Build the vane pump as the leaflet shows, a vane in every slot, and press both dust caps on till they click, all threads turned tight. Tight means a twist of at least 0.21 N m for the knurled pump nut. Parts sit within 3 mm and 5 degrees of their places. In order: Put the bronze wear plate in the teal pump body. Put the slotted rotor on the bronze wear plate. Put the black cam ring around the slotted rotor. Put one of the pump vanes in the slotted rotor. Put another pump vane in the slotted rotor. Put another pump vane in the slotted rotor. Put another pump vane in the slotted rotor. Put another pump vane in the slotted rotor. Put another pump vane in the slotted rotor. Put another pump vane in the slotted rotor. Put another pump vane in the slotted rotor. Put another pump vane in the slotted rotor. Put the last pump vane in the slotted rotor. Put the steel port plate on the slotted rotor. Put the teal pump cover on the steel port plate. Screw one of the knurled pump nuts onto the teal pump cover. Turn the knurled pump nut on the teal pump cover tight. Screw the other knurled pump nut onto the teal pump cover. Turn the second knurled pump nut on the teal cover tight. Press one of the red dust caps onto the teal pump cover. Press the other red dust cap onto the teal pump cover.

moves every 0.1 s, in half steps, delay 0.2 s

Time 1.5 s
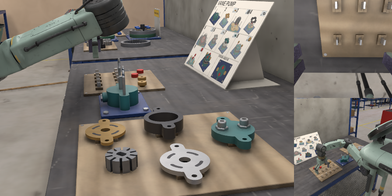C517 R449557573500600500516500401120e472515487

hold
R500484500
R500460500
R502434490500494500500
R507414474500482500500
R518424443500470500500
R527462409500460500500e499506420
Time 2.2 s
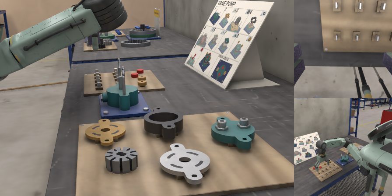C517 R450546571500600500519500402120e471512488

R536490385500450500500e492508386
R536500379498444500500e478500373
R536502377498438500500e465496371
R536502377498434500500e456502374
R536502377498434500500e444500378
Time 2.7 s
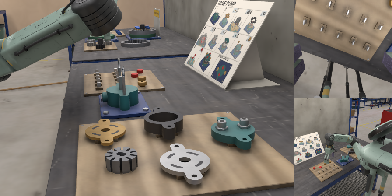C517 R457539546500600501558500419120e468511465

R536502379498434500500e436500386
R536502377498434500500e424494391
R536502377498436500500e417494401
R536500379498440500500e415496413
R536502379498442500500e413496423
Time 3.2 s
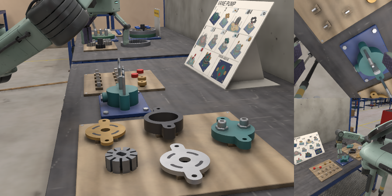C517 R467539514500600501594500466120e453512434

R534502387498452500500e418492437
R530500399498462500500e430494452
R523500421498472500500e441490468
R516502447498482500500e461492481
R509502468498490498500e478496489
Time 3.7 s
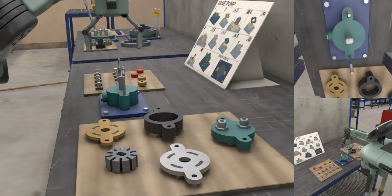C517 R476539485499600501600500510120e432511415

hold
hold
hold
B500499500
B501493501
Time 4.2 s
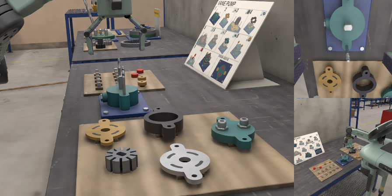C517 R477539480500600500599500516120e427510412

B503484502
B504475504
B505471504
B505471504
B504477503
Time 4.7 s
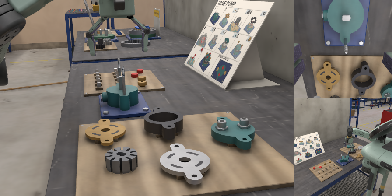C517 R480539474500600500599500517120e429510407

B503485502
hold
R500500502
hold
hold
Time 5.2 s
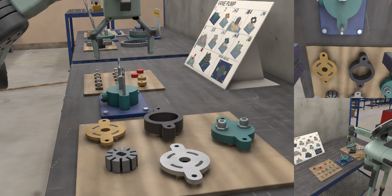C517 R483539466500600500598500518120e433510398

hold
hold
hold
R493500478500500500481
R486500453e463510476
R480504423e426500466
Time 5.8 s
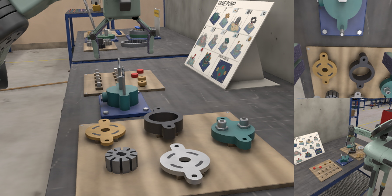C517 R483539467500600500598500518120e433510398

R473510403e406502461
R471532396500502500500e396508463
R475556405e406524465
R478578417e413520476
R481588431e427530478
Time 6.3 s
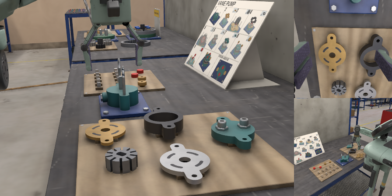C517 R477542447501600500599499517101e414513390

R486588453498502500500e451538482
R493582474e475542485
R499560490e490530492
R498540496e494516496
R498518498e498508498
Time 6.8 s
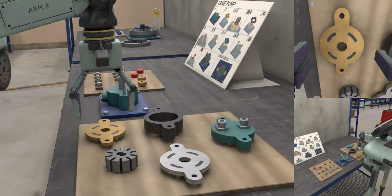C517 R473564431500600500599500516101e398522384

R500504500
hold
hold
R500510500
R500520500
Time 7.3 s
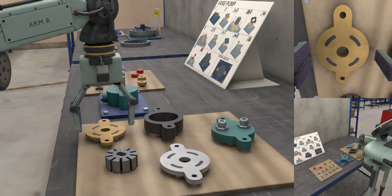C517 R473569430500600500599500516101e397524383

R500516500
R500506500
hold
hold
R500500500500500500471
hold
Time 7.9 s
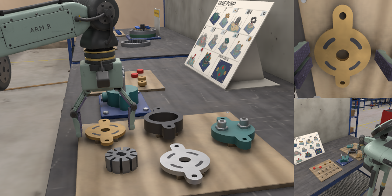C517 R473572430500600500599500516101e397526383

hold
hold
hold
hold
hold
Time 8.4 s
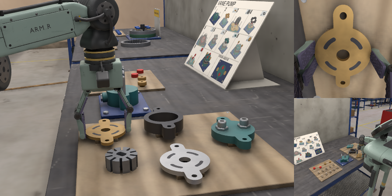C517 R473572430500600500599500516085e397526383

hold
R500488500
R500470500
R500440500e502468508
R500408502e503454512
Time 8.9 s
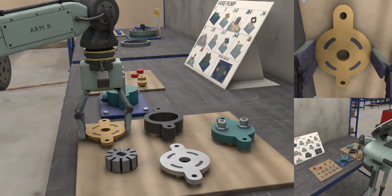C517 R473572430500600500599500516085e397526383

R503398520e517444519
R505404550e533438524
R508424579e547436530
R511444599e569460527
R513464609502500500500e591486527
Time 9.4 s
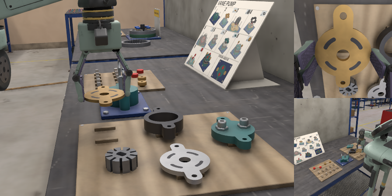C517 R473550435500600500599500516085e401514387

R512480613e599496529
R512490617e598490539
R512496617e586476548
R511498609e573468554
R511500595e574488550
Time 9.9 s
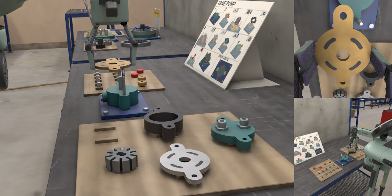C517 R476541464500600500599500516085e424507395

R508504571e564508537
R506508548
R503508524
hold
hold
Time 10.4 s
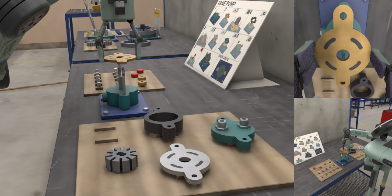C517 R479542486500600500599500516085e441504407

hold
hold
R500506500
R500514500
R500520500
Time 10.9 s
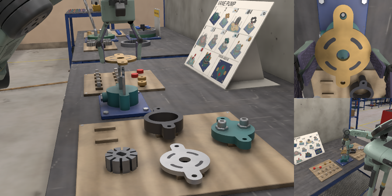C517 R479543487500600500599500516085e441504407

R500526500
R500538500
R498552500e502520490
R500558500e501518490
R500556500e502520490
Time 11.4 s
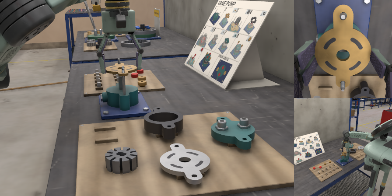C517 R479551487500600500599500516085e443508406

R500542500e504518492
R500526500e502512496
R498512500e500506498
Re500502498
hold
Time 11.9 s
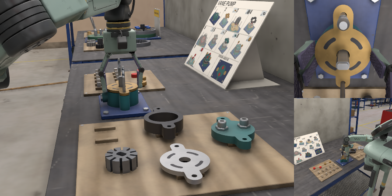C517 R479563487500600500599500516085e443512404

hold
R500502500500500500510
R500502500500500500508
hold
hold
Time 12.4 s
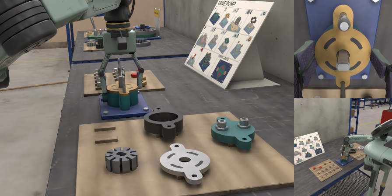C517 R479563487500600500599500516087e444513404

R500496500
R500476500
R500450500
R500420498e489466511
R501402488e481460511
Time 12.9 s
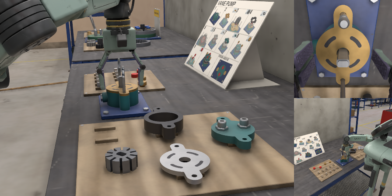C517 R479560487500600500599499516093e443512404

R502420452e467482486
R504454412e450512459
R508484384e439534443
R506502378e437542445
R506510378e420522452
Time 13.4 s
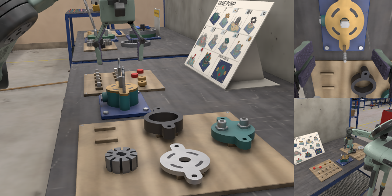C517 R479542474501600501599499516093e436508402

R506514378e418514460
R506516378e415498472
R506520378e421502476
R506518380e431504483
R506518380e438498489
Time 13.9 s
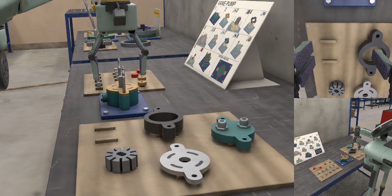C517 R481545442500600501599500516093e416514390

R506518376e448506489
R506520376e465520488
R508528380e470520491
R508538390e470500498
R504556416e476506497
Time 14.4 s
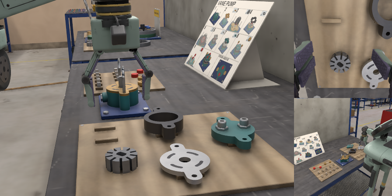C517 R483550410500600501599500516093e401516386

R503568448e484524491
R503562478
R500544492
R500520500
hold
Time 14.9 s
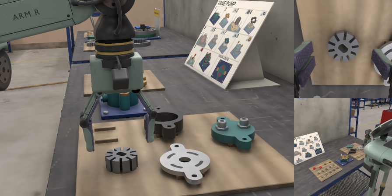C517 R484564395500600501599500516093e396521384

hold
R500500500
R500504500500504500480
R500514500500516500500
R502526500500526500500
R502528500500520500500
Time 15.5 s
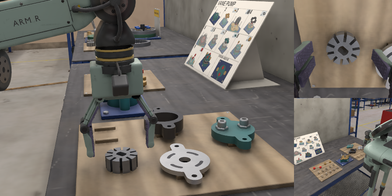C517 R484566395500600500599500515093e396523383

R500522500e498502500
R498512500
R500504500
hold
hold
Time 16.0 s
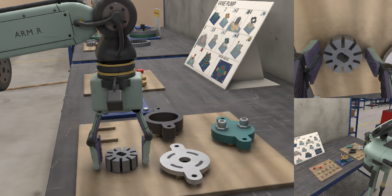C517 R484572395500600500600500502073e395524383

R500500500500500500472
hold
hold
hold
hold
hold
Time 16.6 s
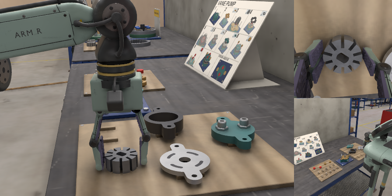C517 R484572395500600500600500502060e395524383

hold
hold
R500496500
R500478500
R500454502
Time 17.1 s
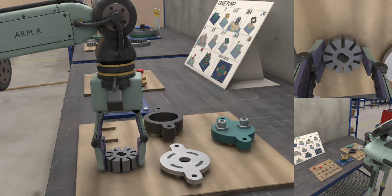C517 R484572395500600500600500502057e395524383

R499424510500496500500e507462510
R499404524500490500500e511452515
R497416560500484500500e515456515
R495440594500480500500e517464515
R494462612500476502500e523472513
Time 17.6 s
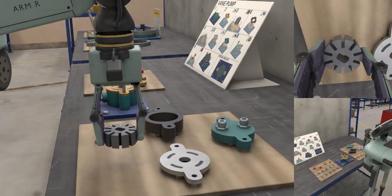C517 R484557397500600500600500506057e396517385

R494468618500474500500e529476513
R494472618500474500500e535478514
R492474620502472500500e549488512
R494474620502470502500e559492513
R494476616502470500500e569500515
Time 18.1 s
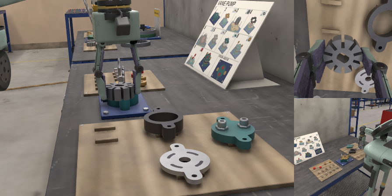C517 R482546425501600499596500527057e403509389

R494476616500470500500
R494478618502470500500
R494484620502472500500
R494492618502474500500e588496542
R494496620500474500500e590494551
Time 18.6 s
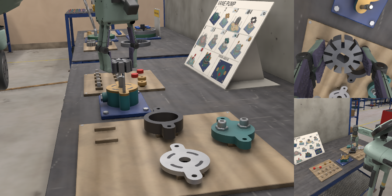C517 R481540456500600499585500552057e421507394

R494504614500478500500e575486554
R496530582502484500500e550496537
R498554548502488500500e531514514
R499556518e514524497
R500538502502498500500e504518492
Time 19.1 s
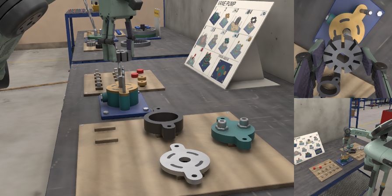C517 R479541485500600499573501569057e441504407

R500518498
hold
hold
hold
R498506500
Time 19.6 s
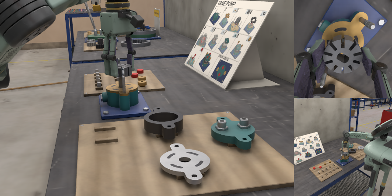C517 R479551487500600500571500571057e443508406

R498516500
R500524500
R500528500
R500530500e500510496
R500526500e498506496
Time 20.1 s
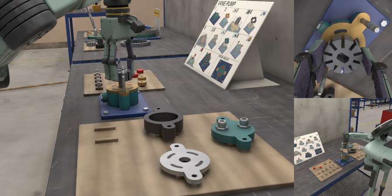C517 R479555487500600500571500571057e443510405

R500514500
hold
hold
R500500500500500500540
R500500500500500500540
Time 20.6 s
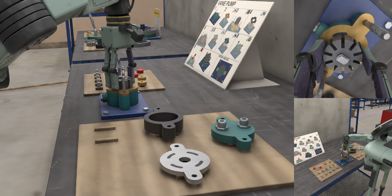C517 R479559487500600500571500571057e443512405

R500500500500500500540
R500500500500500500537
hold
hold
hold
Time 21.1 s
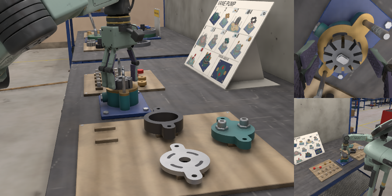C517 R479559487500600500571500571085e443512405

hold
R500488500
R500464500
R502434494e492474508
R507408484500502500500e486464509
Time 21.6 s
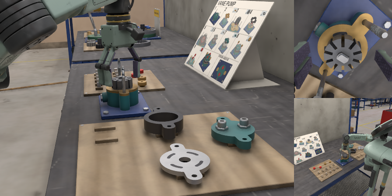C517 R479558487500600500571500571101e443511405

R520416459500510500500e476474499
R538454422500520500500e463494478
R551492396500530502500e460512466
R558512385500538500500e460518464
R556524389498540500500e466520468
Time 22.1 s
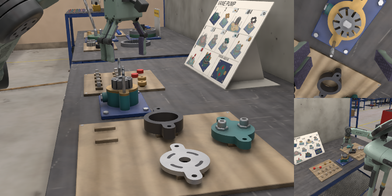C517 R485541475500600501578499563101e438506404

R554532391498542500500e469518474
R553540395498542500500e475522477
R553550397498540498500e481526479
R544562414498534498500e487530481
R529576441498524500500e489534481
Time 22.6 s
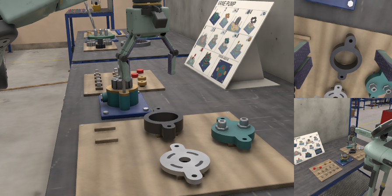C517 R499548447500600501595500531101e429511396

R516574467498514500500
R507558486
R502532498500502498500
R500514500
hold
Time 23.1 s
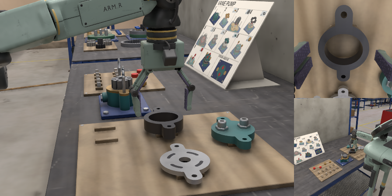C517 R505564435499600500599501516101e428520392

hold
hold
R502510500
R502520502
R502524502
R500518500
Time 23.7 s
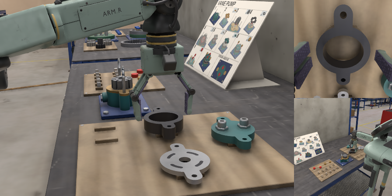C517 R505567435500600500599500516101e427521391

R500510500
R500504500
hold
hold
R500500500498500500471
Re498492502
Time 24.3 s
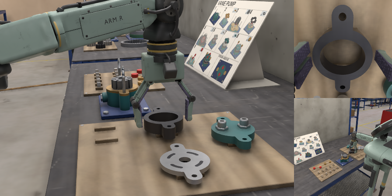C517 R505570436500600500599500516101e428523391

hold
hold
hold
hold
hold
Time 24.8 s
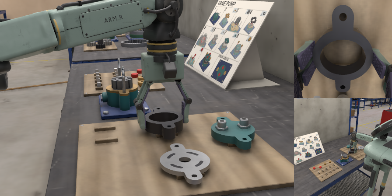C517 R505570436500600499599500516085e428522391

hold
R500496500
R500480500
R500454500
R498420502e503460514
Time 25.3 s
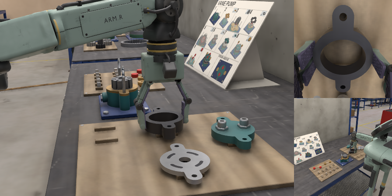C517 R505570436500600499599500516085e428522391

R494394510e501446520
R482392533e503446522
R471404561e505448524
R460432582500500500500e505454524
R453452596e505460524
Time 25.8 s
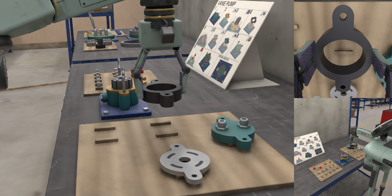C517 R503550439500600500599500516085e428513395

R449470602e517478521
R447482605e533498518
R447492605e535496522
R447496603e531480530
R451496594e530482532
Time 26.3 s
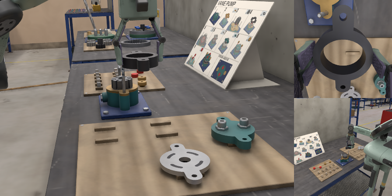C517 R491539463501600499599500515085e432505400

R458498580e543502528
R473504555e537512520
R484506533e521508511
R493504514e508502504
R498498504e502500500
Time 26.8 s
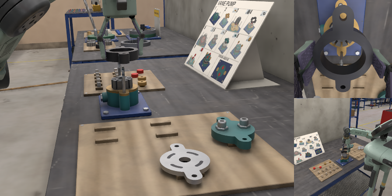C517 R480540485500600499599500516085e441504408

hold
hold
R500502500
R500510500
R498518500
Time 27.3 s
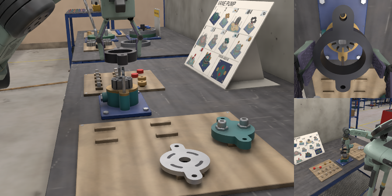C517 R479541487500600500599500516085e442504408

R498520500
R500532500e500510494
R500546500e502514494
R500552500e502520490
R500548500e504522490
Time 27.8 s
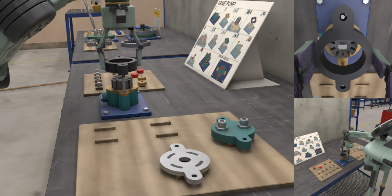C517 R479549487500600500599500516085e443507407

R498536500e502516492
R498522500e502508498
Re500502498
R500498500
hold
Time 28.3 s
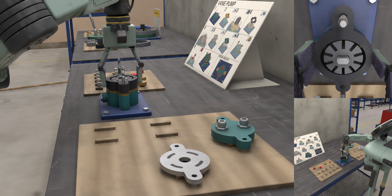C517 R479560487500600500599500516085e444512405

hold
R500502500500500500510
R500502500500500500508
hold
hold
R500488500
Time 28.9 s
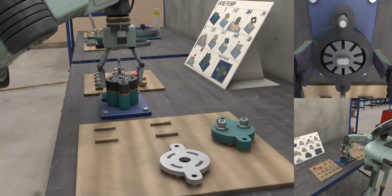C517 R479560487500600500599500515091e444512405

R500468500
R498442502500504500500e492472510
R496418504500512500500e487454517
R487422519500534500500e501462524
R476450541500566500500e522480533
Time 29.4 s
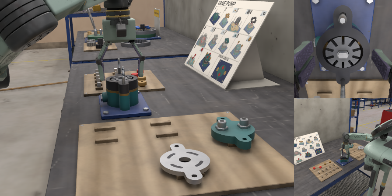C517 R479553487500600500599500515093e443509406

R467482556500590502500e536494538
R465496558500598502500e538500536
R465500556500600500500e538502536
R467500554500598500500e536500538
R467500554500594500500e536500540
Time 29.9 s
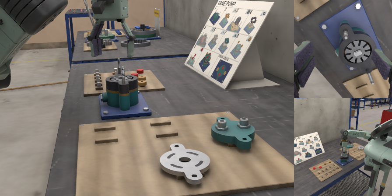C517 R472542498500600500590500456093e448504414

R465500554502590500500e532498542
R467500550502576500500e532502540
R476500539502552500500e530510534
R487500523500530500500e523512523
R496500508500512502500
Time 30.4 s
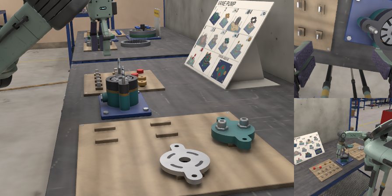C517 R463542512500600500529499404093e457503425

hold
R500500500
hold
R508498508500500500460
R523490521500500500460
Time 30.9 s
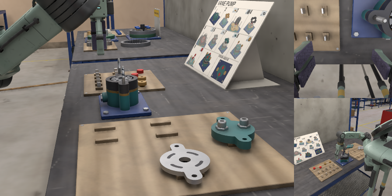C517 R462542515500600500515500401093e460504428

R540502538500500500460
R555532555500500500460
R555566555500500498460
R548590546502500498460e532532532
R531594530502500498460e525536515
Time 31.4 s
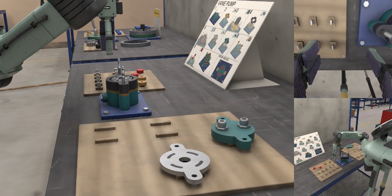C517 R469544522499600499515499401072e464505435

R515586515502498498463e518534505
R506566506
R502544502
R500526500
hold
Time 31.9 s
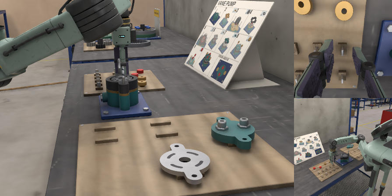C517 R477565530500600500516500401027e470513440

R500502500
hold
hold
R500500500500500500483
hold
hold
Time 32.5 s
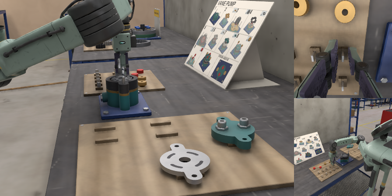C517 R477569530500600500516500401017e471515440

hold
hold
hold
hold
hold
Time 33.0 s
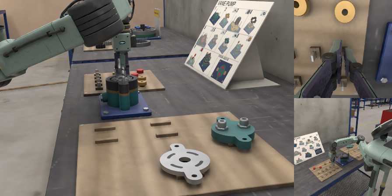C517 R477569530500600500516500401003e471515440

R500490500
R500474500
R500446496500506500500
R501422490500516500500e480458497
R505408470500528500500
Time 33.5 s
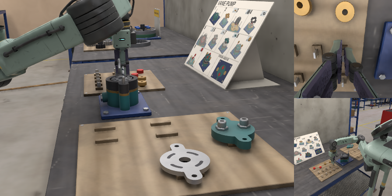C517 R477565530500600500516500401003e471514440

R509410442500540502500e472480463
R514422419500550502500e469494444
R517434403498558502500
R517452397498560500500
R518470389498560500500
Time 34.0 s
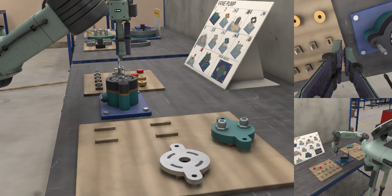C517 R479542516500600501482501402003e464507432

R518488385498556502500
R518504383498552502500e430506424
R515526405498542500500e441512437
R509552438498528500500e464524454
R505560474500512500500e487528473
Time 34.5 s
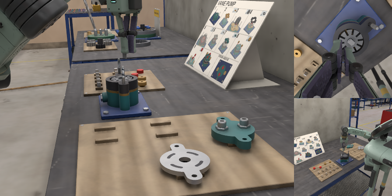C517 R484538487500600500436500423003e447505412

R504550492500504500500e497522486
R500528498500502500500
R498512500
hold
hold
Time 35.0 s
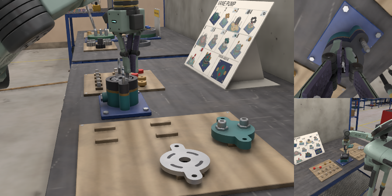C517 R484549481500600500429500429003e442511405

R500506502
R500514502
R500522500
R500524500
R500518500
hold
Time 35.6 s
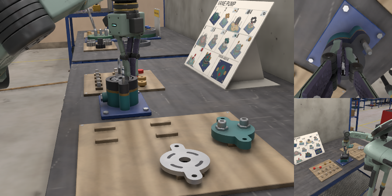C517 R484552481500600500429500429003e443512404

hold
hold
R500500500500500500511
hold
hold
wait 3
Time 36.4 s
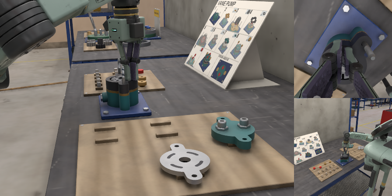C517 R484554481500600500429500429003e443513404

hold
hold
R500488500
R500468500
R493444512500496500500
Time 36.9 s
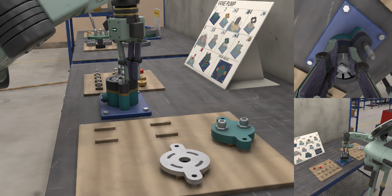C517 R484554481500600500429500429017e443513404

R482430531500490500500e507460528
R469442559500478500500e520460539
R454472586500462500500
R445508599500450500500
R443526603500440500500
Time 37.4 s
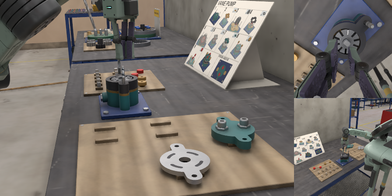C517 R480540490500600500438500422017e445506409

R445538599500436500500
R447546595500436500500e561514571
R451558590502438502500e556520573
R458568578502448502500
R469574557502460500500
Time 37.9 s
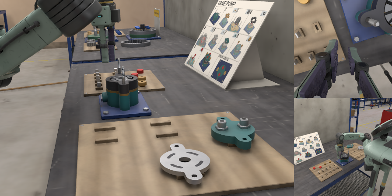C517 R465549517501600499489499401017e461507427

R482572531502474500500
R493562512502486500500
R498546504
R498526500
R500510500
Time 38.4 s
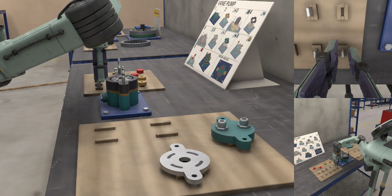C517 R459566527500600500516500401017e470515438

hold
hold
hold
R500500500500500500483
hold
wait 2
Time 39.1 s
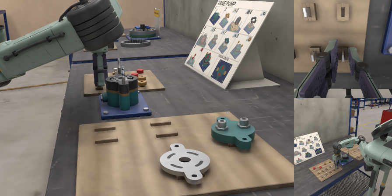C517 R459569527500600500516500401017e471516438

hold
hold
hold
hold
R500490500
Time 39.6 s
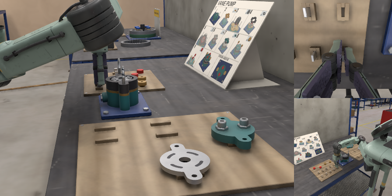C517 R459569527500600500516500401003e471516438

R500474500
R502448496500502500500e488472497
R506420490500506500500e480462495
R517408473500510500500e475466481
R535414450500514500500e470478462
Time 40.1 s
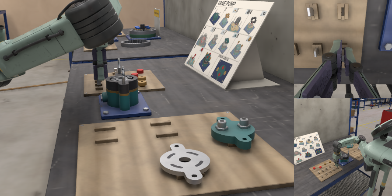C517 R459563527500600500515500401003e470514437

R548424428498516502500e465484448
R554432417498518502500
R559448411498520500500
R563468407498520500500
R567488401498520500500e461514440
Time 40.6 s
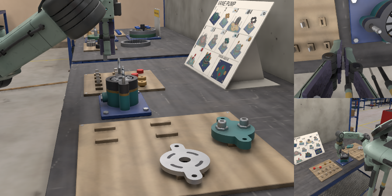C517 R469541513500600501503501400003e461508427

R565504403498518500500e447498439
R554524419498514498500e453502448
R535552448498508498500e474522461
R515562479500504498500e493530478
R506552494
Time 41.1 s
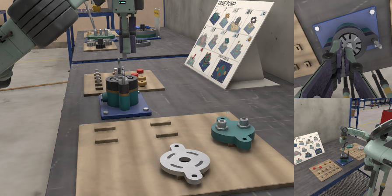C517 R485539489499600500486500401003e450510412

R500528498
R498512500
hold
hold
hold
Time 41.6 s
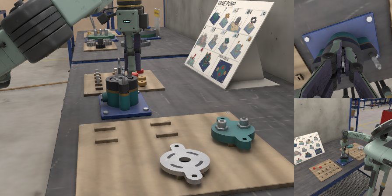C517 R487549486500600500484500401003e450516408

R502506500
R502514500
R500522500
R498524500
R498516500
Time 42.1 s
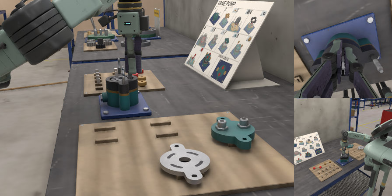C517 R487551486500600500484500401003e450516408

R498506500
hold
hold
R500500500500500502511
hold
hold
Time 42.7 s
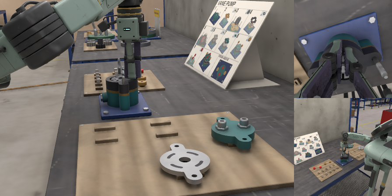C517 R486554486500600500484500401003e450518407

hold
R500496500
R500476500
R498450504
R485434527500496500500e505456526
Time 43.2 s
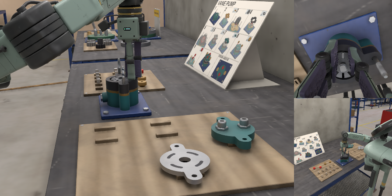C517 R486554486499600500484500401017e450518407

R469436557498494500500
R454462586498490500500
R445494605500486500500
R440520611502482500500e541478568
R438532611502480500500e540480574
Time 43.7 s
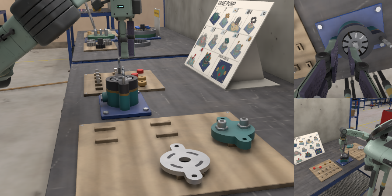C517 R481540497500600499489499401017e453508416

R441540605500480500500e550500581
R443548603502480500500e562526591
R447558601502482500500e557530593
R451564590502484500500e540518584
R465572562502488500500e527520557
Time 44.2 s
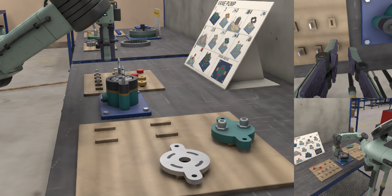C517 R465549525500600499506499400017e466506437

R482574531502492500500e521528527
R496560510e514526505
R500540502e508520498
R500520500e502510496
Re500504496
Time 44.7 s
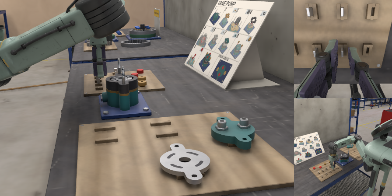C517 R457566539500600499516499401017e474512451

hold
R500500500
R500500500500500502483
hold
R500500500500500500500
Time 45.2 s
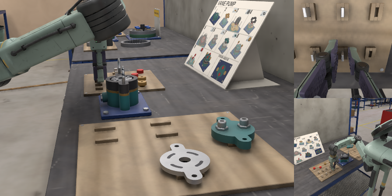C517 R457568539500600500516500401017e474513450

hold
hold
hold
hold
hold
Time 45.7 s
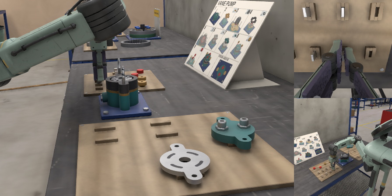C517 R457568539500600500516500401003e474513450

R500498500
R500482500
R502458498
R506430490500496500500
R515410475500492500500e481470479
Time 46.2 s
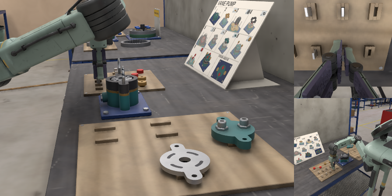C517 R457566539500600500516500401004e474513450

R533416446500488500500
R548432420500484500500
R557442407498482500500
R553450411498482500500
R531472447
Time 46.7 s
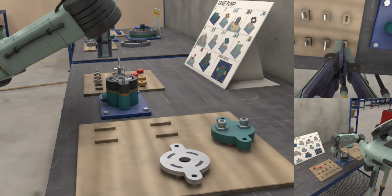C517 R465546526500600501526501403000e469510441

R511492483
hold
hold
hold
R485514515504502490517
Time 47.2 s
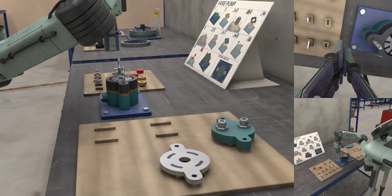C517 R471540517500600500532500405000e467512433

R468530534507506476500
R449546556512510457500
R438558569515514441500e502460546
R434566573517516433500e515460591
R436568571515514435500e523460635
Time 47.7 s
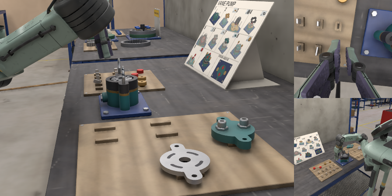C517 R463548525523597505526499404013e466509434

R455566550512510453500e525486633
R477564525509506470500e519506597
R492552508505504486500e513512555
R496536502
R498518500
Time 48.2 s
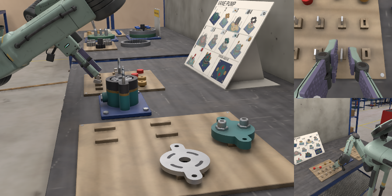C517 R452565538563577510516500401017e471502463

hold
hold
hold
R500500502500500500483
hold
hold
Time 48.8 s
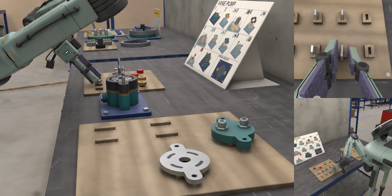C517 R451569538563577510516500401017e472504466

hold
hold
hold
hold
hold
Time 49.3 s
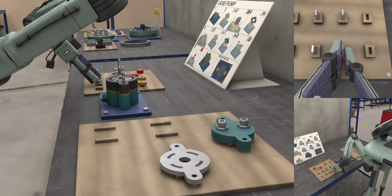C517 R451569538563577510516500401003e472504466

hold
R500498500
R500494500
R500486500
R502484500500500508500
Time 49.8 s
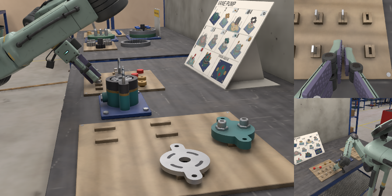C517 R451568538563577510516500401003e472504466

R504488500497498520500
R506492500494500532500
R508492502494500540500
R508492502494500548500
R510494501491500552500
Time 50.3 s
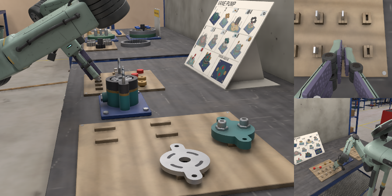C517 R452565538553585508516500401003e473508461

R512496501491500554500e511544479
R514500503491500556500e503522480
R514502503491500558500e505524488
R512504503491500556500e510536499
R512508503491500554500e508526502
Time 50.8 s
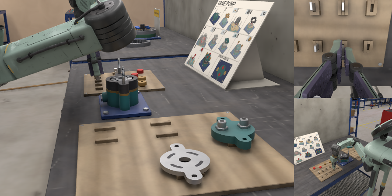C517 R455564539508600501516500401003e477520453

R510510502492500550500e508524508
R510510502494500542500e509532510
R508510500494500536500
R506506500495500526500
R502504500497500512500
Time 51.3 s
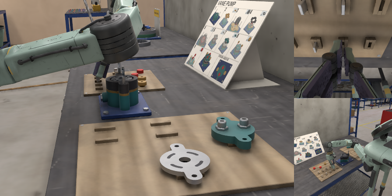C517 R458566539462592494516500401003e479528454

hold
hold
hold
hold
R500502500
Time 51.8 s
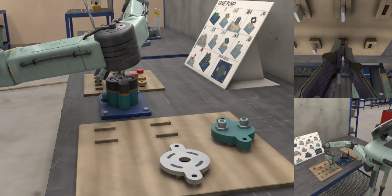C517 R458567539451587492516500401003e480532456

R498506500
R500508500
R500510500
R500510500
R500506500
hold
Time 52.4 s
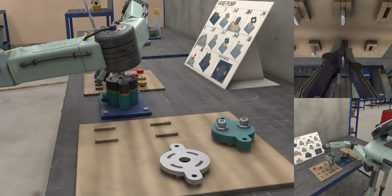C517 R458569539451587492516500401003e480533456

hold
R500500500500500500511
hold
hold
hold
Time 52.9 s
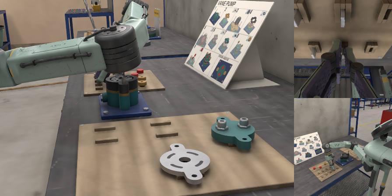C517 R458569539451587492516500401008e480533456

hold
R500500500502500490500
R498500500503500476500
R496498498506500464500
R496496500506500456500
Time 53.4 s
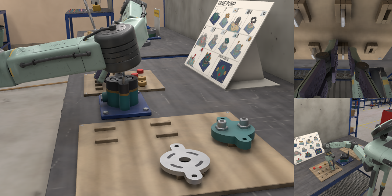C517 R458569539455589493516500401017e480532455

R496496500508500454500e483444483
R496496500508500456500
R498498498506500466500
R498500500503500478500
R500500500
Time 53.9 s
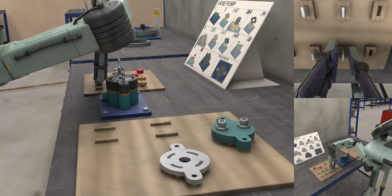C517 R457568539493600499516500401017e477520451

R500498500500500496500
hold
hold
R500500500500500500483
hold
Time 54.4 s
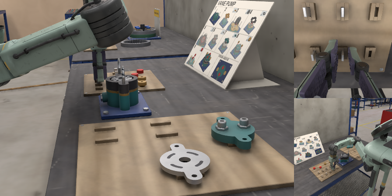C517 R457568539500600500516500401017e475517451

hold
hold
hold
hold
hold
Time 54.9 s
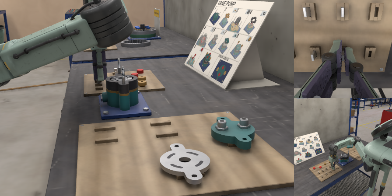C517 R457568539500600500516500401004e475517451

hold
R500498500
R500482500
R500460498
R507430488500496500500
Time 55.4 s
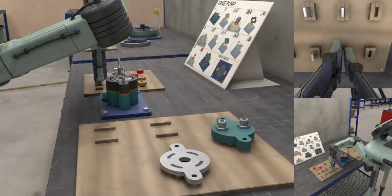C517 R457568539500600500516500401003e475517451

R515410475500492500500
R533414446500488500500e480484455
R548430420500486500500e477498433
R557440405498482502500e474508423
R559446401498480500500e460492420
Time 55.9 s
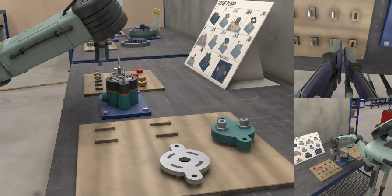C517 R462549531500600501522501403003e472512446

R561456397498480500500e448482415
R563466393498482500500e444482417
R563484393498482500500e440486423
R561504397498484498500e447502431
R544536424498488498500e463516446
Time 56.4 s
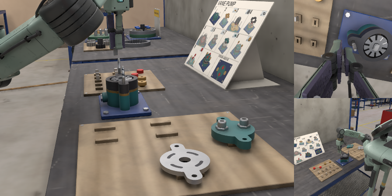C517 R478537505499600501539501408003e462511425

R526560457e470510460
R513560483498498500500e481506475
R504542494e493508488
R500522500
hold
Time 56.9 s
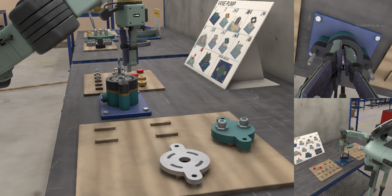C517 R486547491500600500546500411003e452512412

hold
hold
R500506498
R500514498500498500500
R498522500
R498524500
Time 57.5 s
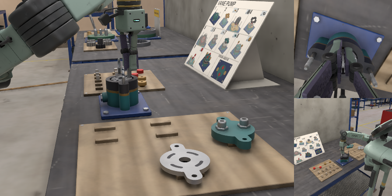C517 R486550491500600500546500411003e452514411

R498518500
hold
hold
hold
R500498500500500500511
hold
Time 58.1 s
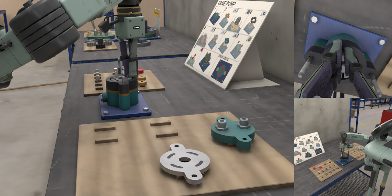C517 R486554491500600500546500411003e452516410

R500500500
hold
hold
hold
R500488500
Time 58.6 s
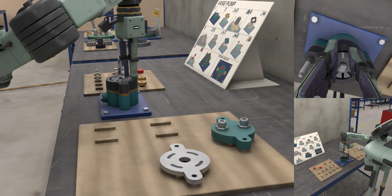C517 R486554491500600500546500411017e452516410

R500466500
R497444514500502500500e501466518
R492432538500504500500e508452536
R485444567500508500500e519448555
R479476595500512500500e531456570
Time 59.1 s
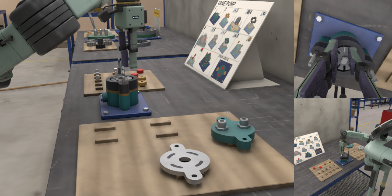C517 R485545492500600500545500411017e452513412

R476506613500518500500e542470580
R476526613500520500500e556500585
R476538611502520500500e552508585
R477548609502522500500e556524587
R479558603502522500500e550530585
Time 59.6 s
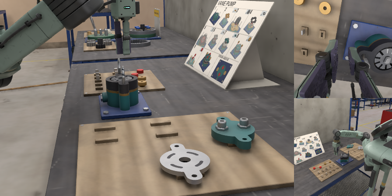C517 R480543519500600499533500406017e461504430

R481570591502518500500
R487576567502514500500
R490574538502508500500
R495562514502504500500
R500546502
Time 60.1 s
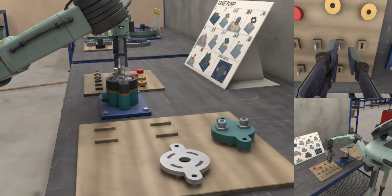C517 R475560541499600500517500401017e472510451

R500528500
Re498496498
hold
hold
hold
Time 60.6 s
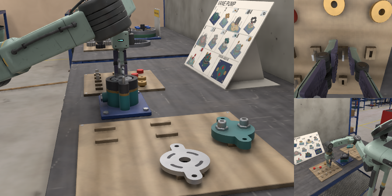C517 R474568542500600500516500401017e474514452

R500500500500500500483
hold
hold
hold
hold
hold
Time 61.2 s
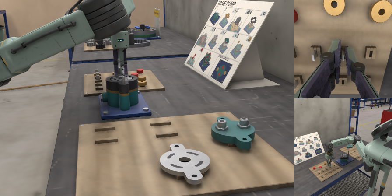C517 R474568542500600500516500401004e474513452

hold
hold
R500492500
R500476498
R502450494500496500500
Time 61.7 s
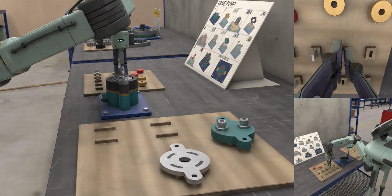C517 R474568542500600500516500401003e474513452

R503424488500486500500
R506416466498472500500
R511424434498460500500
R515434411500448500500e479504431
R517442399500442500500e478514425
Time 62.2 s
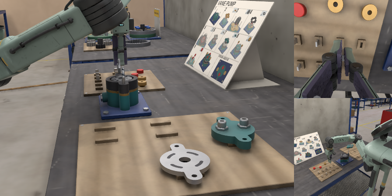C517 R475554539500600500526500403003e472509450

R517450397498440500500e478518429
R517456395498440500500e464502426
R518470389498440500500e450494417
R518490387498446500500e434488413
R514520411498458500500e444498427
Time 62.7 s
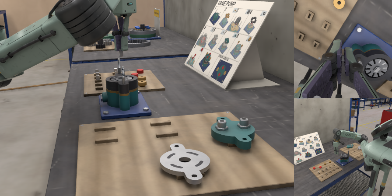C517 R479539514500600501570501428003e465512430

R509550444498472500500e469520448
R505558478498488500500
R502550492e495518484
R500528498e491500490
Re492494496
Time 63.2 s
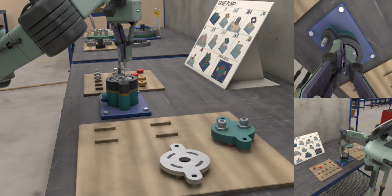C517 R482545494500600500589500455003e455515414

hold
hold
hold
R500508500500498500500
R500514500
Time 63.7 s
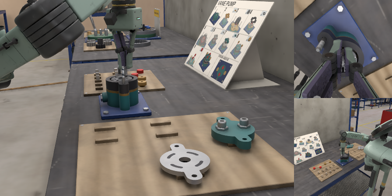C517 R482549494500600500589500455003e454514413

R500522498
R500524498
R500518498
hold
hold
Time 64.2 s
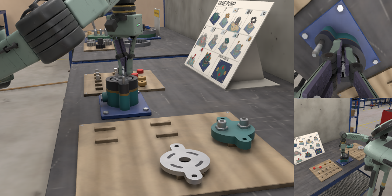C517 R482554494500600500590500456003e454517412

R500500500
R500500500500500500511
hold
hold
hold
R500496500
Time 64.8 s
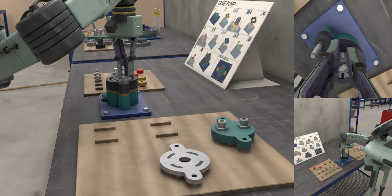C517 R482554494500600500590500456015e454517412

R500474500
R500450506500502500500e497470512
R494436534500508500500e504450532
R489438566500518500500e515440557
R483466597500532500500e524440575
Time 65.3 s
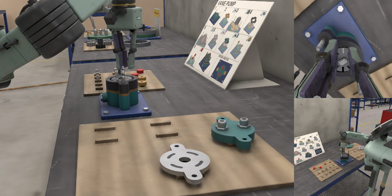C517 R482547495500600500589500454017e454515413

R480496617500546500500e540458590
R480520627500556500500e555490599
R480532623502558500500e561516601
R480540621502560500500e559528605
R480548619502562500500e547522604
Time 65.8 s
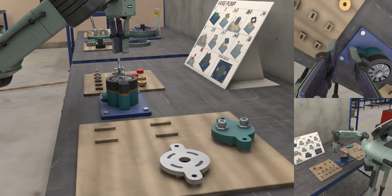C517 R477543523500600499566500425017e462503434

R482558615502558500500e541530602
R483566601502550498500e530528590
R489574570502536498500e519526559
R494576536502522500500e513524527
R497560512502510500500e512526505
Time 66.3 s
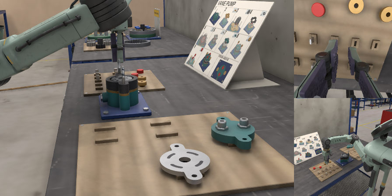C517 R472557551500600499523499403017e474509461

R500542502e508520498
R500522500
hold
hold
hold
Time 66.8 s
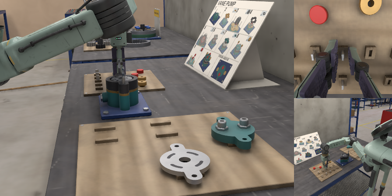C517 R472568554500600500516500401017e476514464

R500500500500500500483
hold
hold
hold
hold
hold
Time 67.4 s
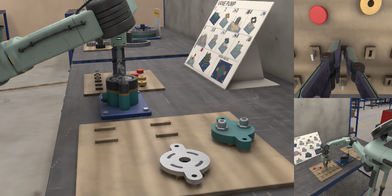C517 R472568554500600500516500401004e476514464

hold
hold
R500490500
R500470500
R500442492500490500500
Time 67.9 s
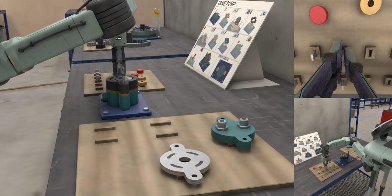C517 R472568554500600500516500401003e476514464

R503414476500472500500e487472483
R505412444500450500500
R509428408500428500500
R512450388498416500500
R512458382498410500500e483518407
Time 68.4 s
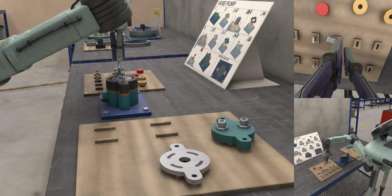C517 R473552549500600501535500406000e474510460

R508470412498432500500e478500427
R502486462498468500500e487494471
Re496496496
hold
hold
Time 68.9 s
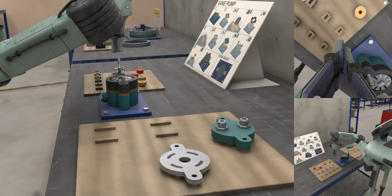C517 R475542526500600501582500443000e471513441

R495510518500492500536
R492522540500480500500
R487538565500462500500
R484548583500448500500e530526576
R479554595500436500500e522512583
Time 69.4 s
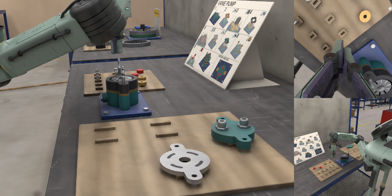C517 R474545530500600500586500449002e472514445

R479556595500432500500e514504583
R480560589502438500500e512514577
R484562575502448500500
R492560546502470500500
R495558522502486498500
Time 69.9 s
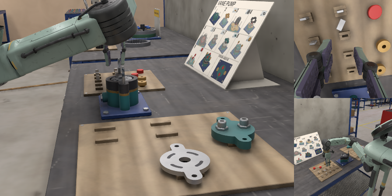C517 R469559553500600499600500502036e478518466

R500542504
R500528500
R498514498
hold
R494500500
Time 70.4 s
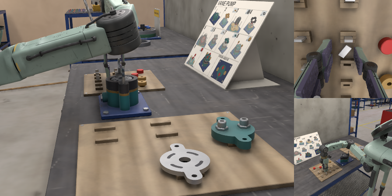C517 R467572560500600500599500516036e480525471

R488500501
R486500503
R486500503
R488500501
R490500499e498492502
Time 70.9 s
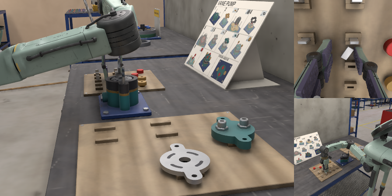C517 R465572560500600500599500516036e480526472

hold
hold
hold
R498502500500500502479
R496502500
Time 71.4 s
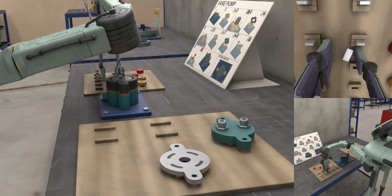C517 R463572560501600500599499516036e480525472

R492502500
R488502499
R486502497
R488502497
hold
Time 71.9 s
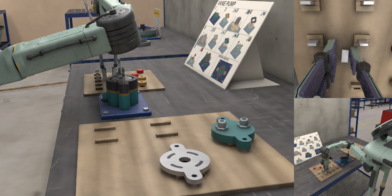C517 R462572560500600500599500516016e480525472

hold
R502502502
R502502504
R502502508
R499502512
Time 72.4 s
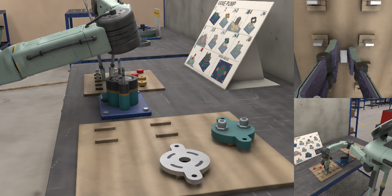C517 R460572559500600500599500516015e480525472

R499502510
R500502508
hold
hold
hold
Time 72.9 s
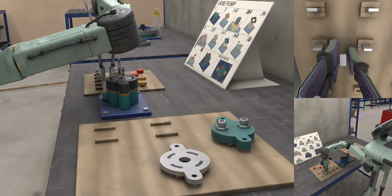C517 R460572561500600500599500516015e480525474

R500502500500500500485
hold
hold
hold
hold
R500502500
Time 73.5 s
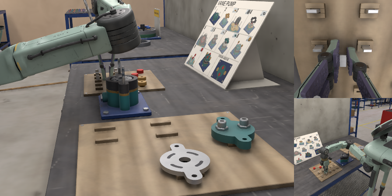C517 R460572562500600500599500516012e480525474

hold
hold
R500494500
R500480500
R500452498502502500500e494476494
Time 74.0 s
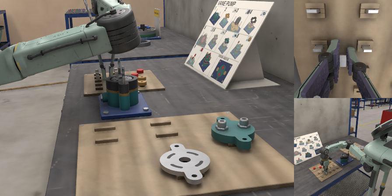C517 R460572562500600500599500516011e480525474

R502422496506506500500e489460489
R507410474510512501500
R517418441516520501500
R524432411520524501500
R529442395522528501500e481508363
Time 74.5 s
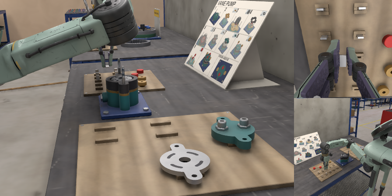C517 R461558560500600504599500511011e478518471

R529450393524530501500e469514358
R529450391526532499500
R531452391526532497500
R532452389526532495500
R532458387524532493500e434540385
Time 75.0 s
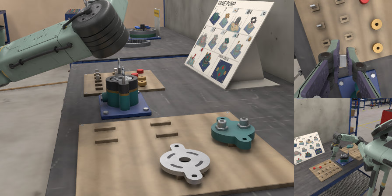C517 R468542534504597526599500486011e472521436

R534466386524532491500e425548390
R534478384522532491500e423562400
R536490380520530491500e422574414
R536498380519528489500e418578424
R534504386517524489500
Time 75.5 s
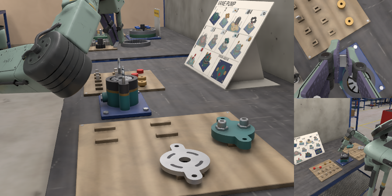C517 R477532504520587544591500458011e454534406

R527518407510518493500
R517542441506510496500
R507550474
R502542490e478534493
R500522498498502500500e488512495
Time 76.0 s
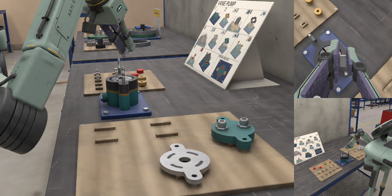C517 R484536479535579550582501442011e437555393

R500510500
R500502502500500500500
R500500500
hold
R498500498
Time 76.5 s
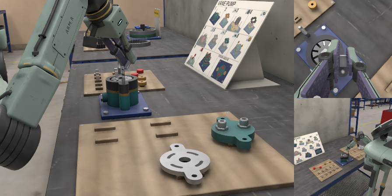C517 R484542477536579550581500441011e434560392

R496500494
R496498494496500502500
R498496496490500507500e504462496
R498496498485500511500e495432490
R498494498483500513500e495426490
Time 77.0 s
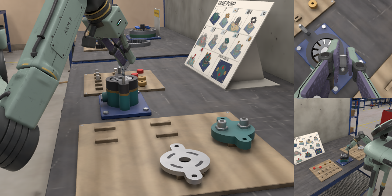C517 R484542476536579549581500441011e434559392

R496494496483500513500e498426498
R496494496481500513500e496422500
R496494494481500511500e494426502
R496494494481500511500e496434504
R496496494481500513500e494428508
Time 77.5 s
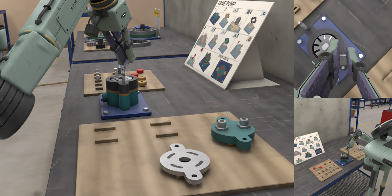C517 R484541477527589538581501442011e434542390

R496498494481500513500e494430510
R496498494483502513500e495436514
R496498494481502513500e493432516
R496498496481500513500e495436518
R496498494481500513500
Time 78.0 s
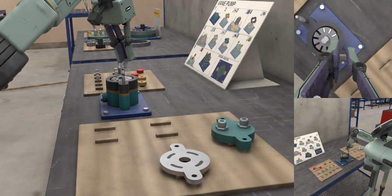C517 R484540476517595524581500442011e433524393

R496498494483500513500
R496500494483500513500
R496500496481500511500
R496500496481500511500
R496500496485500511500
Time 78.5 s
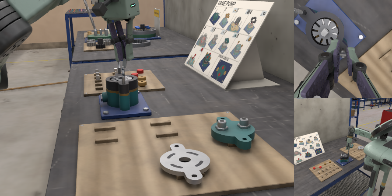C517 R483539475506599510581501442011e435513398

hold
R500498500496500502500
R502496504
R504488506e501484510
R504480504
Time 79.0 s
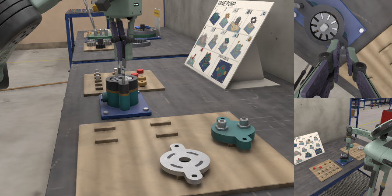C517 R483539475500600501581500442011e438508402

R502478502
hold
hold
hold
R489504521502504500500
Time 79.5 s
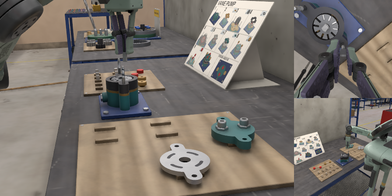C517 R483535476500600500581500442011e438506404

R478508543502508498500
R469510563504514496500e503476518
R464514570506520496500e515490517
R471534555506518496500e528520507
R482556533504512498500
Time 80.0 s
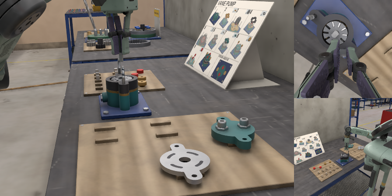C517 R480537484502600501578500437011e439503407

R495556514
R498536504
R498518500
R500506498
hold
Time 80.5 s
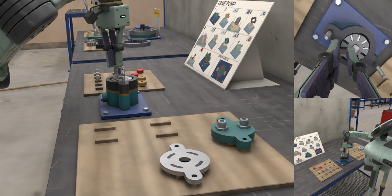C517 R475547492503600504571500430011e444508407

hold
R500504500
R502508500500502498500
R502510500
R500512500
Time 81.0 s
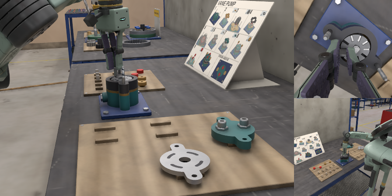C517 R475549492504600504571500430011e444508407

R500514500
R500514498
R500510498
hold
hold
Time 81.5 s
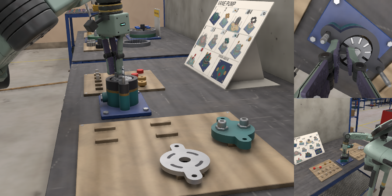C517 R476552492504600504571500429011e444510406

hold
R500500500500500500510
R500500500500500500506
hold
hold
R500486500
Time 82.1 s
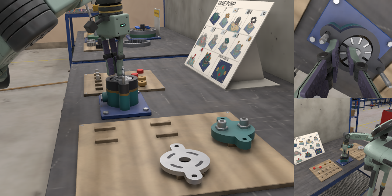C517 R476552492504600504571500429017e444510406

R500460500
R493444520500504500500e501464522
R481442557500510502500e526460547
R472462589498518502500e556472573
R466484616500526502500e578488592
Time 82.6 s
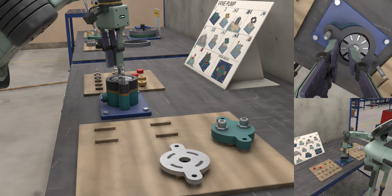C517 R475545493504600504570500429017e444507408

R460512620500534504500e587508604
R460528618500538502500e581516608
R460538616500540502500e570516612
R458544620500540504500e564522621
R460550612500538504500e552526617
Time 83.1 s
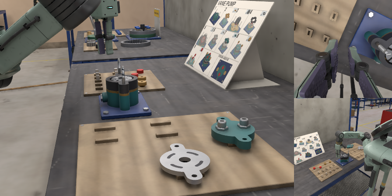C517 R466543520503600501550500413017e462504432

R463558606500534502500e537522608
R472566583502526502500e532538586
R483574551502518502500e529554552
R493568522502510502500e519542519
R498552506502504500500
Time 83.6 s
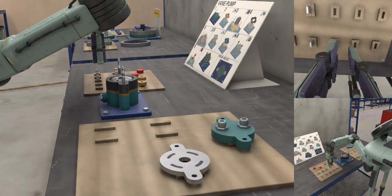C517 R456557549501600499520499402017e475510462

R500530502
R500512500
hold
hold
R500500500500500500483
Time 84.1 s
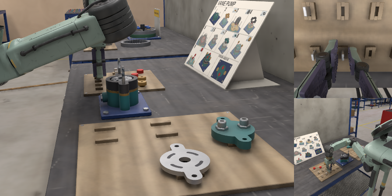C517 R455568551500600500516500401017e477517464

hold
hold
hold
hold
hold
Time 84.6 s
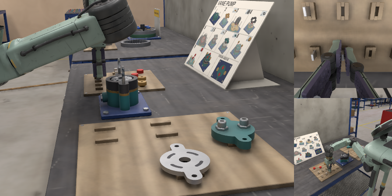C517 R455568551500600500516500401004e477517464

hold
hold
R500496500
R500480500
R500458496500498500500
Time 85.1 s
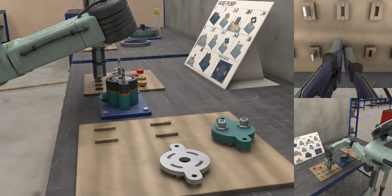C517 R455568551500600500516500401003e477517464

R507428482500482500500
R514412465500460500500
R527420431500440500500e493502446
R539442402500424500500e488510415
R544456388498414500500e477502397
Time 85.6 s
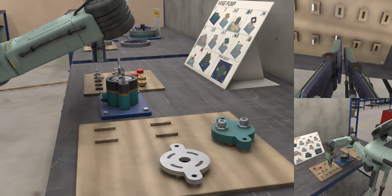C517 R457552546500600501535501406000e476514462

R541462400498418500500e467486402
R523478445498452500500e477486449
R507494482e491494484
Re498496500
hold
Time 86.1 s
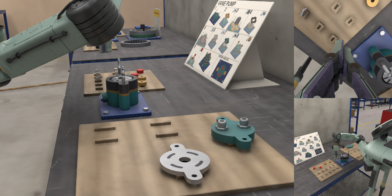C517 R466543525500600501581501441000e471513440

hold
R495512518496510504517
R490524540492522508500
R485534557487538511500
R483540567485550515500
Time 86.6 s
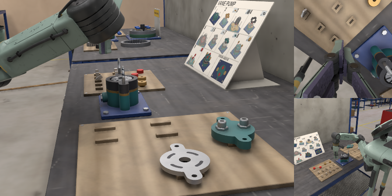C517 R465544527498600498578501437000e471513441

R483540567485556519500
R481542567487558521500e511498565
R483548563491556522500e511510551
R483554561493554522500e514522541
R490558542497540518500e513528521
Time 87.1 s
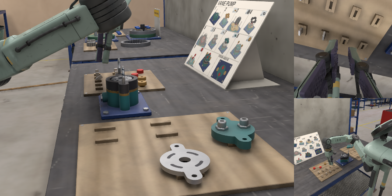C517 R460555544479597490541499409017e474509460

R495556520499524512500
R498544504
R500530500
R500516500
hold
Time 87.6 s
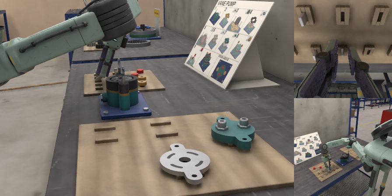C517 R458568552466594494516500401017e477516465

hold
R500498500500500500483
R500500500
hold
hold
hold
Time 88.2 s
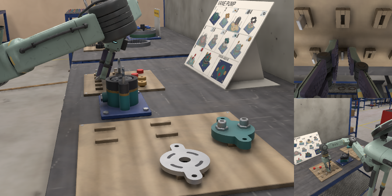C517 R458569552466594494516500401013e477517465

hold
hold
hold
R500498500
R500496500
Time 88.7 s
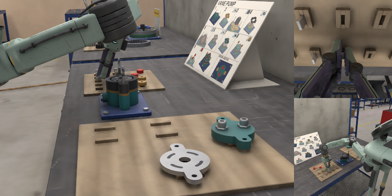C517 R458570552466594494516500401003e477517465

R500492500
R498488500500500494500
R498484500503500486500e498494496
R496484500505500472500e496490494
R494488500506500460500e494486494
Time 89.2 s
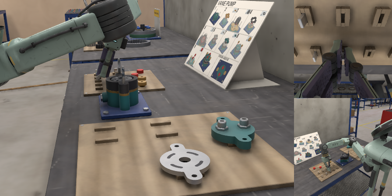C517 R458568552467594495516500401003e477516465

R490490498506502452500e492480496
R490492498509500448500e492482500
R490496498509500450500e494486506
R490500499506500458500e499494512
R492502500506500468500e501500516
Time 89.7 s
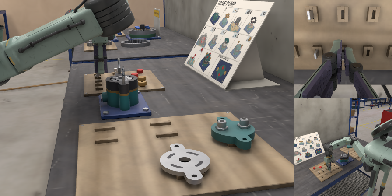C517 R456565552503600501516500401003e476512464

R496502500503500478500e503504514
R498502500
hold
R500500500500500500500
R500500500
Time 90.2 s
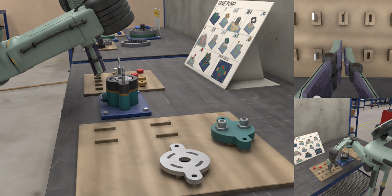C517 R455565551529596505516500401003e476512467

hold
R500504500
R502506500
R502506500500500498500
R502506500500500496500
R500504500500500492500
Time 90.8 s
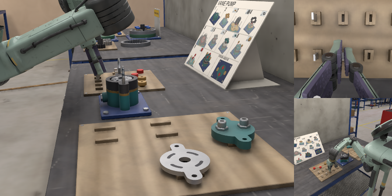C517 R455566551529596505516500401003e476512467

R498502500503500486500
R496500500503500480500
R494502500503500474500e497490522
R492504500503500474500e503504528
R494506500503500478500e501502526
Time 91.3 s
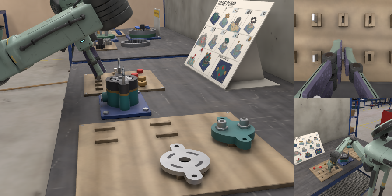C517 R454567551541591507516500401003e475509468

R494504498503500484500
R496502498503500488500
hold
R500502500
hold
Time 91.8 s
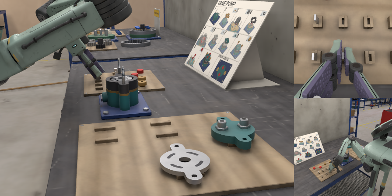C517 R453568551555583509516500401003e474508474

hold
R500500500500500500511
hold
hold
hold
hold
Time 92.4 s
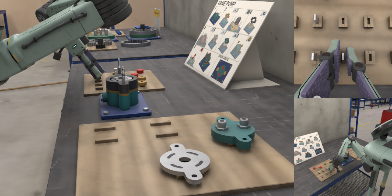C517 R453568551555583509516500401014e474508474

hold
R500500500500500506500
R502500500497500514500
R504500500495500526500
R506502500494500538500
R506502500494500546500
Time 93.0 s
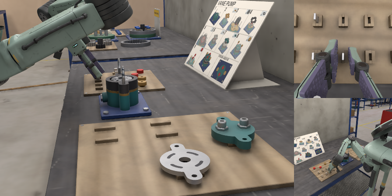C517 R453568551551586509516500401017e475510473

R506502500492500548500
R506502502492500544500
R506504502494500536500
R504502500497500526500e504518492
R502502500497500518500e500500492
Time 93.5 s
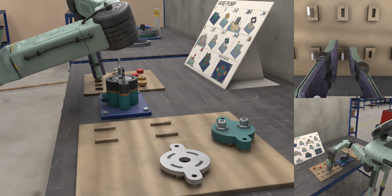C517 R454568551515599502516500401017e479522467

R500500500498500510500
hold
hold
R500500500500500500483
hold
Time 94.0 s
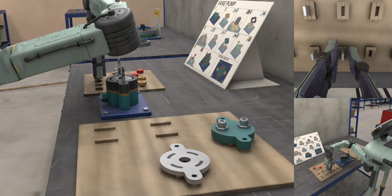C517 R455568551500600500516500401017e480525466

hold
hold
hold
hold
hold
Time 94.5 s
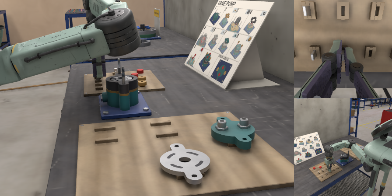C517 R455568551500600500516500401004e480525466

hold
hold
R500494500
R500486500
R500480500
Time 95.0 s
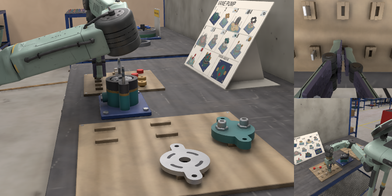C517 R455568551500600500516500401003e480525466

R500474500
R502454496500492500500e492474498
R505432486500480500500e489466489
R516428457500460500500e484460455
R530438425500442500500e484474427
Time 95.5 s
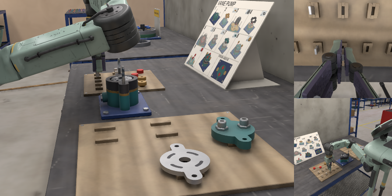C517 R455562551500600500518500402003e479521466

R539446404500426500500e477480403
R541456398498418500500e469482398
R541460398498416500500e463482402
R539462400498416500500e459486406
R539466398498416500500e449482407
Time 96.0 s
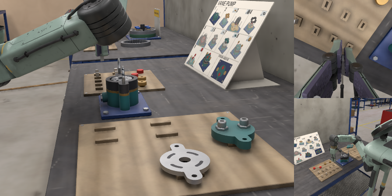C517 R463546532500600501567501426003e473514447

R541470396498418498500e446488411
R543482392498424500500e442494411
R541502400498434500500e440498419
R530534425498450500500e451508435
R514558463498472500500e476524457
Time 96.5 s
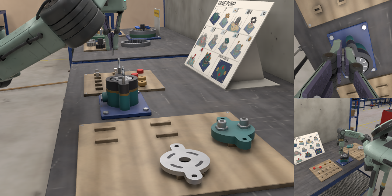C517 R473537505500600501600500490003e460512423

R507558486498486500500e485512475
R502540496e483492485
R500518500e484486491
hold
hold
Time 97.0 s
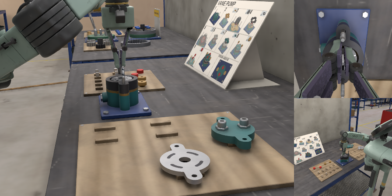C517 R478548494500600499599501516003e452513412

hold
R500508500
R500514500
R502522500
R500524498
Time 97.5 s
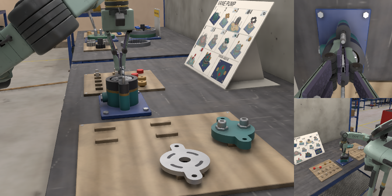C517 R478550494500600500599500516003e452513412

R500518498
R500506500502500498500
R500500500
R500500500500500500500
R500500500500500502511
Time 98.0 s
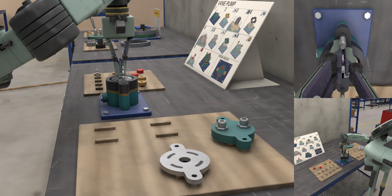C517 R478554494500600500599499516003e452515410

hold
hold
hold
R500496500
R500476500
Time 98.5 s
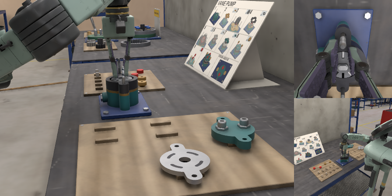C517 R478554494500600501599500516017e452516410

R500452504500502500500e495470512
R497436530500510500500e502448532
R491436560500522500500e511436555
R485460593498542500500e534452578
R482490615500560500500e555476595
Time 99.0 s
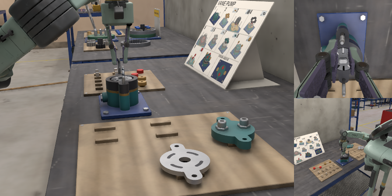C517 R477544498500600501599500511017e452510413

R482514621500572500500e561494599
R482524621500580500500e563510605
R480532621502586500500e561522609
R482536621502586498500e547518608
R482536619502584498500e536518612
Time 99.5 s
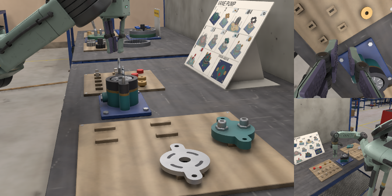C517 R472543528500600499588500452017e465503438

R480538619502582500500e528518614
R482548615502576500500e527530609
R485558599502566500500e517528593
R489568568502546500500e511528559
R494572534502528498500e509524524
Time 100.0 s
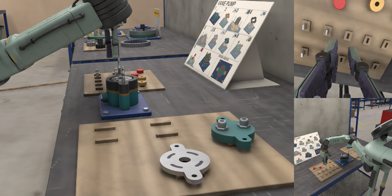C517 R467554559500600499534499406017e474508468

R499558512502512498500e508520504
R502540502502504500500
R502520500
hold
hold
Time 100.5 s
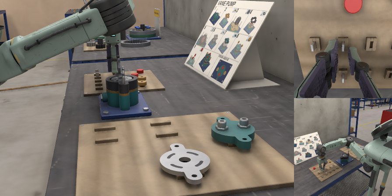C517 R466568566500600500516500401017e476514477

hold
R500500498500500500483
hold
R500500500
hold
hold
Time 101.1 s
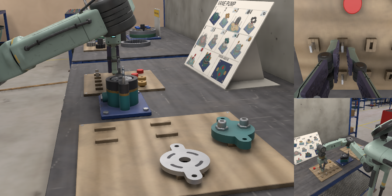C517 R466568566500600500516500401008e477514476

hold
hold
hold
R500496500
R500490500
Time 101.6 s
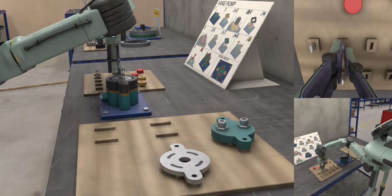C517 R466568566500600500516500401003e477515476

R500482500
R500478500
R498464496
R500442492500502500500
R502428466500506500500e485464471
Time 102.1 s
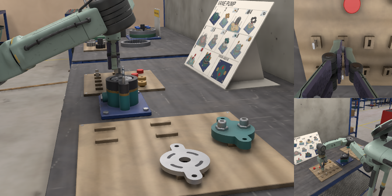C517 R466564566500600500516500401003e476513476

R504434430500510500500e485466433
R505446398500512500500e485474405
R508460388498512502500e481486395
R508466386498512502500e477492395
R508468384498514502500e471498394
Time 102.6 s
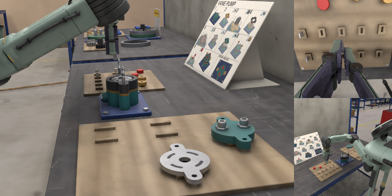C517 R467548550501600501508501400003e473506463

R506468384498514500500
R506468380498516500500
R506470380498514502500
R508474378498514502500
R508486382498512502500e449522407
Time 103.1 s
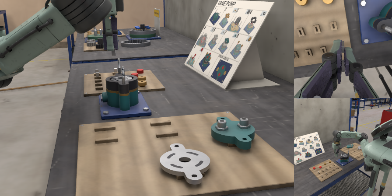C517 R469539519501600501495501400003e465506435

R508498382498512502500e431514404
R505522402498510500500e428508418
R503552436498506500500e453520442
R504562468498504500500
R502552490
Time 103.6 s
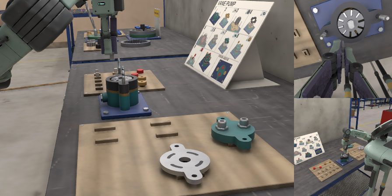C517 R471540491501600501485501401003e449511411

R500530498
hold
hold
hold
R500508500
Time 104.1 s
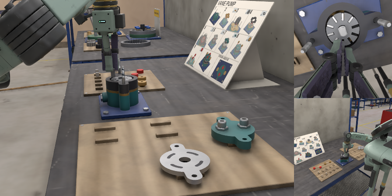C517 R471549488500600500484500401003e447516405

R500514500
R500522500
R502524500
R502518500
hold
hold
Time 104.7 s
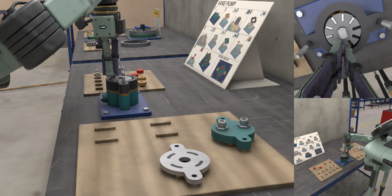C517 R471553488500600500484500401003e447518405

hold
R502500498500498500511
hold
R502500500500500500500
hold
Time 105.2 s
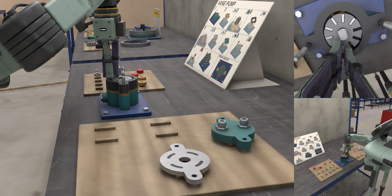C517 R471554488500600500485500401004e448519405

R500496500
R498478500
R498456504
R493436524
R486432547500498500500e516444545
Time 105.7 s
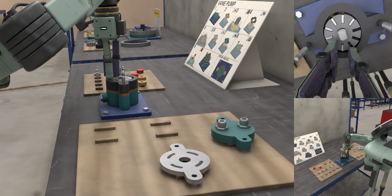C517 R471552488500600500485500401017e448518405

R478456579500492500500e529444562
R471486603500490500500e542454576
R468508613500488500500e548464586
R466518614500486500500e561486595
R466524610502486500500e567508599
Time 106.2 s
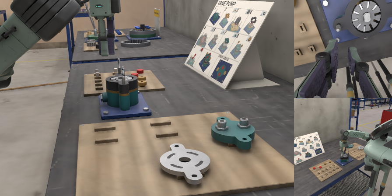C517 R467540503500600500489500401017e453506418

R466528610502486500500
R468532611502486500500e555520609
R466532612502484500500e550526619
R469532609502486500500e534518612
R469534609502486500500e518504611
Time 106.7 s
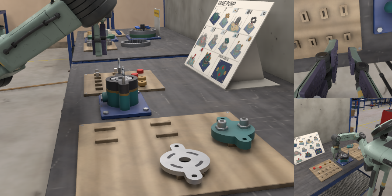C517 R458546533500600499502499400017e469505446

R471544603502488500500e511506601
R476556587502490500500e518534589
R485564555502492500500e523558561
R493566526e521554529
R498554508
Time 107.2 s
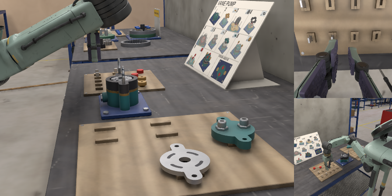C517 R450557560500600499513499401017e475509474

R498536502
R500518500
hold
hold
hold
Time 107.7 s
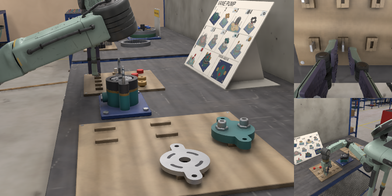C517 R449568563500600500515500401017e478518478

R500500500500498500483
hold
hold
hold
hold
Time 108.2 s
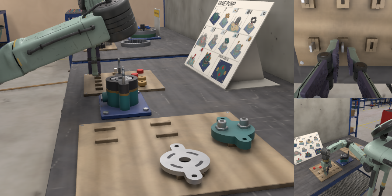C517 R449568563500600500516500401010e478518478

hold
hold
hold
R500498500
R500492500
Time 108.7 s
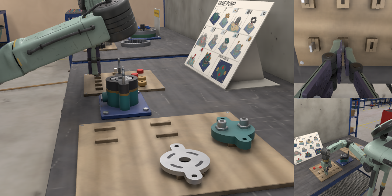C517 R449568563500600500516500401003e478518478

R500484500
R500478500
R500470500
R502446490
R507426474500496500500
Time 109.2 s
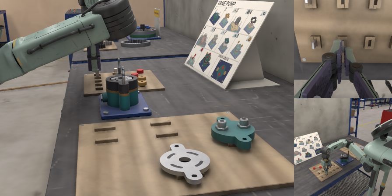C517 R449565563500600500516500401003e477517478

R517428441500492500500e491474441
R527448407500490500500
R534460386500488500500
R534464382498488500500
R532466383496486500500e474494387
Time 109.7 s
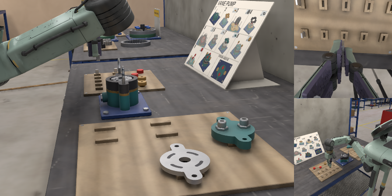C517 R453549549500600501522501402003e476512467

R532468385498486500500e462488386
R532468383498486500500e450486383
R534468380498484502500e444492385
R534474382498486502500e431488392
R534482382498486500500e419486394
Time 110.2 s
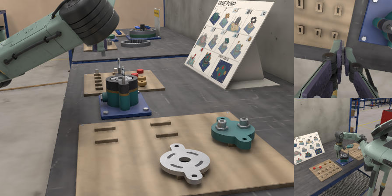C517 R462540518501600501534501406003e468512436

R534494378498488500500e415496400
R532508385498490500500e418506412
R524538413498492500500e427508430
R514560453e452510456
R507558480e477516475
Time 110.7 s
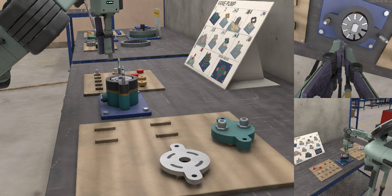C517 R471538487500600501544501410003e448512409

R502542494500498500500e495518488
R500522500
hold
hold
hold
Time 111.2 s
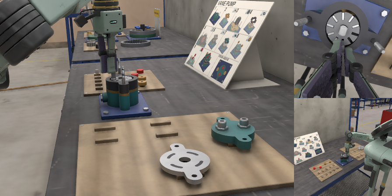C517 R472549483500600500546500411003e442515402

R500506500
R500514500500502500500
R500522500
R502524500
R502516502
hold
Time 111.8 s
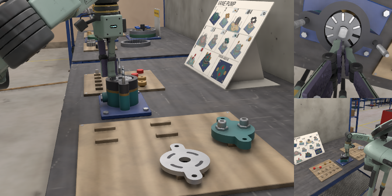C517 R472553483500600500545500411003e442516402

R500502500
hold
R500500500500500500511
hold
hold
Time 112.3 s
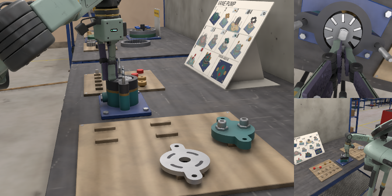C517 R472554483500600500545500411003e443518401

hold
R500498500
R500478500
R500454504
R499436526e509454528
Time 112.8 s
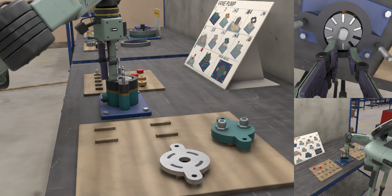C517 R472553483500600500545500411017e443517401

R495434554500502500500
R494456588500506500500
R492488610500508500500
R492508620500510500500e569478592
R490514624500512500500e581502600
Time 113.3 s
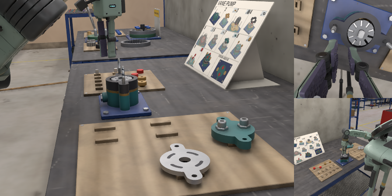C517 R471540497500600500543500410017e447506411

R490520622500512500500e577512606
R490524622502512498500e569516610
R490526620502514498500e557516609
R490526622502514500500
R492526620502512500500e538520618
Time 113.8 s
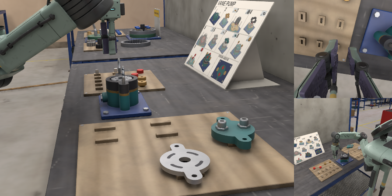C517 R468544529500600499533499406017e465504438

R492526618502512498500e530524616
R490528622502512500500
R490528618502512500500
R490538612502510498500
R493552598502510498500e498518588
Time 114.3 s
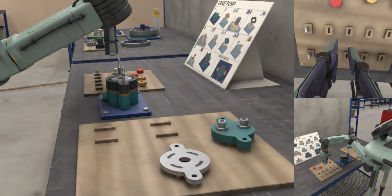C517 R466551560499600499522499402017e474508470

R495564566e501522556
R498566532502504500500e507526524
R501554510
R500540502
R500518500
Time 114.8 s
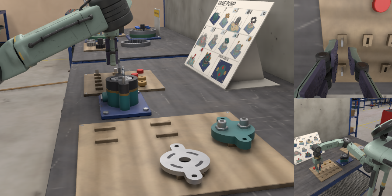C517 R464565578500600499516500401017e474513489

hold
hold
R500502500500500500483
hold
hold
hold
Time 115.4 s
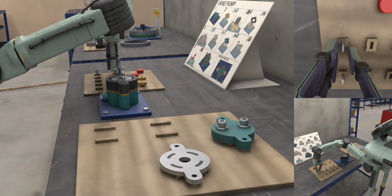C517 R464568578500600500516500401017e475516489

hold
hold
hold
hold
R500498500
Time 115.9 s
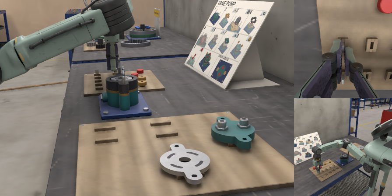C517 R464568578500600500516500401003e475516489

R500492500
R500484500
R500476500
R500470498
R501448488500494500500
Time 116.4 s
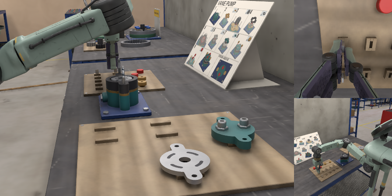C517 R464567578500600500516500401003e475515489

R503426472500488498500e489466477
R507428436500482500500e495466442
R511448400500476500500e503482408
R514464381498470500500e506498390
R514470377498466502500e502508388
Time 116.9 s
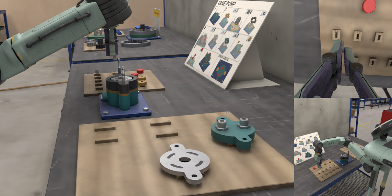C517 R465552572500600501523501403003e474509483

R514472375498464502500
R514472375498464502500
R514472377496464500500e487520397
R514472377496462500500e467500390
R512472372498462500500e452490385
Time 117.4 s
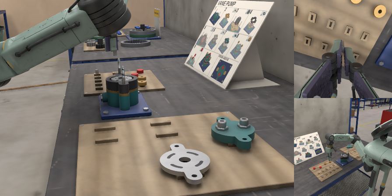C517 R469544540500600502551501414003e474512453

R512476374498464500500e439488389
R514482375498464502500e429490390
R514490375498466502500e425498396
R514496373498468500500e417502400
R514508377498472500500e413506408
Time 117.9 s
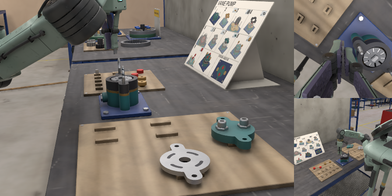C517 R472537507501600501577500436003e461511424

R508536410498480500500e425508430
R507562442498486500500e446516449
R503560474e477522473
R500544492e495520488
R500522500e500510496
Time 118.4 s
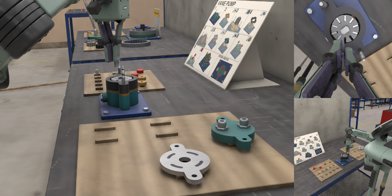C517 R475543481501600500589500454003e441513403

hold
R500500500
hold
R500502500
R500506500
R500514500
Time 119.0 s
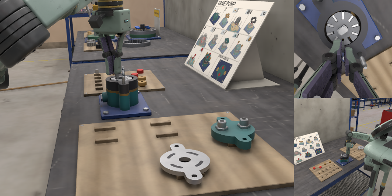C517 R475549480501600500589500455003e441516401

R502522502
R502524502
R500516502
R500506500
hold
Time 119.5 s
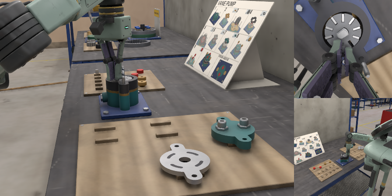C517 R475554480500600500589500455003e441518400

hold
R500500500500500502511
hold
R500500500500500500500
hold
R500488500
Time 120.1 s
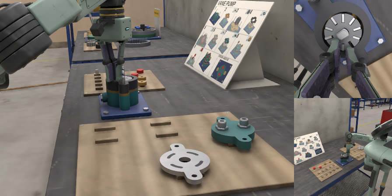C517 R475554480500600500589500455013e442518400

R500464500
R495442516500502500500e501460518
R488434543500506500500e510440537
R478446575500514500500e521434553
R471476601500522500500
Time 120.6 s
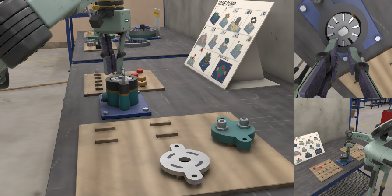C517 R475547481500600500589500454017e442515402

R466500616500528500500e558464579
R464514620500532500500e578494588
R466520622502534500500e585510598
R466522618502536500500e577514602
R466522616502538500500e569516610
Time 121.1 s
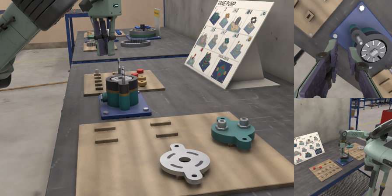C517 R467541507501600499578499437017e454503421

R466524618502540500500e558516617
R466526620502538500500e550518621
R466526620502538500500e536510622
R466526620502538500500e528516626
R466524618502536500500e516516621
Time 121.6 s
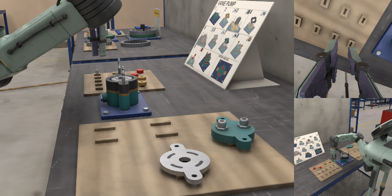C517 R458547538500600499552499415017e470506451

R466532616502532500500e502508614
R471542609502528500500e501522604
R478554585502524500500e506544586
R487566551502516500500
R497562522504508498500
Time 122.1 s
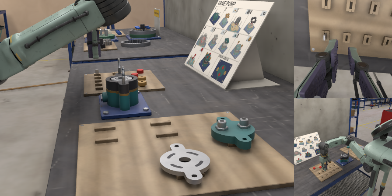C517 R449555568500600499524499403017e473509483

R500548506
R500530500
hold
hold
R500500500
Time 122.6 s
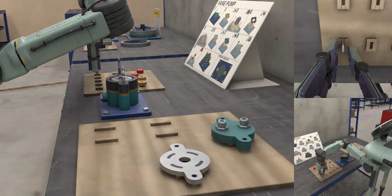C517 R447568576500600500516500401017e475517490

hold
R500500500500500502483
R500500500
hold
hold
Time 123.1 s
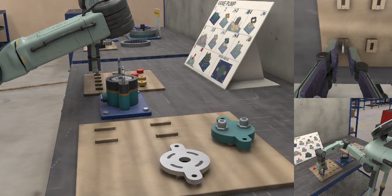C517 R447568576500600500516500401013e476517490

hold
hold
hold
hold
R500496500
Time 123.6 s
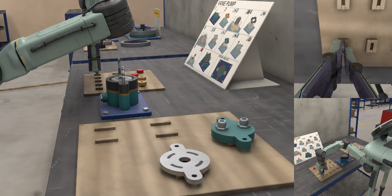C517 R447568576500600500516501401003e476517490

R500488500
R500480500
R500476500
R502460494500496498500
R507432484500488498500e491468488
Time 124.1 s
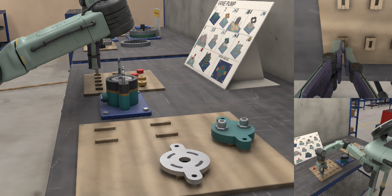C517 R447565576500600501516501401003e475517490

R516426455498476500500e498474462
R528440417498464500500e508490426
R537460392500454500500e515510401
R540468382498448500500e515526393
R540470378498442500500e502512386
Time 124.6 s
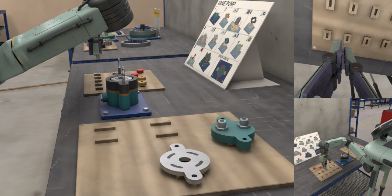C517 R452550563501600501536501407003e475512481

R540472380496440500500e482488377
R540470378496438500500e474488379
R540470378498438500500e466494382
R542474382498438502500e456492386
R542474378498436500500e440482383
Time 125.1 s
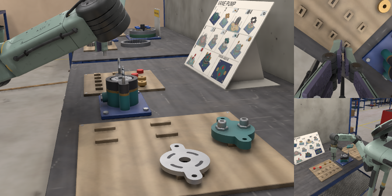C517 R462542532501600501578500438003e474513450

R540478380498440500500e433484393
R540486378498442500500e425488396
R542494376498446500500e421496404
R542498376498450500500e420502412
R535518396498460500500e431506430
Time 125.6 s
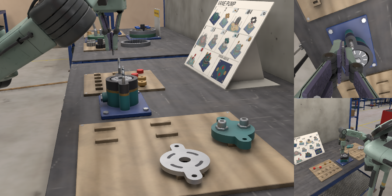C517 R473537500500600501599500488003e458511420

R526550429498472500500e445508447
R514566461498484498500e464514464
R505556484e483518479
R500532496500498500500e497514490
hold
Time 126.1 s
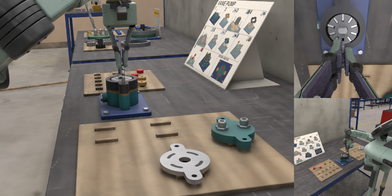C517 R480546480500600500599500515003e442513403

hold
R500500502
hold
R500504500
R500510500
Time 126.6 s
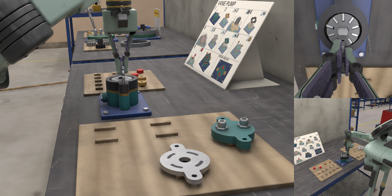C517 R480549480500600500599500516003e442515402

R500518500
R500526500
R500522500
R500510500
R500502500
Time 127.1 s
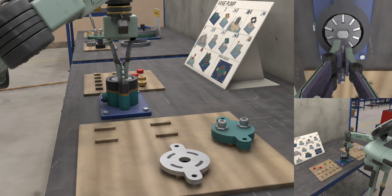C517 R480553480500600500599500516003e442517402

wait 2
R500500500500500500540
R500500500500500500540
R500500500500500500540
R500500500500500500540
R500500500500500498540
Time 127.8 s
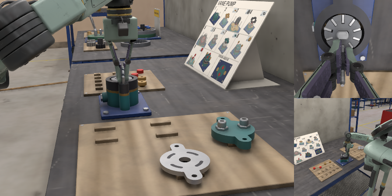C517 R480554480500600500599500516008e443518401

R502502500500500500540
R500502500500500500540
R500502500500500500540
R500500500500500500540
R500500500500500500540
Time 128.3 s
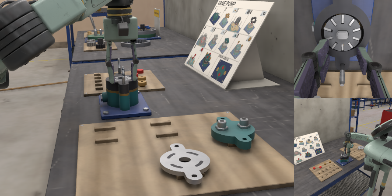C517 R480554480500600500599500516051e443518401

R500500500500500500532
hold
hold
hold
hold
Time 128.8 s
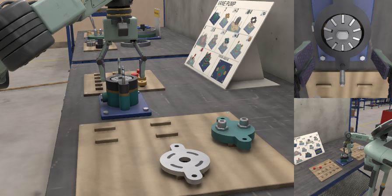C517 R480554480500600500599500516096e443518401

hold
R500484500
R500460500e496476508
R505446484
R516448455e476484491
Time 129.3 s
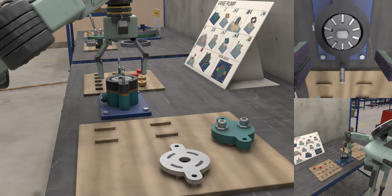C517 R480552480500600500599500516101e443517401

R521466441e459480482
R519484447e459478484
R512496467e475490489
hold
hold
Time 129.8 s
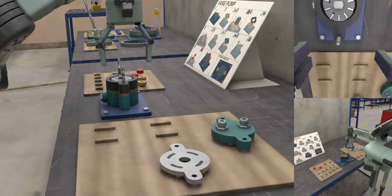C517 R484542469500600500599500516101e435511399

hold
R507500480
R516500455
R526502423e463504478
R533504406e449490479
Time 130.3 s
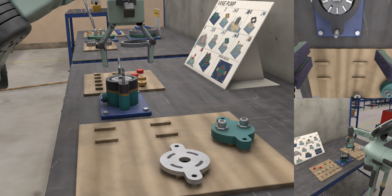C517 R485542465500600500599500516101e434512398

R537506392e457504478
R540512388e467516478
R540520390e465500486
R539524392e471502489
R540524390e485514489
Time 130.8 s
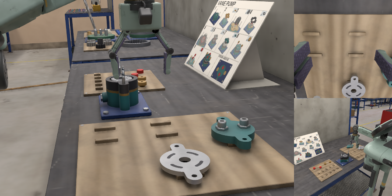C517 R495545439500600501599500516101e425514393

R539526392e497522490
R539528392e500522492
R540530390e506522494
R537538394e512524497
R535548406e514528497
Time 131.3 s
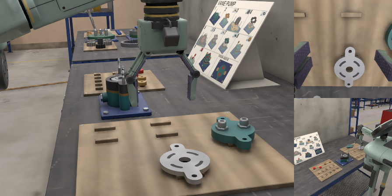C517 R505551410499600501599500516101e421517390

R525562431e508536492
R516568461e502532492
R509558482
R504540496
R502520500
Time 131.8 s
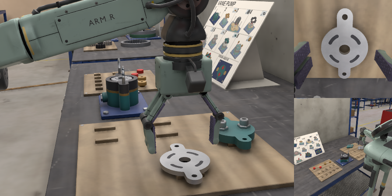C517 R511566392499600501599501516101e424525389

hold
hold
hold
R502508500
R502516500
R502514500
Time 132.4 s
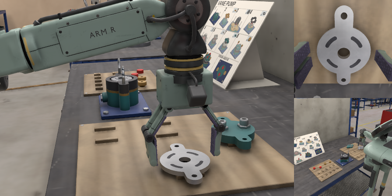C517 R512570391500600500599500516101e424528388

hold
hold
R500500500500500500471
R500500500
hold
hold
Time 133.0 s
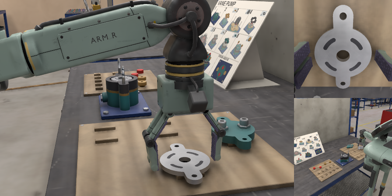C517 R512572391500600500599500516100e424529388

hold
hold
hold
hold
R500496500
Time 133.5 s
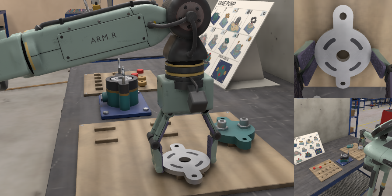C517 R512572391500600500599500516085e424529388

R500478500
R500454502
R496420510e503456512
R491402524e501450514
R481412557e493454512
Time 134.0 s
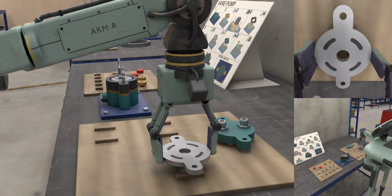C517 R512566392500600500599500516085e424528388

R470444587e486468505
R463464604e480478501
R460470612e488480503
R462476614e494480506
R462478612e500478508
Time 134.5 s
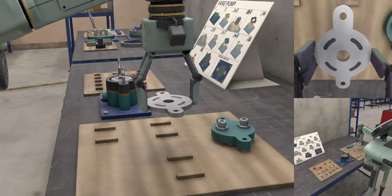C517 R505549411500600499599500516085e422517390

R460476614e505474512
R460476610e509474514
R460478614e515472519
R462480616e521470523
R462486616e533482524
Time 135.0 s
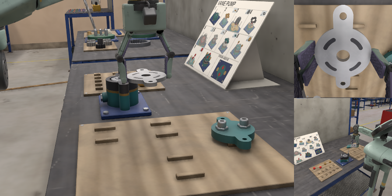C517 R495544440500600499599500516085e422511393

R462492612e549500522
R460496612e549496526
R460498614e544480536
R465498602e536472540
R472500587e542488534
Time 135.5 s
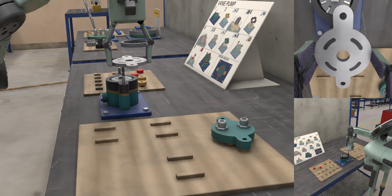C517 R485541470500600499599500516085e432507400

R481504559e545512522
R488508535e531518512
R495506516
hold
hold
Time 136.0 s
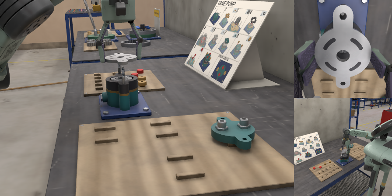C517 R479543487500600500599500516085e442505408

hold
R500506498
R500512500
R500518500
R498522500
R498534500
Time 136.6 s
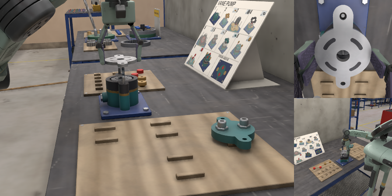C517 R479545487500600500599500516085e443506407

R500542500e502516490
R500538500e500512492
R500526500e500508494
hold
R500500500
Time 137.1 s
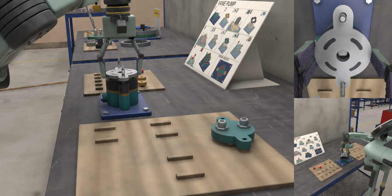C517 R479554487500600500599500516085e443510406

hold
hold
R500502500500500500516
hold
hold
hold
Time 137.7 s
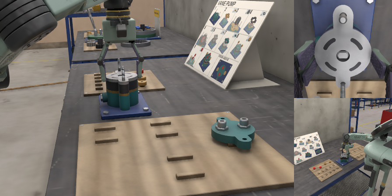C517 R479556487500600500599500516087e444510405

hold
hold
R500486500
R500464500
R511444489
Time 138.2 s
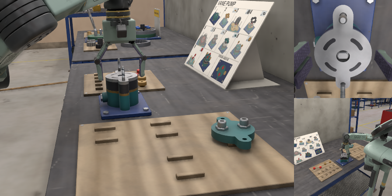C517 R479556487500600500599500516101e444510405

R530434467e486482501
R551448444e484492493
R570474423e489512485
R581498412e495526482
R583510408e499526484
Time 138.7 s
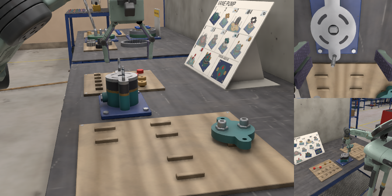C517 R486542479500600500599500516101e441507406

R583512408e503524488
R585514408e506522494
R585516408e510522499
R583516410e516516505
R583514410e520512509
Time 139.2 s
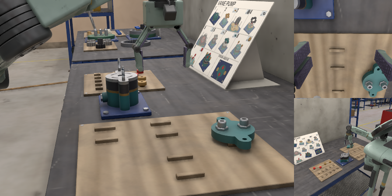C517 R509544455499600501599501516101e442514402

R585514410e527508517
R583520412e533512522
R583528412e537516526
R570544423e531524520
R549564448e520530507
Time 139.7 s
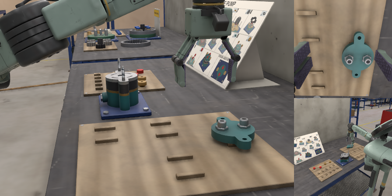C517 R530548431499600501599501516101e448518406

R527570471e506532494
R513554489
R504534496
hold
hold
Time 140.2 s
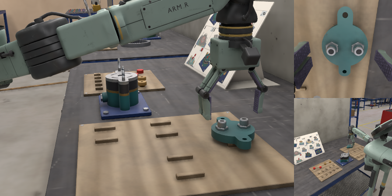C517 R539562421499600500599501516101e454524408

hold
R504520500
R506540500
R504544500
R502530500
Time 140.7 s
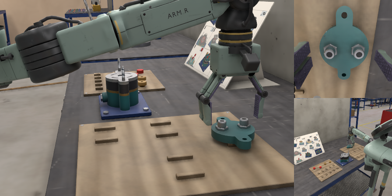C517 R540566421500600500599500516101e453526407

R500516500
hold
hold
hold
R500500500500500500471
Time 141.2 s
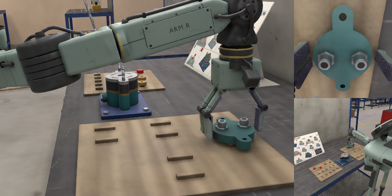C517 R540571421500600500599500516101e453530406

hold
hold
hold
hold
hold
hold
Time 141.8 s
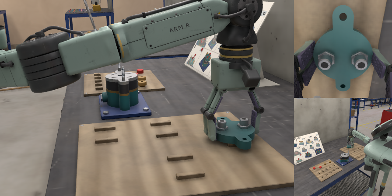C517 R540571421500600500599500516085e453530406

hold
R500488500
R500466500
R496432504e501462512
R487400513e495446516
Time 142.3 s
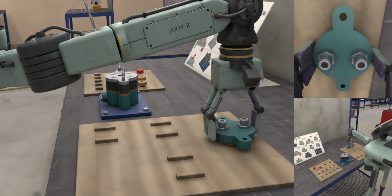C517 R540571421499600500599501516085e453530406

R470396533e486448507
R447420559e472464491
R428448576e463476478
R420460584e463480478
R418466586e469482482
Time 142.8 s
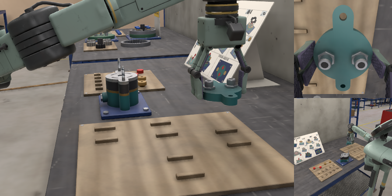C517 R532550430500600500599500516085e451520407

R417468588e473482487
R417470588e478480493
R420470586e484478499
R417476590e488480501
R415482592e492478506
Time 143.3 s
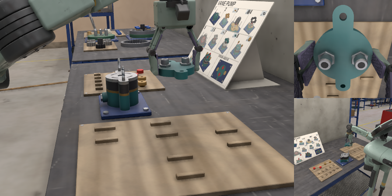C517 R511543453501600500599499516085e443515403

R417488590e496478508
R417492588e499478512
R422494584e503476514
R432496573e505478516
R447498557e507482516
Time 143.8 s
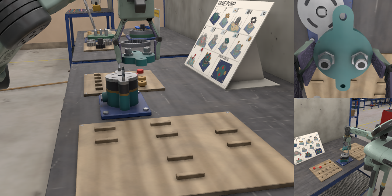C517 R489541476500600499599500516085e441509405

R464504540e505492510
R483504521e504498504
R494500508e502500500
Re500500498
R500494500
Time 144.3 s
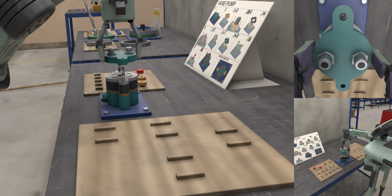C517 R479542487500600500599500516085e442505408

hold
R500498500
R500504500
R500510500
R500512500
R498518500
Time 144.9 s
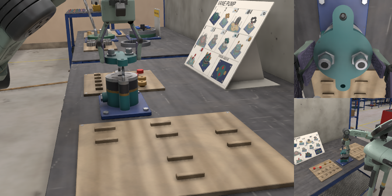C517 R479543487500600500599500516085e443506408

R498530500e498510492
R500532500e498510492
R500524500e500510494
R500510500e500506496
R498500500e500502498
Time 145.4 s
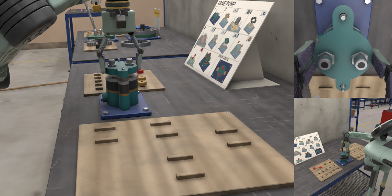C517 R479551487500600500599500516085e443509406

Re498500498
hold
hold
R500502500500500500510
R500502500500500500508
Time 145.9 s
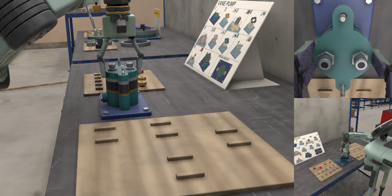C517 R479553487500600500599500516085e443510406

hold
hold
R500486500
R500460500
R505446516e505468522
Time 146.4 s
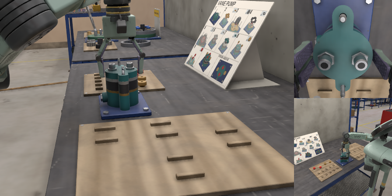C517 R479553487500600500599500516093e444510406

R514450545e522460543
R517466561e539476552
R515486553e548504544
R510498533e537516526
Re519512511
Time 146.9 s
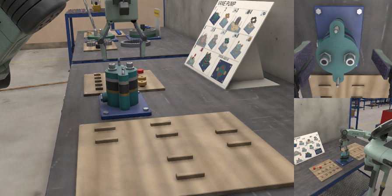C517 R481542495500600500599500516093e448503414

hold
R500500500
hold
R503496510500494500460
R509488526500484500460
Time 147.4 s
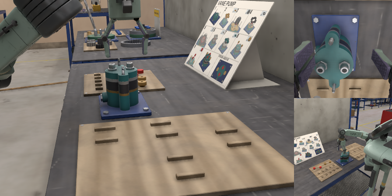C517 R482542499500600500599500516093e453506417

R515490553500466498460
R524500579500442498460e557512571
R528516589500426500462e562522581
R528532587500418500500e560534579
R524552577500416498500e553546565
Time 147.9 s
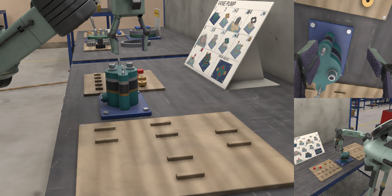C517 R485541509500600500592500539074e461507427

R520570571502414498500e547556558
R515578555502428500500e536558540
R510582537502448500500e525550523
R505572518502470498500e508518504
R502550506e496498492
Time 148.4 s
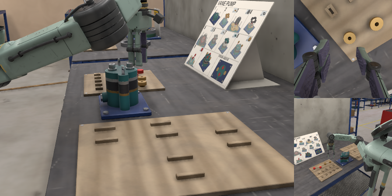C517 R491555529499600500542501591044e474519444

R500530500500496498500e496496492
hold
hold
hold
R500510500
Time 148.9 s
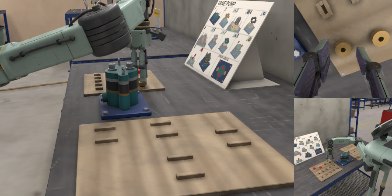C517 R492567531500600500529500596044e475521444

R500522502
R500526500
R500520500
R500510500
hold
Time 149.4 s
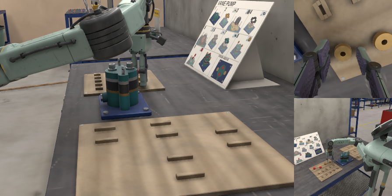C517 R492571531500600500529500596044e475523444

R500500500
hold
R500500500500500500473
hold
hold
hold
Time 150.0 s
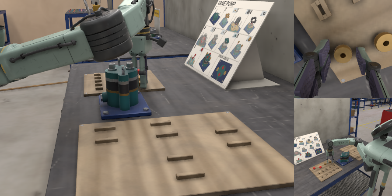C517 R492572532501600500529500596041e475524444

hold
hold
hold
hold
R500496500
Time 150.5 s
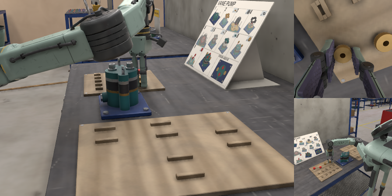C517 R492571532500600500529500596028e475524444

R500478500
R500454498500496500500e494476502
R499424490500484500500e488466497
R495402476500468500500e484464491
R490400451500456500500e481472475
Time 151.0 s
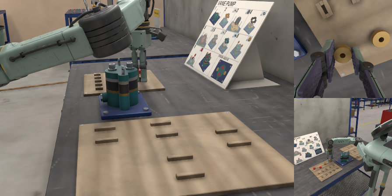C517 R492565531501600500527500596028e475521444

R488406429500448500500e472474455
R485424409500444502500e457468434
R481444399498442502500e452476423
R479468391498440500500e444488413
R478486383498438500500e435498405
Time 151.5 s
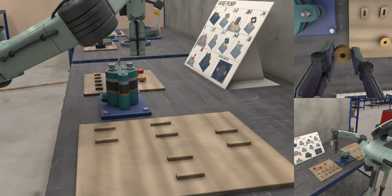C517 R489541515501600501484499599028e468513434

R478498381498442502500e431508406
R478502383498448502500e422506412
R479502393498456502500e430514424
R482502411498466500500e437512441
R489510441498478500500e448502459
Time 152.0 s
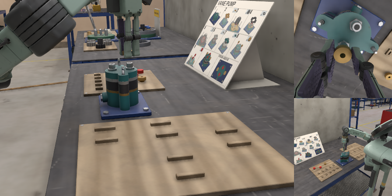C517 R483538484501600501437500577028e450513410

R494518466498488502500e467500476
R499512486
hold
R500500500
hold
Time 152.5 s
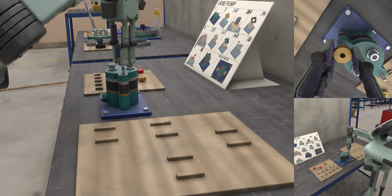C517 R481541473500600500426500567028e439515400

R500502500
R500506500
R500512500
R500518500
R500520500
R500520500
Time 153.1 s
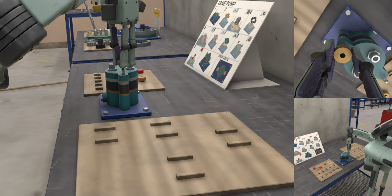C517 R481543473500600500426500568028e440515400

R500516500
hold
R500504500e496498498
Re496498498
hold
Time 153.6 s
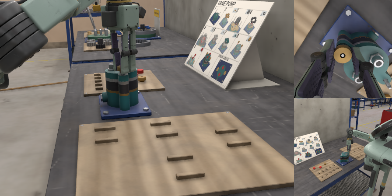C517 R481546473500600500426500568028e440518399

R500504500500508500500
R500504500500548500500e480476497
R500504500500594500500e462450498
R500504500500616500500e454438502
R500504500500624500500
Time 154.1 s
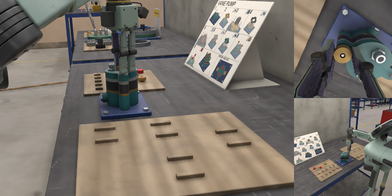C517 R481546473500600500444500583028e438515399

R500504500502626500500e476470503
R500504500502624500500e494496500
R500504500502622502500e502506498
R498504500502622502500e500504498
R498504500502624500500e498502498
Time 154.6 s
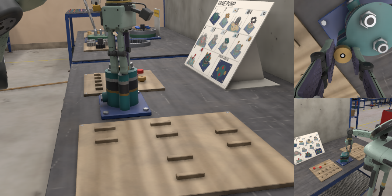C517 R481546473501600500548500588028e431505400

R498504500500624500500e500504498
R498504500502622500500e498500500
R498504500502626500500e498500500
R498504500500622500500e502504498
R498504500500624502500e504508498
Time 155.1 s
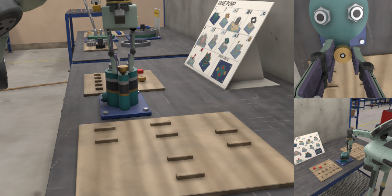C517 R481546473501600500600499495028e431505400

R498504500502624502500e496498500
R498504500502622500500e496496500
R498504500502624500500e500502498
R498504500502622502500e506510498
R498504500502624502500e502504500
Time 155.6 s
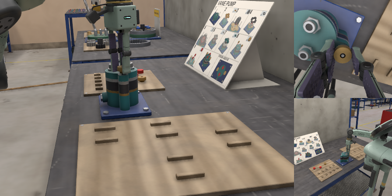C517 R481546473501600500540500408028e430504400

R500502500502622502500e498500500
R500502500502622500500e500500500
R500502500502624500500e502506498
R500502500502622500500e504508498
R500502500502624500500e500504498
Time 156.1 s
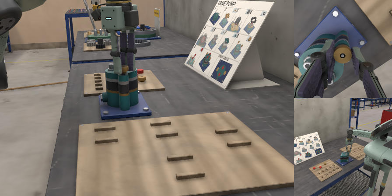C517 R481546473500600500435500424027e430505400

R500502500502624500500e500502498
R500502500502614500500e496498500
R500502500500572500500
hold
hold
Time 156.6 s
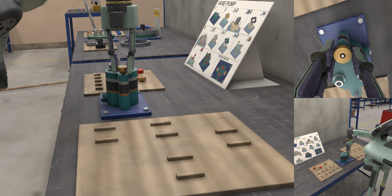C517 R481546473500600500402500520027e431505400

R500502500500500500500
R500502500500492500510
R500502500500450500507
R500502500500404500500
R500502500500380500500e542562494
R500500500500376500500e524534499
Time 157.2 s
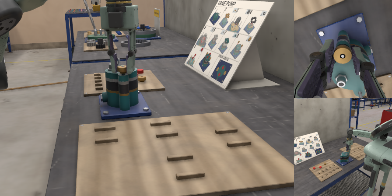C517 R481546473500600500401500511032e432507400

R500500500498376500500e508508500
R500500500498378500500e498494500
R500500500500376500500e502502500
R500500500500378500500e500504498
R500500500500378498500e498498500
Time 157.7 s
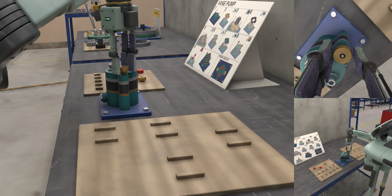C517 R481547473500600500446500416035e437514399

R500500500500378498500e496496500
R500500500500374500500e498496500
R500500500498378500500e504504500
R500500500498378500500e502502500
R500500500500376500500e496494500
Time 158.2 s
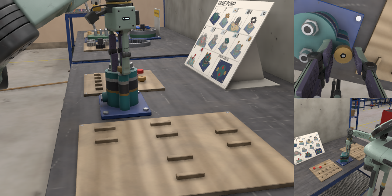C517 R481547473500600501552500415035e437515399

R500500500500376500500e496494500
R500500500500376498500e498498500
R500502500500376498500e502504500
R500500500500378500500e500500500
R500500500500378500500e502502500
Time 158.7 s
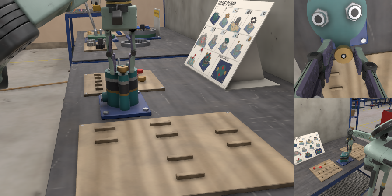C517 R481547473500600500600500510035e437514399

R500500500500378500500e502502500
R500500500500378498500e502504500
R500500500498380498500e500500500
R500500500498376500500e496494500
R500500500500376500500e506508500
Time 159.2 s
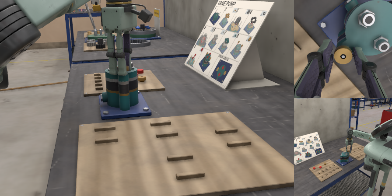C517 R481547473500600501535499594035e437515399

R500500500500380500500e508516498
R500500500500388500500e514520501
R500500500500426500500
hold
hold
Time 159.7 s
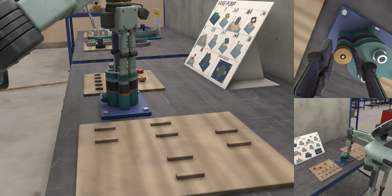C517 R481547473500600500432500573035e439517399

hold
R500500500500550500482e478468499
R500500500500600500500e460442500
R498498500500622500500e454432504
R500500500500624500500
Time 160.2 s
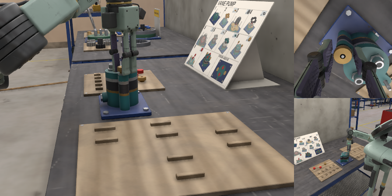C517 R481547473500600500432500573033e439517399

R500498500500622500500e476464507
R500498500500622500500e490488501
R500498500502622500500e500502500
R500498500500624500500e504506498
R500498500502624500500e496496500
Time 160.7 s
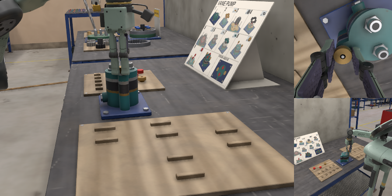C517 R481547473500600500535500593028e431505400

R500498498502622500500e494494500
R498498498500622500500e498500498
R498498500500624500500e504508498
R498498500502622500500e504508498
R498498500502624500500e498498500
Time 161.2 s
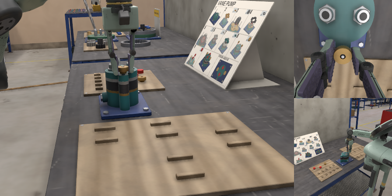C517 R481547473500600500600500508027e431505400

R498498500500624500500e496494500
R498498500500624500500e500500500
R498498500502624500500e502506498
R498498500502622500500e500500500
R498498500502620500500e500500500
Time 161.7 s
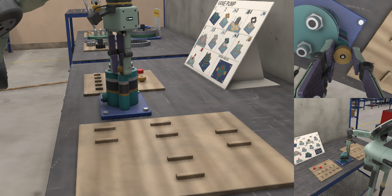C517 R481547473501600500550500414027e431505400

R498498500502622500500e500502500
R498498500502624500500e496498500
R498498500502622500500e498498500
R498498500502622500500e500504498
R500498500502622500500e502508496
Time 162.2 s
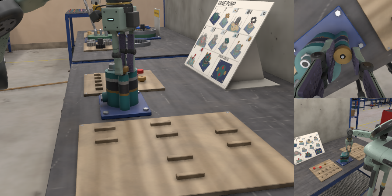C517 R481547473500600499444500417027e431505400

R500498500502624500500e496498500
R500498500502614500500e496498498
R500498500502574498500
R500498500500530498500
hold
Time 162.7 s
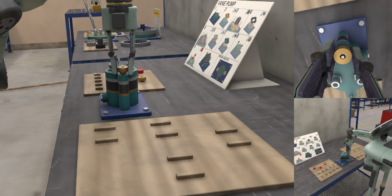C517 R481547473500600500401500512027e431505400

R500498500500500500500
R500498500500490500510
R500498500500450500508
R500500500500404498500
R500502500500382500500e542564494
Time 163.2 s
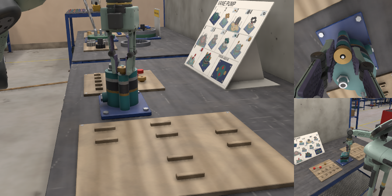C517 R481547473500600500403500522029e430505400

R500502500498380500500e524534499
R500500500498376500500e506504502
R498500500500378500500e498494502
R500500500500380500500e496496500
R500500500500380500500e502504500
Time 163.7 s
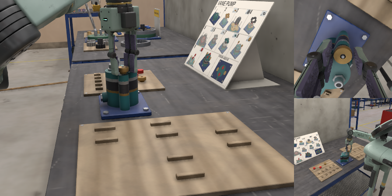C517 R481547473500600500429500429036e437515399

R500500500500378500500e502502500
R500500500500376500500e496494500
R500500500500378498500e498496500
R500500500500378498500e506508500
R500500500500376498500e502504500
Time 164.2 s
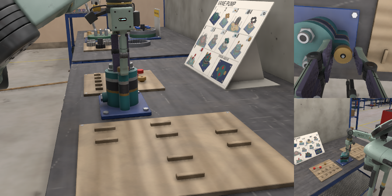C517 R481547473500600500532500405036e437514399

R500500500498378500500e498494502
R500498500498378500500e500496502
R500500500500376500500e500500500
R500500500500378500500e500502498
R500500500500376498500e498498500
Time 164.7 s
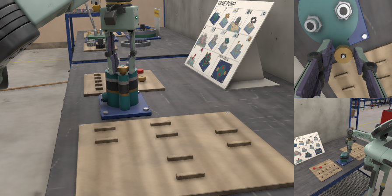C517 R481547473500600500599500488036e437515399

R500500500500378498500e496496500
R500500500500376500500e500500500
R500500500500376500500e506506500
R500500500500376500500e502502500
R500500500500378498500e496496500
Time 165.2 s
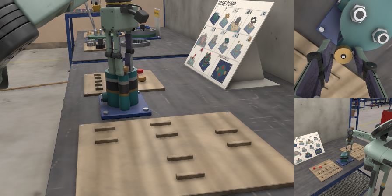C517 R481547473500600500555500584036e437515399

R500500500500378498500e504508500
R500500500498378500500e508510500
R500500500498386500500e516520501
R500500500500428500500
R500500500500470500500
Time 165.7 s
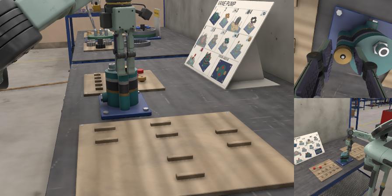C517 R481547473500600500448500585036e438516399

hold
hold
R500500500500550500482e478470499
R500502500500600500500e460444500
R500500500500620500500e454434502
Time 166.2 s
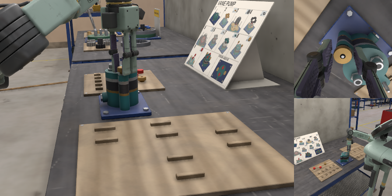C517 R481547473500600500423500564036e440519399

R500498500502624500500e454434506
R500498500502624500500e472462505
R500498500500624500500e492492502
R500498500500620500500e504506498
R500498498500624500500e504506498
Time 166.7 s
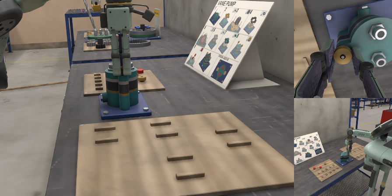C517 R481547473500600500515500599028e431505400

R500498498500624500500e496496500
R500498498500622500500e494492502
R498498498500624500500e500500500
R498498498502622500500e504508498
R498498498502624500500e500502500
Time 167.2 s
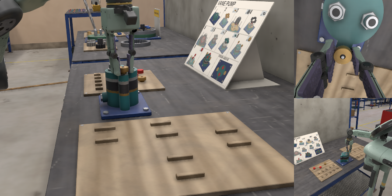C517 R481547473500600500596500529027e431505400

R498498500500624500500e496498498
R498498500500622500500e500498500
R498498500500624502500e500500500
R498498500500624502500e498500498
R498498500502624500500e500502500
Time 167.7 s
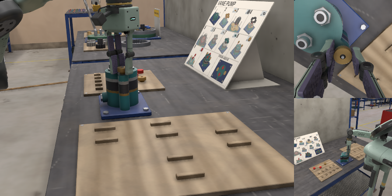C517 R481547473501600500568500427027e431505400

R498498500502622500500e502504498
R498498500502622500500e496496500
R498498500502622500500e496496500
R498498500502624500500e500504498
R498498500502624500500e504510496
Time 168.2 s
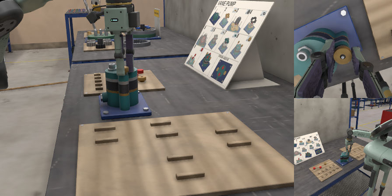C517 R481547473501600499465500406027e431505400

R498498500502624500500e504510496
R500498502502626500500e496500498
R500498500502612500500e496498500
R500498500502572498500
hold
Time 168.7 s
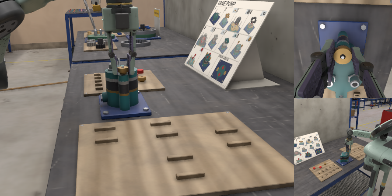C517 R481547473500600499400500493027e431505400

hold
R500498500500500500500
hold
R500498500500492500510
R500498500500450500508
R500500500500404500500
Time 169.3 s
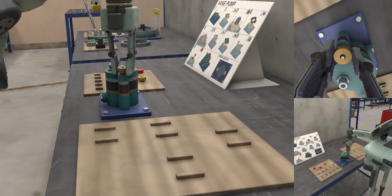C517 R481547473500600500403500524027e430505400

R500502500500382500500e536554494
R500502500500378500500e522532499
R500500500500378498500e508512500
R500500500500376498500e502504500
R500500500498378500500e498492502
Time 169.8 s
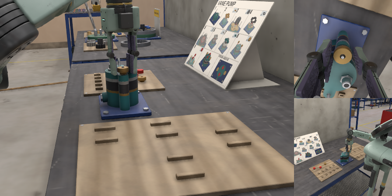C517 R481547473500600500414500448036e437515399

R500500500498378500500e502498502
R500500500500378500500e502502500
R500500500500378500500e496496500
R500500500500378500500e498496500
R500500500500378498500e500498502
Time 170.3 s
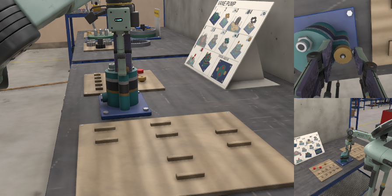C517 R481547473500600500511500401036e437515399

R500500500500380498500e502502500
R500500500498378500500e500500500
R500500500498376500500e502502500
R500500500500376500500e500500500
R500498500500378500500e500502498
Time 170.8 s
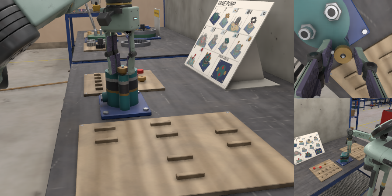C517 R481547473500600500594500465036e437515399

R500500500500376500500e498498500
R500500500500378500500e496494500
R500500500500376498500e500500500
R500500500500378498500e500502500
R500500500500378500500e500500500
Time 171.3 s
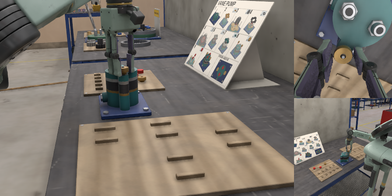C517 R481547473500600500572500570036e437515399

R500500500500376500500e498496500
R500500500500374500500e508512500
R500500500500378500500e508512500
R500500500500388500500e514520501
R498500500500426498500
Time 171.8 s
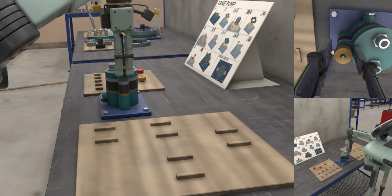C517 R481547473500600500468500595036e438516399

hold
R502500500500496500500
hold
R500500500
R500500500500510500482
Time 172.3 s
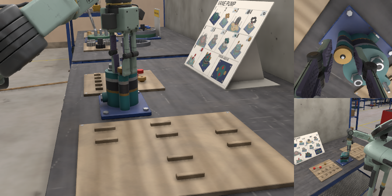C517 R481547473500600501423500564036e440519399

R500500500500550500500e480470499
R500500500500594500500e464446500
R498498500500618500500e456434504
R500498500500622500500e456436508
R500498500500622500500e472460507
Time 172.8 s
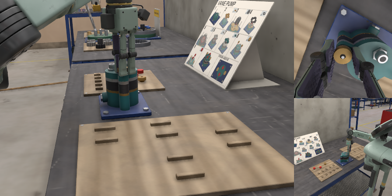C517 R481547473500600500450500587028e436514399

R500498500500624500500e492490502
R500498500500622502500e504504498
R500498500502624502500e500498500
R500498500502624500500e496494500
R498498500500624500500e498498500
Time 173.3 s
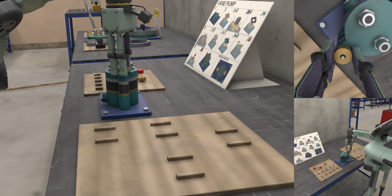C517 R481547473500600500556500583027e431506400

R498498500500624500500e502506498
R498498500500622500500e500502500
R498498500500620500500e500500500
R498498500502622500500e500500500
R498498500502622500500e496498500
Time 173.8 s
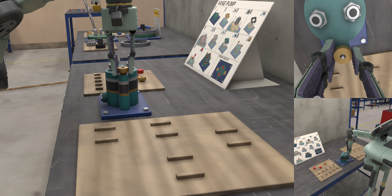C517 R481547473500600500599500486027e431505400

R498498500502622500500e498498500
R498498500502624502500e502504500
R498498500502624502500e504506498
R498498500502624500500e504508498
R498498500502622500500e498498500
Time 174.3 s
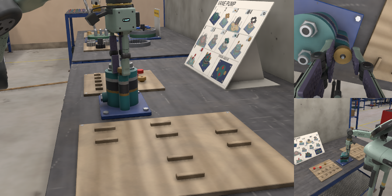C517 R481548473501600500531500405027e430505400

R498498500502624500500e496498500
R500498500502624500500e500504498
R500498500502622500500e504510496
R500498500502622500500e498500498
R500498500502622500500e494496500
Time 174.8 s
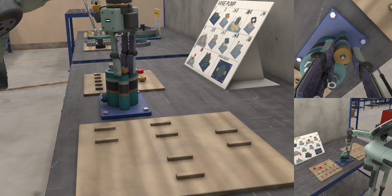C517 R481548473500600499427500432027e431505400

R500498500502614500500e498502498
R500498500502574498500e502506498
hold
R500498500500504500500
hold
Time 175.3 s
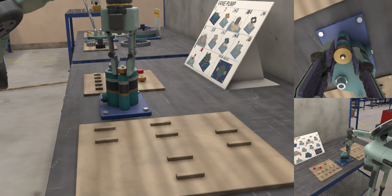C517 R481548473500600500403500522027e431506400

R500498500500492500510
R500498500500450500508
R500498500500404498500
R500502500500382500500e532548496
R500502500498380500500e518526499
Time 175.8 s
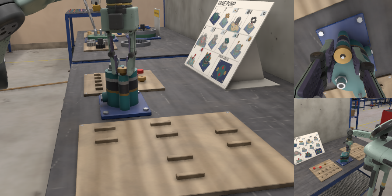C517 R481547473500600500401500510031e433508399

R500500500498380500500e506506500
R500500500500376500500e496494500
R500500500500378500500e496496500
R500500500500378500500e504506500
R500500500500376500500e504506500
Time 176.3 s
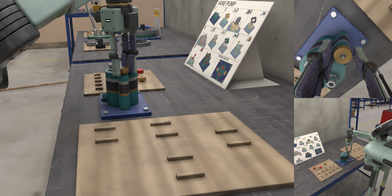C517 R481547473500600500446500416035e437515399

R500500500500378498500e496494500
R498500500500376498500e496496500
R500500500498376500500e500498500
R500500500498376500500e504502502
R500500500500376500500e500498500
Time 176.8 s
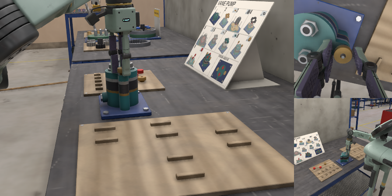C517 R481547473500600501552500415035e437515399

R500500500500380500500e496494500
R500500500500378498500e500500500
R500500500500378498500e504508500
R500500500500378500500e502502500
R500500500498376500500e496492502
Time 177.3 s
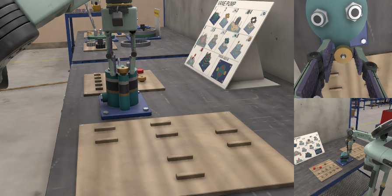C517 R481547473500600500599500511035e437515399

R500500500500376500500e500500500
R500500500500378500500e500500500
R500500500500376500500e498496500
R500500500500378498500e496496500
R500500500500376498500e508516498
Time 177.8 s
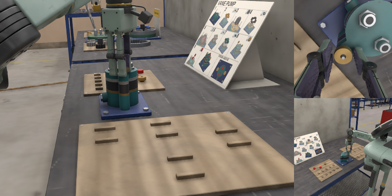C517 R481547473500600500534500594035e437515399

R500500500500378500500e510514501
R500500500500384500500e516520503
R500500500500428500500
R500500500500472500500
hold
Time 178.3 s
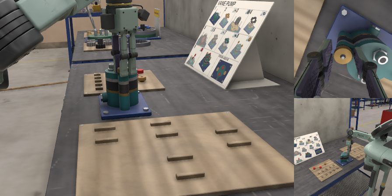C517 R481547473500600500432500574035e439517399

hold
R500500500500550500482e480472499
R500500500500600500500e462444500
R500498500500622500500e454432504
R500498500500622500500
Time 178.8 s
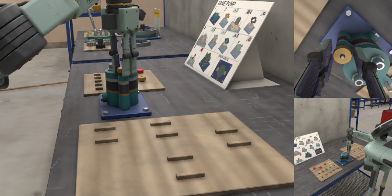C517 R481548473500600500432500573034e439517399

R500500500500624500500e474460507
R500498500500624500500e492488502
R500498500500622500500e502504498
R500498500502622500500e498498500
R500498500502622500500e496496500
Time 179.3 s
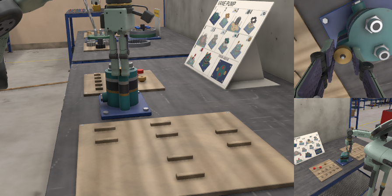C517 R481548473500600500536500593028e431505400

R498498500502622500500e498500500
R498498500502624500500e502506498
R498498500502624500500e500502498
R498498500500624500500e500500500
R498498500500622500500e500502500
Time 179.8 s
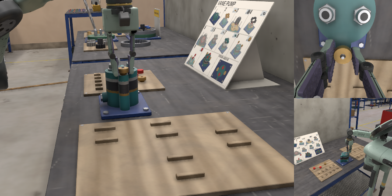C517 R481548473500600500600500508027e431506400

R498498500502624500500e496498500
R498498500502622500500e498498500
R498498500502624502500e502502500
R498498500502624502500e504506498
R498498500502624500500e498496502
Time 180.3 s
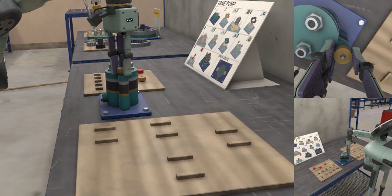C517 R481548473501600500551500414027e430505400

R500498500500626500500e496492502
R498498500500628502500e500498502
R500500500500626502500e504504500
R500500500500626500500e500498502
R500500500500628500500e496496500
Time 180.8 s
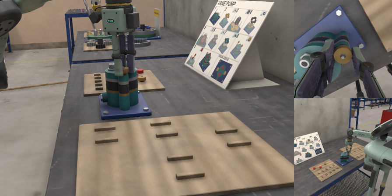C517 R481548473500600500446500416028e431506400

R500500500500626500500e498498500
R500500500500616502500e504504500
R500500498500574500500
R500500500500530500500
hold
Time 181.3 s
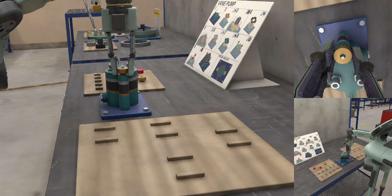C517 R481548473500600500401500511028e431506400

hold
R500500500500502500517
hold
hold
hold
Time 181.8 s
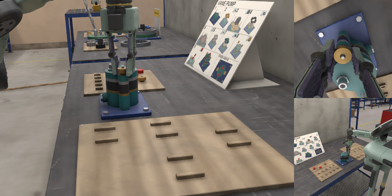C517 R481548473500600500403500523028e431505400

hold
hold
R500496500
R500474506
R503456518500494500500
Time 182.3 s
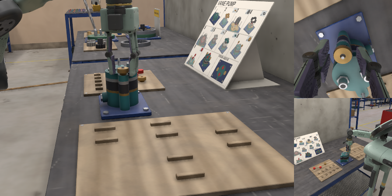C517 R481548473500600500403500524044e431505400

R507460554500462500500
R512478587500430500500
R515496599500412500500
R513504593500408500500
R512510585500406500500
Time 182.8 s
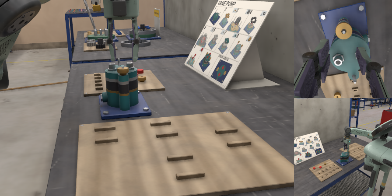C517 R482540483500600500400500498044e440504407

R512512579500408498500
R512516575500408498500e563530559
R510516573500408500500e555526561
R508516571500408500500e545520558
R510518571502408500500e533506558
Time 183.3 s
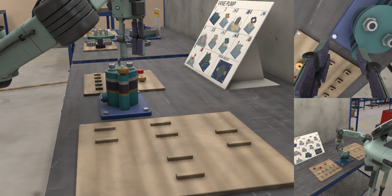C517 R486542505500600500435500424044e461511424

R510518571502410498500e531508558
R510518573500408498500e533514562
R510518577500406498500e527502565
R512520577500408500500e523504565
R512526579502408500500e526522571
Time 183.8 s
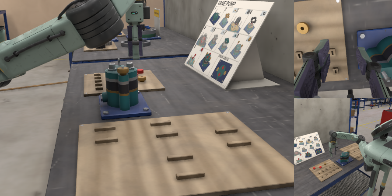C517 R488547524500600500514500401044e471515441

R512538579502412498500e527532569
R511558569502422498500e515516553
R506570548500440498500e510518531
R503564524500464498500e509526512
R501548510502486500500e506522498
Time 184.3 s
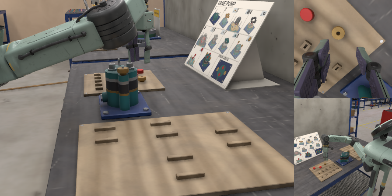C517 R491556545500600500581500441044e477519459

R502522500e502510494
R500506498
hold
hold
R500512500
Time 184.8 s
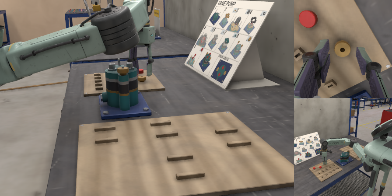C517 R492566548500600500589500455044e479523460

R500524500
R500526500
R500518500
R500510500
hold
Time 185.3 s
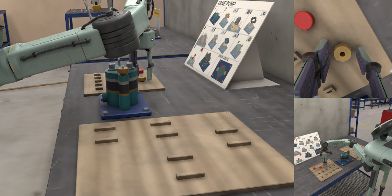C517 R492571548500600500589500455044e479525460

hold
hold
R500500500500500500473
hold
hold
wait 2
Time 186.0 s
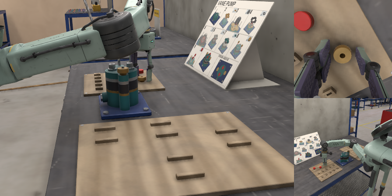C517 R492572548500600500589500455039e480526459

hold
hold
hold
R500488500
R500468500500498500500
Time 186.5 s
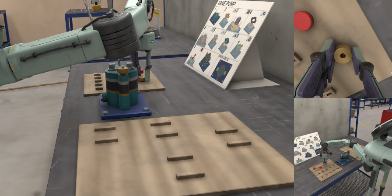C517 R492572548500600500589500455028e480526459

R498444496500474500500
R495426490500434500500e494476504
R491424476500406498500e485456485
R486438459500396498500e484462467
R483456449498394500500e484476457
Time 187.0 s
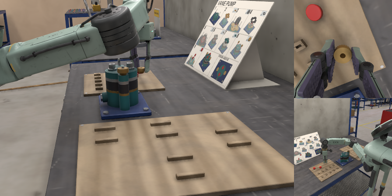C517 R491561547500600501597500475027e479522460

R483466445498392500500e484482453
R483470447498394500500e486492455
R483470447498392500500e484488455
R485472449498394502500e482488457
R485472449500394502500e480486457
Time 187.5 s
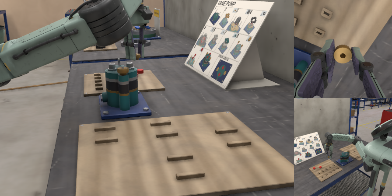C517 R487549534501600501575499566027e474516449

R483474449500396500500e476484455
R483472447498394500500e478490457
R481476443498392500500e476492455
R481480439498394500500e469492446
R479486435500396500500e467498442
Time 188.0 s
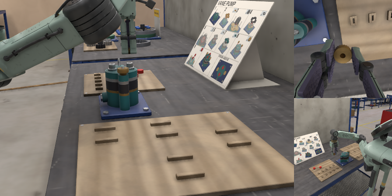C517 R483542521501600500489500599027e469512437

R477494431500402502500e467508440
R481502441498422502500e480522451
R488512459498450500500e494530470
R495514482498474500500e501524486
hold
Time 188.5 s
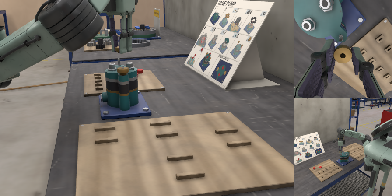C517 R477539504500600501416500554027e461514422

R498502500
R500500500500500500500
R500500500
R500502500
R500510500e492492494
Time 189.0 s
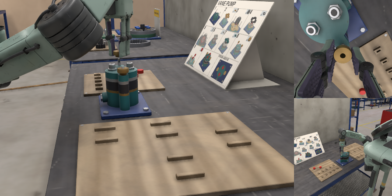C517 R476541501500600500410500543027e461517420

R500516500e487488489
R498520500e487488489
R498520500e490494492
R500518500e494498494
R500512500
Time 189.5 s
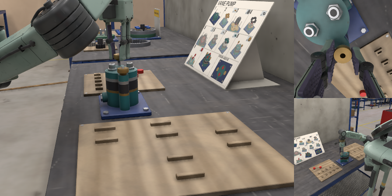C517 R476544501500600500410500543027e459516419

hold
R500504500
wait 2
R500504500500548500500e484478493
R500504500500598500500e466452490
R500504500500620500500e456438492
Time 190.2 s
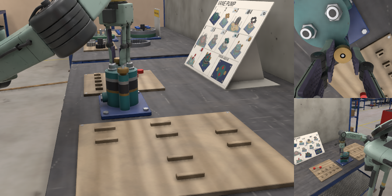C517 R476546501500600500410500543027e459515418

R500504500500622500500e472462495
R500504500500624500500e492490498
R500504500502624502500e502506498
R500504500502624500500e496498498
R500504500500624500500e496498498
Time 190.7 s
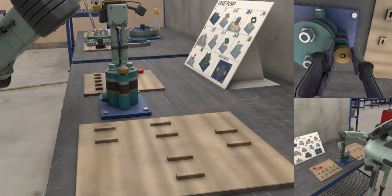C517 R476546501500600500488500599027e452505417

R500504500500624500500e502504498
R500504500502624502500e502504498
R498504500502624502500e500504498
R498504500500622500500e502506498
R498504500500624500500e500502498
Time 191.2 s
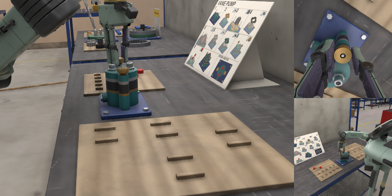C517 R476546501500600500584500554027e452505417

R498504500500622500500e500500498
R498504500500622502500e502504498
R498504500502624502500e498500500
R498504500500622500500e496498498
R498504500500622502500e500504498
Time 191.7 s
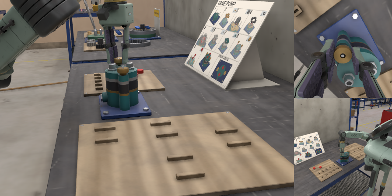C517 R476546501500600500586500449027e452505416

R498504500502624502500e504508498
R498504500502622500500e502504498
R500504500502620500500e502504498
R500502500502622502500e496498498
R500502500502622500500e496500498
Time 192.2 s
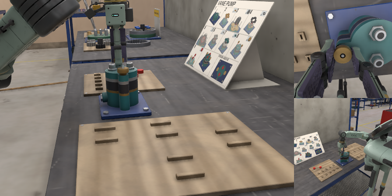C517 R476546501501600500493500400027e452505417

R500502500502622500500e502506498
R500502500502622500500e490490498
R500502500500612500500
R500502500500574500500
hold
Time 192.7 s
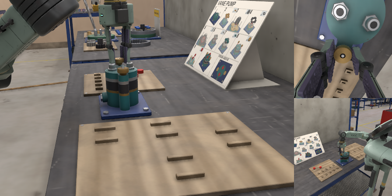C517 R476546501500600500407500462027e451504416

R500502500500504500500
hold
R500502500500492500510
R500502500500450500508
R500502500500404500500e538554498
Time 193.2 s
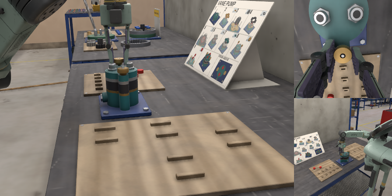C517 R476546501500600500400500494027e447499417

R500502500500380500500
R500500500500374500500
R500500500500380498500e526538505
R500500500500378498500e512514507
R500500500498376500500e504502502
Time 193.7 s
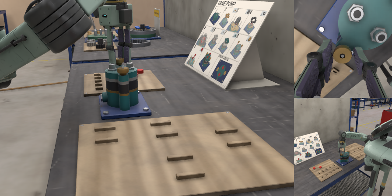C517 R476547501500600501443501418035e457513417

R500502500498376500500e500498502
R500502500500378500500e496494500
R500500500500378500500e502504500
R500498500500378500500e504504502
R500500500500376498500e500500500
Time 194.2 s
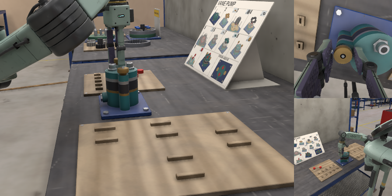C517 R476547501500600500549500413035e458514417

R500500500500378498500e498494502
R500500500500376500500e496492500
R500500500500378500500e502502502
R500500500500378500500e504504502
R500500500500376498500e502502502
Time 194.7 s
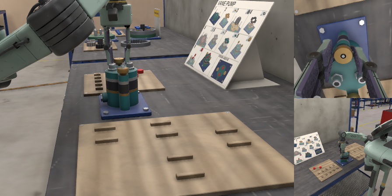C517 R476547501500600500600500507035e458514417

R500500500500378498500e496494500
R500500500500378500500e500500500
R500500500500378500500e502502500
R500500500500374500500e498496500
R500500500500376498500e496494500
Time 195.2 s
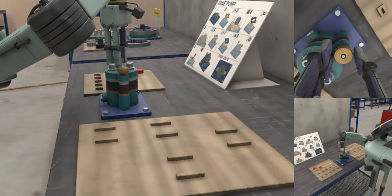C517 R476547501500600500538500592035e458515418

R500500500500376498500e504506502
R500500500500376500500e506508502
R500502500500376500500e512520505
R500500500500386500500e508514502
R500500500500426500500e502504500
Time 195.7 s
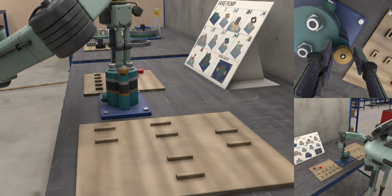C517 R476547501500600500433500574035e459515418

hold
R500500500500496500500
hold
hold
R500500500500550500482e482474493
R500500500500600500500e464446490
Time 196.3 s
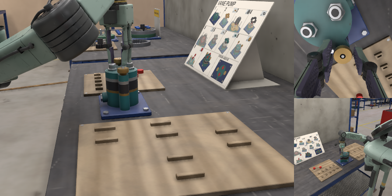C517 R476547501500600500408500538036e460517418

R498500500500620500500e456434492
R500500500500622500500e468454494
R500500500500622500500e480472499
R500500500500624500500e490488499
R500500500500624500500e500500500
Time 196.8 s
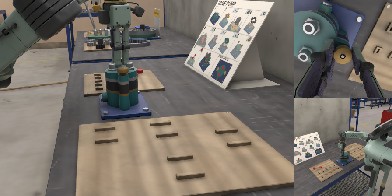C517 R476547501500600500462500593028e452506416

R500500500500624500500e506508498
R500500500500622500500e500500498
R498500500502622502500e498500498
R498500500502624500500e498500498
R498500500500624500500e500502498
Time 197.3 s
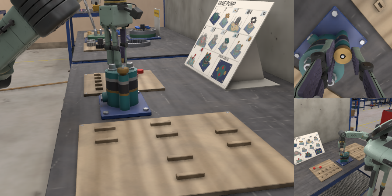C517 R476547501500600500567500574027e452505417

R498500500500622500500e500502500
R498500500500622500500e500502498
R498500500502620500500e502504498
R498500500502624500500e496496498
R498500500500624500500e496496500
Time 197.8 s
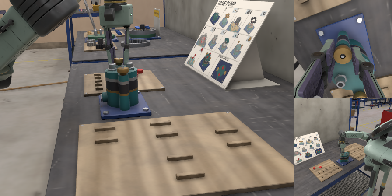C517 R476547501500600500596500472027e451505417

R498500500500622502500e502504500
R498500500502624502500e506510498
R498500500502624500500e498498498
R500500500502620500500e496496500
R500500500502622500500e500502500
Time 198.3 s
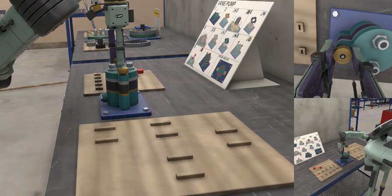C517 R476547501500600500515500401027e452505416

R500500500502622500500e504508498
R500500500502624500500e500504498
R500500500502624500500e488486499
R500500500502616500500
R500500500502572500500
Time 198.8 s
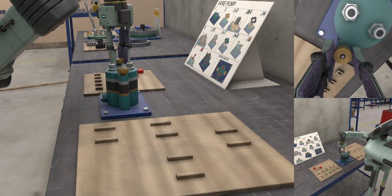C517 R476547501500600500419500442027e452505417

R500500500500528500500
hold
hold
R500500500500448500510
R500500500500400500508
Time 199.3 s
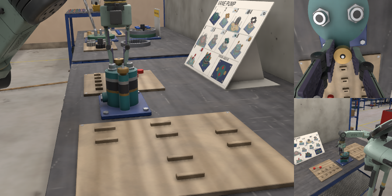C517 R476547501500600500400500495027e447499417

R500500500500380500500e546566502
R500500500500378498500
R500500500500376498500e528540507
R500502500498378500500e514518505
R500500500498376500500e504502502
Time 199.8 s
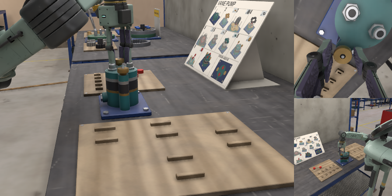C517 R476547501500600501434501424036e456513417

R500500500500378500500e500498502
R500500500500378500500e498496500
R500500500500376500500e496494500
R500500500500378500500e502502502
R500500500500378498500e502502502
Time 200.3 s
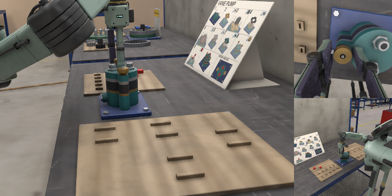C517 R476547501500600501540501408036e458515417

R500500500500378498500e500500500
R500500500500376498500e496494500
R500500500500376500500e502502502
R500500500500376500500e502502502
R500500500500378500500e498496500
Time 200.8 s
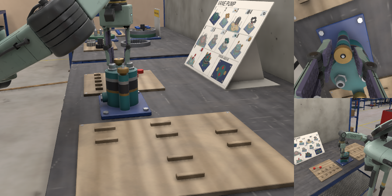C517 R476547501500600501600500495036e458515417

R498500500500378498500e498496500
R500500500500376498500e504504502
R500500500500376498500e504504502
R500500500500378500500e498496500
R500500500500380500500e496494500
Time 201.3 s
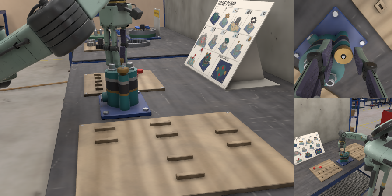C517 R476547501500600500548500588036e458515417

R500500500500376500500e504504504
R500500500500376498500e504506502
R500500500500378498500e512518505
R500500500500384500500e508512502
R500500500500428500500
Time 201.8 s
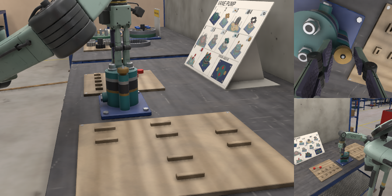C517 R476547501500600500442500581036e458515418

R500500500500472500500
R500500500
hold
R500500500500510500482e492488498
R500500500500550500500e478466493
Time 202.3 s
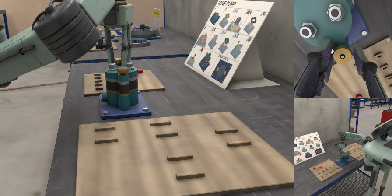C517 R476547501500600500407500538036e460518418

R500500500500596500500
R500500500500618500500e458436492
R500500500500624500500e464448494
R500500500500622500500e478470499
R500500500500622502500e492488500
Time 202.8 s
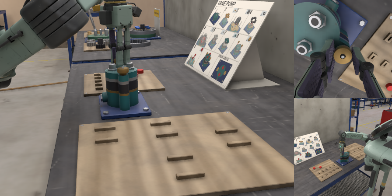C517 R476547501500600500443500582028e454509416

R500500500500622502500e500500500
R500500500500622500500e506508500
R500500500500624500500e502502500
R498500500500624500500e498498500
R498500500500624500500e500500500
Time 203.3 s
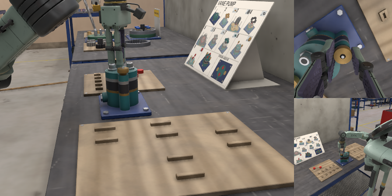C517 R476547501500600500549500587027e452505416

R498500500500624500500e500502498
R498500500502622500500e500502498
R498500500502624500500e500502498
R498500500502620500500e502506498
R498500500500622502500e496496500
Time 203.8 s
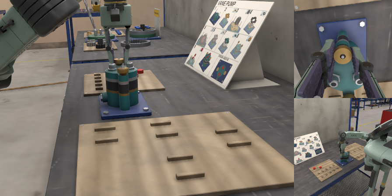C517 R476547501500600500600500493027e452505416

R498500500502624502500e496496500
R498500500502622502500e502504498
R498500500502622502500e506510498
R500500500502624500500e500504498
R500500500502624500500e498500498
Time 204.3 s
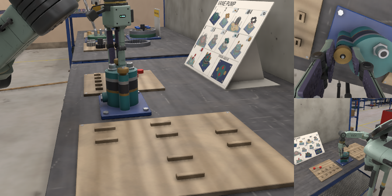C517 R476547501501600500538500408027e451505416

R500500500502624500500e498502498
R500500500502622500500e502506498
R500500500502622500500e500504498
R500500500502624500500e488486497
R500500500502616500500
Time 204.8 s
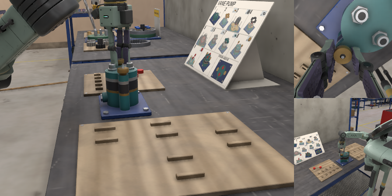C517 R476547501500600499433500426027e452505417

R500500500500572500500
hold
R500500500500504498500
hold
hold
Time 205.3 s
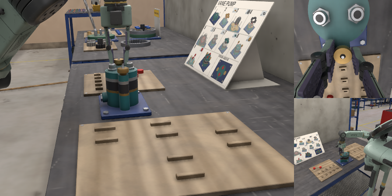C517 R476547501500600500400500494027e448500417

R500500500500450500510
R500500500500400498508
R500500500500378498500
R500500500500376498500e544564508
R500500500500376500500e526538507
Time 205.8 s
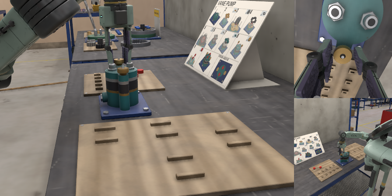C517 R476547501500600501413501451038e452506416

R500500500498380500500e506506504
R500500500498376500500e504502502
R500500500500380500500e504504502
R500500500500378500500e500502498
R500500500500376498500e496494500
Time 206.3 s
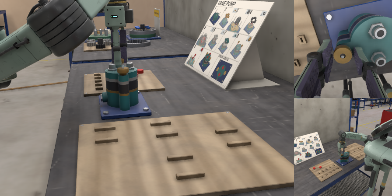C517 R476547501500600500506500400035e458515417

R500500500500376498500e500500500
R500500500500376500500e504504502
R500500500500378500500e502500502
R500500500500378500500e496494500
R498500500500376498500e500500502
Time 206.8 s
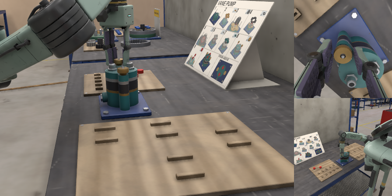C517 R476547501500600501593500462035e458515417

R500500500500376498500e502502502
R500500500500376498500e498496500
R500500500498378500500e498494500
R500500500498378500500e504504502
R500500500500380500500e502504500
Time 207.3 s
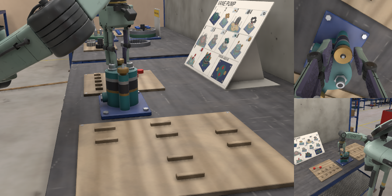C517 R476547501500600500573500568035e458515417

R500500500500378500500e498498498
R500500500500376500500e496494498
R500500500500378500500e502506498
R500500500500376500500e504508500
R500500500500380500500e512518505
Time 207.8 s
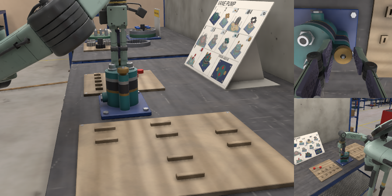C517 R476547501500600500471500596035e458515418

R500500500500386500500e508512502
R500502500500428500500
R500500500e498498498
R500500500500496500500
hold
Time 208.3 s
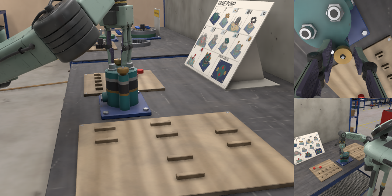C517 R476547501500600500408500539035e460518418

R500500500500508500482
R500500500500550500500e482474493
R500500500500596500500e466450490
R500500500500618500500e456436490
R500498500500622500500e468454494
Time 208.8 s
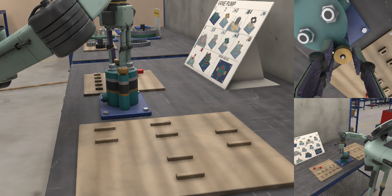C517 R476547501500600500420500559029e458515418

R500498500500622500500e480472497
R500498500500620500500e492488500
R500498500500622500500e498498500
R500498500500622500500e506508500
R500498500500622500500e502502500
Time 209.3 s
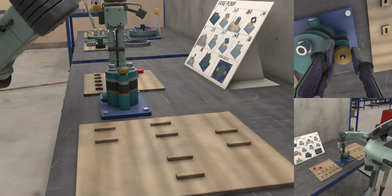C517 R476547501500600500518500598027e451505416

R500498498500622500500e498496500
R500498498500624500500e498498498
R500498498500626500500e500502498
R500498498500622500500e500502500
R498498498500622500500e500502498
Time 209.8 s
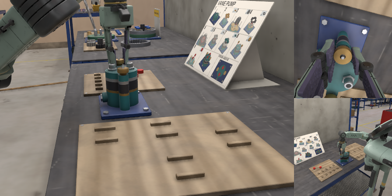C517 R476548501500600500596500527027e452505416

R498498498500624500500e500502498
R498498498500624500500e496496498
R498498500502622500500e496498498
R498498500502622500500e500504498
R498498500502622500500e498500498
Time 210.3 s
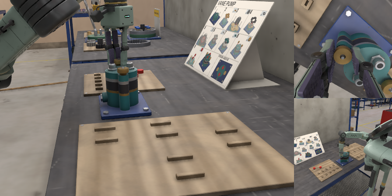C517 R477548501500600500566500425027e452505416

R498498500502620502500e498498498
R498498500502622502500e500502498
R498498500502622500500e500504498
R498498500502622500500e500504498
R498498500502620500500e494494498
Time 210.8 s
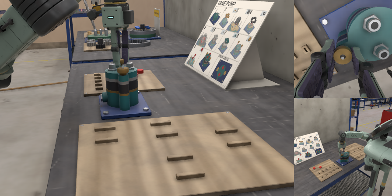C517 R477548501500600500460500408027e451505416

R498498500502622500500e490488499
R500498502502616500500
R500498500502572500500
hold
hold
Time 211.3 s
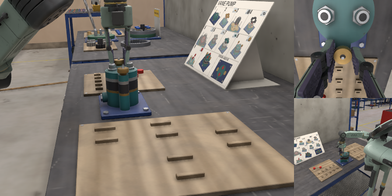C517 R476548501500600500401500489027e449502416

R500498502500500500500
hold
hold
R500498500500450500510
R500498500500400500508
R500500500500378500500e546566502
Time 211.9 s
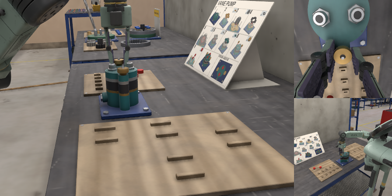C517 R476548501500600500400500491027e448500417

R500502500500378500500
R500500500500376500500e528542505
R500500500500378500500e508510502
R500500500500378498500e502502502
R498500500500380498500e502504502
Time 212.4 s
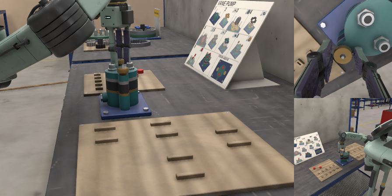C517 R477547501500600501464501407035e458515417

R500500500498376500500e502500502
R500500500498376500500e498492502
R500500500500376500500e500500500
R500500500500380500500e502504500
R500500500500378500500e500500500
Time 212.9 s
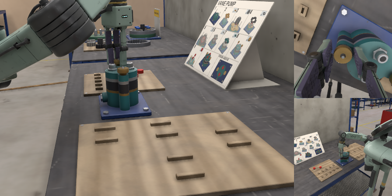C517 R476547501500600500568500426035e458515417

R500500500500378498500e496494500
R500500500500378498500e500500500
R500500500500376500500e502502500
R500500500500376500500e498496500
R500500500500378500500e496494500
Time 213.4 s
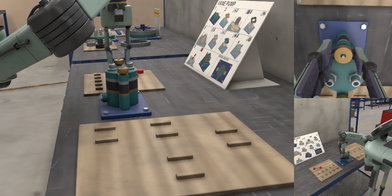C517 R476547501500600500596500529035e458515417

R500500500500376500500e504504502
R500500500500378500500e504504502
R500500500500376498500e498496500
R500500500500376498500e496494500
R500500500500376500500e502504500
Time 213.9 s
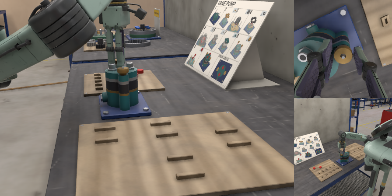C517 R476548501500600500516500599035e458515417

R500500500500376500500e504508500
R500500500500378500500e512520505
R500500500500386500500e508512502
R500500500500426500500
R500500500
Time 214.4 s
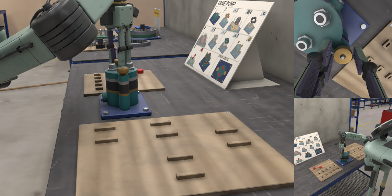C517 R476547501500600500418500558035e459517418

hold
R500500500500500500500
R500500500
R500500500500508500482e492490496
R500500500500550500500e478466493
R500500500500596500500
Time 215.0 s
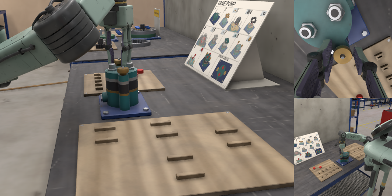C517 R476547501500600500408500538035e460518418

R500500500500616500500e458438492
R500500500500622500500e466450494
R500500500500626500500e478470497
R500500500500624500500e492488500
R500500500500622500500e498498500
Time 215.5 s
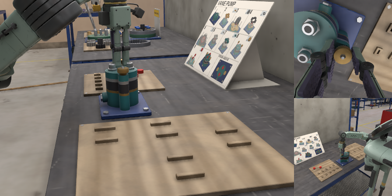C517 R476548501500600500462500593028e452506416

R500500500500622500500e504506500
R500500500500624500500e502504498
R500500498500620500500e498500498
R500500498502624500500e498500498
R500500498502624500500e500502498
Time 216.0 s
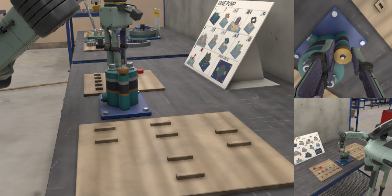C517 R476548501500600500567500574027e452505416

R500500498502624500500e500502498
R498500498500624500500e502504500
R498500498500626500500e502506500
R498498500500624500500e498498500
R498498500500624500500e496494500
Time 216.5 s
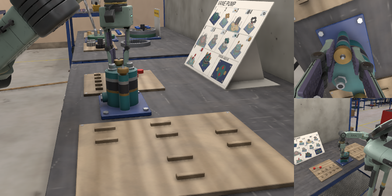C517 R477548501500600500596500472027e452505416

R498500500502624500500e498500498
R500500500502626502500e498500498
R500500500502626502500e498498500
R500500500500626500500e500498500
R502500500500628500500e500500500
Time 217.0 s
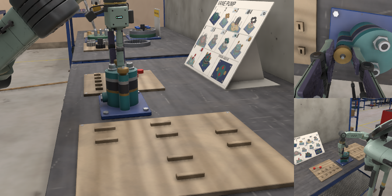C517 R476548501500600500518500402028e452506416

R500500500502626500500e498500500
R500500500502628500500e492492500
R500498500500626500500e490486499
R500498500500618502500
R500500500500576500500
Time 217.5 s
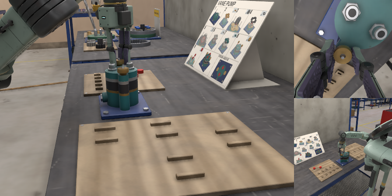C517 R476548501501600500419501441028e451505416

hold
hold
hold
R500500500500502500513
hold
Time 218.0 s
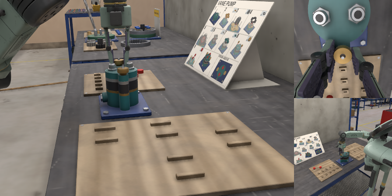C517 R476548501501600500400501493027e448500416

hold
hold
hold
hold
R500486502
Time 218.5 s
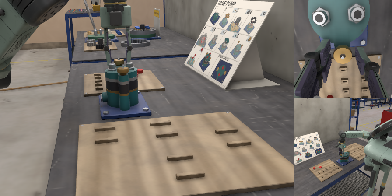C517 R476548501501600500400501494040e448500416

R500466506
R504458532500496500500e526496531
R510468571500490500500e559506565
R515486605500486502500
R516504617500482500500
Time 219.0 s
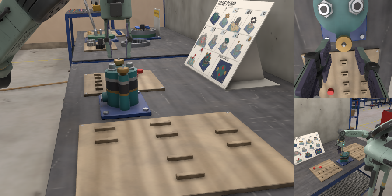C517 R477541506501600500400501492040e450499419

R514516619500478498500e559506607
R514526615500478498500e565534605
R516534615502476500500
R516540617502476500500
R514544611502478498500
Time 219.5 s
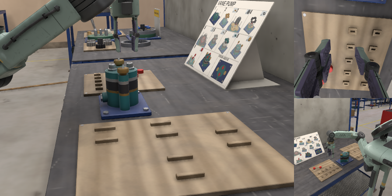C517 R481544536500600500403500474040e467502446

R515552607502478498500
R514564587502482498500
R509574559502488498500e514532547
R505568528502494498500e509524516
R501552510
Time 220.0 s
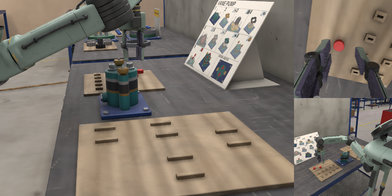C517 R484558563499600499410499457040e475511473

R502532502
R502514498
hold
hold
hold
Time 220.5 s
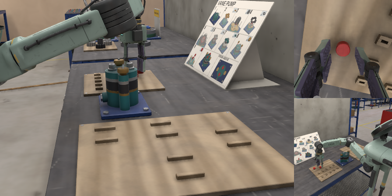C517 R485567565500600500411500455040e477515475

R500510502
R500520504
R498524502
R500518500
hold
R500502500
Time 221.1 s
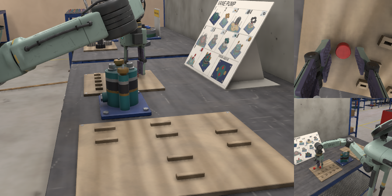C517 R485571566500600500411500455040e478517475

hold
hold
R500500500500500500473
hold
hold
hold
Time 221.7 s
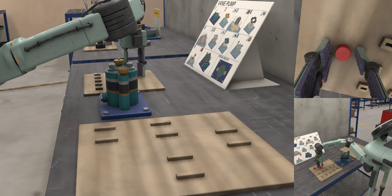C517 R485572565500600500411500455039e478518475

hold
hold
hold
hold
R500496500
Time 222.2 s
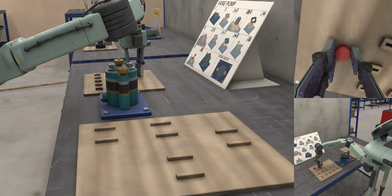C517 R485572565500600500411500455024e478518475

R500478500
R500454498500496500500
R499422486500490500500e486464493
R496406468500482500500e483456479
R489416433500474500500e487466443
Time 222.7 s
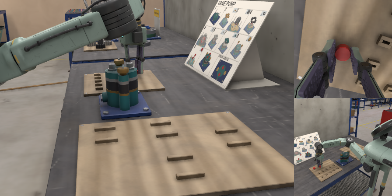C517 R485567565500600501411500454024e477516475

R485444401498470500500e490482413
R484458381498468502500e487494395
R482464377498466502500e483504393
R480466379498464502500e479510397
R480466377498464502500e473514395
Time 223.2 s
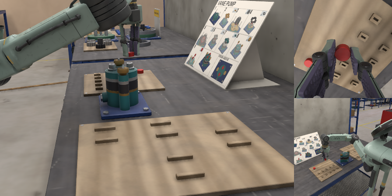C517 R482548546501600501424501435024e473509458

R482470379498464502500e469518402
R482476377498464502500e451502397
R480486375498468502500e435496393
R480494375498470500500e425500392
R482500385498474500500e421500404
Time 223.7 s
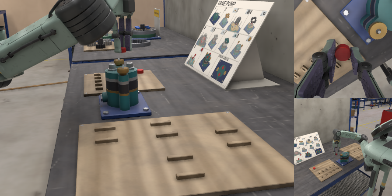C517 R477540515501600501448501414024e465511430

R485504403498480502500e426500422
R489512433498488502500e450508449
R496520466
R499516486
R500506496
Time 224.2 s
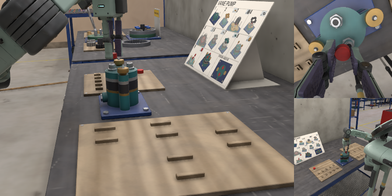C517 R473540488500600501467501406024e447512407

hold
hold
R500504500
R500506500
R500510500e494496498
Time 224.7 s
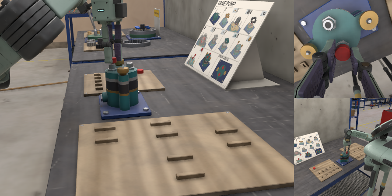C517 R473542486500600500467500406024e446514406

R500514500e488490495
R500516500e484486495
R500516500e486488495
R500516500e492494498
R500520500
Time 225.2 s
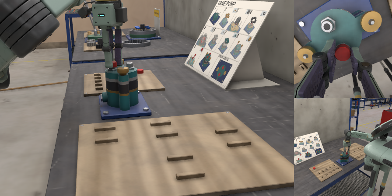C517 R473545486500600500467500406024e444512405

hold
hold
R500508500
R500498500
R500496500
hold
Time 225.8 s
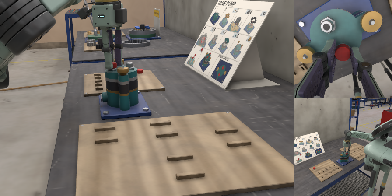C517 R473546486500600500467501406024e443511405

hold
R500496500500500500516
hold
hold
hold
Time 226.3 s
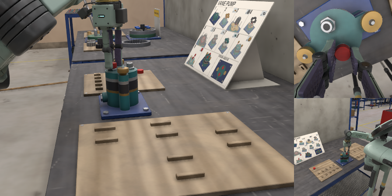C517 R473545486500600501467501406026e443511405

hold
hold
R502490506
R503474518
R508470546
R514480585
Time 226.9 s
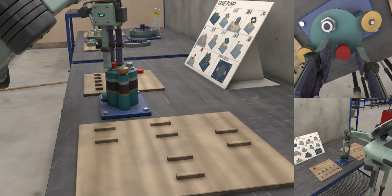C517 R473544486500600500467500406040e443511405

R520496611
R522506621e579490602
R520514621e575500604
R520520623e563500607
R522522621e562518611
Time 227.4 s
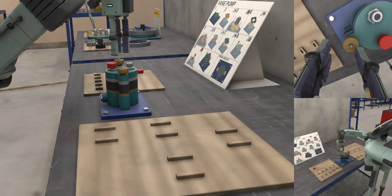C517 R477540508500600500467500406040e457504424

R522524621502502498500e556526613
R522526621e542516614
R522524619e526506611
R520522621e518506615
R522524623e512512619
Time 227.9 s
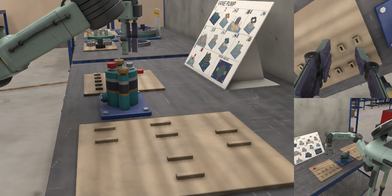C517 R482546540499600500466499406040e472507453

R522530617e506518614
R520538615502502498500e500524614
R517552597e499530594
R513568565e503536558
R508570536e507532526
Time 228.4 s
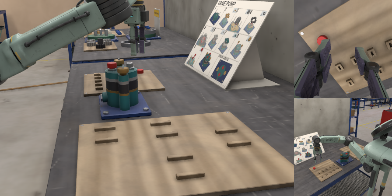C517 R487553572499600500466499406040e474510485

R505556514
R502532502
R500516498500500500500
R500504500
hold
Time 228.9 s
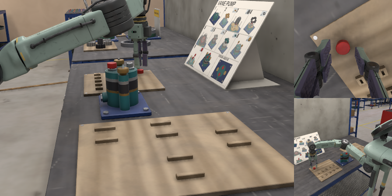C517 R489567581500600500465500406040e475517493

hold
R502510500
R502520500
R502522500
R500516500
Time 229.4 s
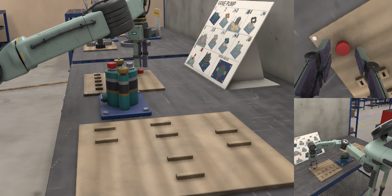C517 R489568581500600500465500406040e475518493

R500508500
hold
hold
hold
R500500500500500500473
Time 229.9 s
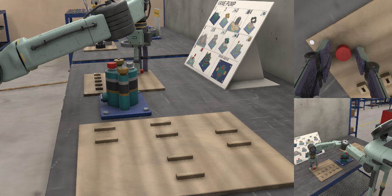C517 R489572581500600500465500406040e476520493

hold
hold
hold
hold
hold
hold
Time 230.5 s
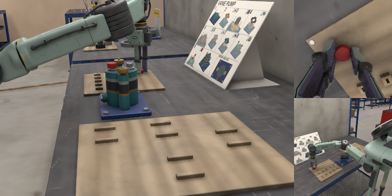C517 R489572581500600500465500406025e476520493

hold
R500488500
R500466500
R498436492
R499410478e487454485
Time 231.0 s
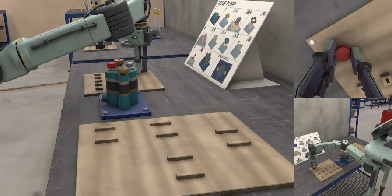C517 R490571581500600500465500406024e476520493

R499412448e490450455
R496436412e500464420
R494462388500502502500e503476392
R494470380e498482384
R494472378e492486383
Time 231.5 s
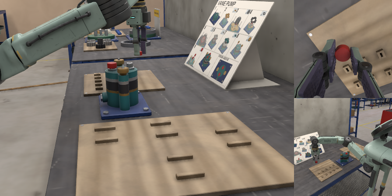C517 R489552571501600500466501406024e474510483

R492472377e486490389
R492472375e478492389
R494474376498502502500e471498392
R494476378e467502396
R494478376e461508396
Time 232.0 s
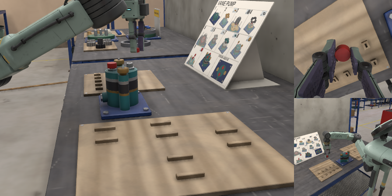C517 R487544539501600501465501406024e471506452

R494484376e457514400
R494494372e451522399
R494500380498502500500
R493502394e450522421
R494508418e447500439
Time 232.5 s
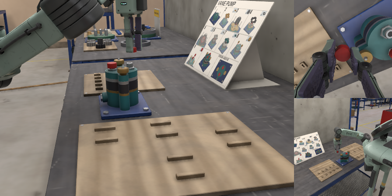C517 R486539506500600501464501407024e460509425

R497516450e458492460
R499518478e479496481
hold
hold
hold
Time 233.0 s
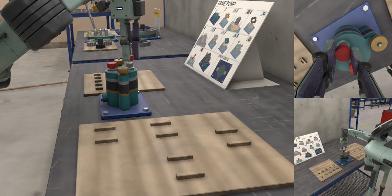C517 R485542488500600500463500407024e449511410

R502502500
R502506500
R500512500
R500514500
R500516500
R500518500
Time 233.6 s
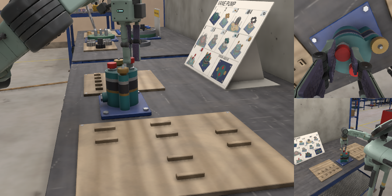C517 R485543488500600500463500407024e449511410

R500518500
R500518500
hold
hold
R502508500
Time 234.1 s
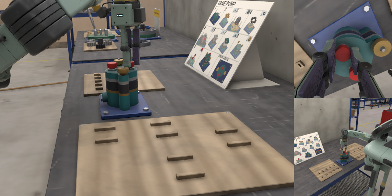C517 R485546488501600500463500407024e450513409

R500498500
hold
R500496500
hold
hold
R500496500500500500518
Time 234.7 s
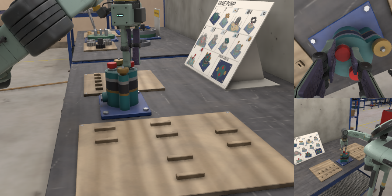C517 R485546488500600500463500407024e450513409

hold
hold
hold
hold
hold
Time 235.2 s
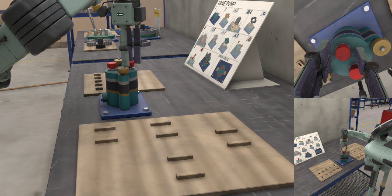C517 R485545488500600500463500407042e450512410

R500488500
R502464500
R510440501
R528428505e504462530
R536436506
R532456506
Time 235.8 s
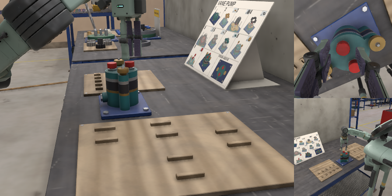C517 R486538488500600500463500407042e450510411

R522476503
hold
hold
hold
hold
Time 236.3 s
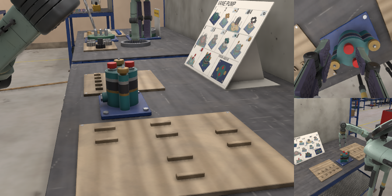C517 R492528489500600500463500407042e452504417

hold
hold
hold
hold
hold
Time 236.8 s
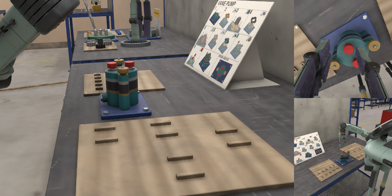C517 R492528489500600500463500407042e452504417

hold
hold
hold
hold
hold
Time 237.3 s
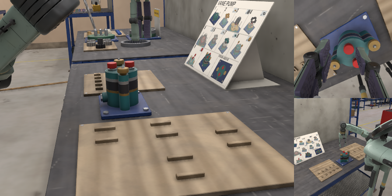C517 R492528489500600500463500407042e452504417

done
